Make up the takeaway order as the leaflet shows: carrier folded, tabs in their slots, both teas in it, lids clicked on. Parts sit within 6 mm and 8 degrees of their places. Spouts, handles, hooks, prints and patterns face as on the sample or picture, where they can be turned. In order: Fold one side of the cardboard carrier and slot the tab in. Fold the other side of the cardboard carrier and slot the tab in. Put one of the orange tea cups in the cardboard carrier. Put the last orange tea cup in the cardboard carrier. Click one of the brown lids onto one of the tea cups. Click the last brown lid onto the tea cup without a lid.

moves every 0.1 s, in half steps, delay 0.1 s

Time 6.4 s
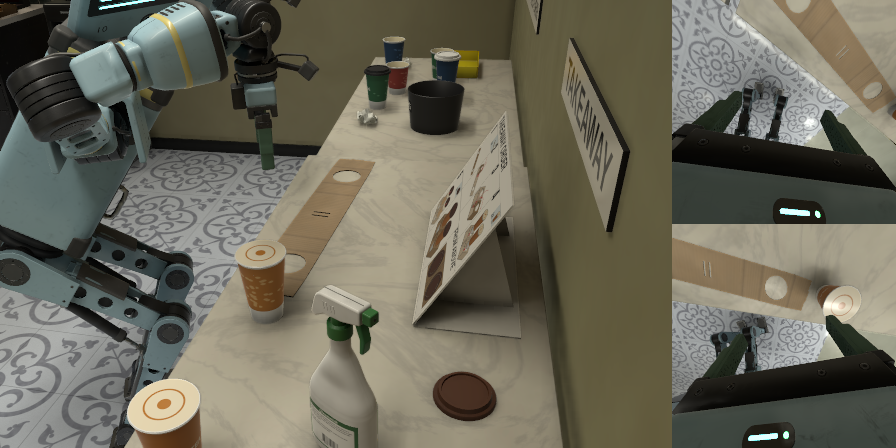C530 R465601492500600499518499402110e399562455 L454591586500600500519500402110e427558654

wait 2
R499500499
R497502497503502500500
R496504493503504500500
R493506490503506500500
R492506489506508500500e487512490
R490508487507510501500e485512490
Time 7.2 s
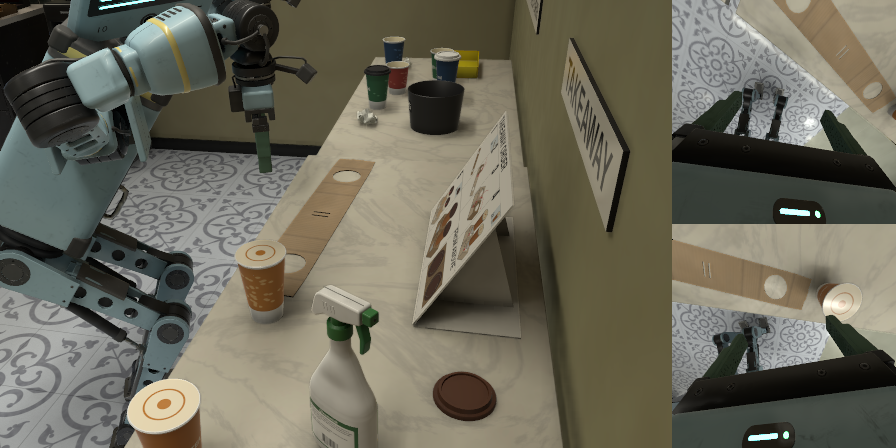C530 R464602490500600501516501401110e398564454 L454591586500600500519500402110e427558654

R489510486507510501500e485520487
R489512486508510500500e485526484
R490514487510510501500e486530483
R487518490510510501500e489534483
R487520493511512503500e489538483
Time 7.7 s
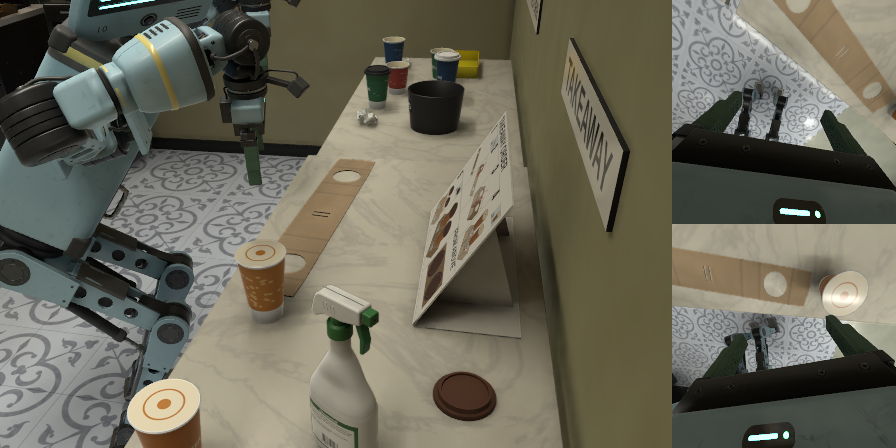C530 R461606486500599510505510401110e393572449 L454591586500600500519500402110e427558654

R489520497511512503500e490540484
R492524500513510504500e494542486
R493526504514508503500e497546486
R493524510516506504500e502548487
R494524517514506506500e510548490
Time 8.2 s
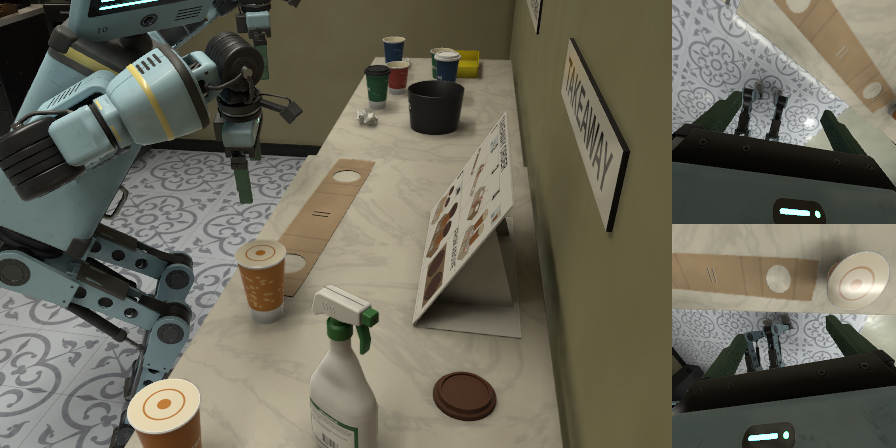C530 R459612487499597522496522403110e392584445 L454591586500600500519500402110e427558654

R497526523511504506500e516548493
R500524528511502506500e521548496
R501520535511500506500e527546499
R503518540511498506500e533540502
R504516544508496506500
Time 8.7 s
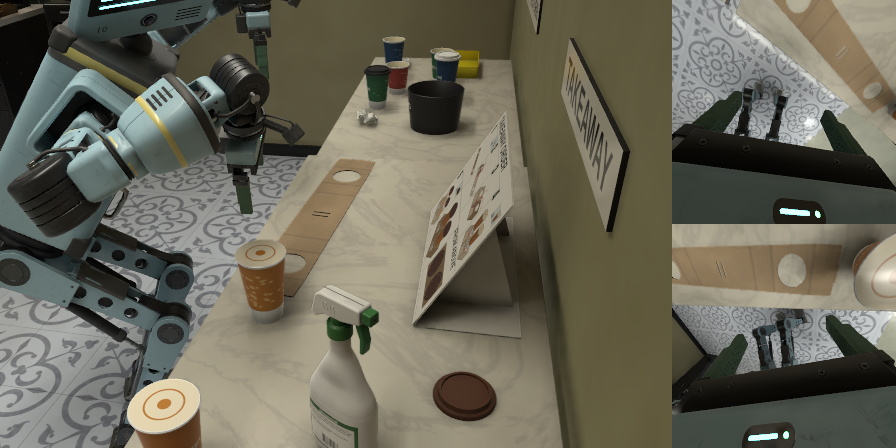C530 R458618493495594533492532406110e396594444 L454591586500600500519500402110e427558654

R505510548507494504500
R505506551504492504500e545526512 Le501500499
R504504552501492504500e547516513
R502500557500490503500e551510517
R501498555497490503500e549504519
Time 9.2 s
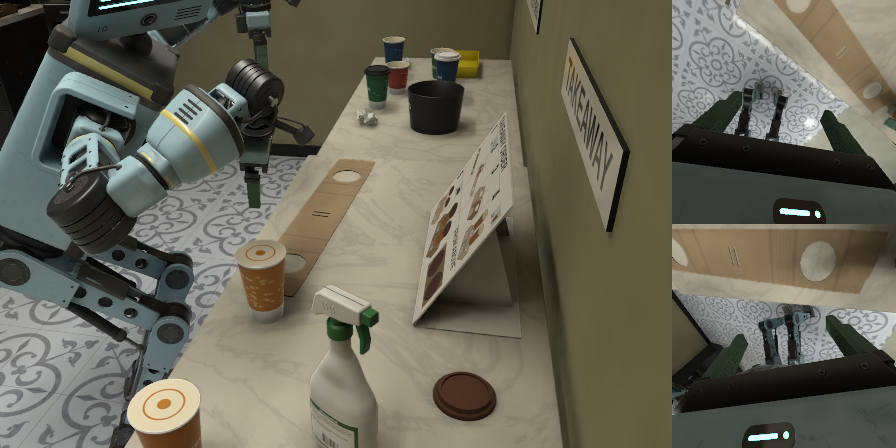C530 R459620508488592537497537407110e410603448 L454591586500600500519500402110e427558654

R500494551494490503500e548496520
R498490549493490501500e546490522
R498490547492492500500e545486523
R498488544490492499500e542482523
R497488540489492497500e541480524
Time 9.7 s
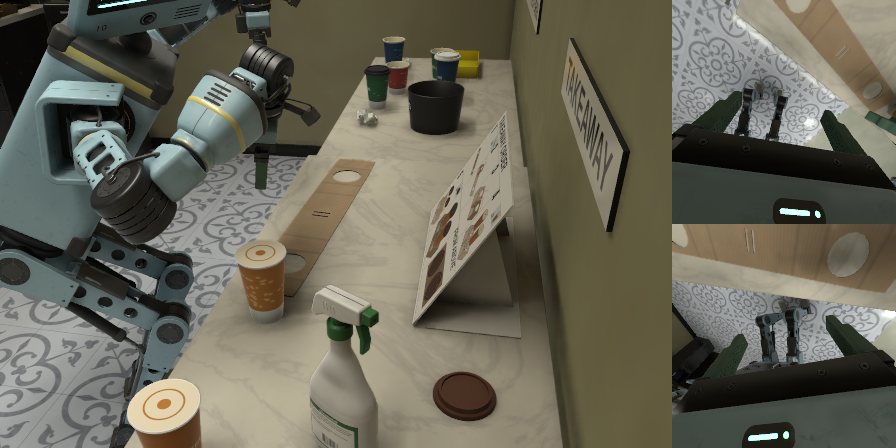C530 R459618522484594529504530405110e423600454 L454591586500600500519500402110e427558654

R495486535487492496500e537472526
R494486531486494497500e530468524 Le499496501
R494488528486496497500e524466521
R494490523487496496500e522470523
R496488518486496494500e518466521
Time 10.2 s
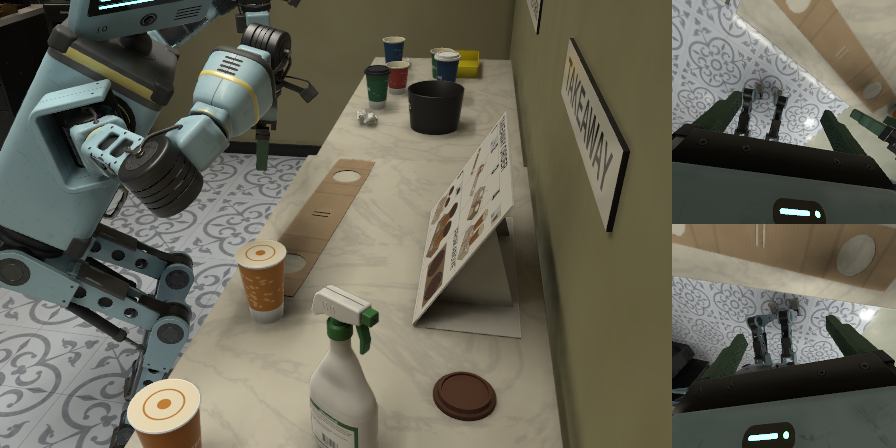C530 R458615531486598516511518402110e431592461 L454591586500600500519500402110e427558654

R496490516486498494500e517470520
R494488514487500496500e513468518
R496490510490500496500e507468516
R497494508490498496500e506476511
R497494506492500497500e506480511
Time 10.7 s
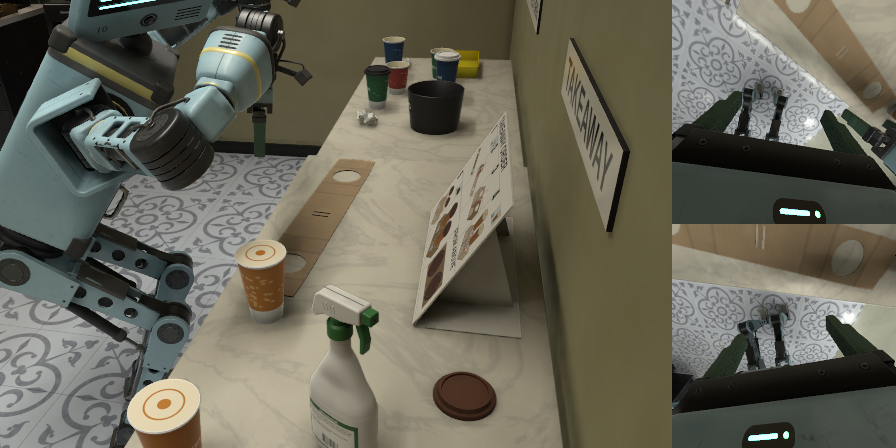C530 R457612534491599504513506401110e434584465 L454591586500600500519500402110e427558654

R499494504494500497500
R499496504494500497500
R499498501
hold
hold
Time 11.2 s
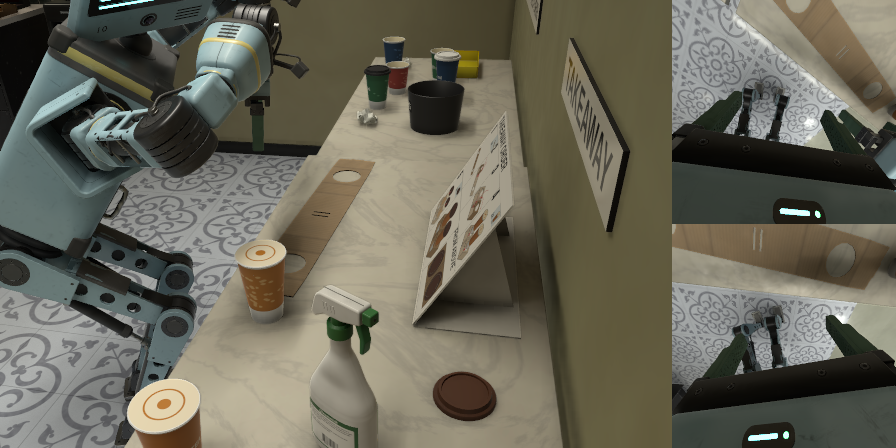C530 R456611535493600499513500401110e435582467 L454591586500600500519500402110e427558654

hold
B506498493
B518495481
R504502499500500500500 B531491466
B543486454
B551483444
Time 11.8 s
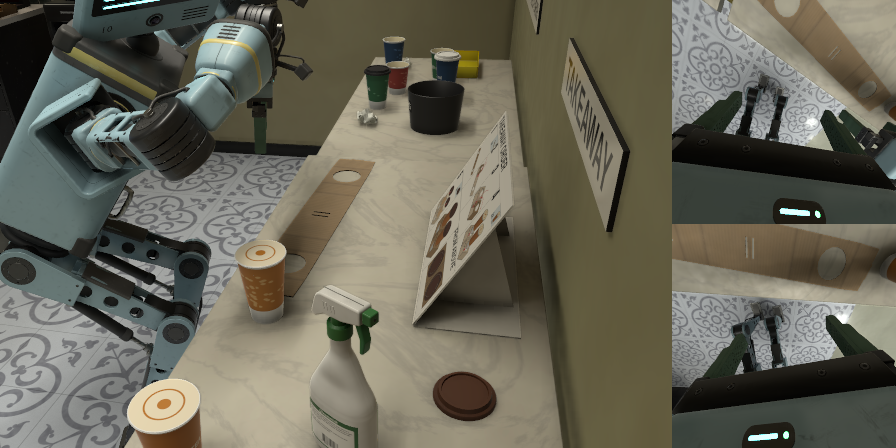C530 R462610527493600499506500400110e436582458 L463591577501600500512500401110e445558645

B556481438
B558480436
B556481438
B551483443
B543486452
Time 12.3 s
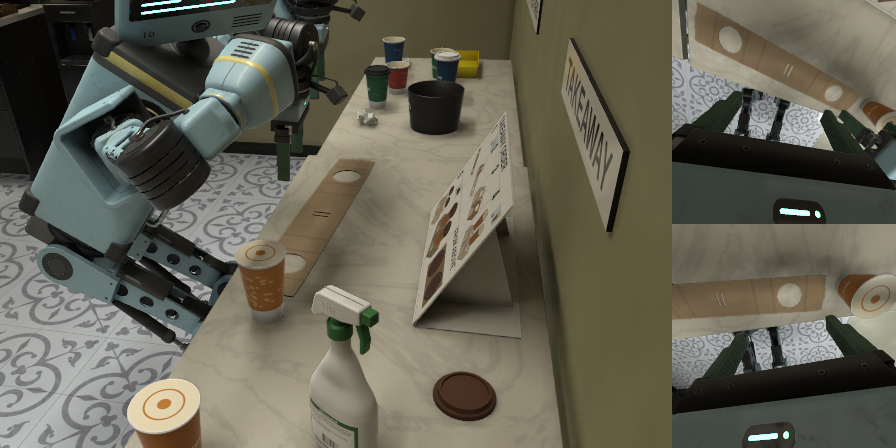C530 R478611495493600501483500401110e436582434 L491591544500600500489500401110e488558614

B533489463
B521493477
hold
hold
hold
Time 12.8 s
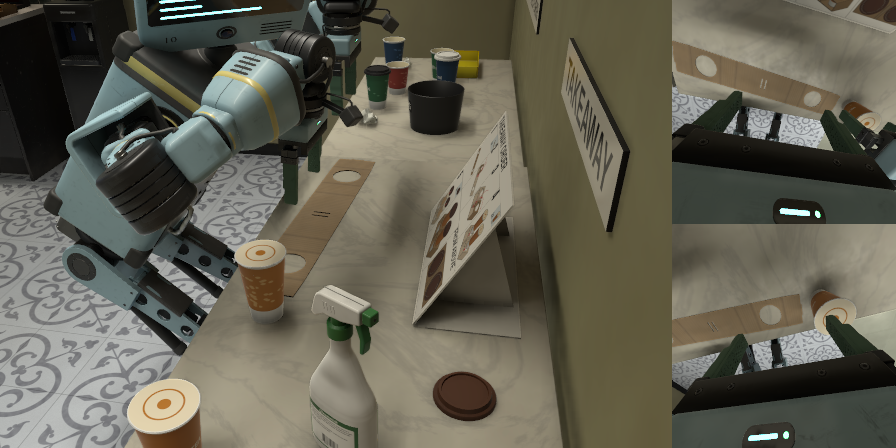C530 R482611480493600502473500404110e435582426 L500591528500600500479500402110e500558602

hold
hold
hold
hold
R499504504 L500504506500500500460
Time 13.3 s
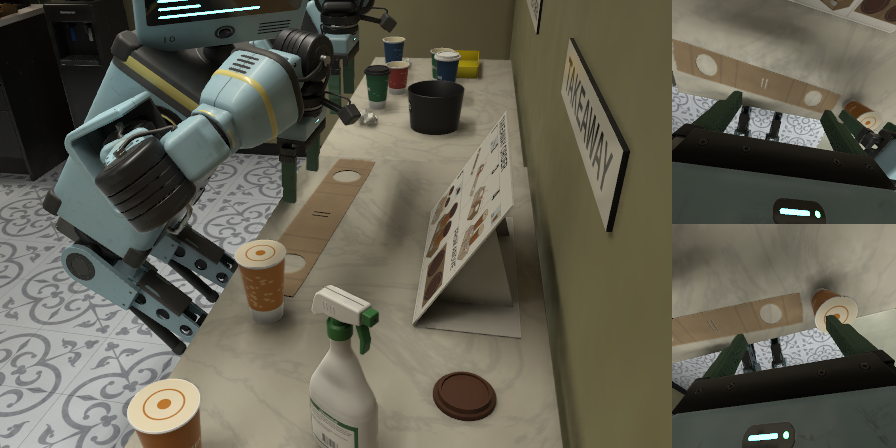C530 R481611481493600502474500404110e435582426 L499591528500600500479500402110e500558602

R494528520500500503500 L504522535500500500460
R491556540501502504500 L508542568501502501460
R488570551500502506500 L511552588501502504460
R487574552500502506500 L511554591501502504470e528528594
R485574554500502506500 L511554591
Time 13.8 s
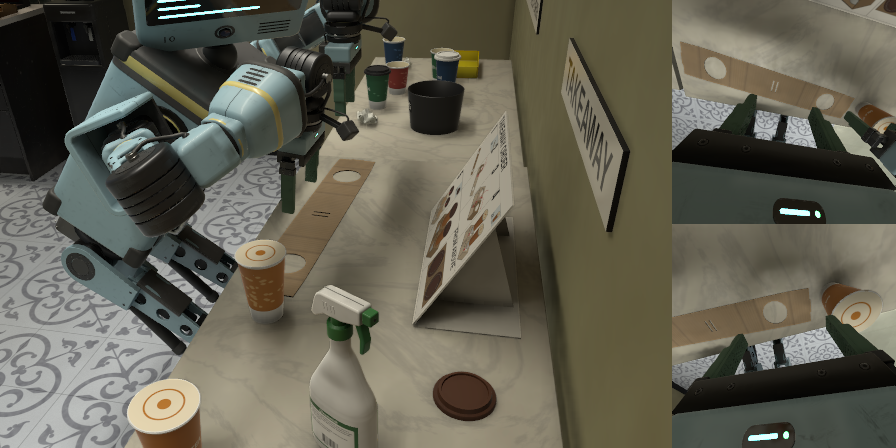C530 R479623490490599502473499404110e440585427 L501600543499600500478500402059e507564620

R485574554500502506500 L508554591501502501500
R487574555501502504500e542518520 L509556592503504503500
R487576555501502504500e544518522 L512556592
R487576552501500507500 L511554591503502503500
R487574547 L511554591
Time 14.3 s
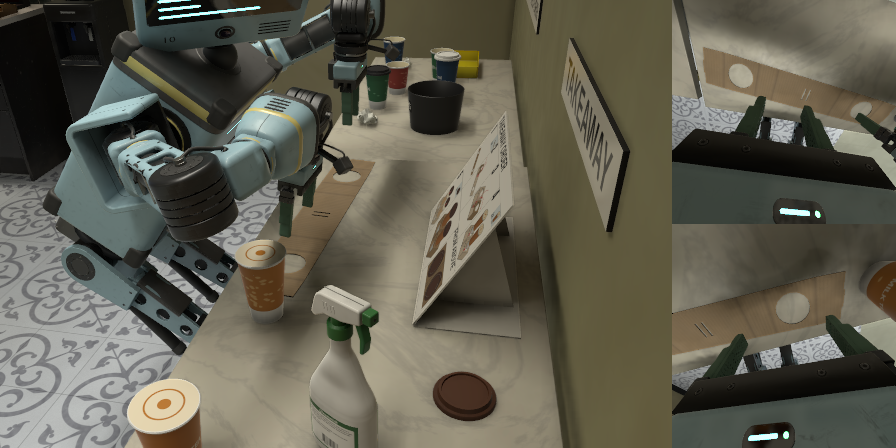C530 R475641503486599503471498404110e450589432 L503614565498600502476501403050e510572640

R491572531500502503500 L511554591503502503500e482536590
R496562516501502501500 L509554592
R499536507 L511554591501502501500
R500512503 L511556591501502501500
L511556591503502503500
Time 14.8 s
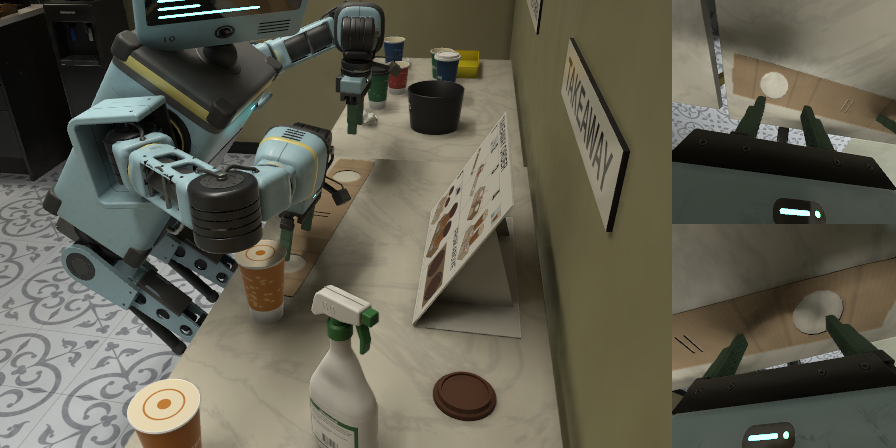C530 R473658511483598504471499404110e457598436 L506630593496600503474502403050e502587669

L511556591503502503500
L511554591501502501500
L511554591501504501500e437534570
R500500500 L511556591e433530563
L509558586503502503500e436526555
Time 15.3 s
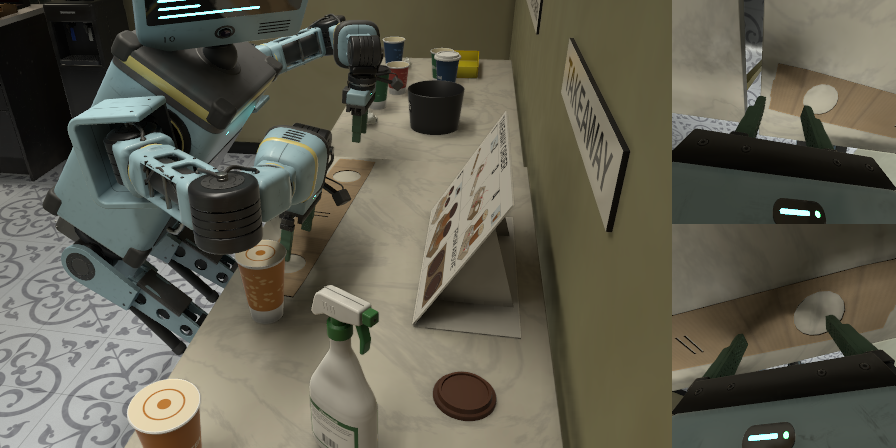C530 R473658511483598504471499404110e457598436 L509644615494600504472503404050e490596686

L507562564
L505564537
L501542516
hold
hold
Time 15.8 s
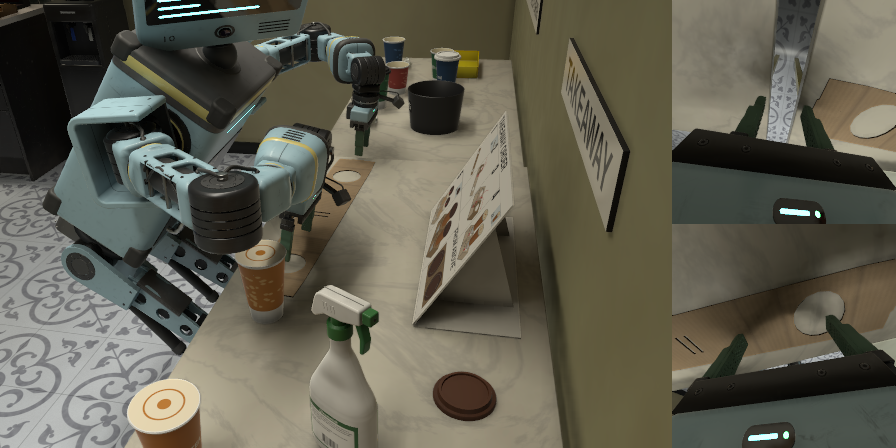C530 R473658511483598504471499404110e457597436 L510659630492600506471503404050e479602695

hold
hold
R500502500
R497506503
R496512504
R497518506
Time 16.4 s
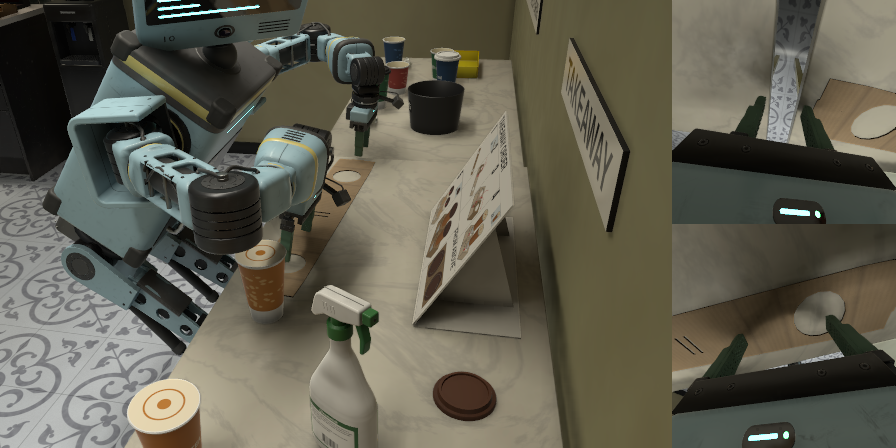C530 R473659511483598504471499404110e457598436 L510659630493600506471503404050e479602695

R500520503
R500520500
R500522500497500500500
hold
hold
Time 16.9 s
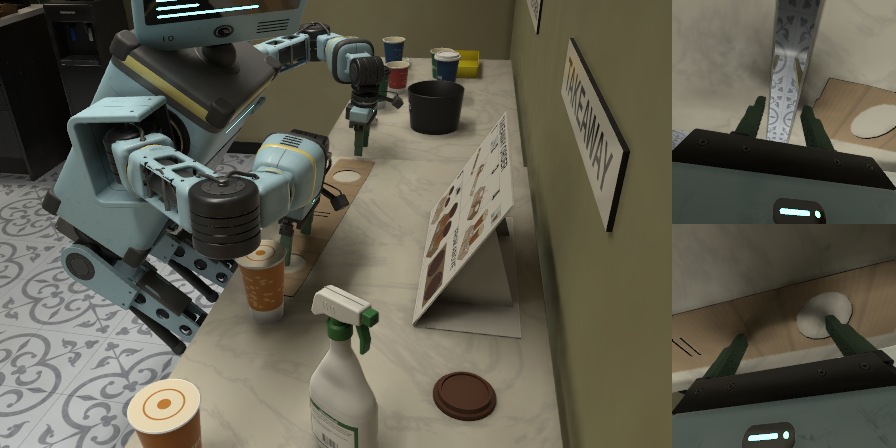C530 R473661512485599506471501404109e457599435 L510659630493600506471503404050e479602695

R499520499 L503502500
L501506499
R499520499 L500510500
L500512500
R499520499491500506500 L500512500
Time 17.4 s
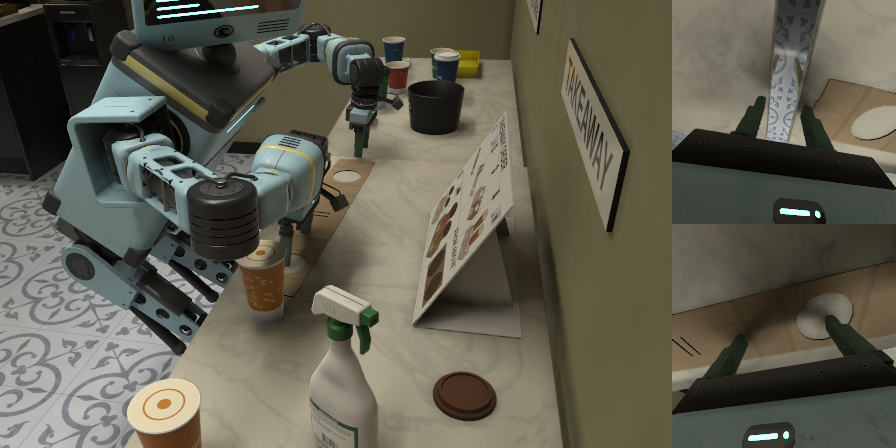C530 R473661512485599507471502404109e456600435 L510660630493600506471504404050e479602695

L501510499
L503510500
hold
hold
L500500497
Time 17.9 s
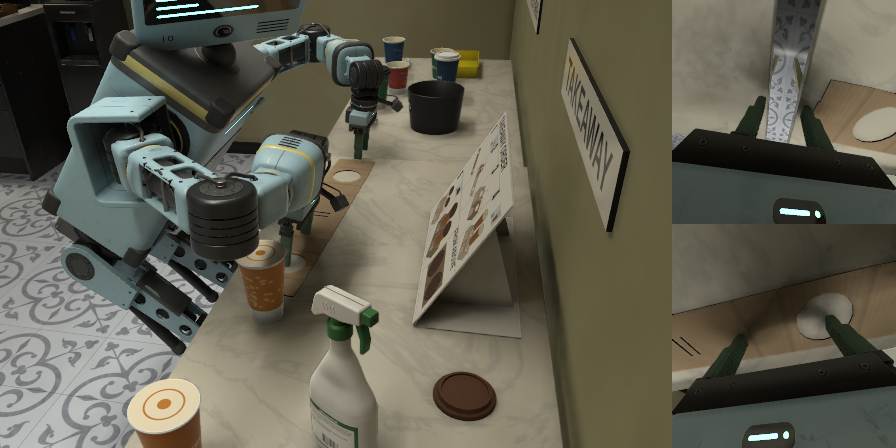C530 R473661512485599507471502404109e457600435 L510661630493600505471503404050e479602695

L500500494
L499500490503500500500
L499502490
hold
hold
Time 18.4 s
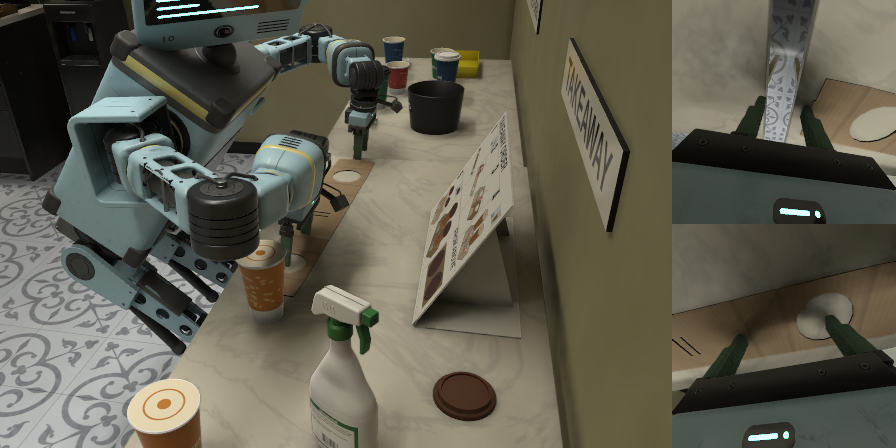C530 R473661512485599507471502404109e456600435 L509661628493600507471504404049e481602694

hold
L500498494497500500500
L500494494496500501500
L499486493489500503500
L500482492484500504500
L499482487480500505500
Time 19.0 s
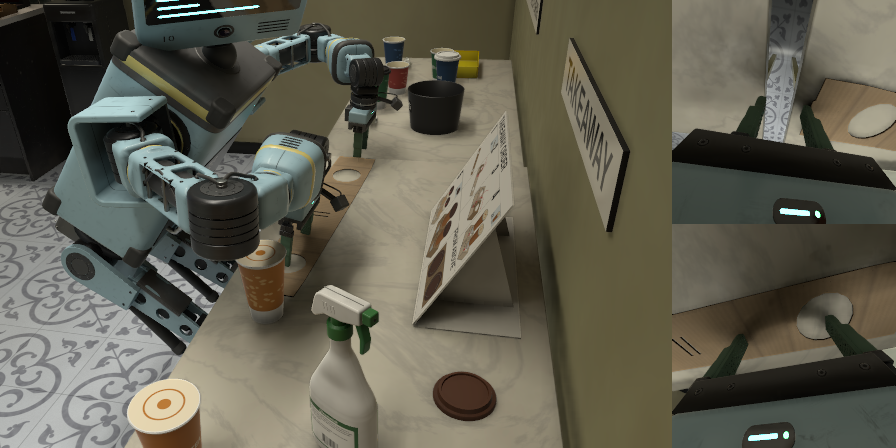C530 R473661512485599507472502404109e456600435 L509659628492600502471500404049e479602695

L497482486480500505500
L499488487487500504500
hold
hold
hold
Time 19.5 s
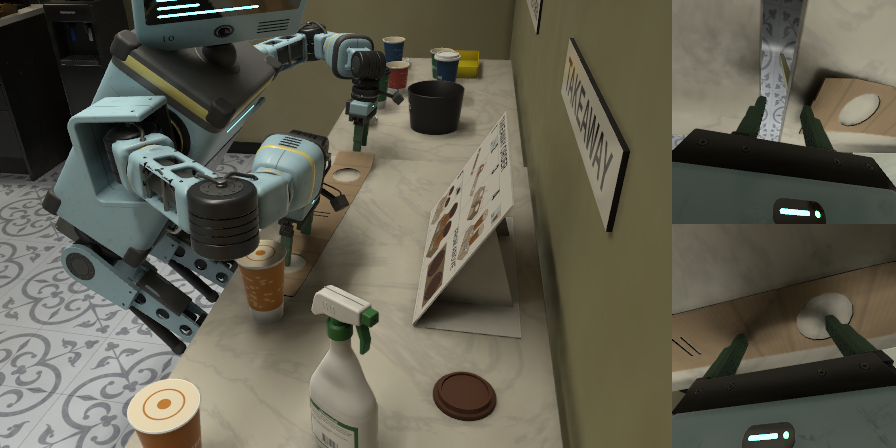C530 R473661512485599506471502404109e456600435 L509656627489599494471491405049e476602697

hold
hold
hold
L500502494
L500500492491500503500
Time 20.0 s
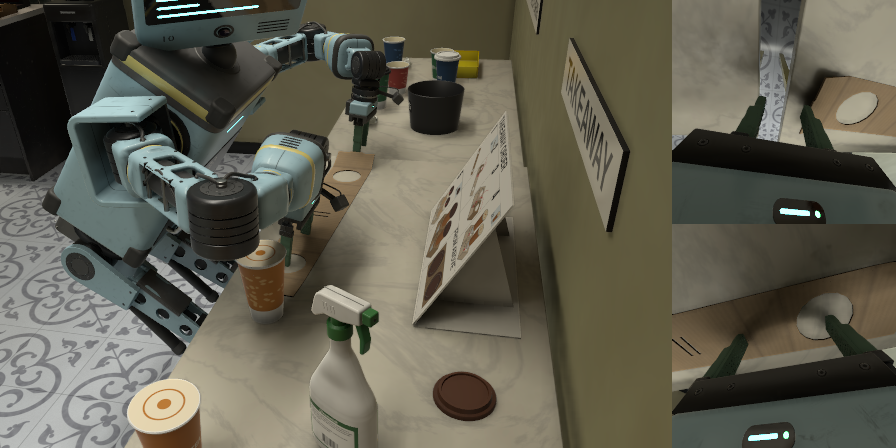C530 R473661512485599507471502404109e456600435 L509656626489599493471490405049e476602696

L496500484480500505500
L495500474469500508500
L492504463465500510500
L488510456470500507500
L489514457484500504500
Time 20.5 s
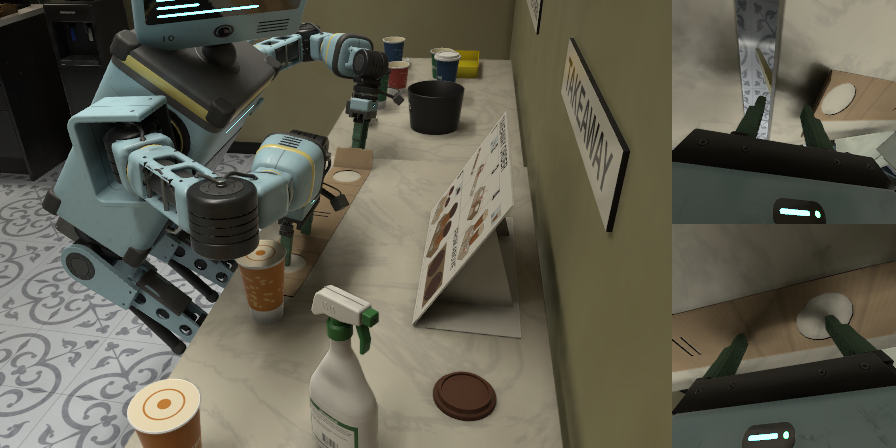C530 R473661512485599506471502404109e456600435 L507656621483595472473469409050e472603699

L493508470
L497500486501500501500
L499488493504500499500
L497466489504500499500
L495446477504500499500
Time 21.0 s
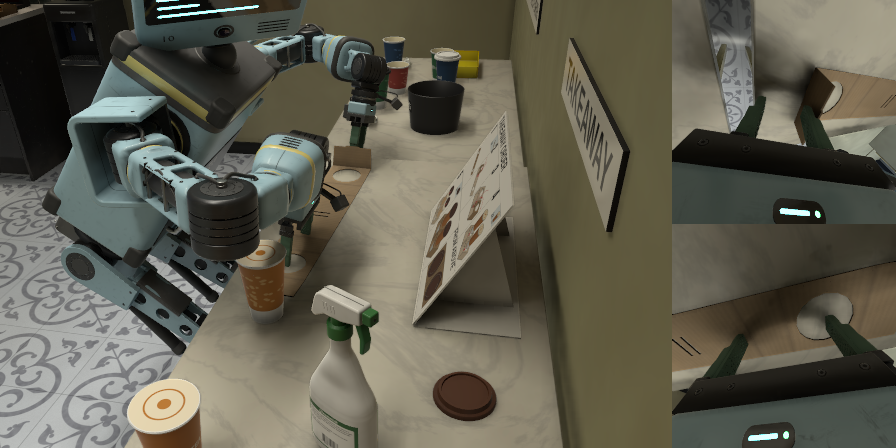C530 R473661512485599507472502404109e456600435 L505655616482594470473466410050e474603698

L490432459e536474476
L485432442e546470469
L479442428e554474461
L477458419e560474452
L477476414
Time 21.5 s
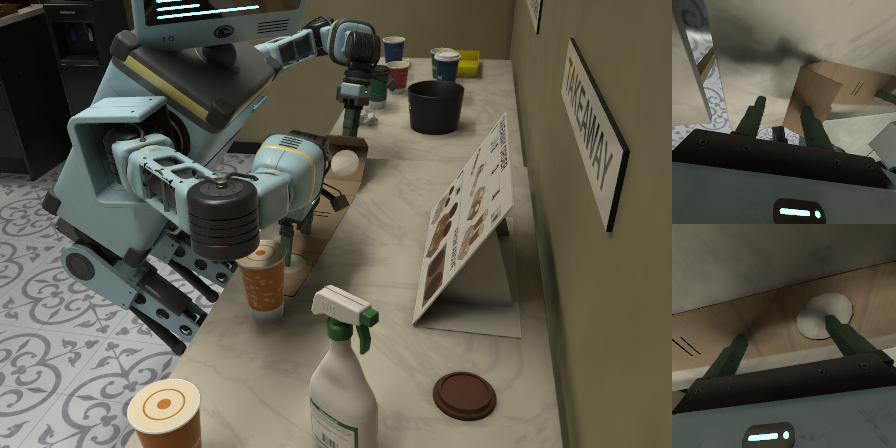C530 R473661512485599507471502404109e457600435 L501639602483594472473468409050e484597691

L475494412499500501500
L477510416494500503500
L479524425490500504500
L484536438487500504500e529514463
L488542450487502504500
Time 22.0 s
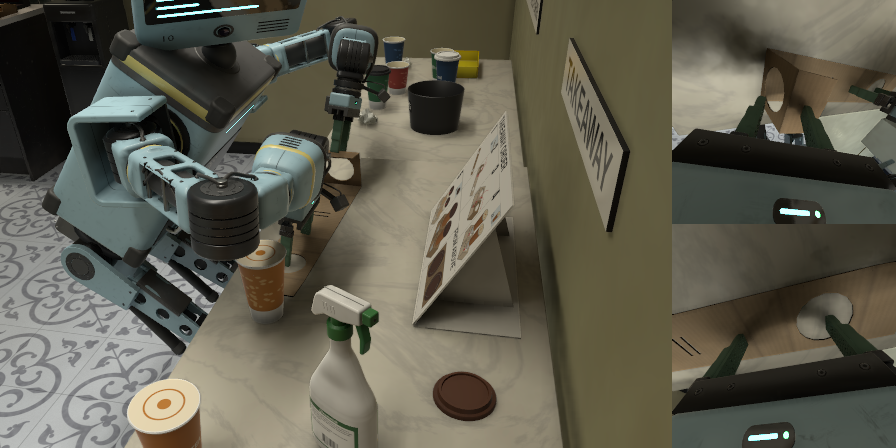C530 R473661512485599507472502404109e457600435 L494641578481592466474462411050e501596674

L492540466484500504500
L495534480486500506500
L499520493
L501510501499500501500
L503504503
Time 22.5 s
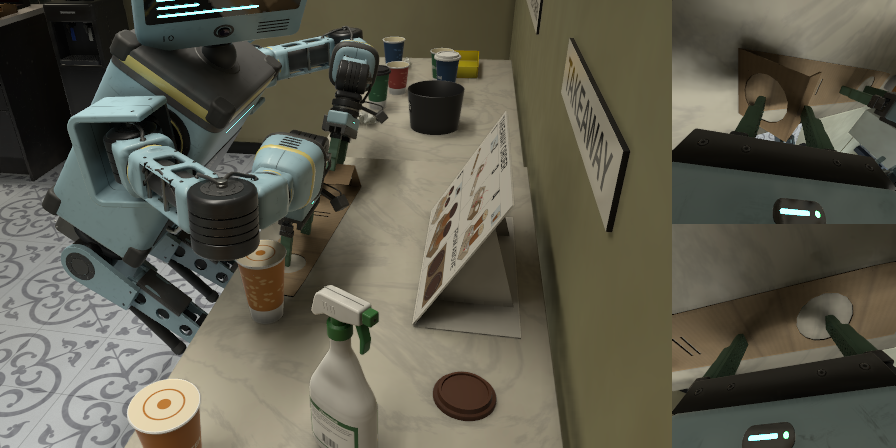C530 R473661512485599507472502404109e457600435 L492647573478588458475453415051e502601673

hold
hold
L499504490499502501460
L496506482
L496506487
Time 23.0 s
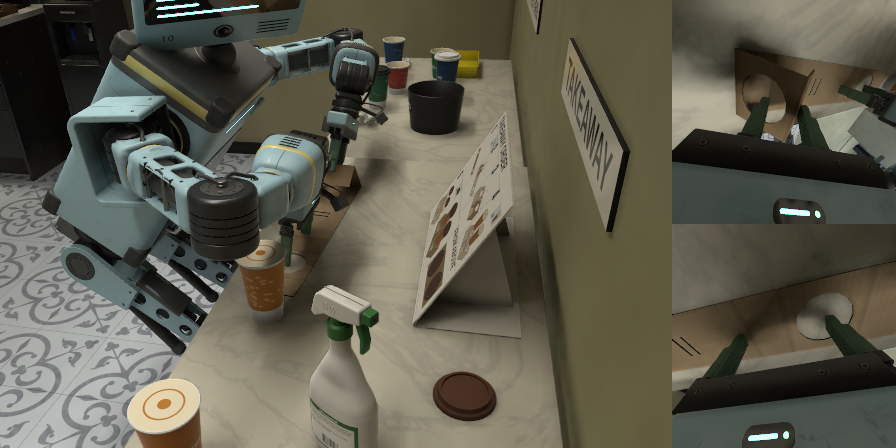C530 R473661512485599507472502404109e457600435 L492648570478587457474452416027e503601671

L500504497500500500500
hold
hold
L496502487507500499500
L490498470514500497500
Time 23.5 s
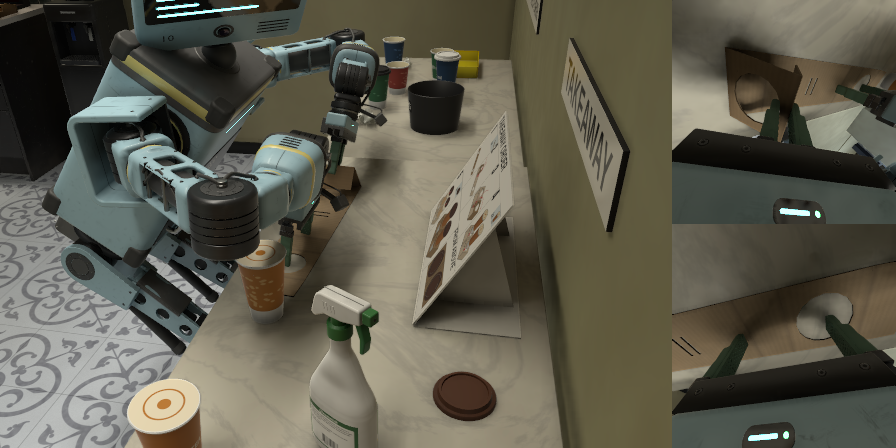C530 R473661512485599507472502404109e457600435 L491647569478587457475452416013e503601671

L489496457523500495500
L488496453527500493506e542456397
L486504452530500490500
L488512456534500489500
L489516463534500489500
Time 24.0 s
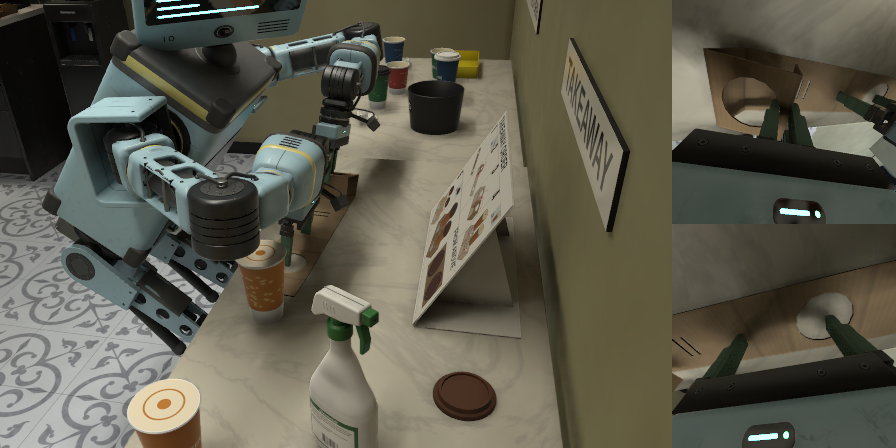C530 R473661512485599507472502404109e457600435 L488648557485597482472479406014e514591642

L492518472530500490500
L496516482524500493500
L499510490520502495500
hold
L500500500504500499500
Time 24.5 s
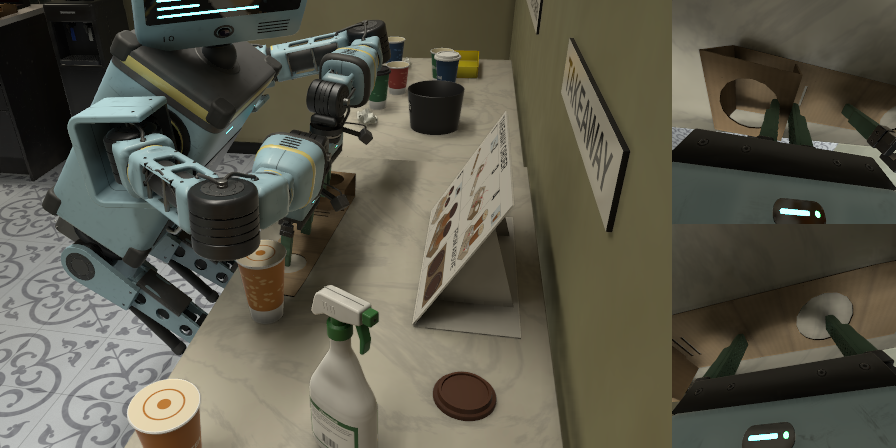C530 R473661512485599507472502404109e457600435 L486651553491600502471499404014e515587625

hold
hold
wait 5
L501502493497500503500
L500502483490502504500
L499506482487502504500
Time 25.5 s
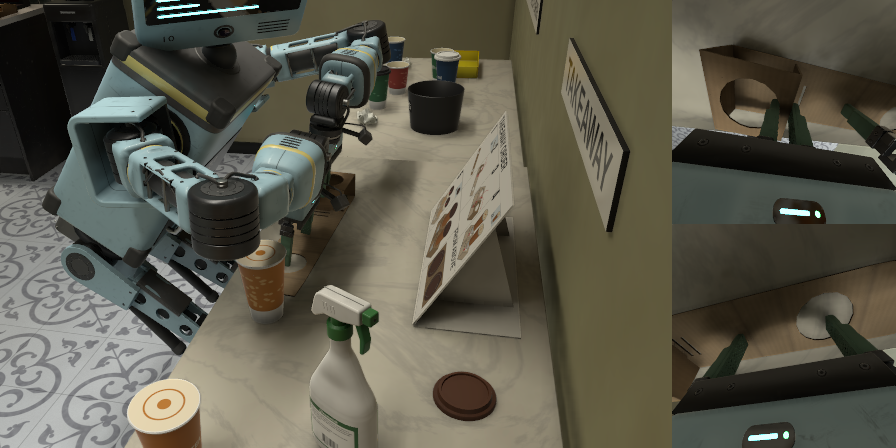C530 R473661512485599507472502404109e457600435 L486651552491600501471498404014e515587624

L501510490
L503512497
hold
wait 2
L504508501503500500500
L506510503506498497500
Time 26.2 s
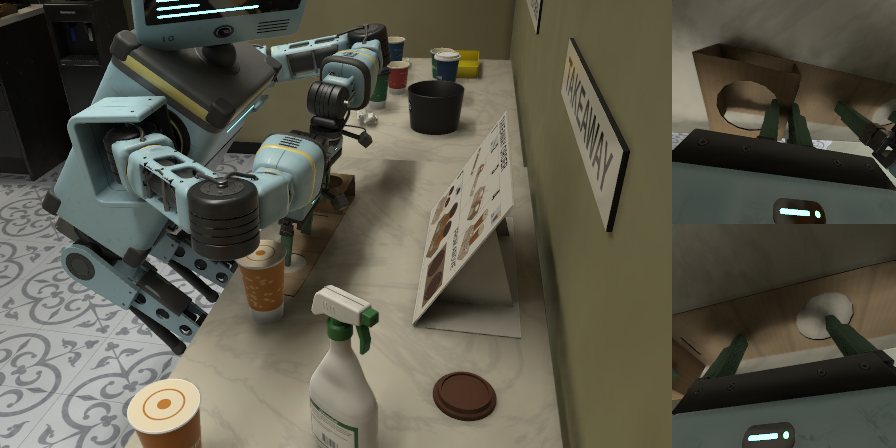C530 R473661512485599507472502404109e457600435 L485652550489599496471493405014e516589625

L506510506507498499500
L506508506507500499500
L506508506
hold
L506508506
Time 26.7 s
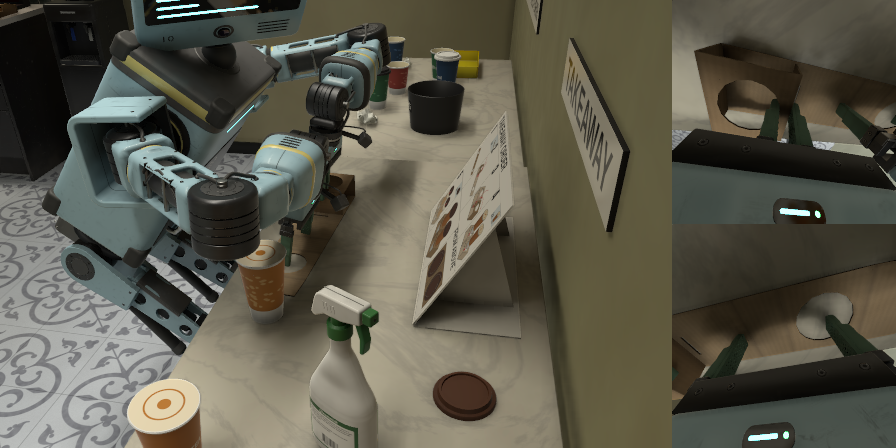C530 R473661512485599507472502404109e457600435 L485652550490600499471496404014e516589623

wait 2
R510490479487498507460 L504506504
R522466459484496507460 L504506501
R536466445487494504460 L514504509501496499500
R544484434493490501460 L528504520501492499500
R549498430497490500473 L541504530501490499500
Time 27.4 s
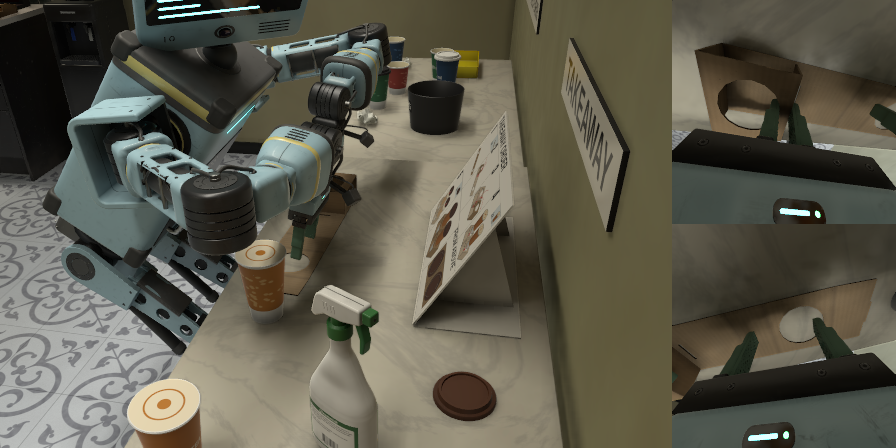C530 R480656501482598498476494403063e454597433 L488652552491600499474497404014e516589626

R551500430499490501500 L549504536501490499500
R550498431499490501500e480496489 L551502537500490500500
R549500433499490499500e482494490 L551502537500490500500
R547500437499490499500 L549502536501488499500
R540500444500490500500 L548500534501488499500
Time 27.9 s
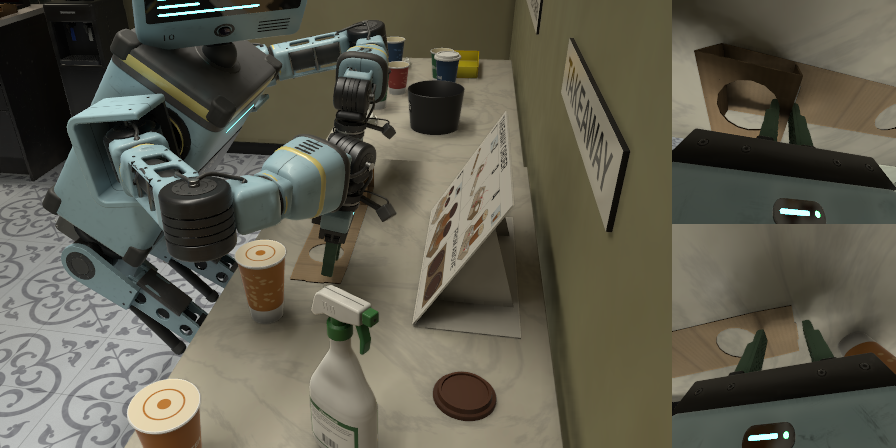C530 R492656484482598496485493401050e449597430 L500652561491600498482497402014e515590636

R526500466 L542500531500490500500
R509500489 L532500524500494500500
L517502511
hold
L500502500
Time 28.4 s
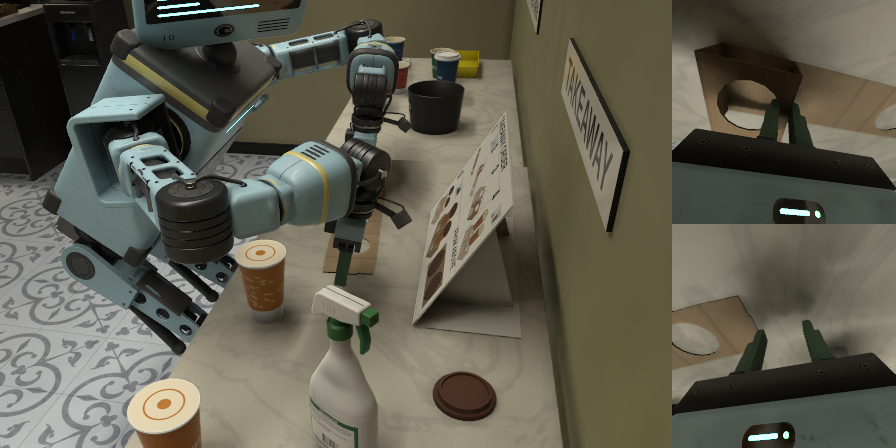C530 R496656478482598496488493401050e448597429 L508652567491600498488497401014e514591644

hold
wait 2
L500502500501500501516
hold
L500502500
hold
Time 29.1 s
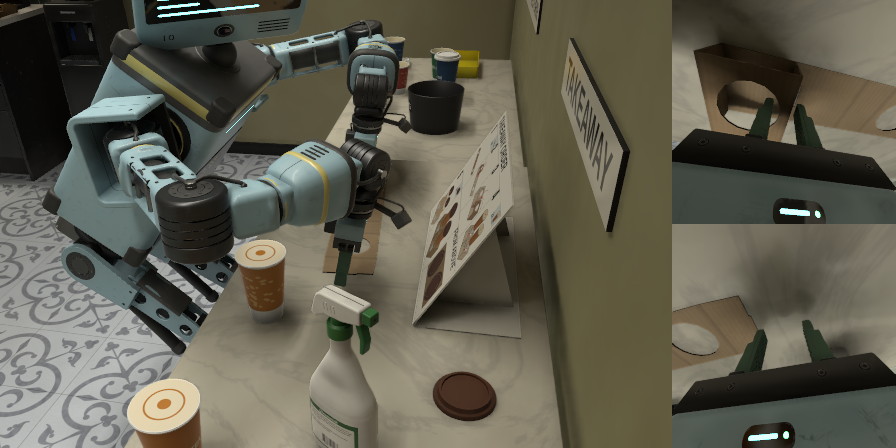C530 R496656478482598495488493401050e448597429 L508653567491600499488497401030e514591644

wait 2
R501516501503500497500 L500476500499500499540
R503528503504500496500 L500452506499500499540
R501522501 L504450530499498496540e484470535
R501508501501498499500 L508462559497498494540e475478563
L509480584497500494540e467494586
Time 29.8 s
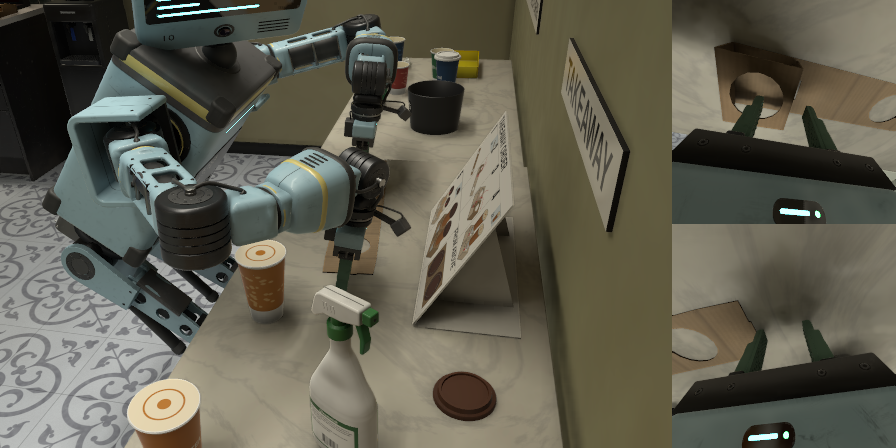C530 R497660478484599498488496401050e447600429 L509644571493600497489497401070e511586652

Re500492500 L512494595497500494533e460504593
L512500598499500493500
L512502595499500493500
L511512579
L509520558500500497500
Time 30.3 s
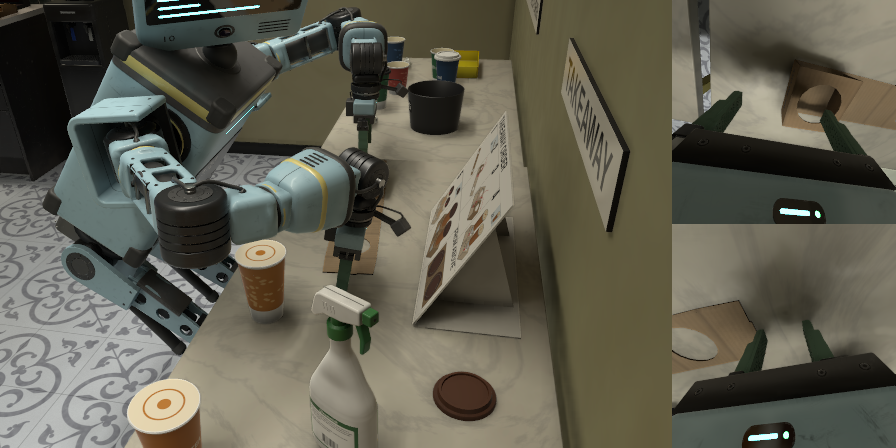C530 R497660478484599498489496401050e447599429 L512643596499600495489495401110e498590676

L505516531
hold
hold
hold
hold
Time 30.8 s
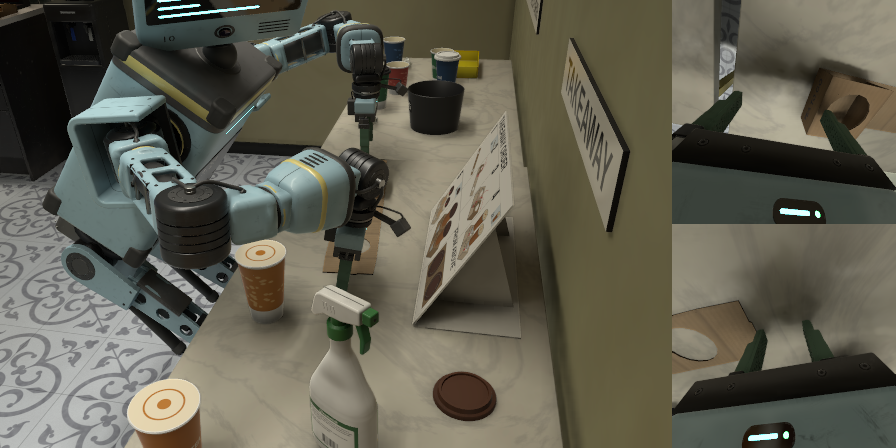C530 R497660478484599498489496401050e447599429 L513646602500600495488495401110e495591680

hold
L500508500
L503518500499500501500
L503524500
L500526500
L499526501
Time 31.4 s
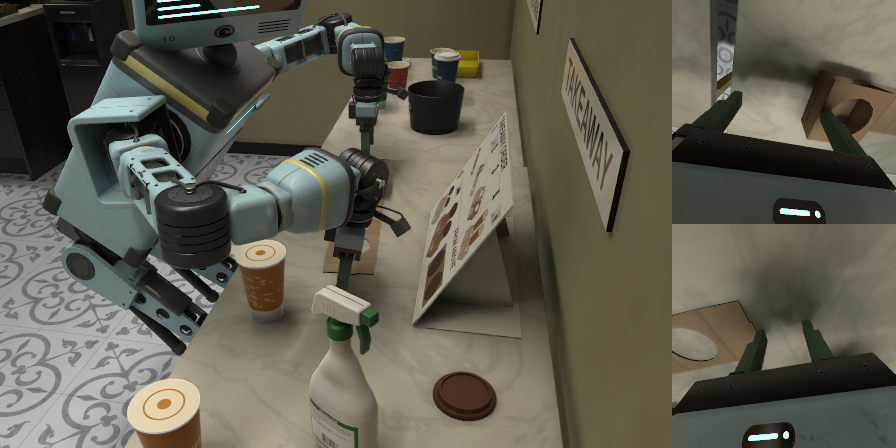C530 R497660478484599498489496401050e447599429 L513648602499600493488493401110e495593680

L499528501
hold
hold
hold
R503502497 L499526501
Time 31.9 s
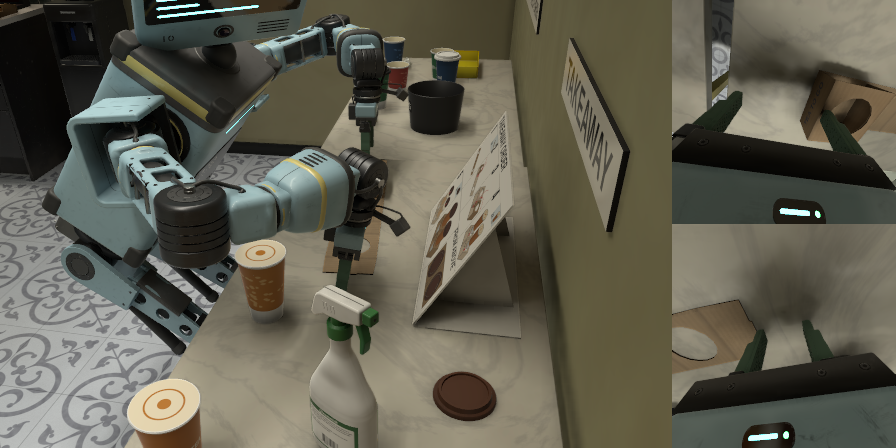C530 R497660478484599498489496401050e447599429 L513649602500599490488490401110e494594682

R503506497501502501500 L499528501
R503510497
R503512497
R503510497
R503510500
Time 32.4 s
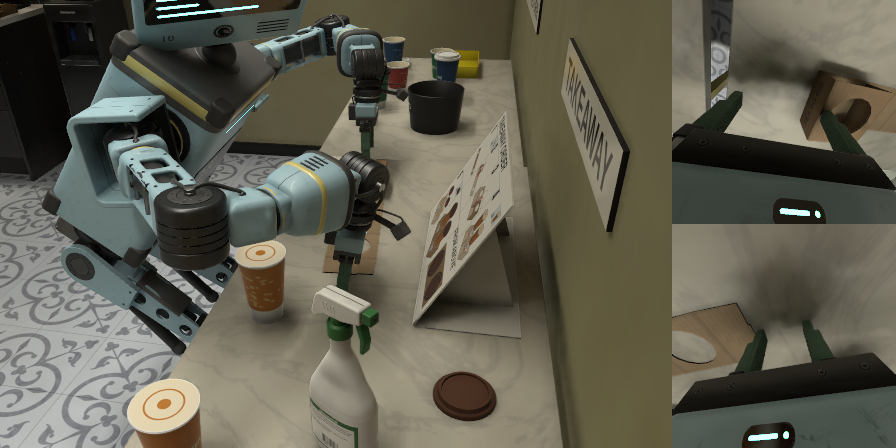C530 R497661478484599498488496401050e447600429 L513649602500599489488489401109e494594682

R503510500
R501510499500500500500 L499528501
hold
hold
R503502503
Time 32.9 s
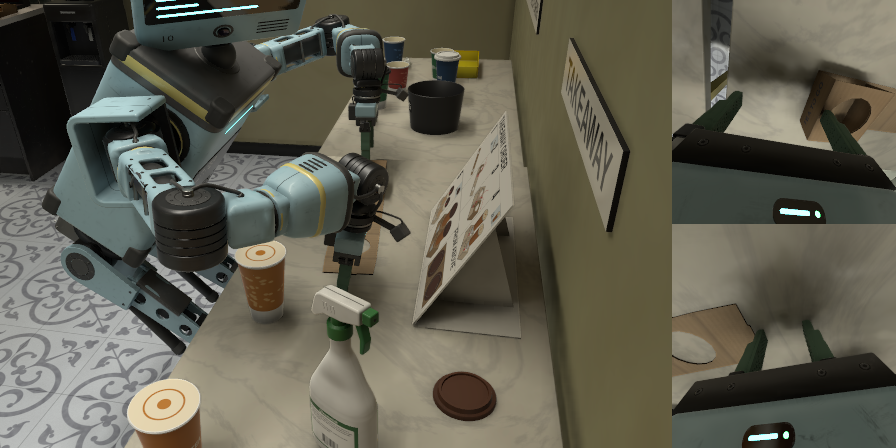C530 R497662478484599499488497401050e446600428 L513649602500599489488489401109e494594682

R503502506
R504504510
R503504511
R503504509499498501500
hold
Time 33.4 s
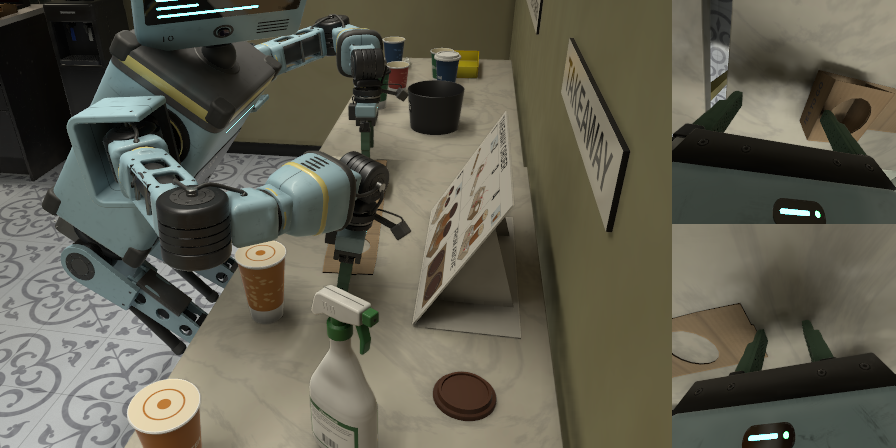C530 R497661479484599498488496401049e448600429 L513649601500599489488489401109e494594682

hold
R501500504503500500500
R500496506506500500500
R501488507510498499500
R503484509516498499500
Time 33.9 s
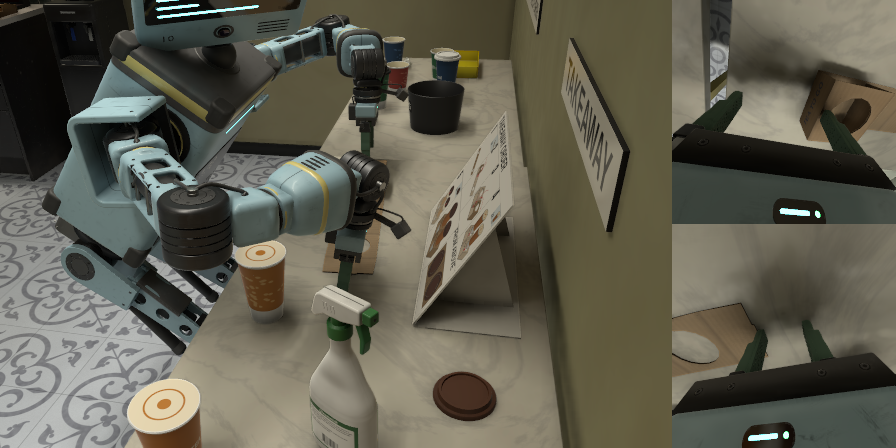C530 R497661479484599499488497401049e448600429 L513649601500599489488489401109e494594682

R504482513520500497500
R504482516520500497500
R504488513
R503496511
hold
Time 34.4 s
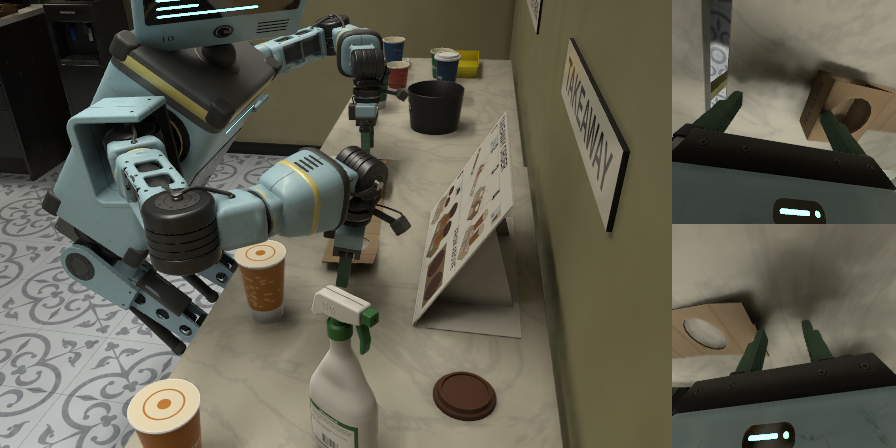C530 R497657480485598511488509401049e444600427 L513649601500599489488489401109e494594682

hold
hold
R504500518520498497500
R504500530535498496500
R505504537538500496500
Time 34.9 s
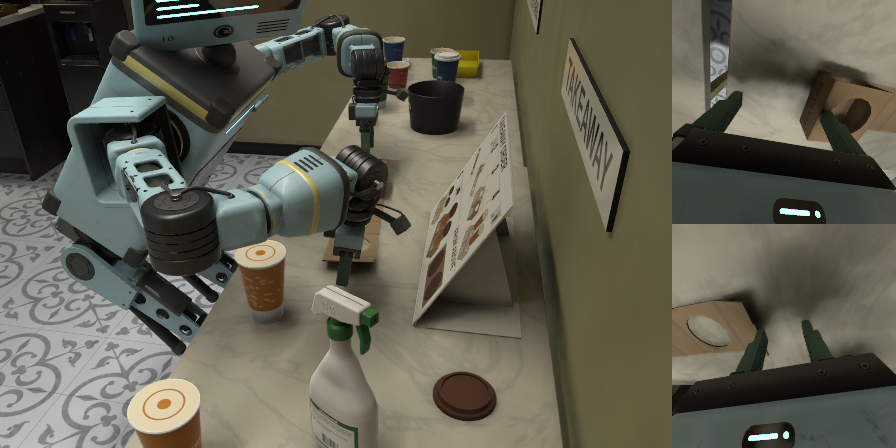C530 R497656481486598515489514402049e443600427 L513649601500599489488489401109e494594682

R507510544534500497500
R508516548521500499500
R507524547e520506509 L500530503
R505508526 L499530504
R503494509497500500500
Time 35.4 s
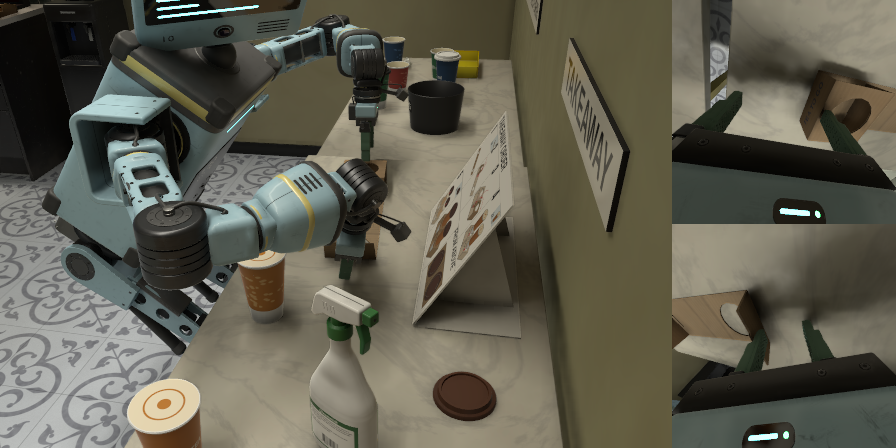C530 R498658491488592537489536407050e441604426 L513649601500599489488489401110e494594682

R501474510494498500500 L499530504514500500500
R503452520494498500500
R505436537
R508430554499500501500
R509438572e551468532
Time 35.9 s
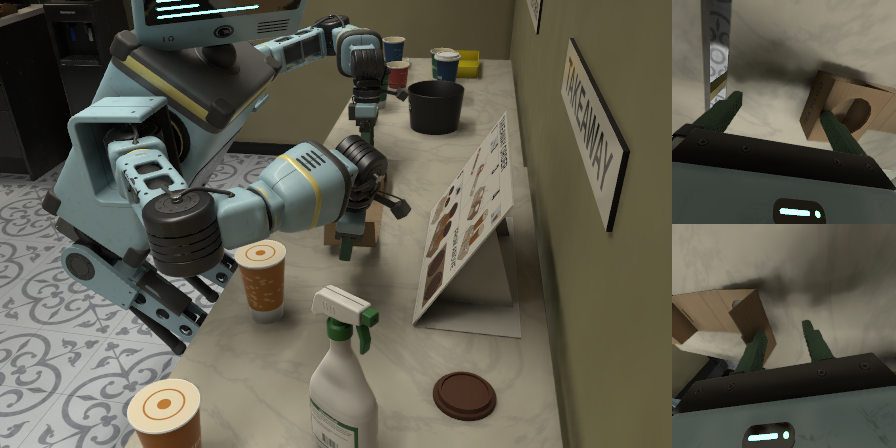C530 R499646497489593534489533406050e447598429 L513649601500599489488489401110e494594682

R511452582e552466536
R511472588
R512488589
R512508586504500501500
R512520581508500500500
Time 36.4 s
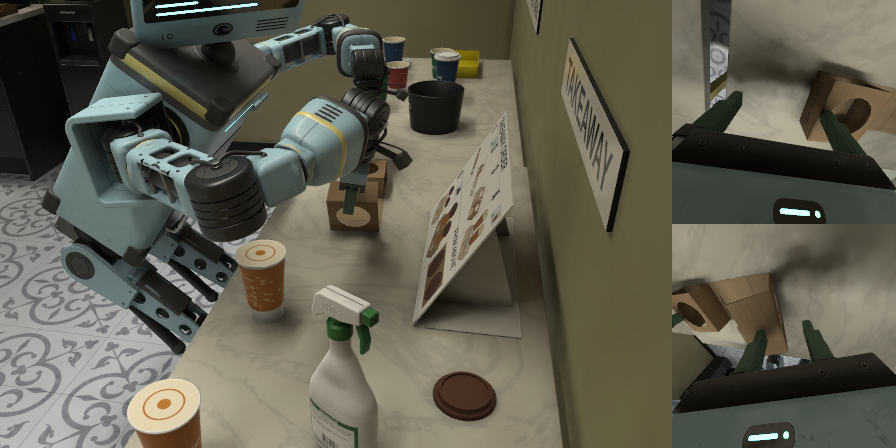C530 R501637520488593534489533406050e463593441 L513649601500599488488489401110e494594682

R511534568513500499500e532514530
R509542555513500499500e522522520
R508544540516500499500
R505540526517500497500 L499528504
R504526510510500499500
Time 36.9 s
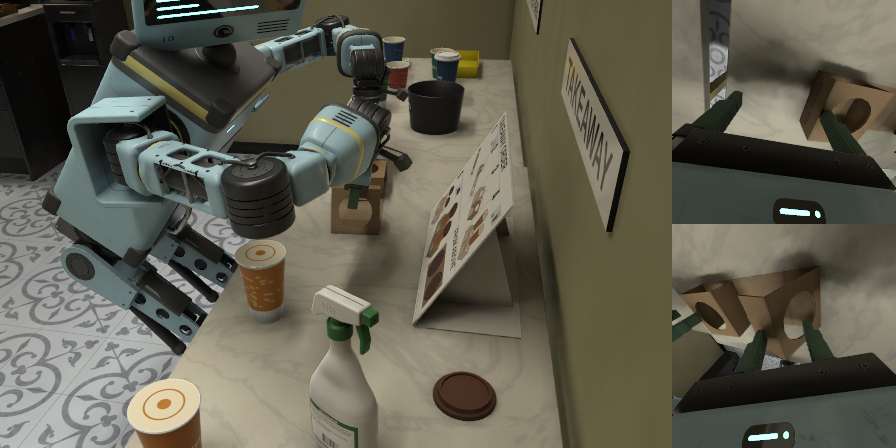C530 R503645535489589544490543410050e468599445 L513649601500599488488488401110e494595682

hold
hold
hold
R506506509501500501460
R507508518504500501500
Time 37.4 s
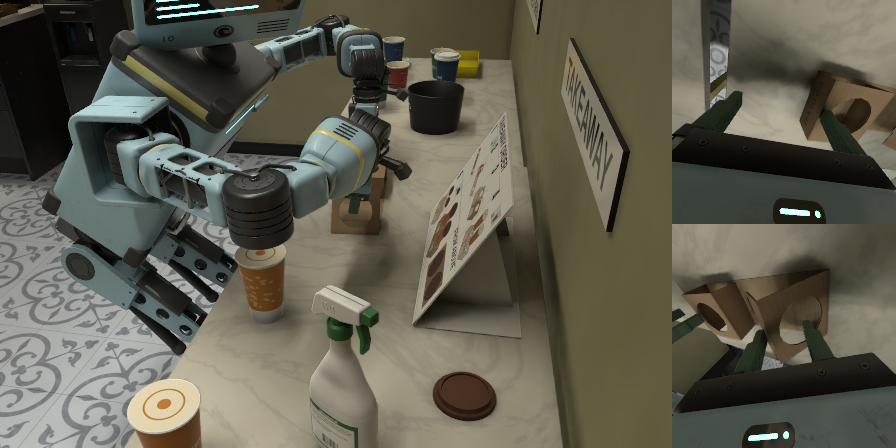C530 R503648537490587548490547412050e468602445 L513649601500599489488489401110e494594682

R506506514
hold
hold
hold
hold
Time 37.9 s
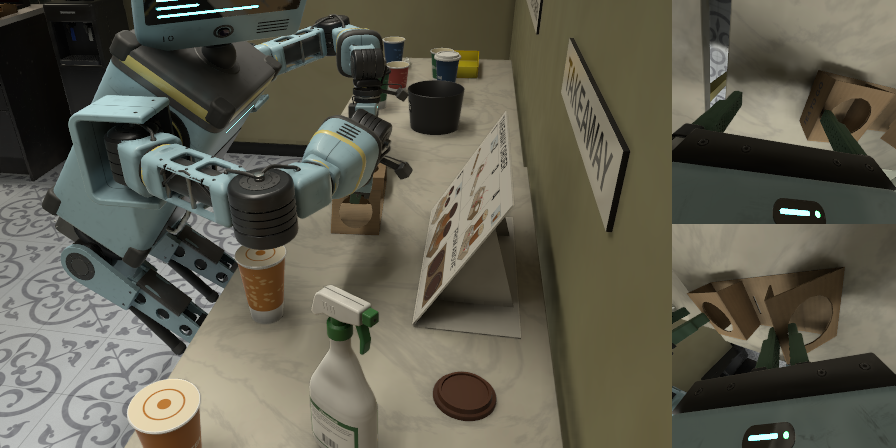C530 R504648540490586550490549414013e469603446 L513649601500599489488489401110e494594682

R507504510492502500497
R510502527483502500500
R511498543476502501500 L499530504
R511498548470502504500e550454580
R511504548467500504500
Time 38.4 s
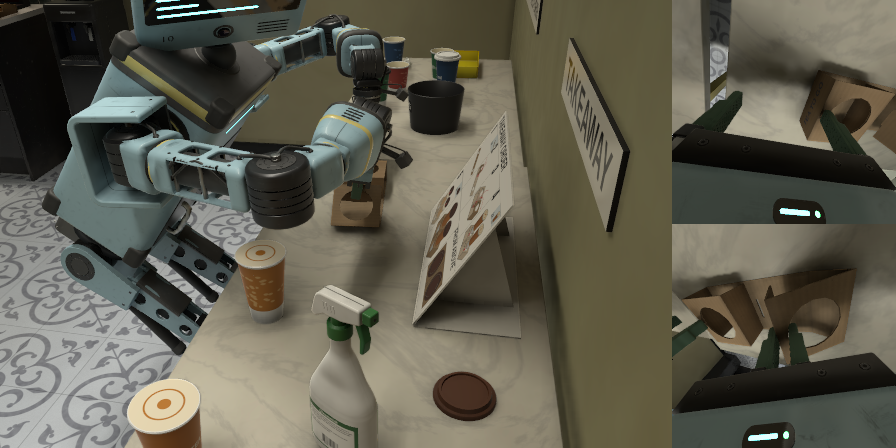C530 R505648546489592538489537408014e475599454 L513649601500599489488489401110e494594682

R511510545465500504500
R510516538465500504500
R508518528469502503500
R507516518475502503500
R506510509480500503500
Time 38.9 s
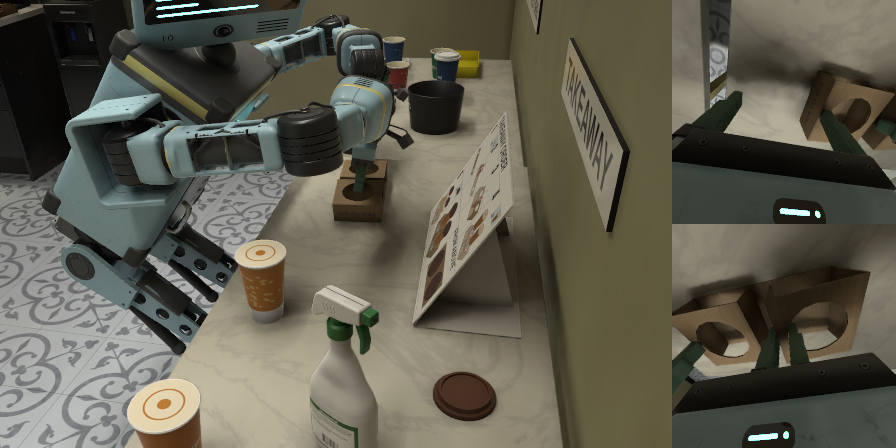C530 R506651556485599508488506401014e486590478 L513649601500599488488489401110e494594682

R504504504490500501500
hold
R504502499
hold
hold
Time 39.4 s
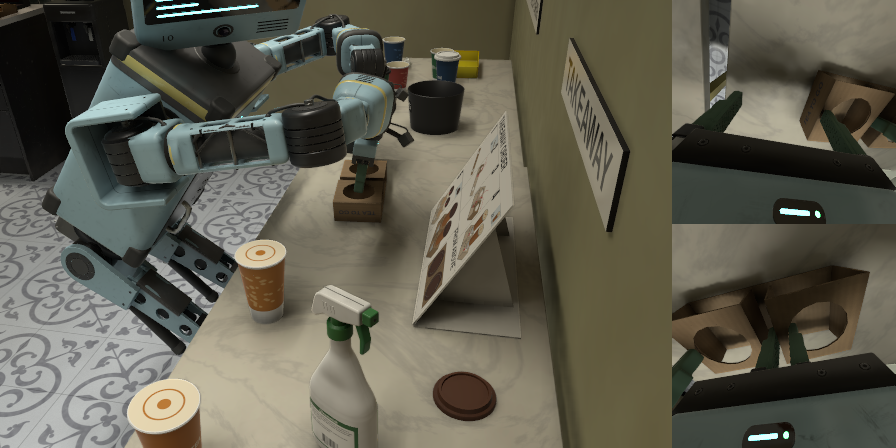C530 R506652557485599501488499401014e487589484 L513649601500599488488489401110e494594682

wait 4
R504502507504502499500
R504504521513502499500
R503506523516500499500
R503508511
R501508504
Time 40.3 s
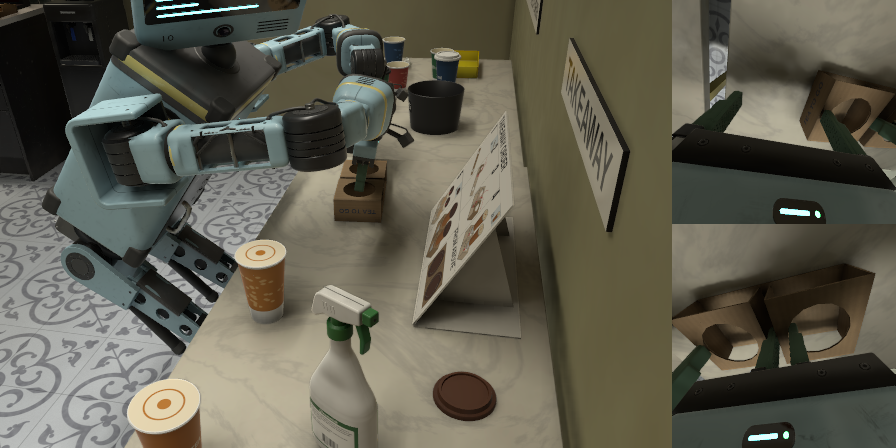C530 R507652560486599508488506401014e487591484 L513649601500599488488488401110e494594682

R501508501
hold
hold
R500508500499502501500
R500508497494500503500
R500506497489500503500
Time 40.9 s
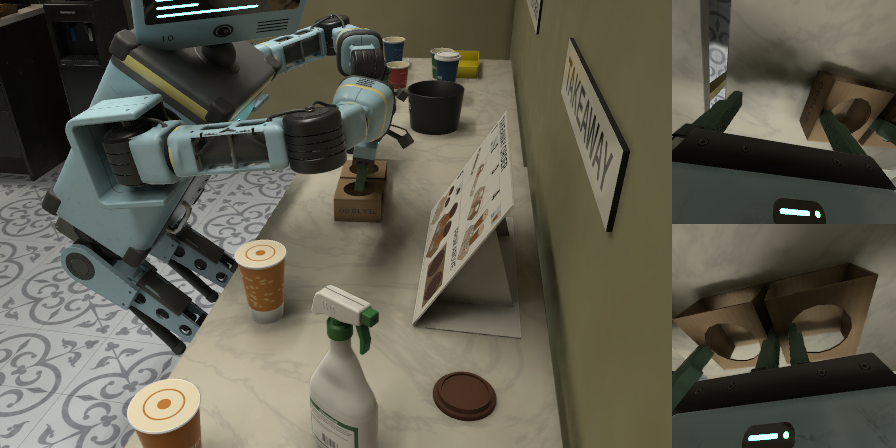C530 R507653561485599508488506401014e487591484 L513649601500599488488489401110e494594682

R501506496487500501500
R500506494489500503500
R500506494491500503500
R499506496
R500508497504500501500
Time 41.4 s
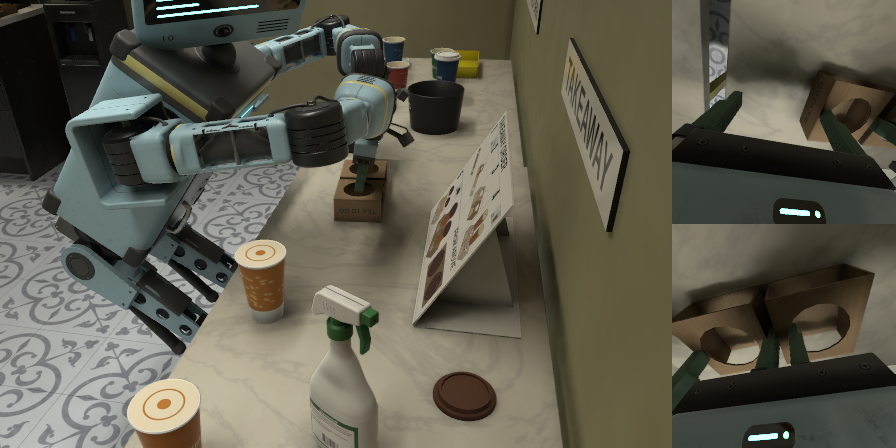C530 R506653560484599501488499401014e488590487 L513649601500599488488488401110e494594682

R500510497507500501500
hold
R500508494500500500500
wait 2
R503502500500500500500
hold
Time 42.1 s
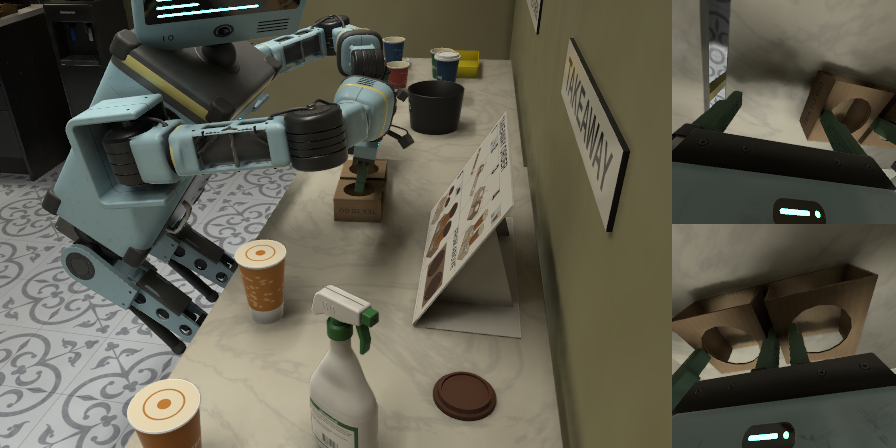C530 R506653560485599505488503401014e488591485 L513649601500599488488488401110e494594682

hold
hold
R501502499500500500510
R501502499500500500503
hold
hold
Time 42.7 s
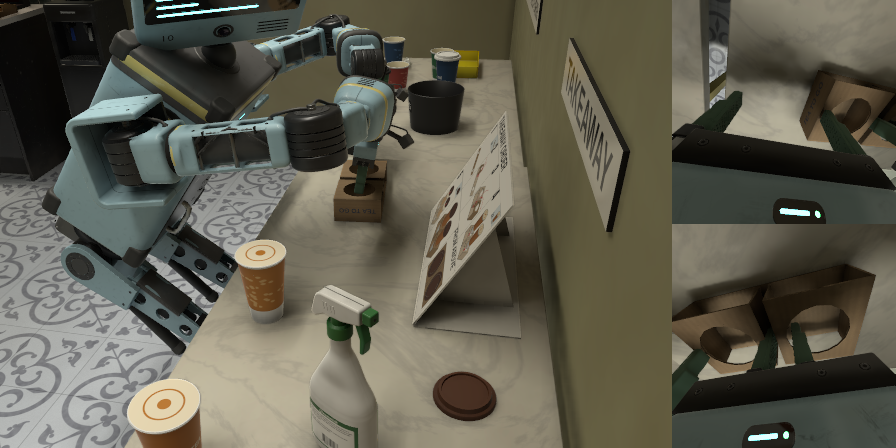C530 R506653560485599505488503401017e488591485 L513649601500599488488489401110e494594682

hold
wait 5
R506502500
R506502500499500501500
hold
hold
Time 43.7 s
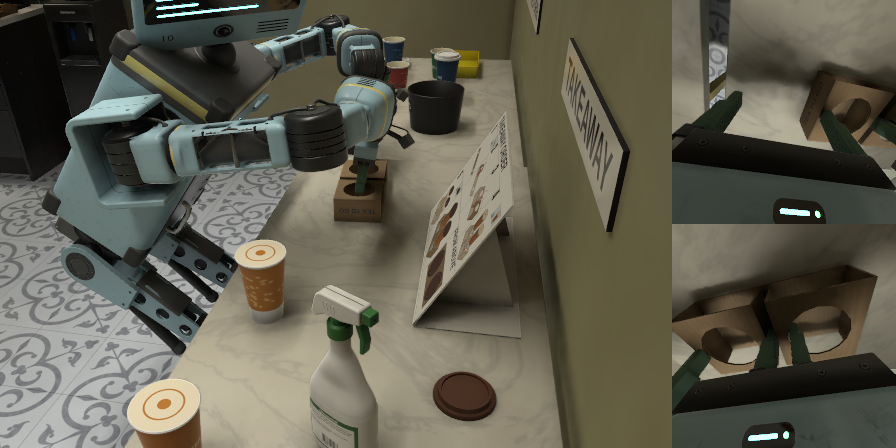C530 R507654560485599504488502401017e488591486 L513649601500599488488488401110e494594682

R501490499
R500476497
R500460497
R501452499
R503468500
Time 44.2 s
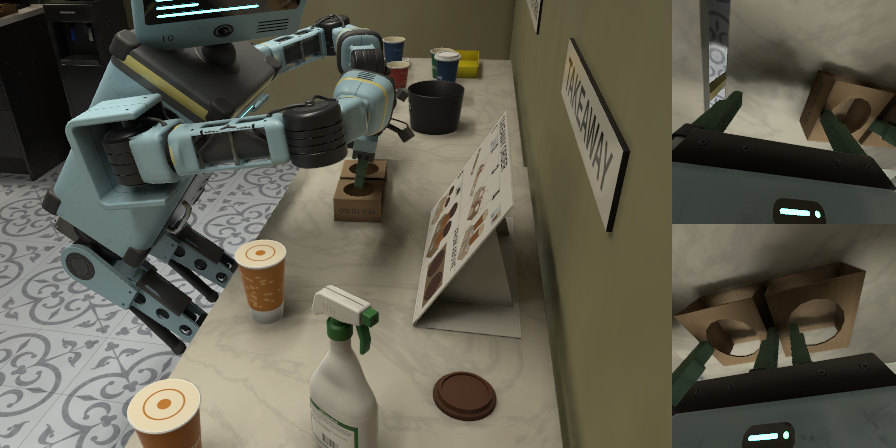C530 R506647560485599504488502401017e487588485 L513649601500599488488488401110e494594682

R501490501
hold
R503502500501500499500
hold
hold
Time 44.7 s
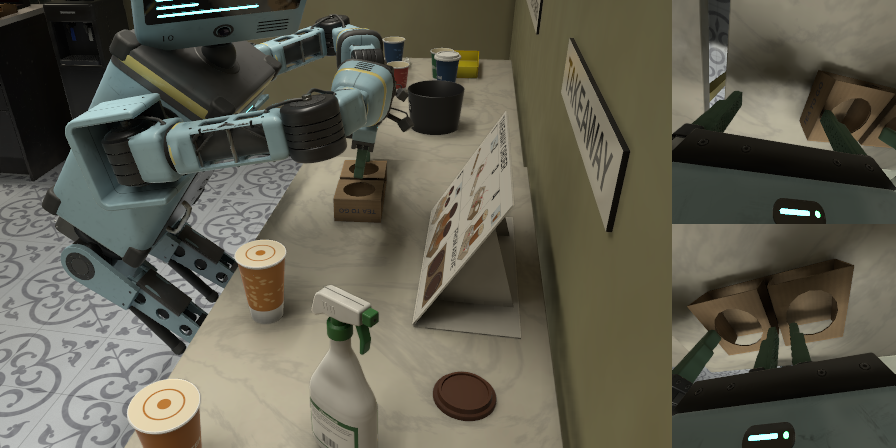C530 R506644560485599505488503401017e487587485 L513649601500599488488488401110e494594682

hold
R492474474500496500540 L499506504516500502476
R481444449500492497540e478460449 L499482501514502500500
R476426436501490493540e471454439 L504458487513510496500
R471426436500488492540e468462439 L512442469511522492500
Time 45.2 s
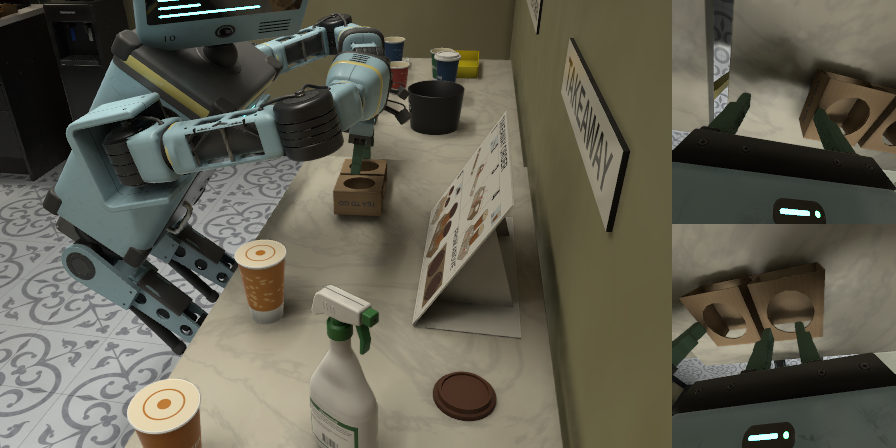C530 R504636553487599504492503400038e485583479 L513646601500600492487492401086e495593680

R469432429499488493540e462466433 L522434448510536487500
R470440423500488494540e457470430 L533432434507548485500
R465452416500486494500 L549448435506554483500
R461468412500486494500 L563470447500556483500
R461484409500488492500 L577494461492556486500
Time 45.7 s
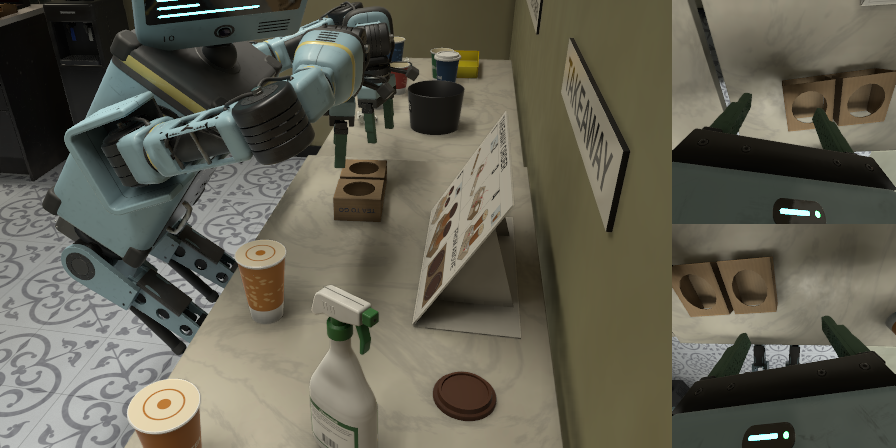C530 R494619530495600504505504400100e471575456 L524630585512599496444503417086e505584663

R461494406499490493500 L589516471486558489500e507524499
R461498406500488494500 L594532475483558489500
R461500406500488494500e419516423 L595540474485556487500
R460502405500488494500 L591546467490550493500
R461502406500488494500 L587550460499540499500
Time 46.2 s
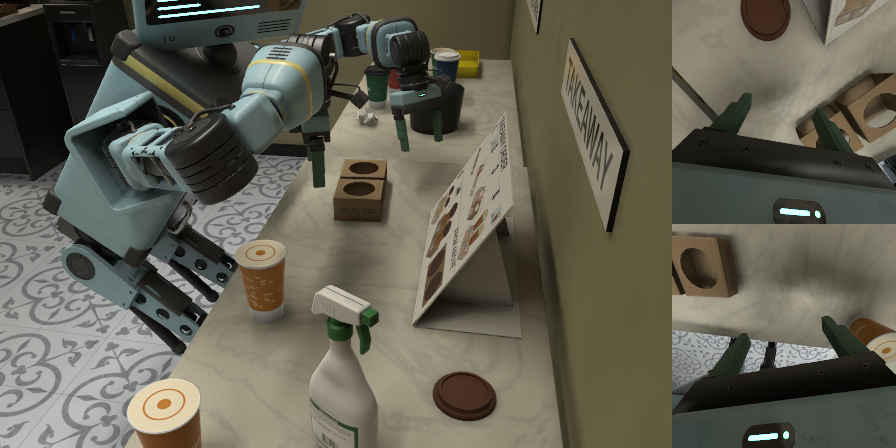C530 R485618506501600503515503401100e454579438 L546637578514597478412502452086e508590661

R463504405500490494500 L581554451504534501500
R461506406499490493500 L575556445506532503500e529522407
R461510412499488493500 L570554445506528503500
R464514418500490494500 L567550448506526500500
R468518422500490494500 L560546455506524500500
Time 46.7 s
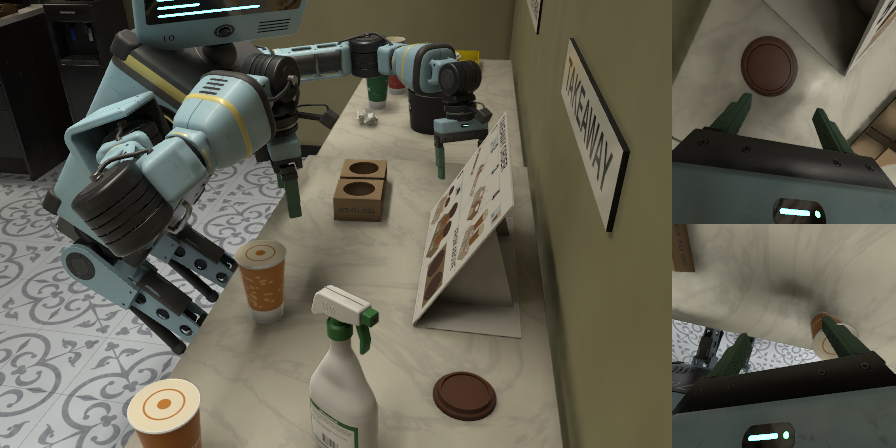C530 R474620481507600504526502403100e428588422 L567650565504598479402500481086e516598639

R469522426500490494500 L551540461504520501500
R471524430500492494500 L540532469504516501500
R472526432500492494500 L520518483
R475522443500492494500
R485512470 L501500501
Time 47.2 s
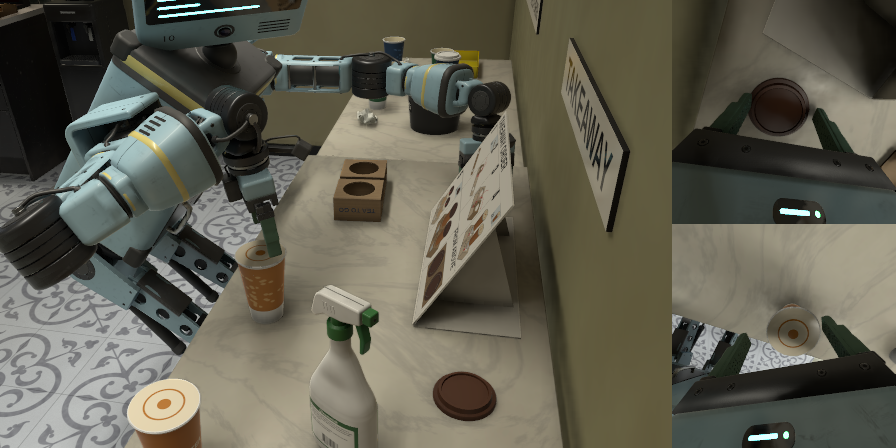C530 R465626460512599505535500406100e397599419 L577658557500598482400499495086e516603614

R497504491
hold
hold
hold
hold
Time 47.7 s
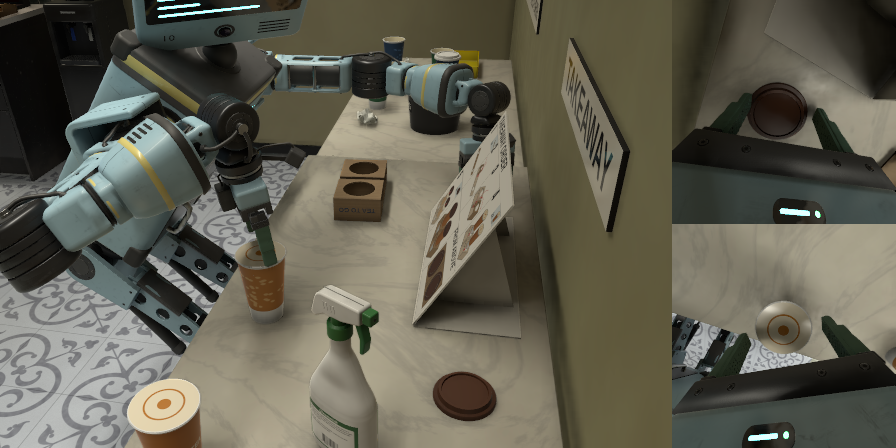C530 R465627459513599505535500406100e396599419 L577658557501598482400500495086e516603614

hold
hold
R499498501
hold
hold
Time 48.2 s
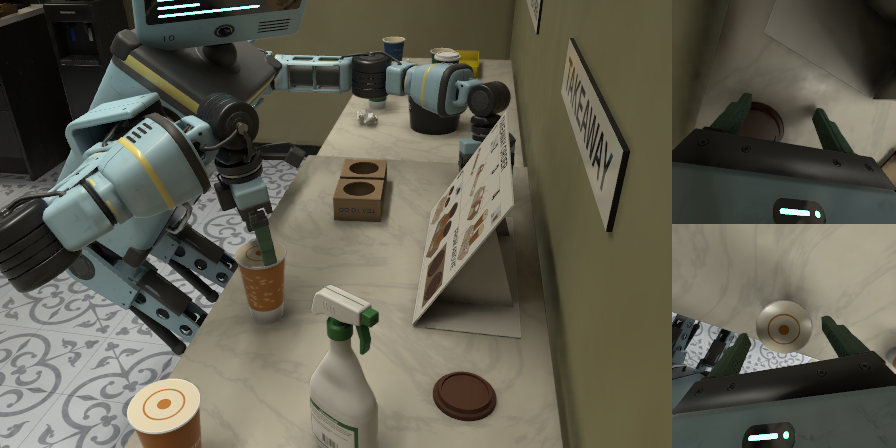C530 R465627459512599505535500406100e396599419 L577658557501598482400500495086e516603614

R499514501 L504482504500494500500
R497530503501498499500 L507466510499486499500
R499542501 L511472514497476500500
R500544500 L511490517497470500500
R500530500 L515500519497466500500
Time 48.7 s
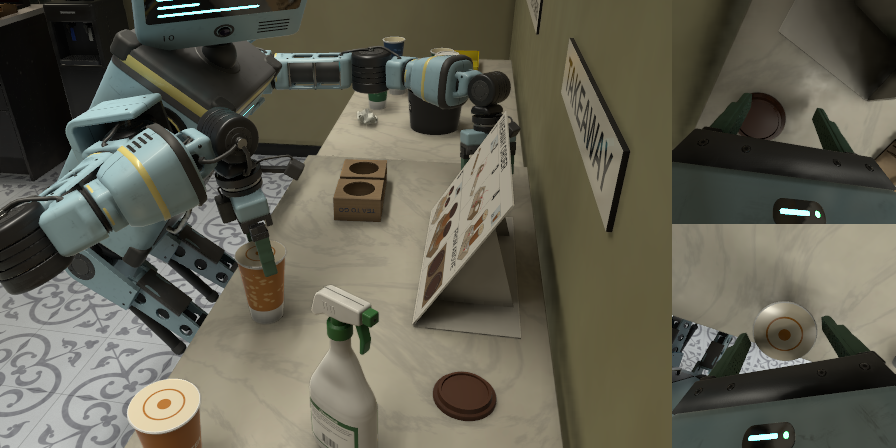C530 R465635460513599505536500407100e392600419 L579653560504598481402500479086e516601618

L517502520497466497500e501494527
R500500500 L514502520497466497500
L514502520497466500500
L515502519497466500500
L515502521497466500500
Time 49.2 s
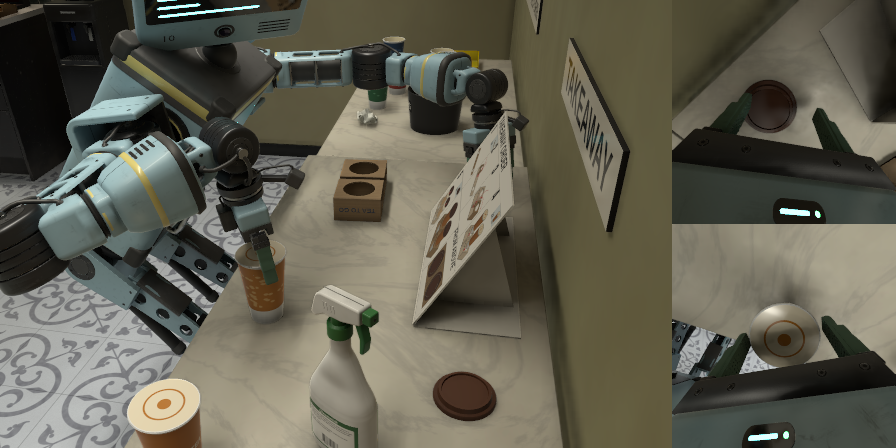C530 R464636460513599505536500407100e392601420 L583654564511598481413500452086e517601623

L514502520496466499500
L513502518497470497500
L508502511499482499500
L503500503500494500500
hold
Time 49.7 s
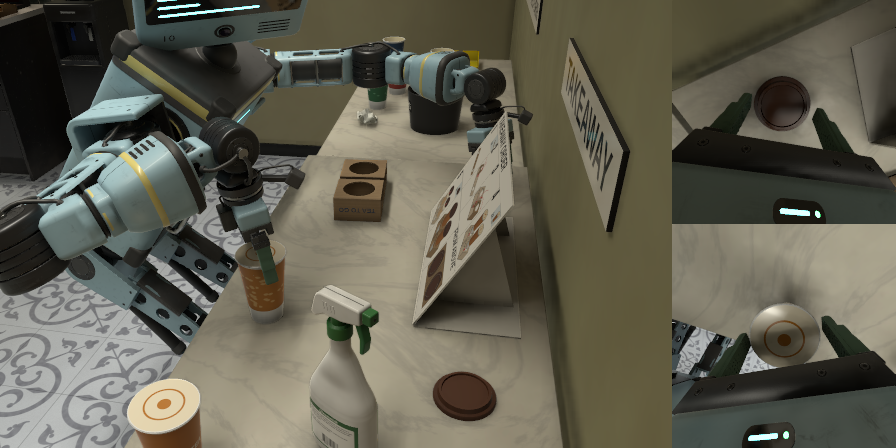C530 R465636460513599505536500407100e392601420 L586654569517597482427500432086e517601627

hold
hold
R500500500500500500497 L500506500
L499516499
R500500500500500500497 L499524499
L500524500500498500500
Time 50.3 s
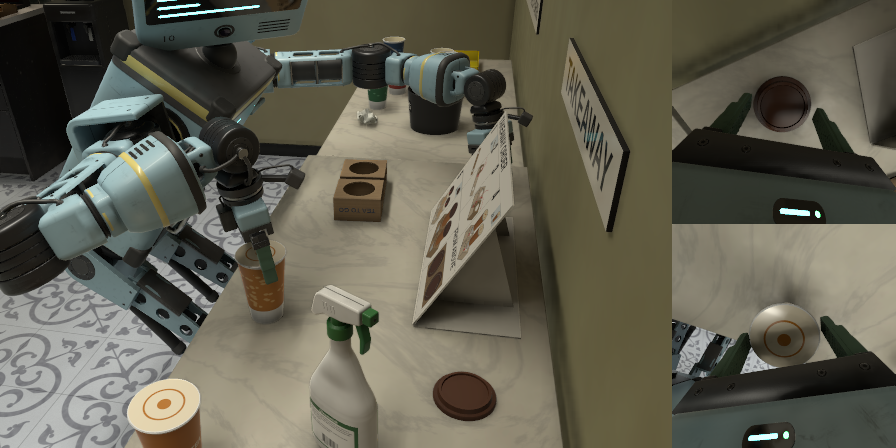C530 R465636460513599505536500407093e392601420 L586656568516597482427500432086e517602627

R500500500500500500497 L499516501
hold
R500500500500500500497 L500500500
hold
R500500500500500500497
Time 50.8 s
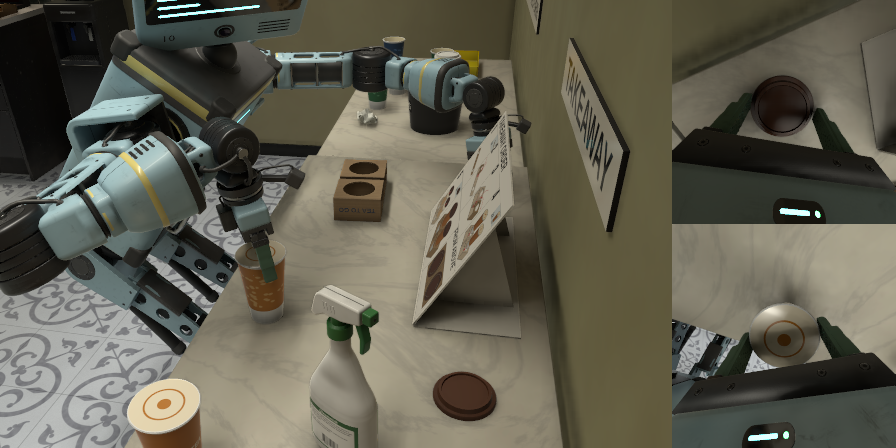C530 R465636460513599505536500407088e392601420 L586659569517597482427500431086e517603627

hold
R500500500500500500497
hold
L500500500500500500497
hold
L500500500500500500497
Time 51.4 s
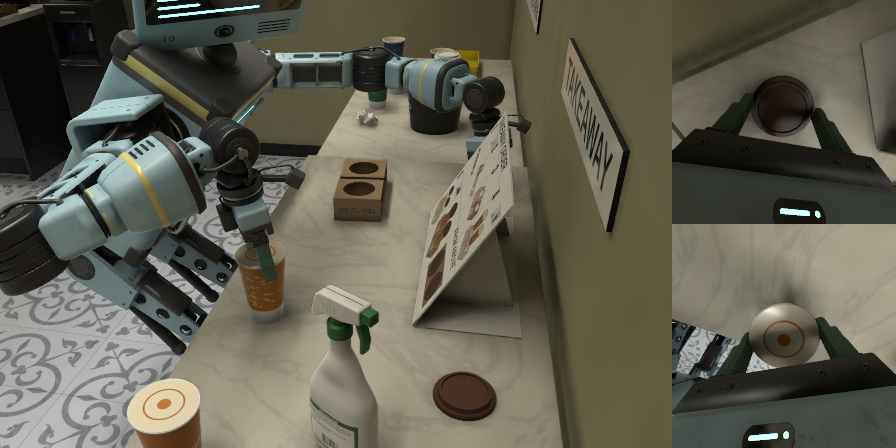C530 R465636460513599505536500407084e392601420 L586659569517597482427500431083e517603627

hold
L500500500500500500497
hold
L500500500500500500497
hold
hold
L500500500500500500497
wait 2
R501472504
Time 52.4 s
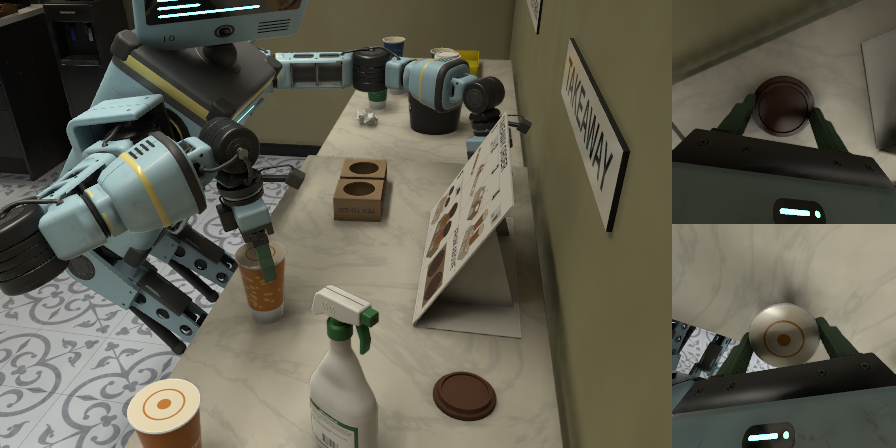C530 R465636460513599505536500407084e392601420 L586659569517597482427500431076e517603627

R506442514500496500500
R515430538500482500500
R524430564500470500500e585466498
R530434577500464500500e599458501
R530438579499462499500e603454511
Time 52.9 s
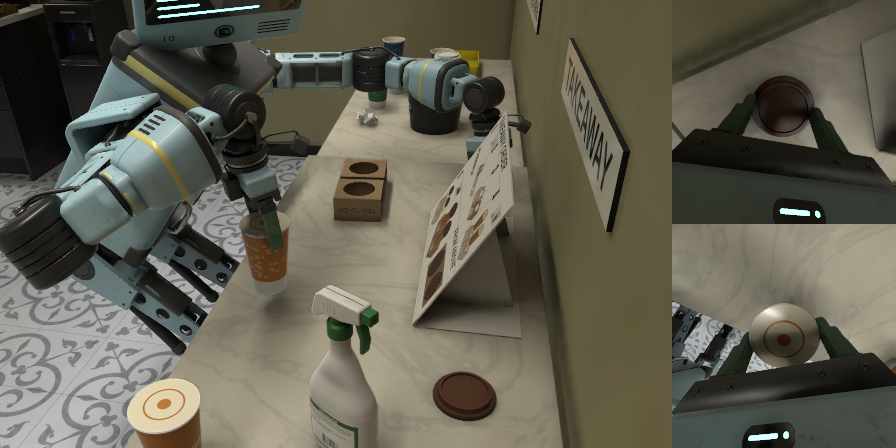C530 R467623467512599507547501412084e404596419 L586659568517597482427500431076e517603627

R530448582499462499500e602456518
R535456587500462500500e602454526
R536468591500462500500e600454536
R536478594500462500500e600460545
R536488594500462500500e599470552
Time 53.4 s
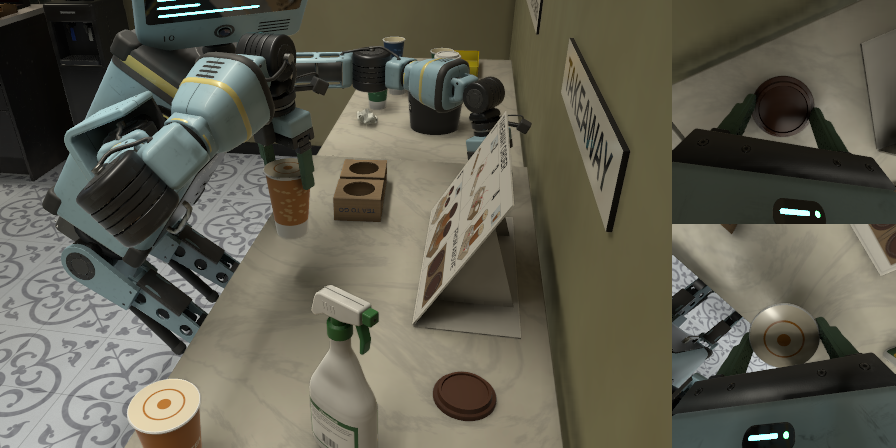C530 R477611491509599510575500434084e432584424 L586659569517597482427500431076e517603627

R536494594500462500500e593478554 Le500494500
R537498595501462499500e587480560
R537496595501464499500e584482569
R537498595500464500500e580486573
R537498595500462500500e574488578
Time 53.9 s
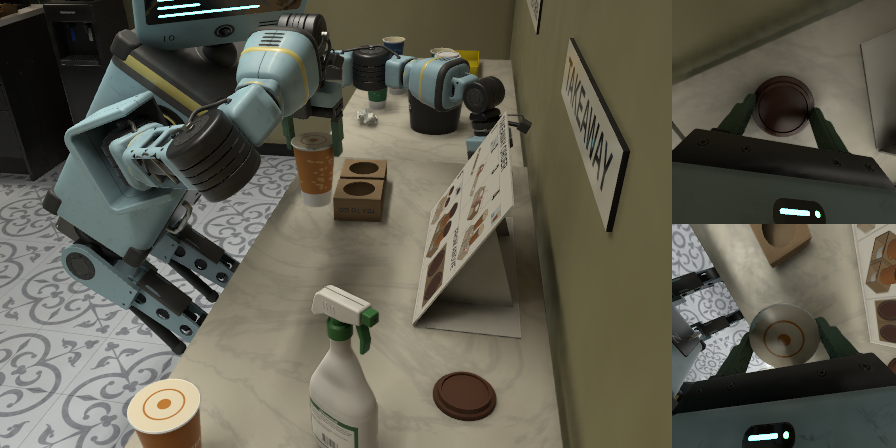C530 R487609517505599513593500464084e457577440 L586659568517597482427500431076e517602627

R537498595501462499500e569492584
R536498594501464499500e562496585
R539500594501464499500e554498587
R539504594500464500500e550500594
R537510592500462500500e543504592
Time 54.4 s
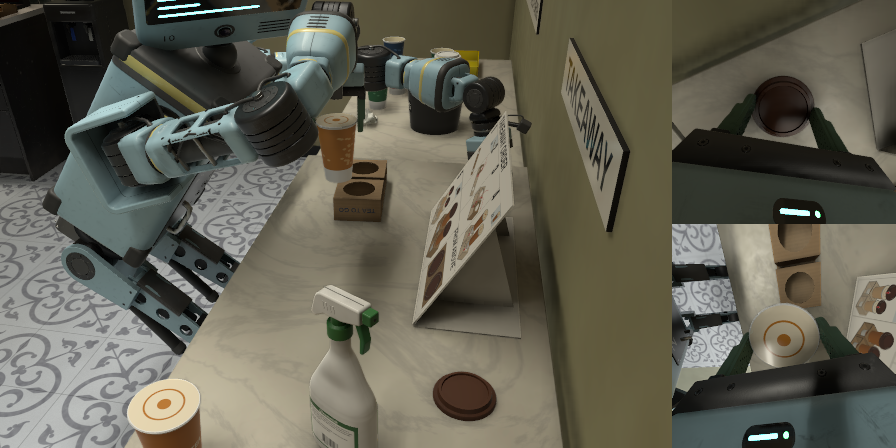C530 R497610543500599514600500499084e476576463 L586659569517597482427500431076e517603627

R536516591501462499500e537510592
R536520591501464499500e532516592
R536524588501464499500e526516595
R533524579500468500500e518516586
R528520565500474500500e509510572
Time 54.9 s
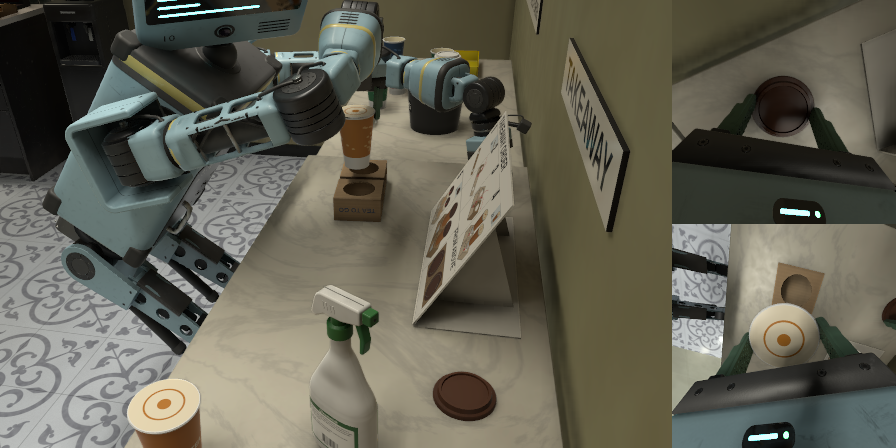C530 R506615568495599513594501533084e486579489 L586659569517597482427500431076e517603627

R517510537501484499500 L500500500
hold
hold
hold
hold
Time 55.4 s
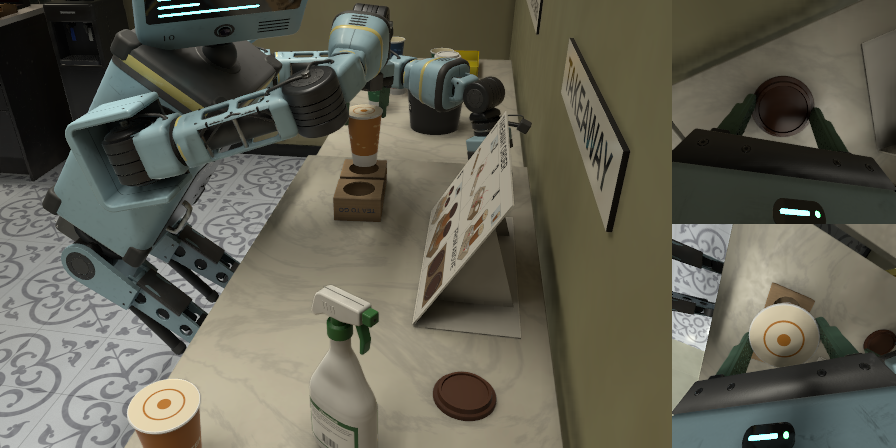C530 R510618577493599512589500545084e487581499 L586659569517597482427500431076e517602627

hold
hold
R499516501499500501500
R499538504497500503500
R500554503
R500558500
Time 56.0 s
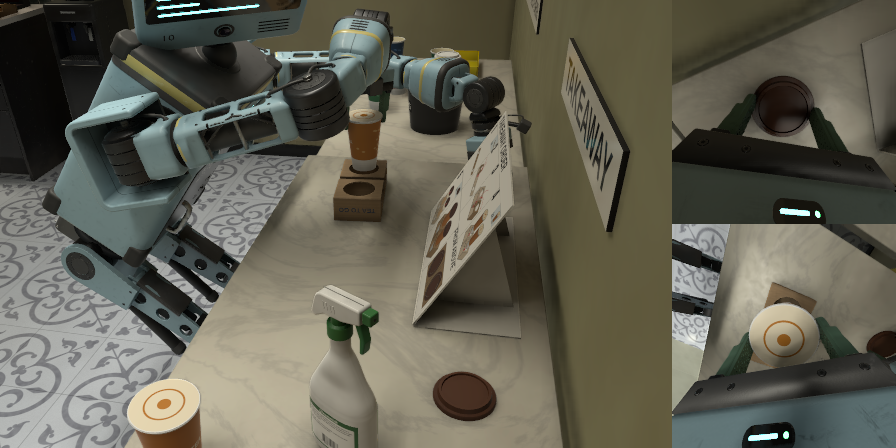C530 R510623578493599511589501545084e488583500 L586659569517597482427500431076e517602627

R500548497
R499534499
R500520500e500506494
R500514500e500502497
hold
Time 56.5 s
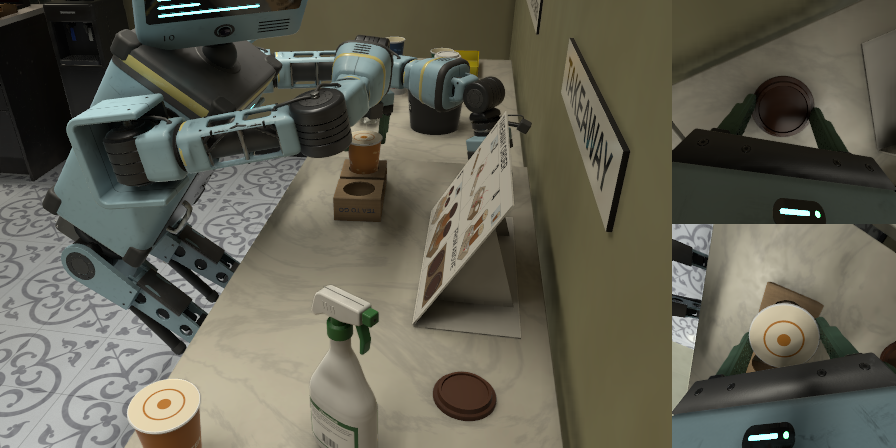C530 R510635578492599512589502545084e489589498 L586659569517597482427500431076e517602627

hold
hold
R500500500
hold
R500502500
hold
hold
R500496500
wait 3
R500500500500500500512 L494472503
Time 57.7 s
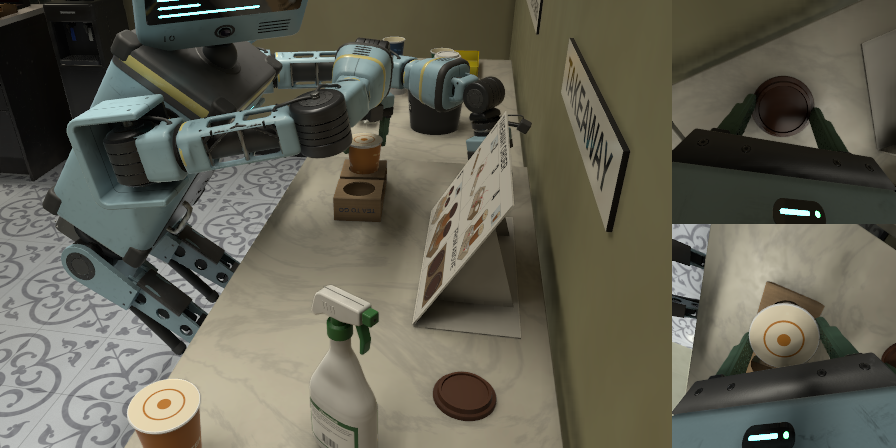C530 R510636578492599511589502545084e489590498 L586659569517597482427500431076e517603627

R500494500 L484444510
R499468499 L459436524
R496442493 L433448538
R486448460500504500500 L420454547e479468599
R474470422497508500500 L415456547e474468593
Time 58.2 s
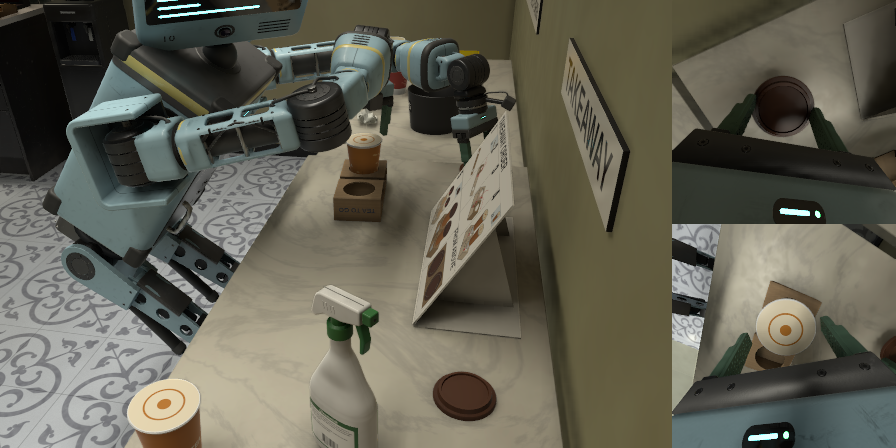C530 R509627576493599511589501545096e488587498 L575646575517597482428500431076e515597639

R467490398497510500500e482492399 L415456545e470474586
R464498395499510501500e474498391 L416458546e468478576
R464500395499510501500 L416456549
R464502395499510501500 L415460547
R466504394499510501500 L415458547
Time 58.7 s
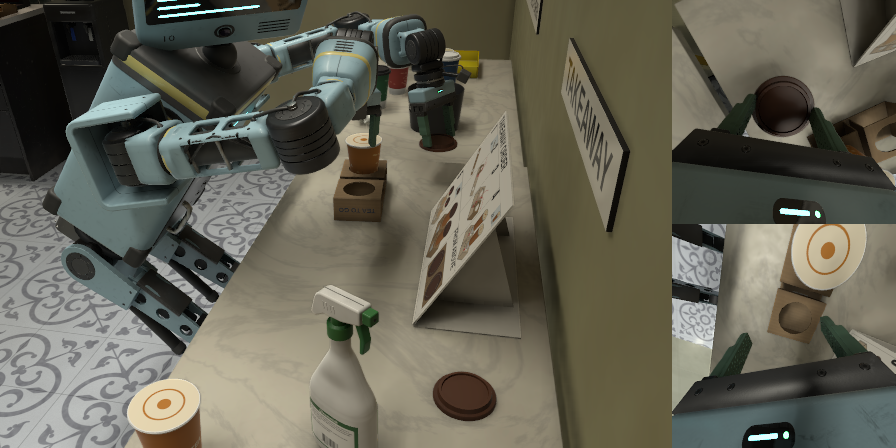C530 R500625549494599511593501536096e483585473 L553635587518597482428500431076e507590662

R464504395499510501500e448508405 L416458546
R465502396497510500500 L416456546
R465502396497510500500 L418458547
R464502395499510501500 L425464543
R464502395499508501500 L439470535501500501500
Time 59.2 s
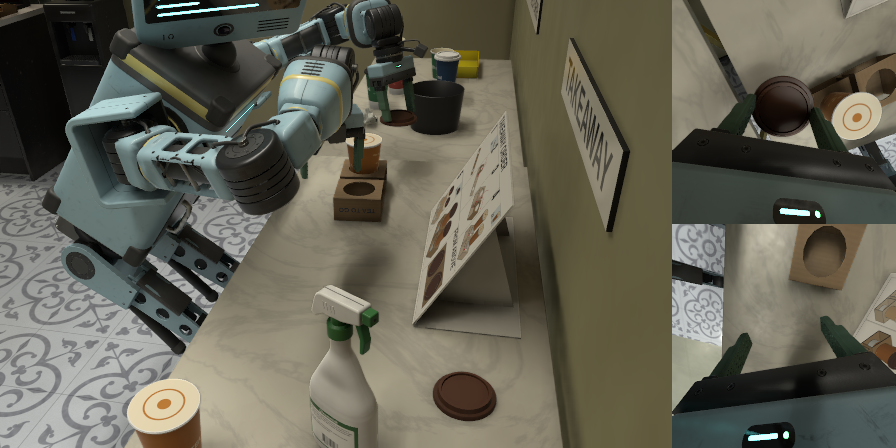C530 R490625518496599510596501526096e464589442 L529622601518597482428500431076e493587681

R465502396500510500500e410510423 L464482518
R465502396500510500500e404508431 L489494506e491492506
R467500395497510500500e404512440
R467500398497510500500e401514451 L500498500
R467502398500510500500
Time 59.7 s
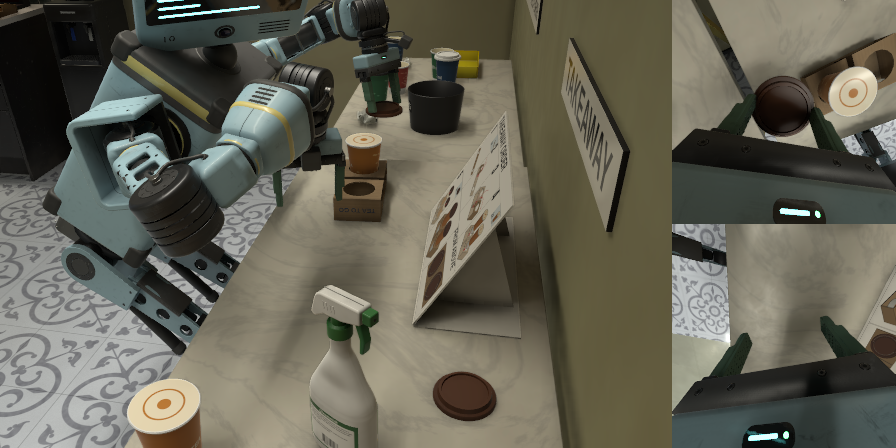C530 R481626489497599510599501517096e437593425 L524620603517597483428500431076e490585684

R465502396500510500500
R465500396497510500500
R467500398497510500500
R467502398499508499500
R468502397500510500500
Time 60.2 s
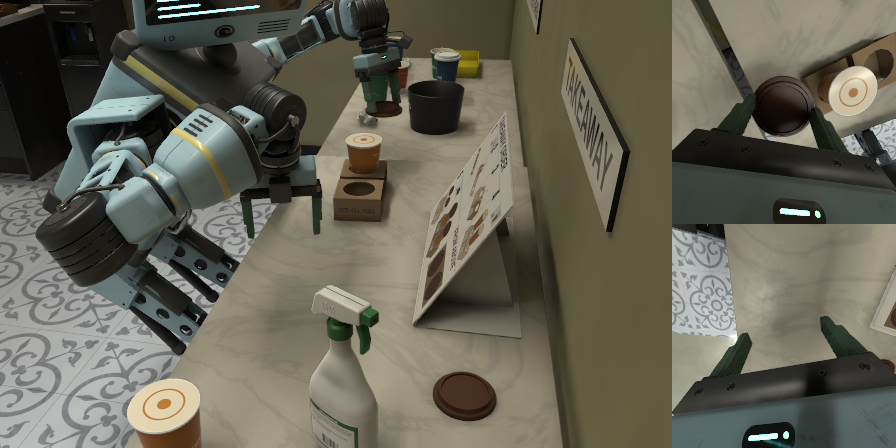C530 R473626464498600510600501509096e415597419 L524620604517597483428500431076e490585684

R467500395499510501500
R468502397497510500500
R467502398499510499500
R465500396499510499500
R467500395497510500500
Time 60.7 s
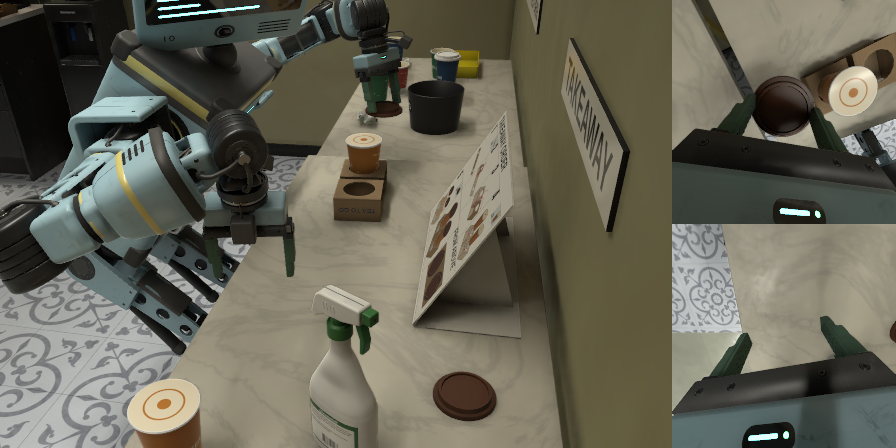C530 R463626436499600509600501499096e394600419 L524620604517597483428500431076e490586684

R468502397497510500500
R468502397499510499500e473508504
R467502395499510499500e483508503
R467502395497510500500e489504503
R468502397497510500500e497500500
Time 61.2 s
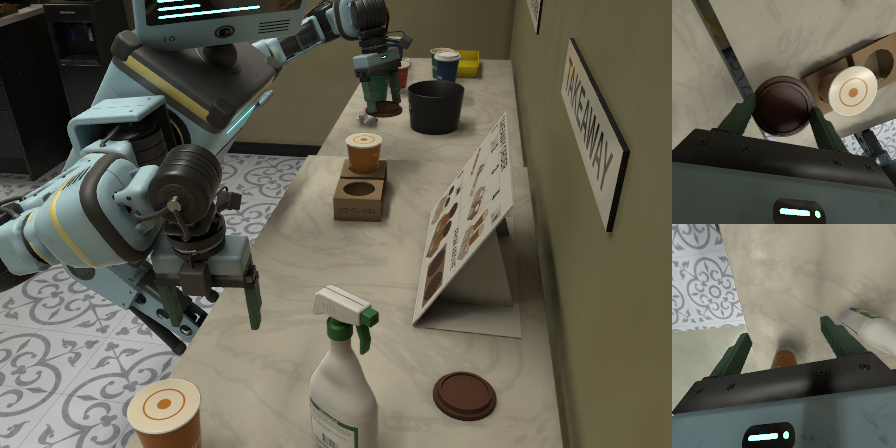C530 R453627404500600508599501489096e384601421 L524620603517597483428500431076e490585684

R468502397497510500500
R468500397496510499500
R472500406496510499500
R479500425497508500500
R490500456
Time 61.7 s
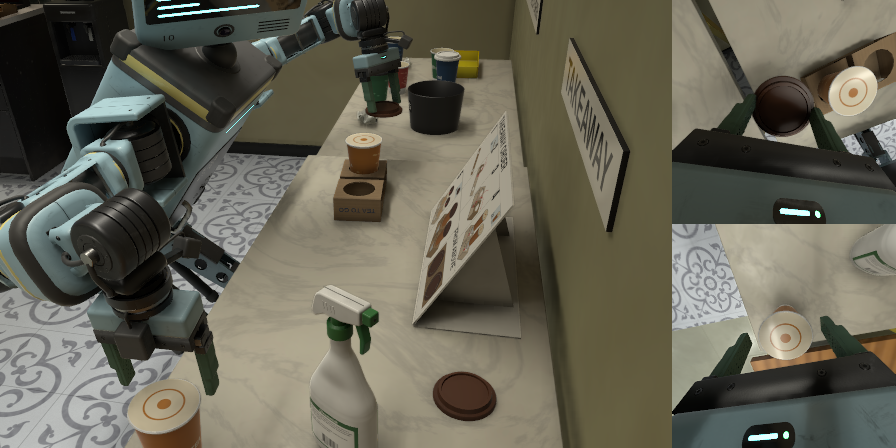C530 R444627379501600507598500480096e387600420 L524620603517597483428500431076e490585684

hold
hold
hold
hold
R506512509500500500503
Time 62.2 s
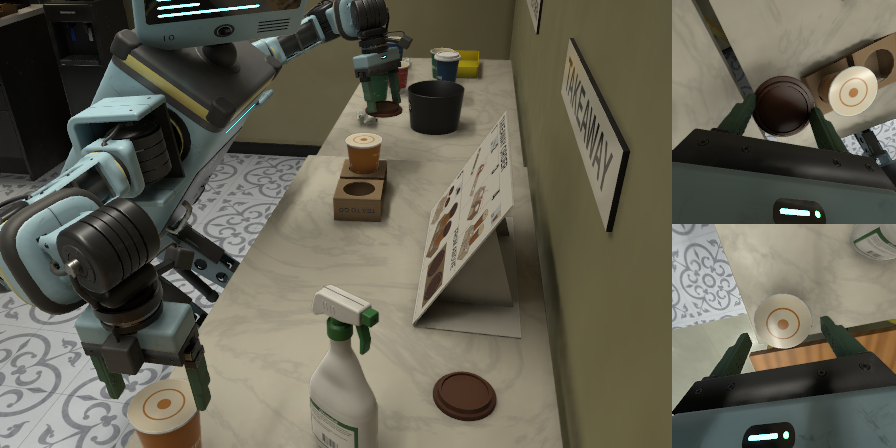C530 R444627377501600507598500480096e388600420 L524620604517597483428500431076e490585684

R508524517
R506540514501500499500
R501546504
R500532500
R500512500
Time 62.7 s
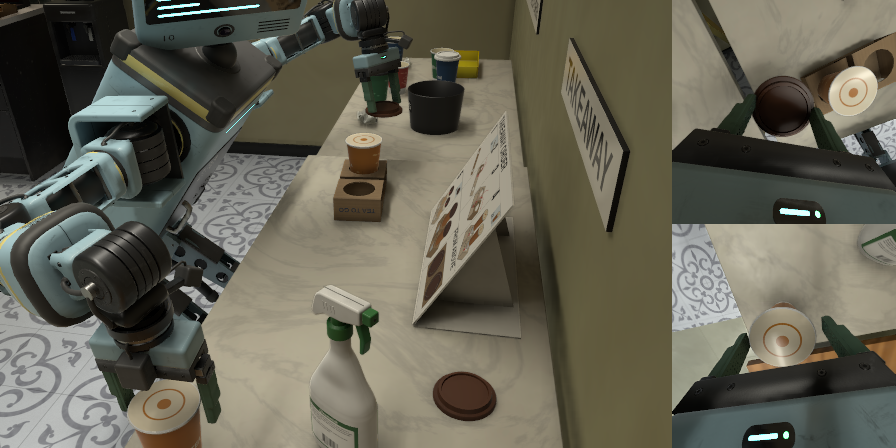C530 R445636379502600507598500480099e385601421 L524620603517597483428500431076e490585684

L500500500
hold
hold
R500500500500500500497
hold
R500500500500500500497
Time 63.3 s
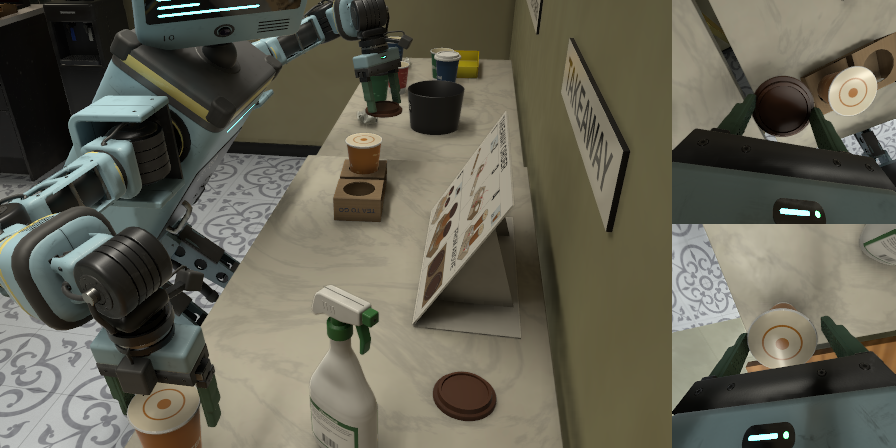C530 R445636379502600507598500480096e384601421 L524620603517597483428500431076e490585684

hold
R500500500500500500497
hold
R500498500500500500497
hold
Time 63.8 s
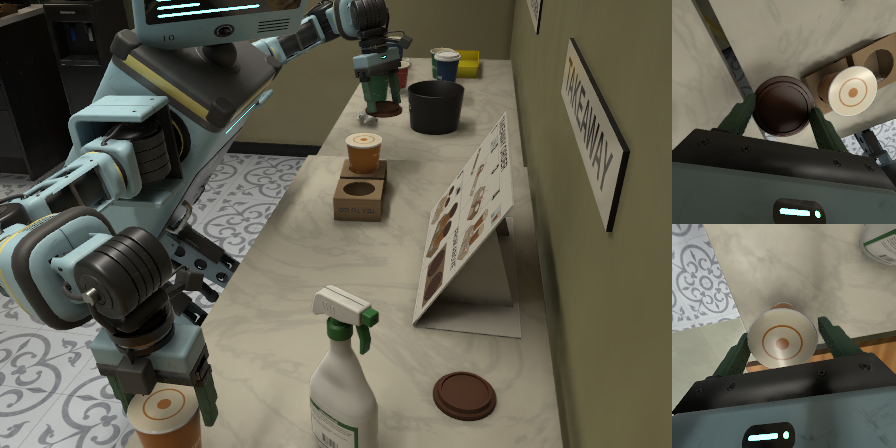C530 R445636379502600507598500480087e384601421 L524620603517597483428500431076e490585684

R500500500500500500497
hold
R500500500500500500497
hold
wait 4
R506472509500504500500
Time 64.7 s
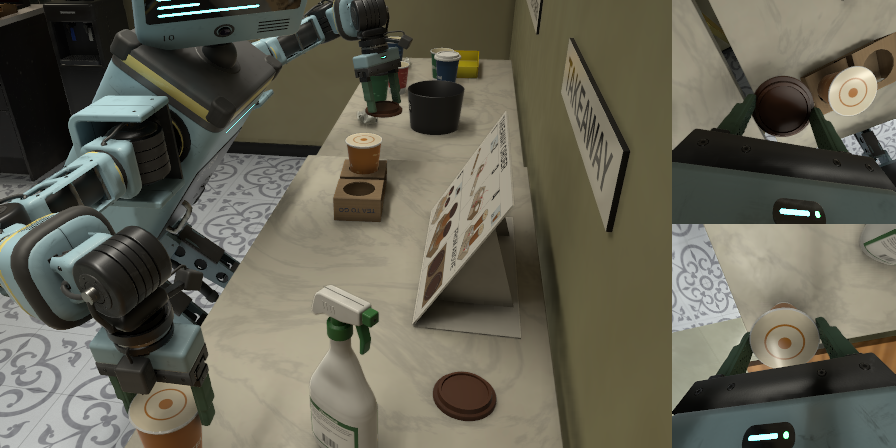C530 R445636379502600507598500480084e384601421 L524620603517597483428500431076e490585684

R513450524500508500500
R524456558500522500500
R535474587500536500500e490504501
R539488599500542500500e490508501
R540494601501542501500
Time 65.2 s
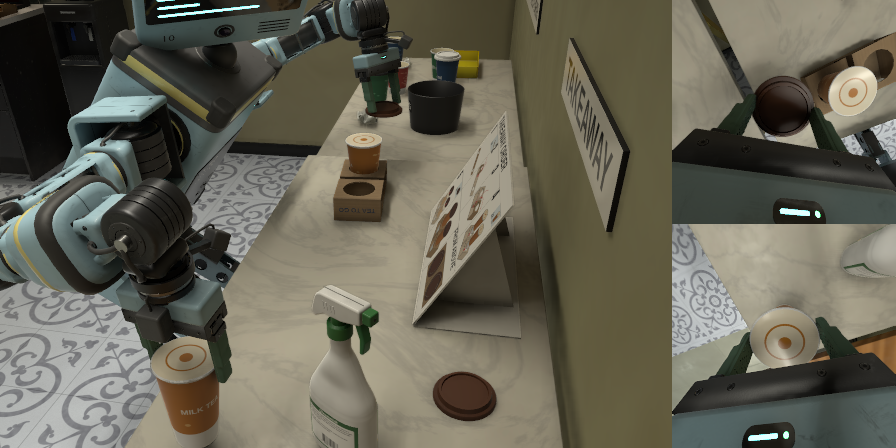C530 R452628396504600506591499458084e383601422 L524620603517597483428500431076e490585684

R540494601501542501500
R543494601501542501500
R543494601501542501500
R542496602503542500500
R540494601501542499500
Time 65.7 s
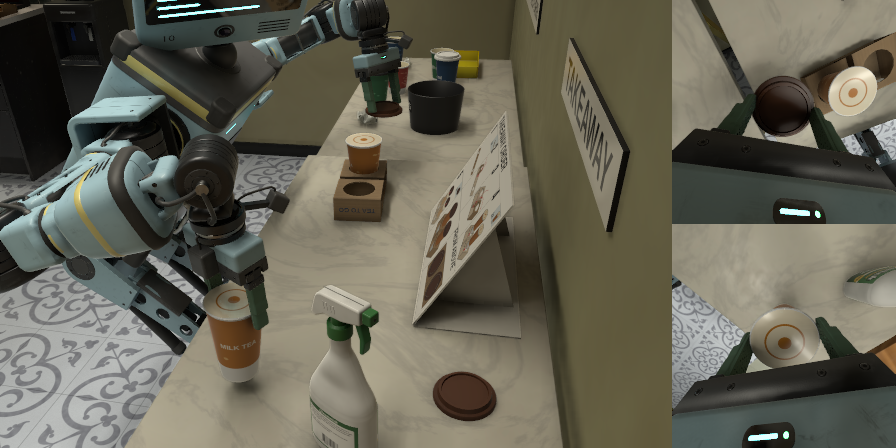C530 R462628420505600504570500429084e386601421 L524620603517597483428500431076e490585684

R542494599500542500500
R542490599501542501500
R539484599501542501500
R537470595500544500500
R536458594500544500500e588476501 Le500502500
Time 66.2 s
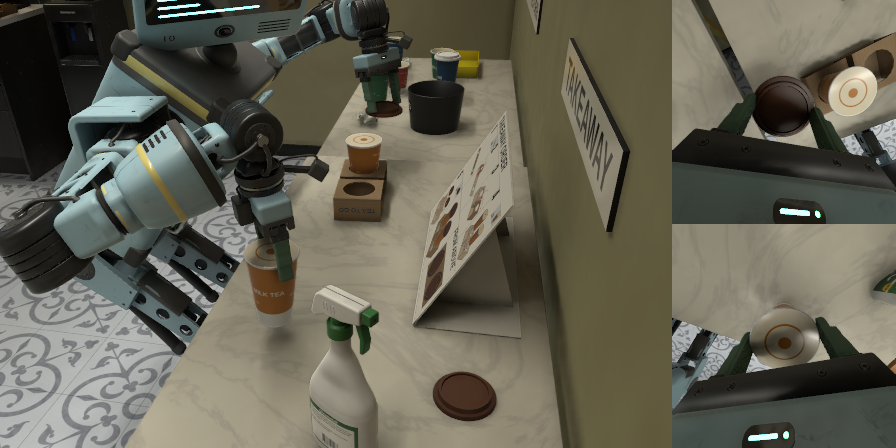C530 R474624450507600502533499406084e405599418 L524620603517597483428500431076e490585684

R532448589500544500500
R529444587500544500500
R530450588500544500500
R532458592500544500500e596460529
R532470598501544501500e593456538
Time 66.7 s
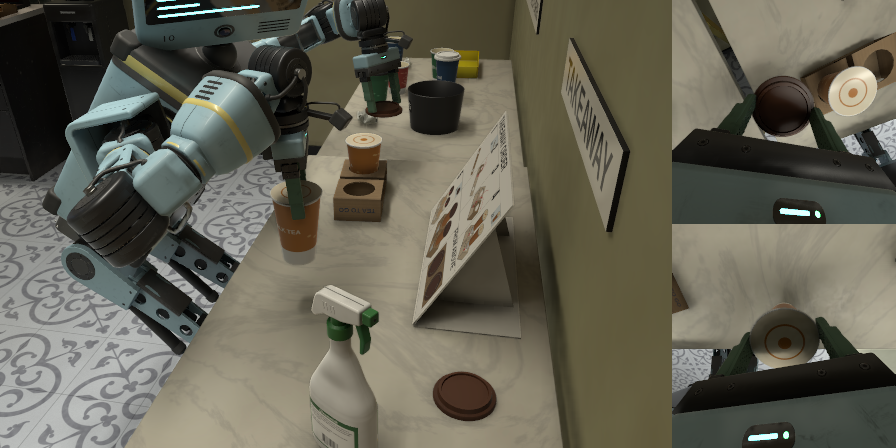C530 R482613472508600499497499400084e426591421 L524620603517597483428500431076e490586684

R533482599501544501500e592460545
R533492599500542500500e589460553
R533498599500542500500e584462560
R535498601500542500500e583466567
R535496601500542500500e577466573
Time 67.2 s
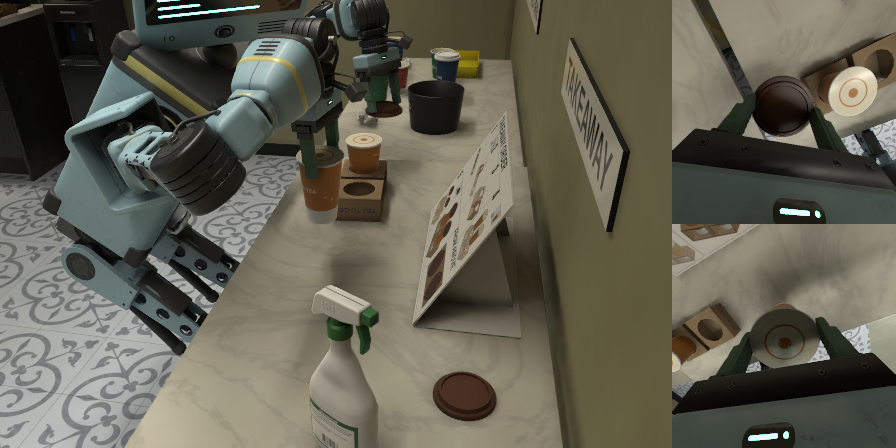C530 R491610499506600497458499409084e450580434 L524620603517597483428500431076e490586683

R535498601500542500500e569462578
R533502599500542500500
R533506599500542497500
R533512599500544497500
R535520598500544500500
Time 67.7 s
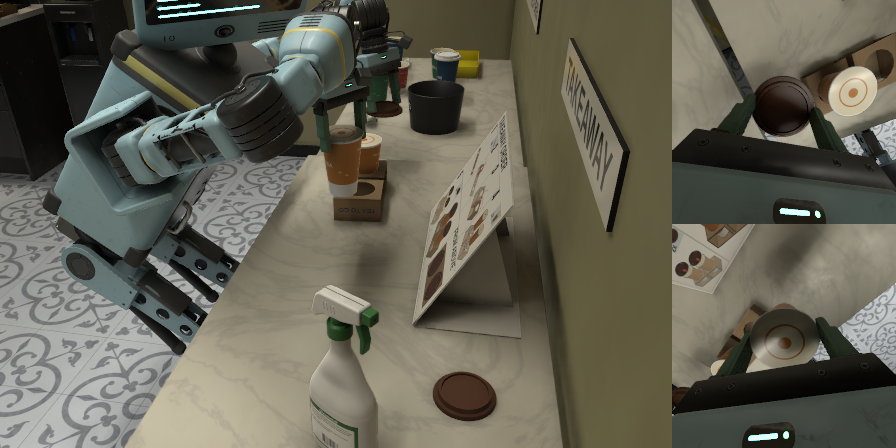C530 R500611527505600494426500432084e469572456 L524620603517597483428500431076e490586684

R533526596500542500500
R530528585501538499500
R523524569501532499500e525500568
R515514538501518499500e511498537
R506502511e503498511
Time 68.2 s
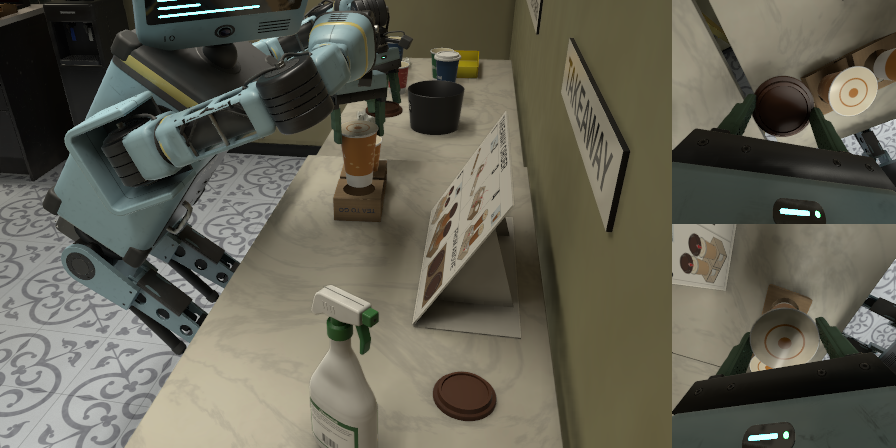C530 R507618549503600493408500461084e480571479 L524620604517597483428500431076e490586684

Re499500496
hold
R500498500
hold
hold
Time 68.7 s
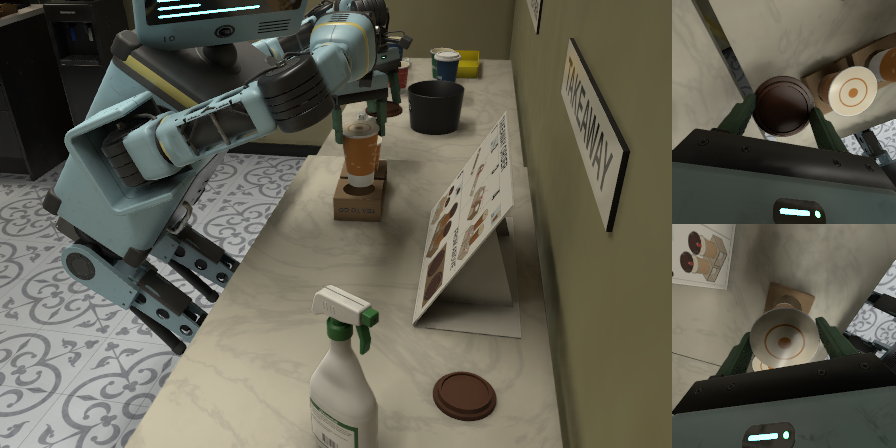C530 R508619550503600493408500461084e481571480 L524620603517597483428500431076e490586684

hold
R497516500496500504500
R496538499493500504500
R496554499494500503500
R499556499
R500546500e506518497
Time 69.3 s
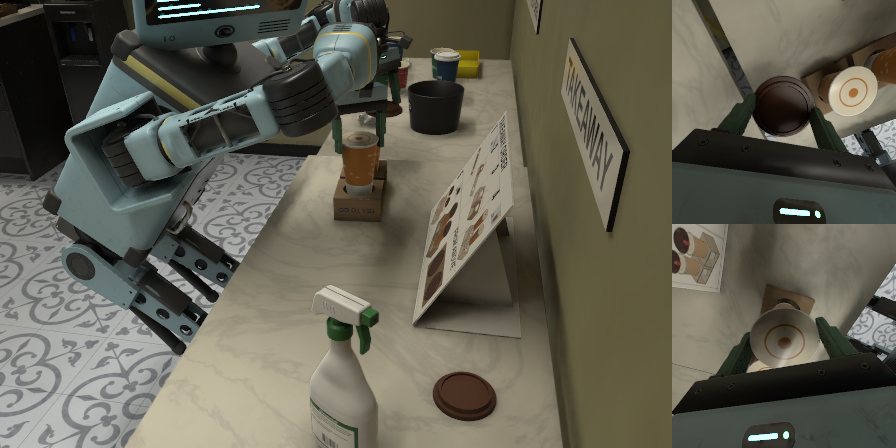C530 R507626550501599490408497462084e482574481 L524620604517597483428500431076e490586684

R500534500e503508500
R500522500e503508500
R499514499
R500506500
R500500500
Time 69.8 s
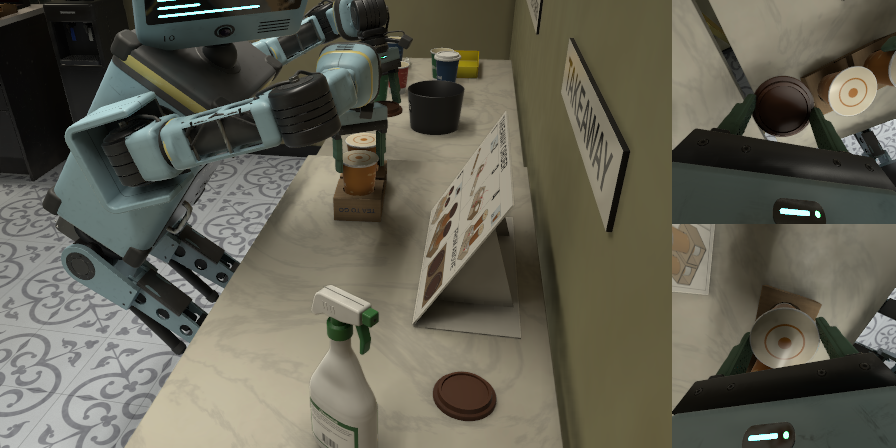C530 R507636549501599490408497461084e484578481 L524620603517597483428500431076e490586684

hold
hold
R500498500
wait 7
R500500500500500500512
hold
hold
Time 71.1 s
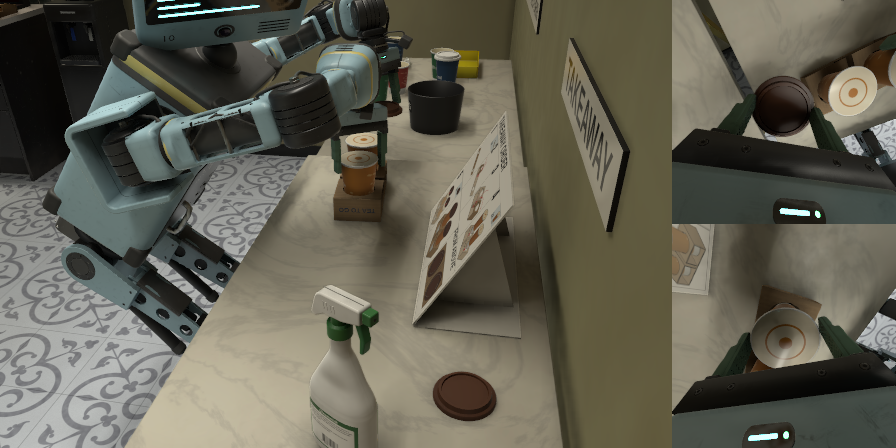C530 R507636549501599490408497461096e484578481 L524620603517597483428500431076e490586684

hold
R500492500 L500500492
R500464500 L495500460
R501440490 L491498433
R506448452499500499500 L488498425
R513470417499498499500 L491500436
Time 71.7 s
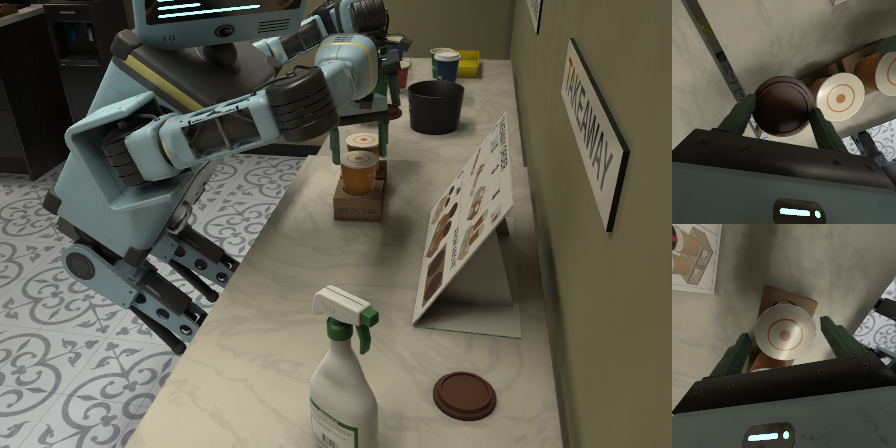C530 R507629549501599490408497461096e482575480 L523620596517597483428500431076e495584678

R516488397497498500500e468498422 L496500462
R518498393497498500500e464502421
R516500394497496497500 L500500500499502501500
R516500394
R516500394499498499500 L500500500500500500500
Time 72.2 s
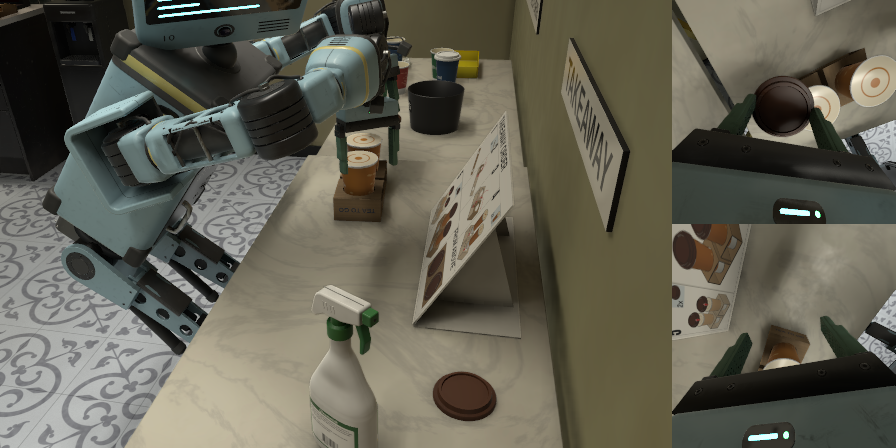C530 R511624522503599488409498459096e474575460 L522620587517597482427500431076e500582671

R518500393497498500500
R518500393496498499500e455512443
R518498393497498497500e452506449
R518498393497496497500 Le497492500
R518500393
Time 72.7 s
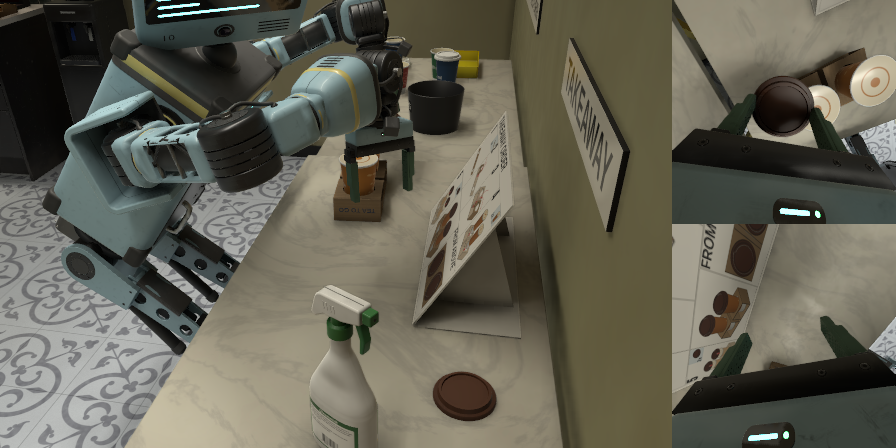C530 R516624493505599486409498458096e462579444 L522620587517597482427500431076e500582671

R518500393499498499500
R516500394497498497500
R516498394497498497500
R518498393497498497500
R519500391497498497500e475504483
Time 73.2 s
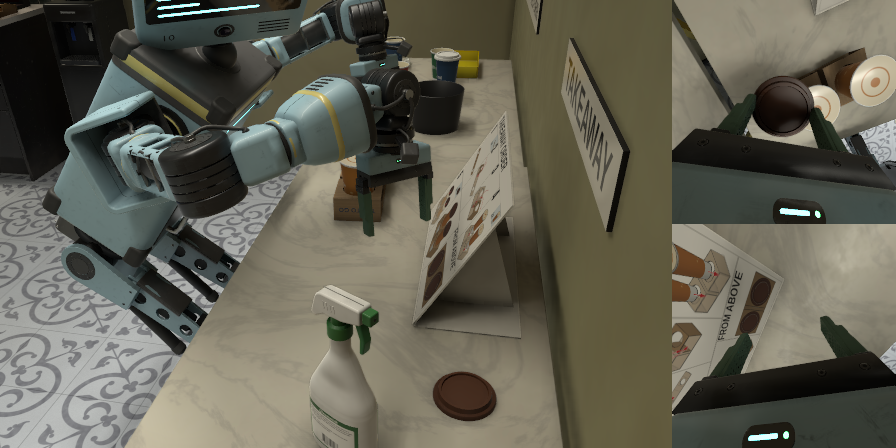C530 R521624464507599484411499455096e451583434 L522620587517597482427500431076e499581671

R519500394497496497500
R519502394497496497500
R521510396497498497500
R526522398497498497500
R530536403497498497500e511514503
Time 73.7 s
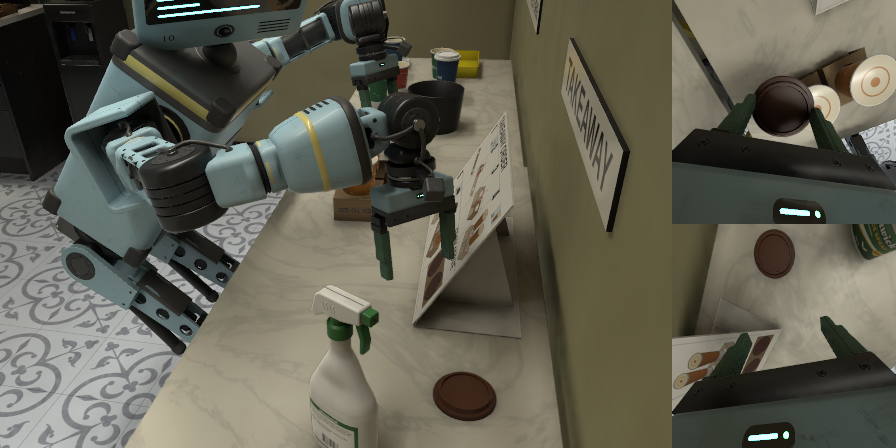C530 R527626432509598482412499453096e446587430 L522620587517597482427500431076e500581671

R535552413494496497500e518516507
R539566425e528524512
R540580441497498497500e535536516
R541584454497498497500e535536522
R537584464497498497500
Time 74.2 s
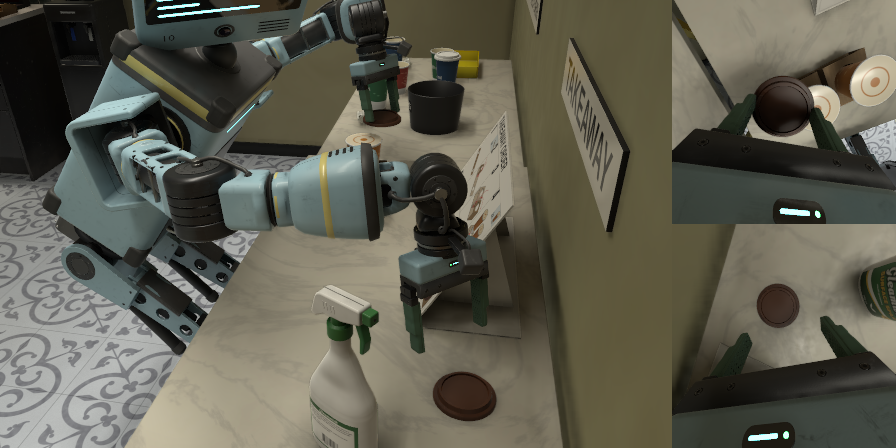C530 R535640412510598480413499451096e452592433 L522620587517597482427500431076e500581671

R533568476497498497500
R518542490497498497500
hold
hold
hold
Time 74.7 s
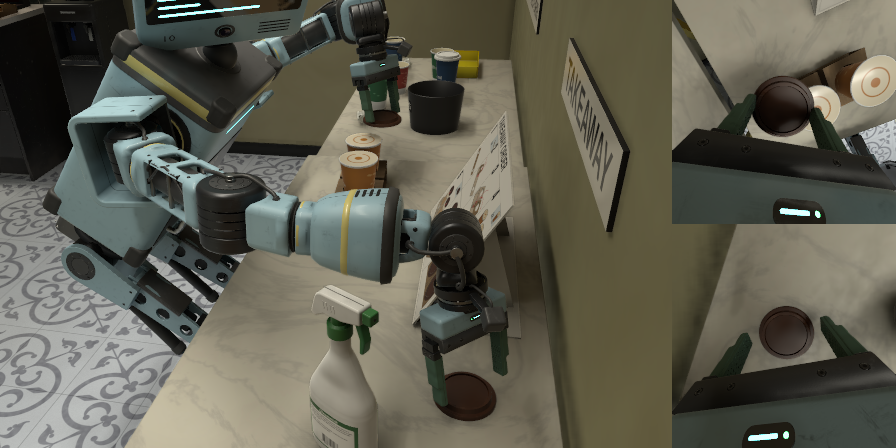C530 R541655406512597479414500449096e459599437 L522620587517597482427500431076e500581671

hold
R499508507500500500497 L479508479
R497516514501500501500 L458514460
R497526511501500501497 L452516452
R497528508 L458516457
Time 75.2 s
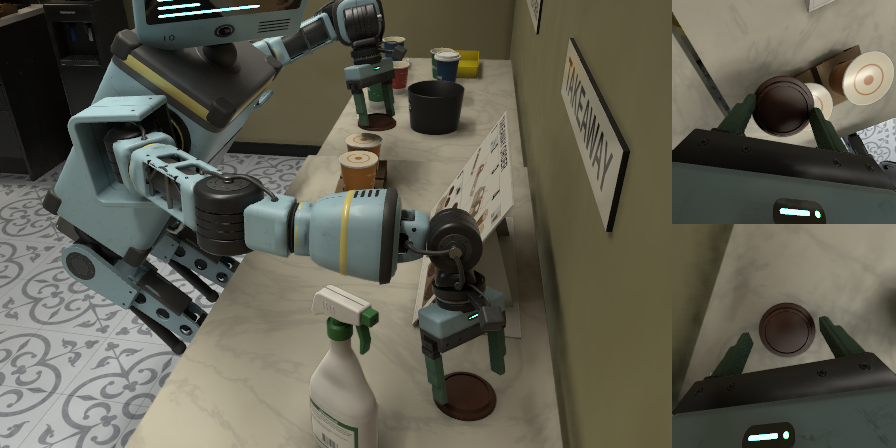C530 R540656408512597479414500449093e458599436 L517621583517597482427500431076e501580668

R499520504500500500497 L472520471
L485522487
L494516497
hold
hold
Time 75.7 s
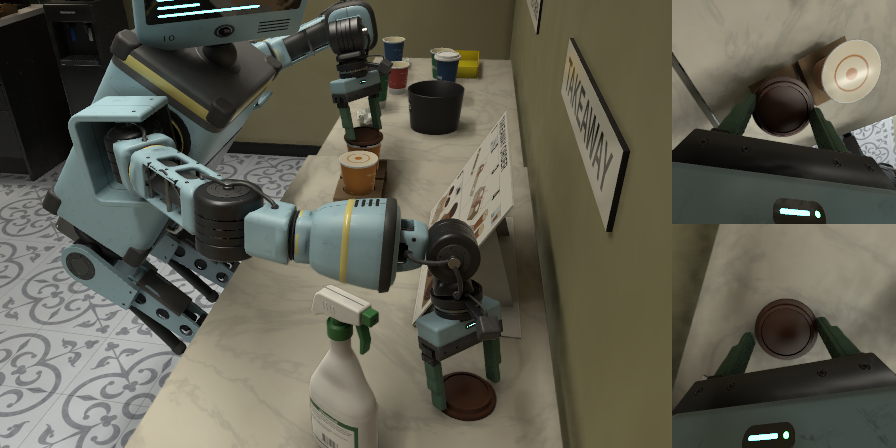C530 R540660409512597479414500449087e458601436 L511626576517597482427500431076e505581662

hold
L500502500
L501506499500498500500
L501510499
L500510500
L500512500
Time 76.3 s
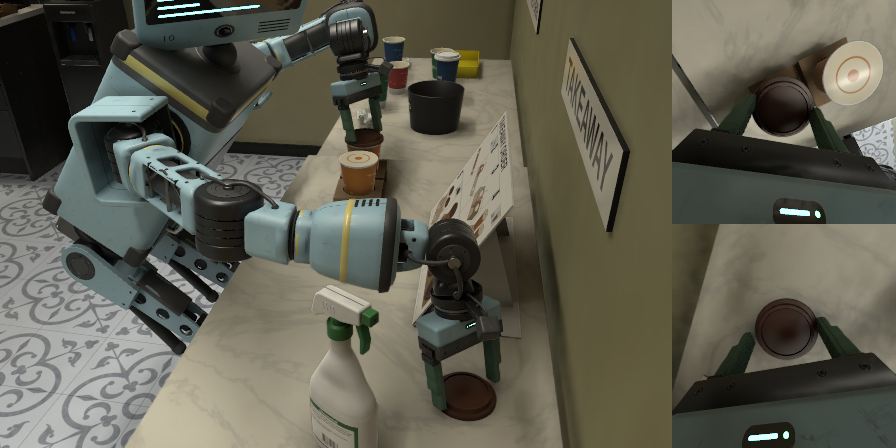C530 R540660409512597479414500449087e458601436 L511627576517597482428500431076e505581662

L501512501
L501516501
L501522501
L501526501
L501528501e501504499
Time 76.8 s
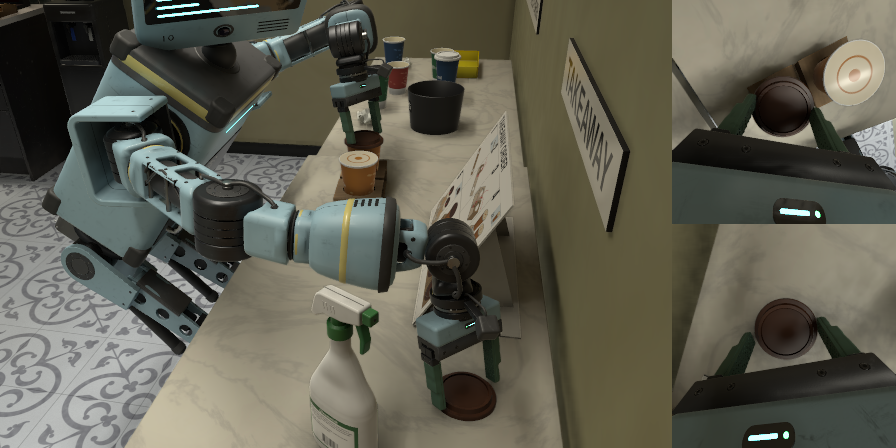C530 R540660409512597479414500449087e458601436 L511628576517597482428500431076e505582663

L501532501
L501538501
L501542501
L501546501
L504502499500500500500
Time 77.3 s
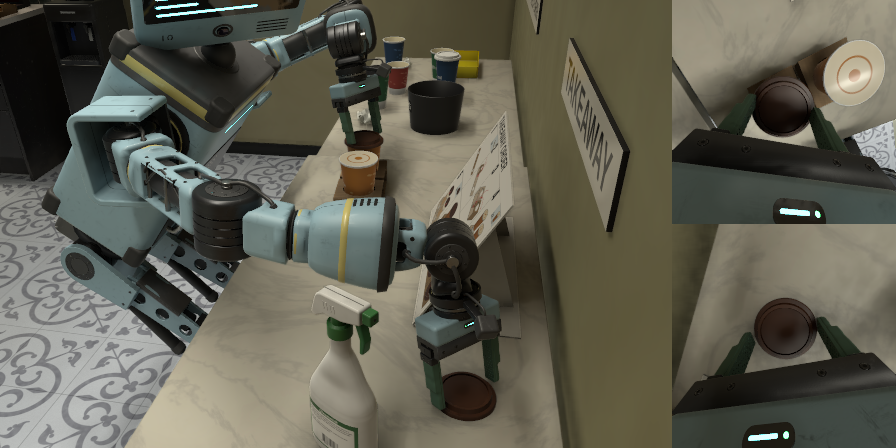C530 R540660409512597479414500449087e458601436 L511628576519596481428500431076e505581663

L503502500503500503500
hold
hold
hold
hold
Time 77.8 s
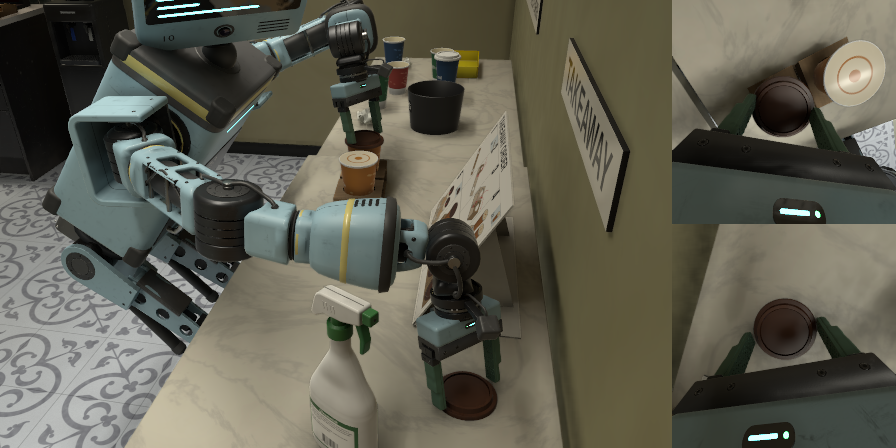C530 R540660409512597479414500449087e458601436 L511628576518597482428500431076e505581662

R500502500500500500497
R500502500 L500504500501500501500
R501502499500500500497
hold
R501502501500500500497
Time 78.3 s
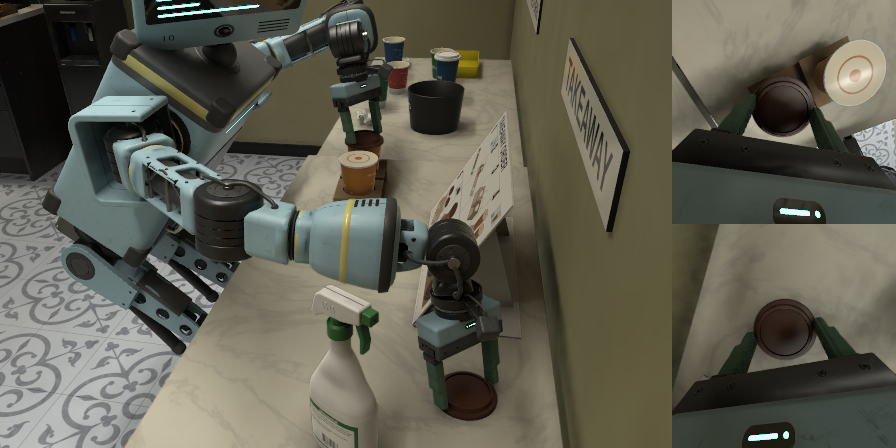C530 R540660409512597479414500449081e458601436 L511628576517597483428500431076e505581662

hold
R500502500500500500497
hold
R501502499500500500497
hold
R500502500500500500497
R500502500
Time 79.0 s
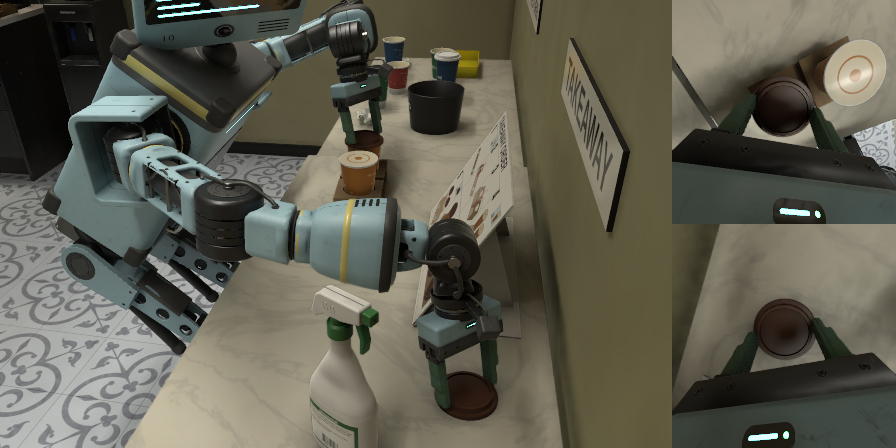C530 R540660409512597479414500449075e458601436 L511628576517597483428500431076e505581662

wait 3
L500500500
hold
hold
L501500499
hold
R500484500 L501500499500500500510
R497454503
R489424508500496500500 L501486501
R473408515500492500500 L500460506
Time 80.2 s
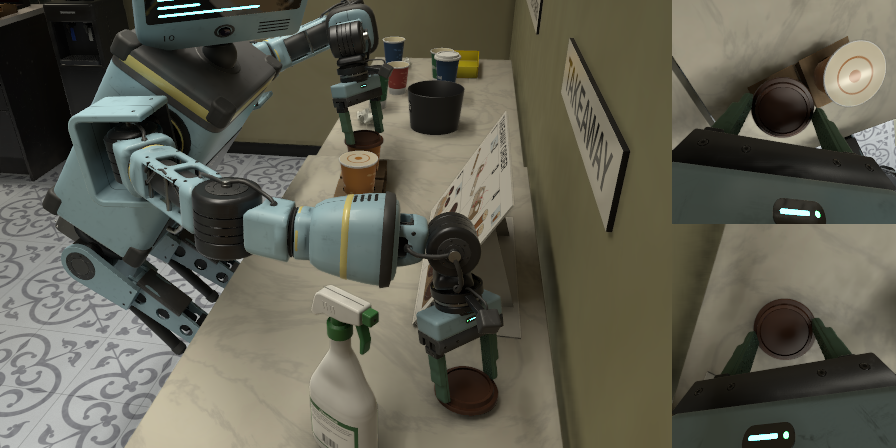C530 R540656409512597479414500449075e457599436 L511628576517597483428500431086e505581662

R464404524500488500500 L503446523501500501500
R462404532501486501500 L512452552506500506500
R460416548501486501500e458462483 L518464578508500509500
R463430568500486500500e459466484 L520470589510500510500
R465452585501486501500e473478490 L520474589510500510500
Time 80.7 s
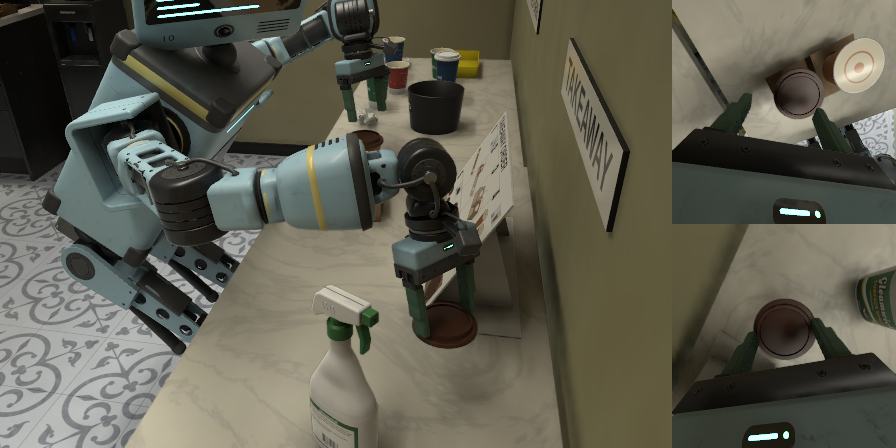C530 R530629419515597480421500439075e444587429 L514616589513598487428500431086e498579672

R470474597501486501500e482490493 L520476589510500510500
R474492604501486501500e492492497 L520476589510500510500
R475498609501488501500 L520474589513500510500
R475498609501488501500 L519476585511500509500
R478498609501488501500 L516480574510500507500
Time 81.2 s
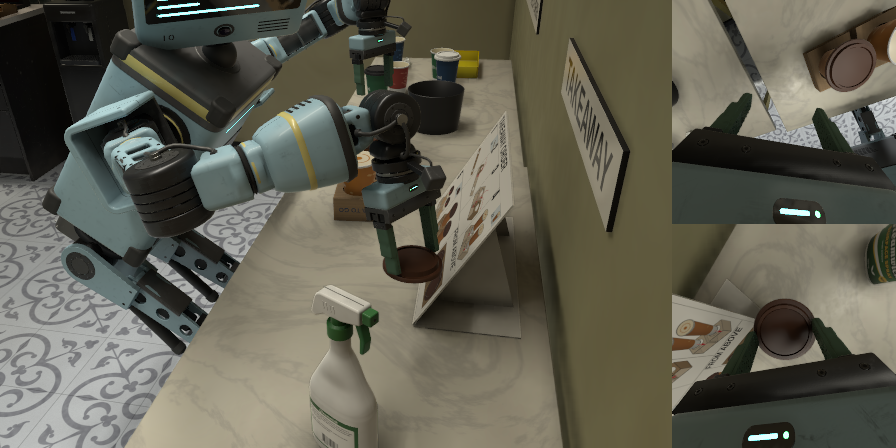C530 R523623443517597482428500431075e442585428 L519610611504600495428499431086e491581681

R478500609500488503500 L511486551506500506500
R476500607501488501500e524486516 L505494523503500503500e491496506
R475500606501488501500e524480519
R475498606500488500500
R476498607500486500500
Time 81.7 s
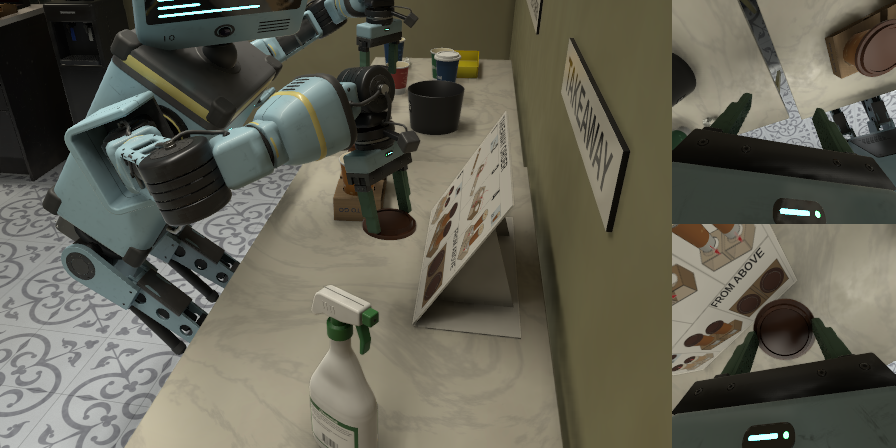C530 R517623472518597484436500423075e447582432 L521607622499600500428499431086e488582685

R476496607501486501500
R477498604501488501500
R477498604500488500500e546476547
R475498606500488500500e548474554
R477496604500488500500e549476561
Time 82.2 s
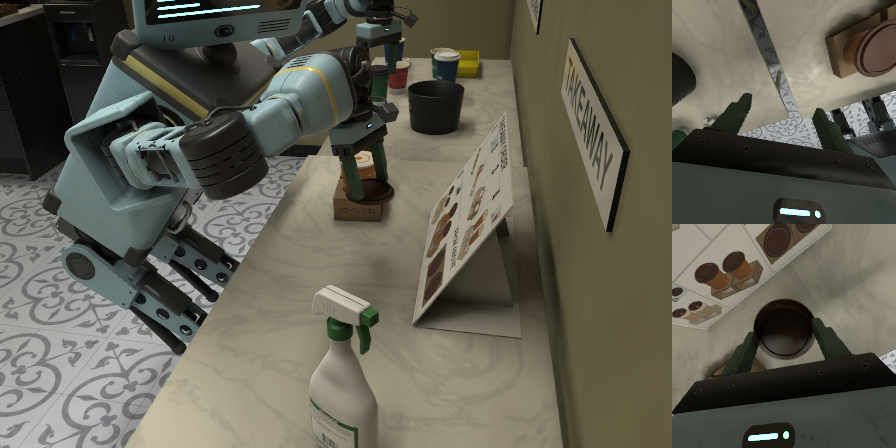C530 R510622501520597487446500416075e459578442 L521607622500600500428500431086e488582685

R478498606501488501500e550482565
R478496606501488501500e548480571
R478498600500488500500e542480571
R481498589500490500500 L500500500
R485498562500492500500
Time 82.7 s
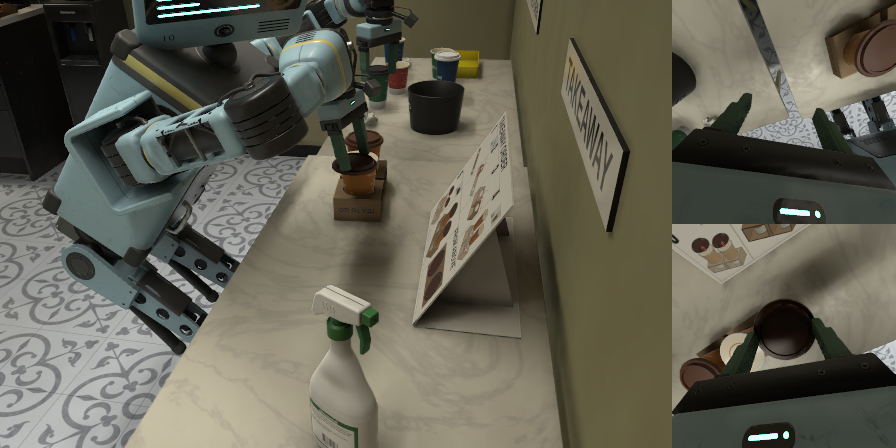C530 R503621532522597489456500410075e474571464 L521607622500600500428500431086e488581685

R493500527
hold
hold
R501500499
hold
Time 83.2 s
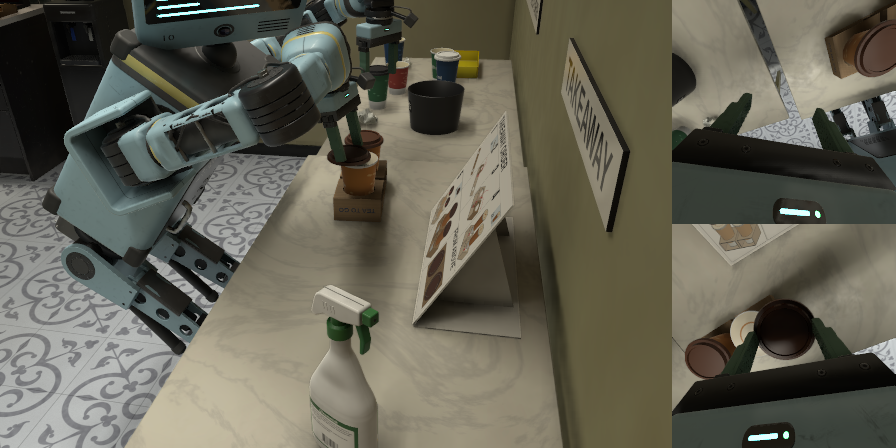C530 R502621538522597490459500409075e475570467 L521607622500600500428500431086e488581685

hold
hold
R511506526
R522512551501500499500
R524516558
R521516550
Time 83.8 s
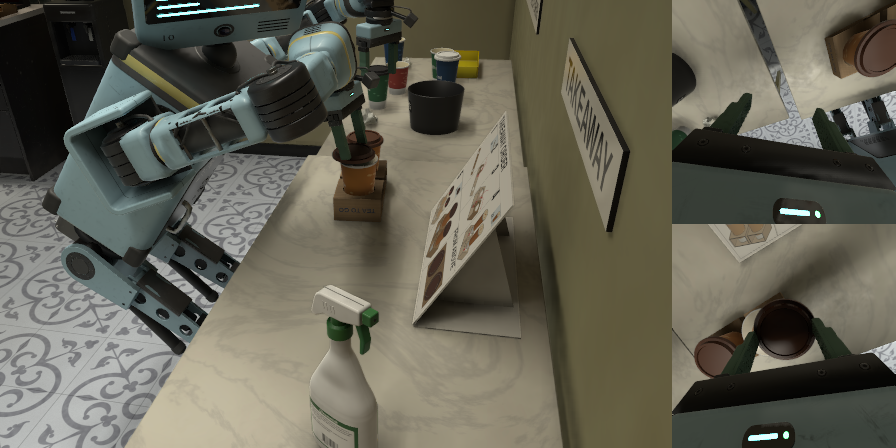C530 R505623544522597490459500409075e478571472 L521607622500600500428500431086e488581685

R514520534
R507522516
R503514506
hold
hold
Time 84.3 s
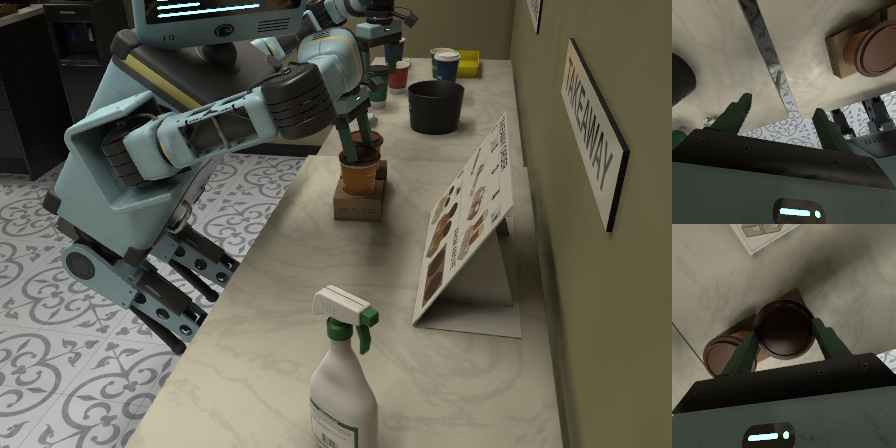C530 R508627551522597490459500409075e482574479 L521607622500600500428500431086e488581685

R499500499
R499502499
R500506500e499496501
R500510500
R500510500499500501500
R501512499
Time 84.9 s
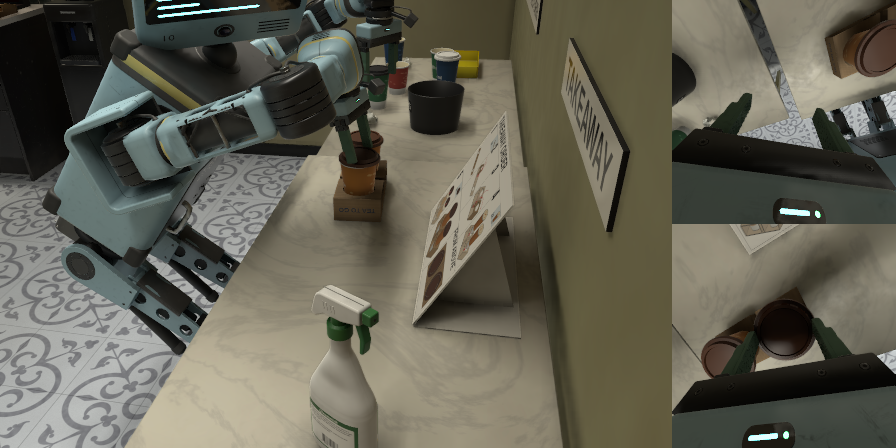C530 R507628551522597490459500409075e482573479 L521607622500600500428499431086e488582685

R500514500
R500520500
R500524500
R501528499
R500530497
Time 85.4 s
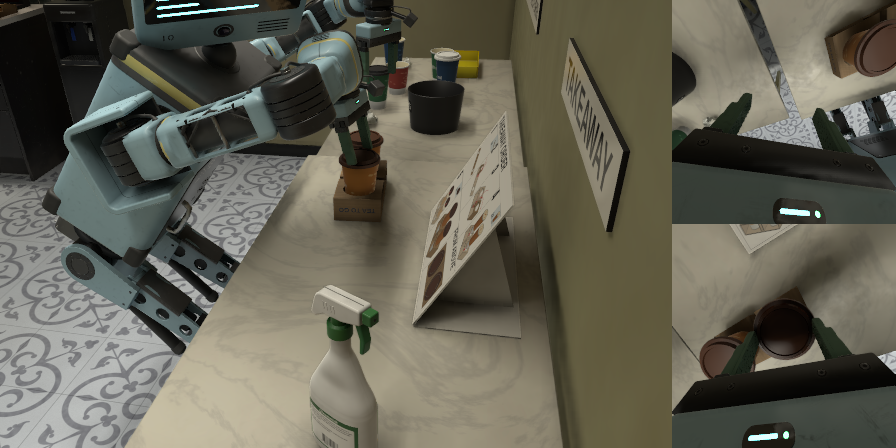C530 R507629551523597490459500409075e482574480 L521607622500600500428500431086e488582685

R500536497
R501540499
R501544499
R501550499
R503502500501500501500
R501502499500500503500
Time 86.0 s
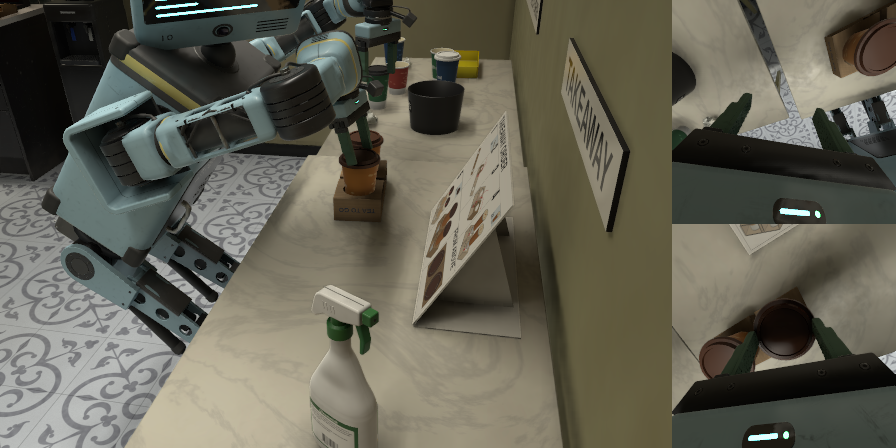C530 R507629551523597490459500409075e482574480 L521607622500600500428500431086e488582685

hold
hold
R501504499
hold
R500500500500500500500
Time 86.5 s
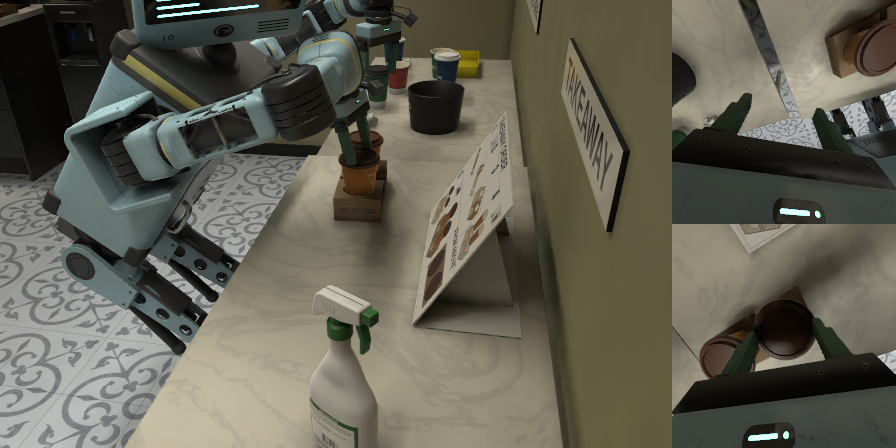C530 R507629551522597490459500409075e482574479 L521607622500600500428500431086e488582685

hold
hold
hold
R501500499500500500511
hold
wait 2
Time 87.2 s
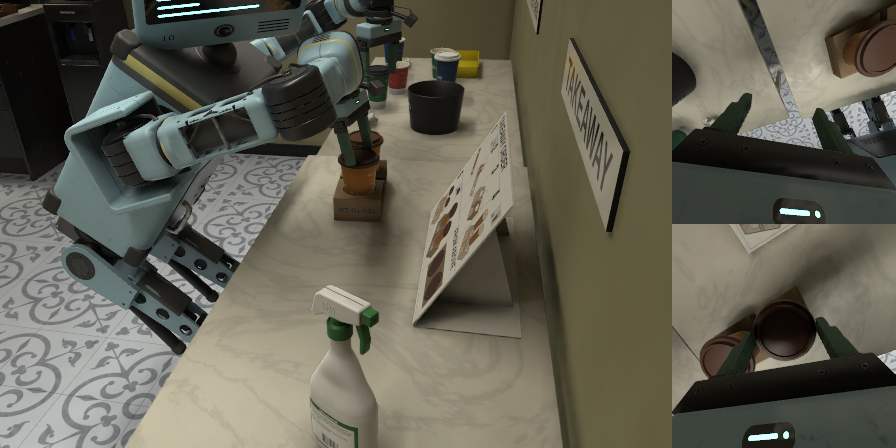C530 R507629551522597490459501409086e482574479 L521607622500600500428500431086e488582685

R500498500
R499474499
R493446493500500503500
R471440470501494510500
R445452447506486517500
R433462434508484523500
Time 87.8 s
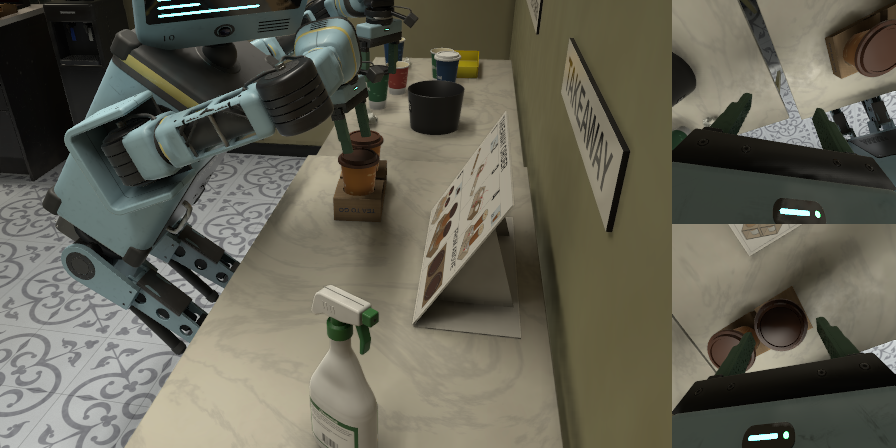C530 R503619546518598492462499408086e478571472 L521607622500600500428499431086e488582685

R431466430507484524500e464504423
R437470439507484521500e464504432
R445474447507486518500e467506443
R466484469504492513500
R487494487500498506500
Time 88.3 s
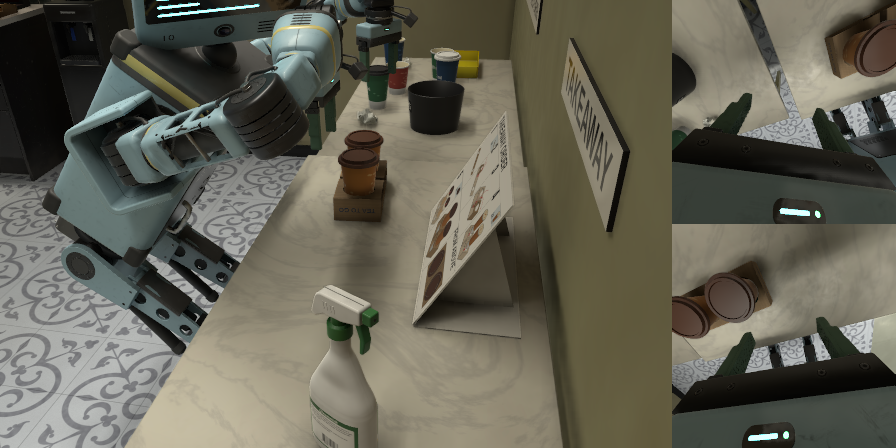C530 R488611531502600500474500403086e470572457 L521607622500600500428499431086e488582685

hold
hold
hold
hold
hold
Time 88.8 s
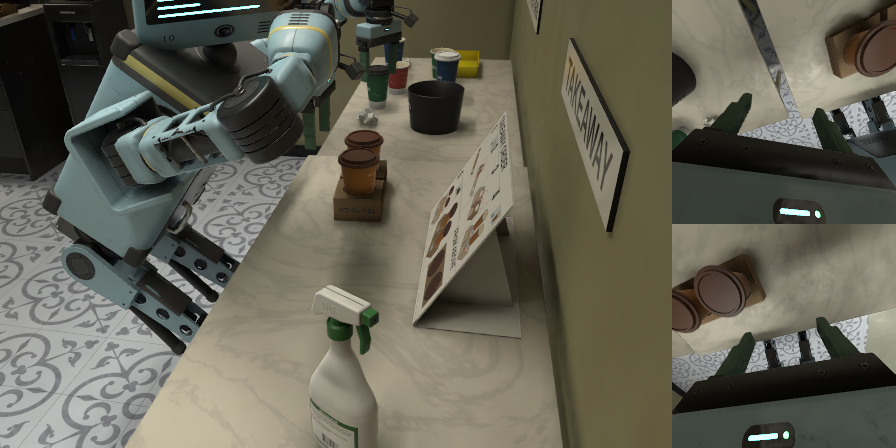C530 R486610529499600500475500403086e469572456 L521607622500600500428500431086e488582685

hold
hold
hold
hold
hold
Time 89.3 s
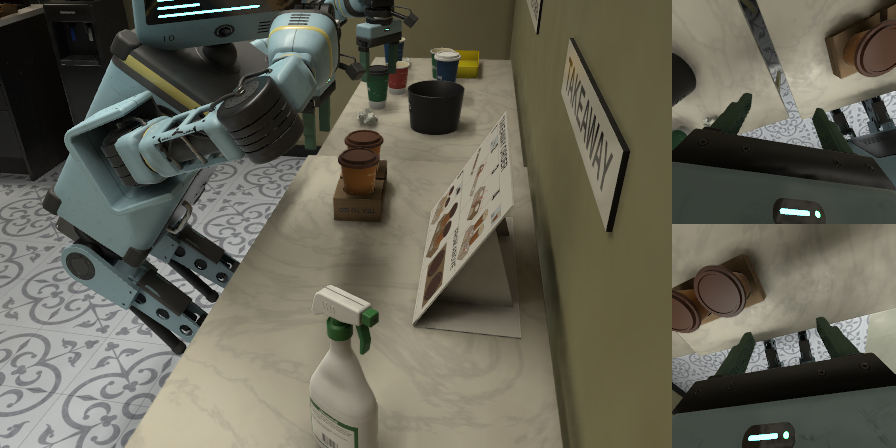C530 R486610530499600500475500403086e469572456 L521607622500600500428500431086e488582685

done
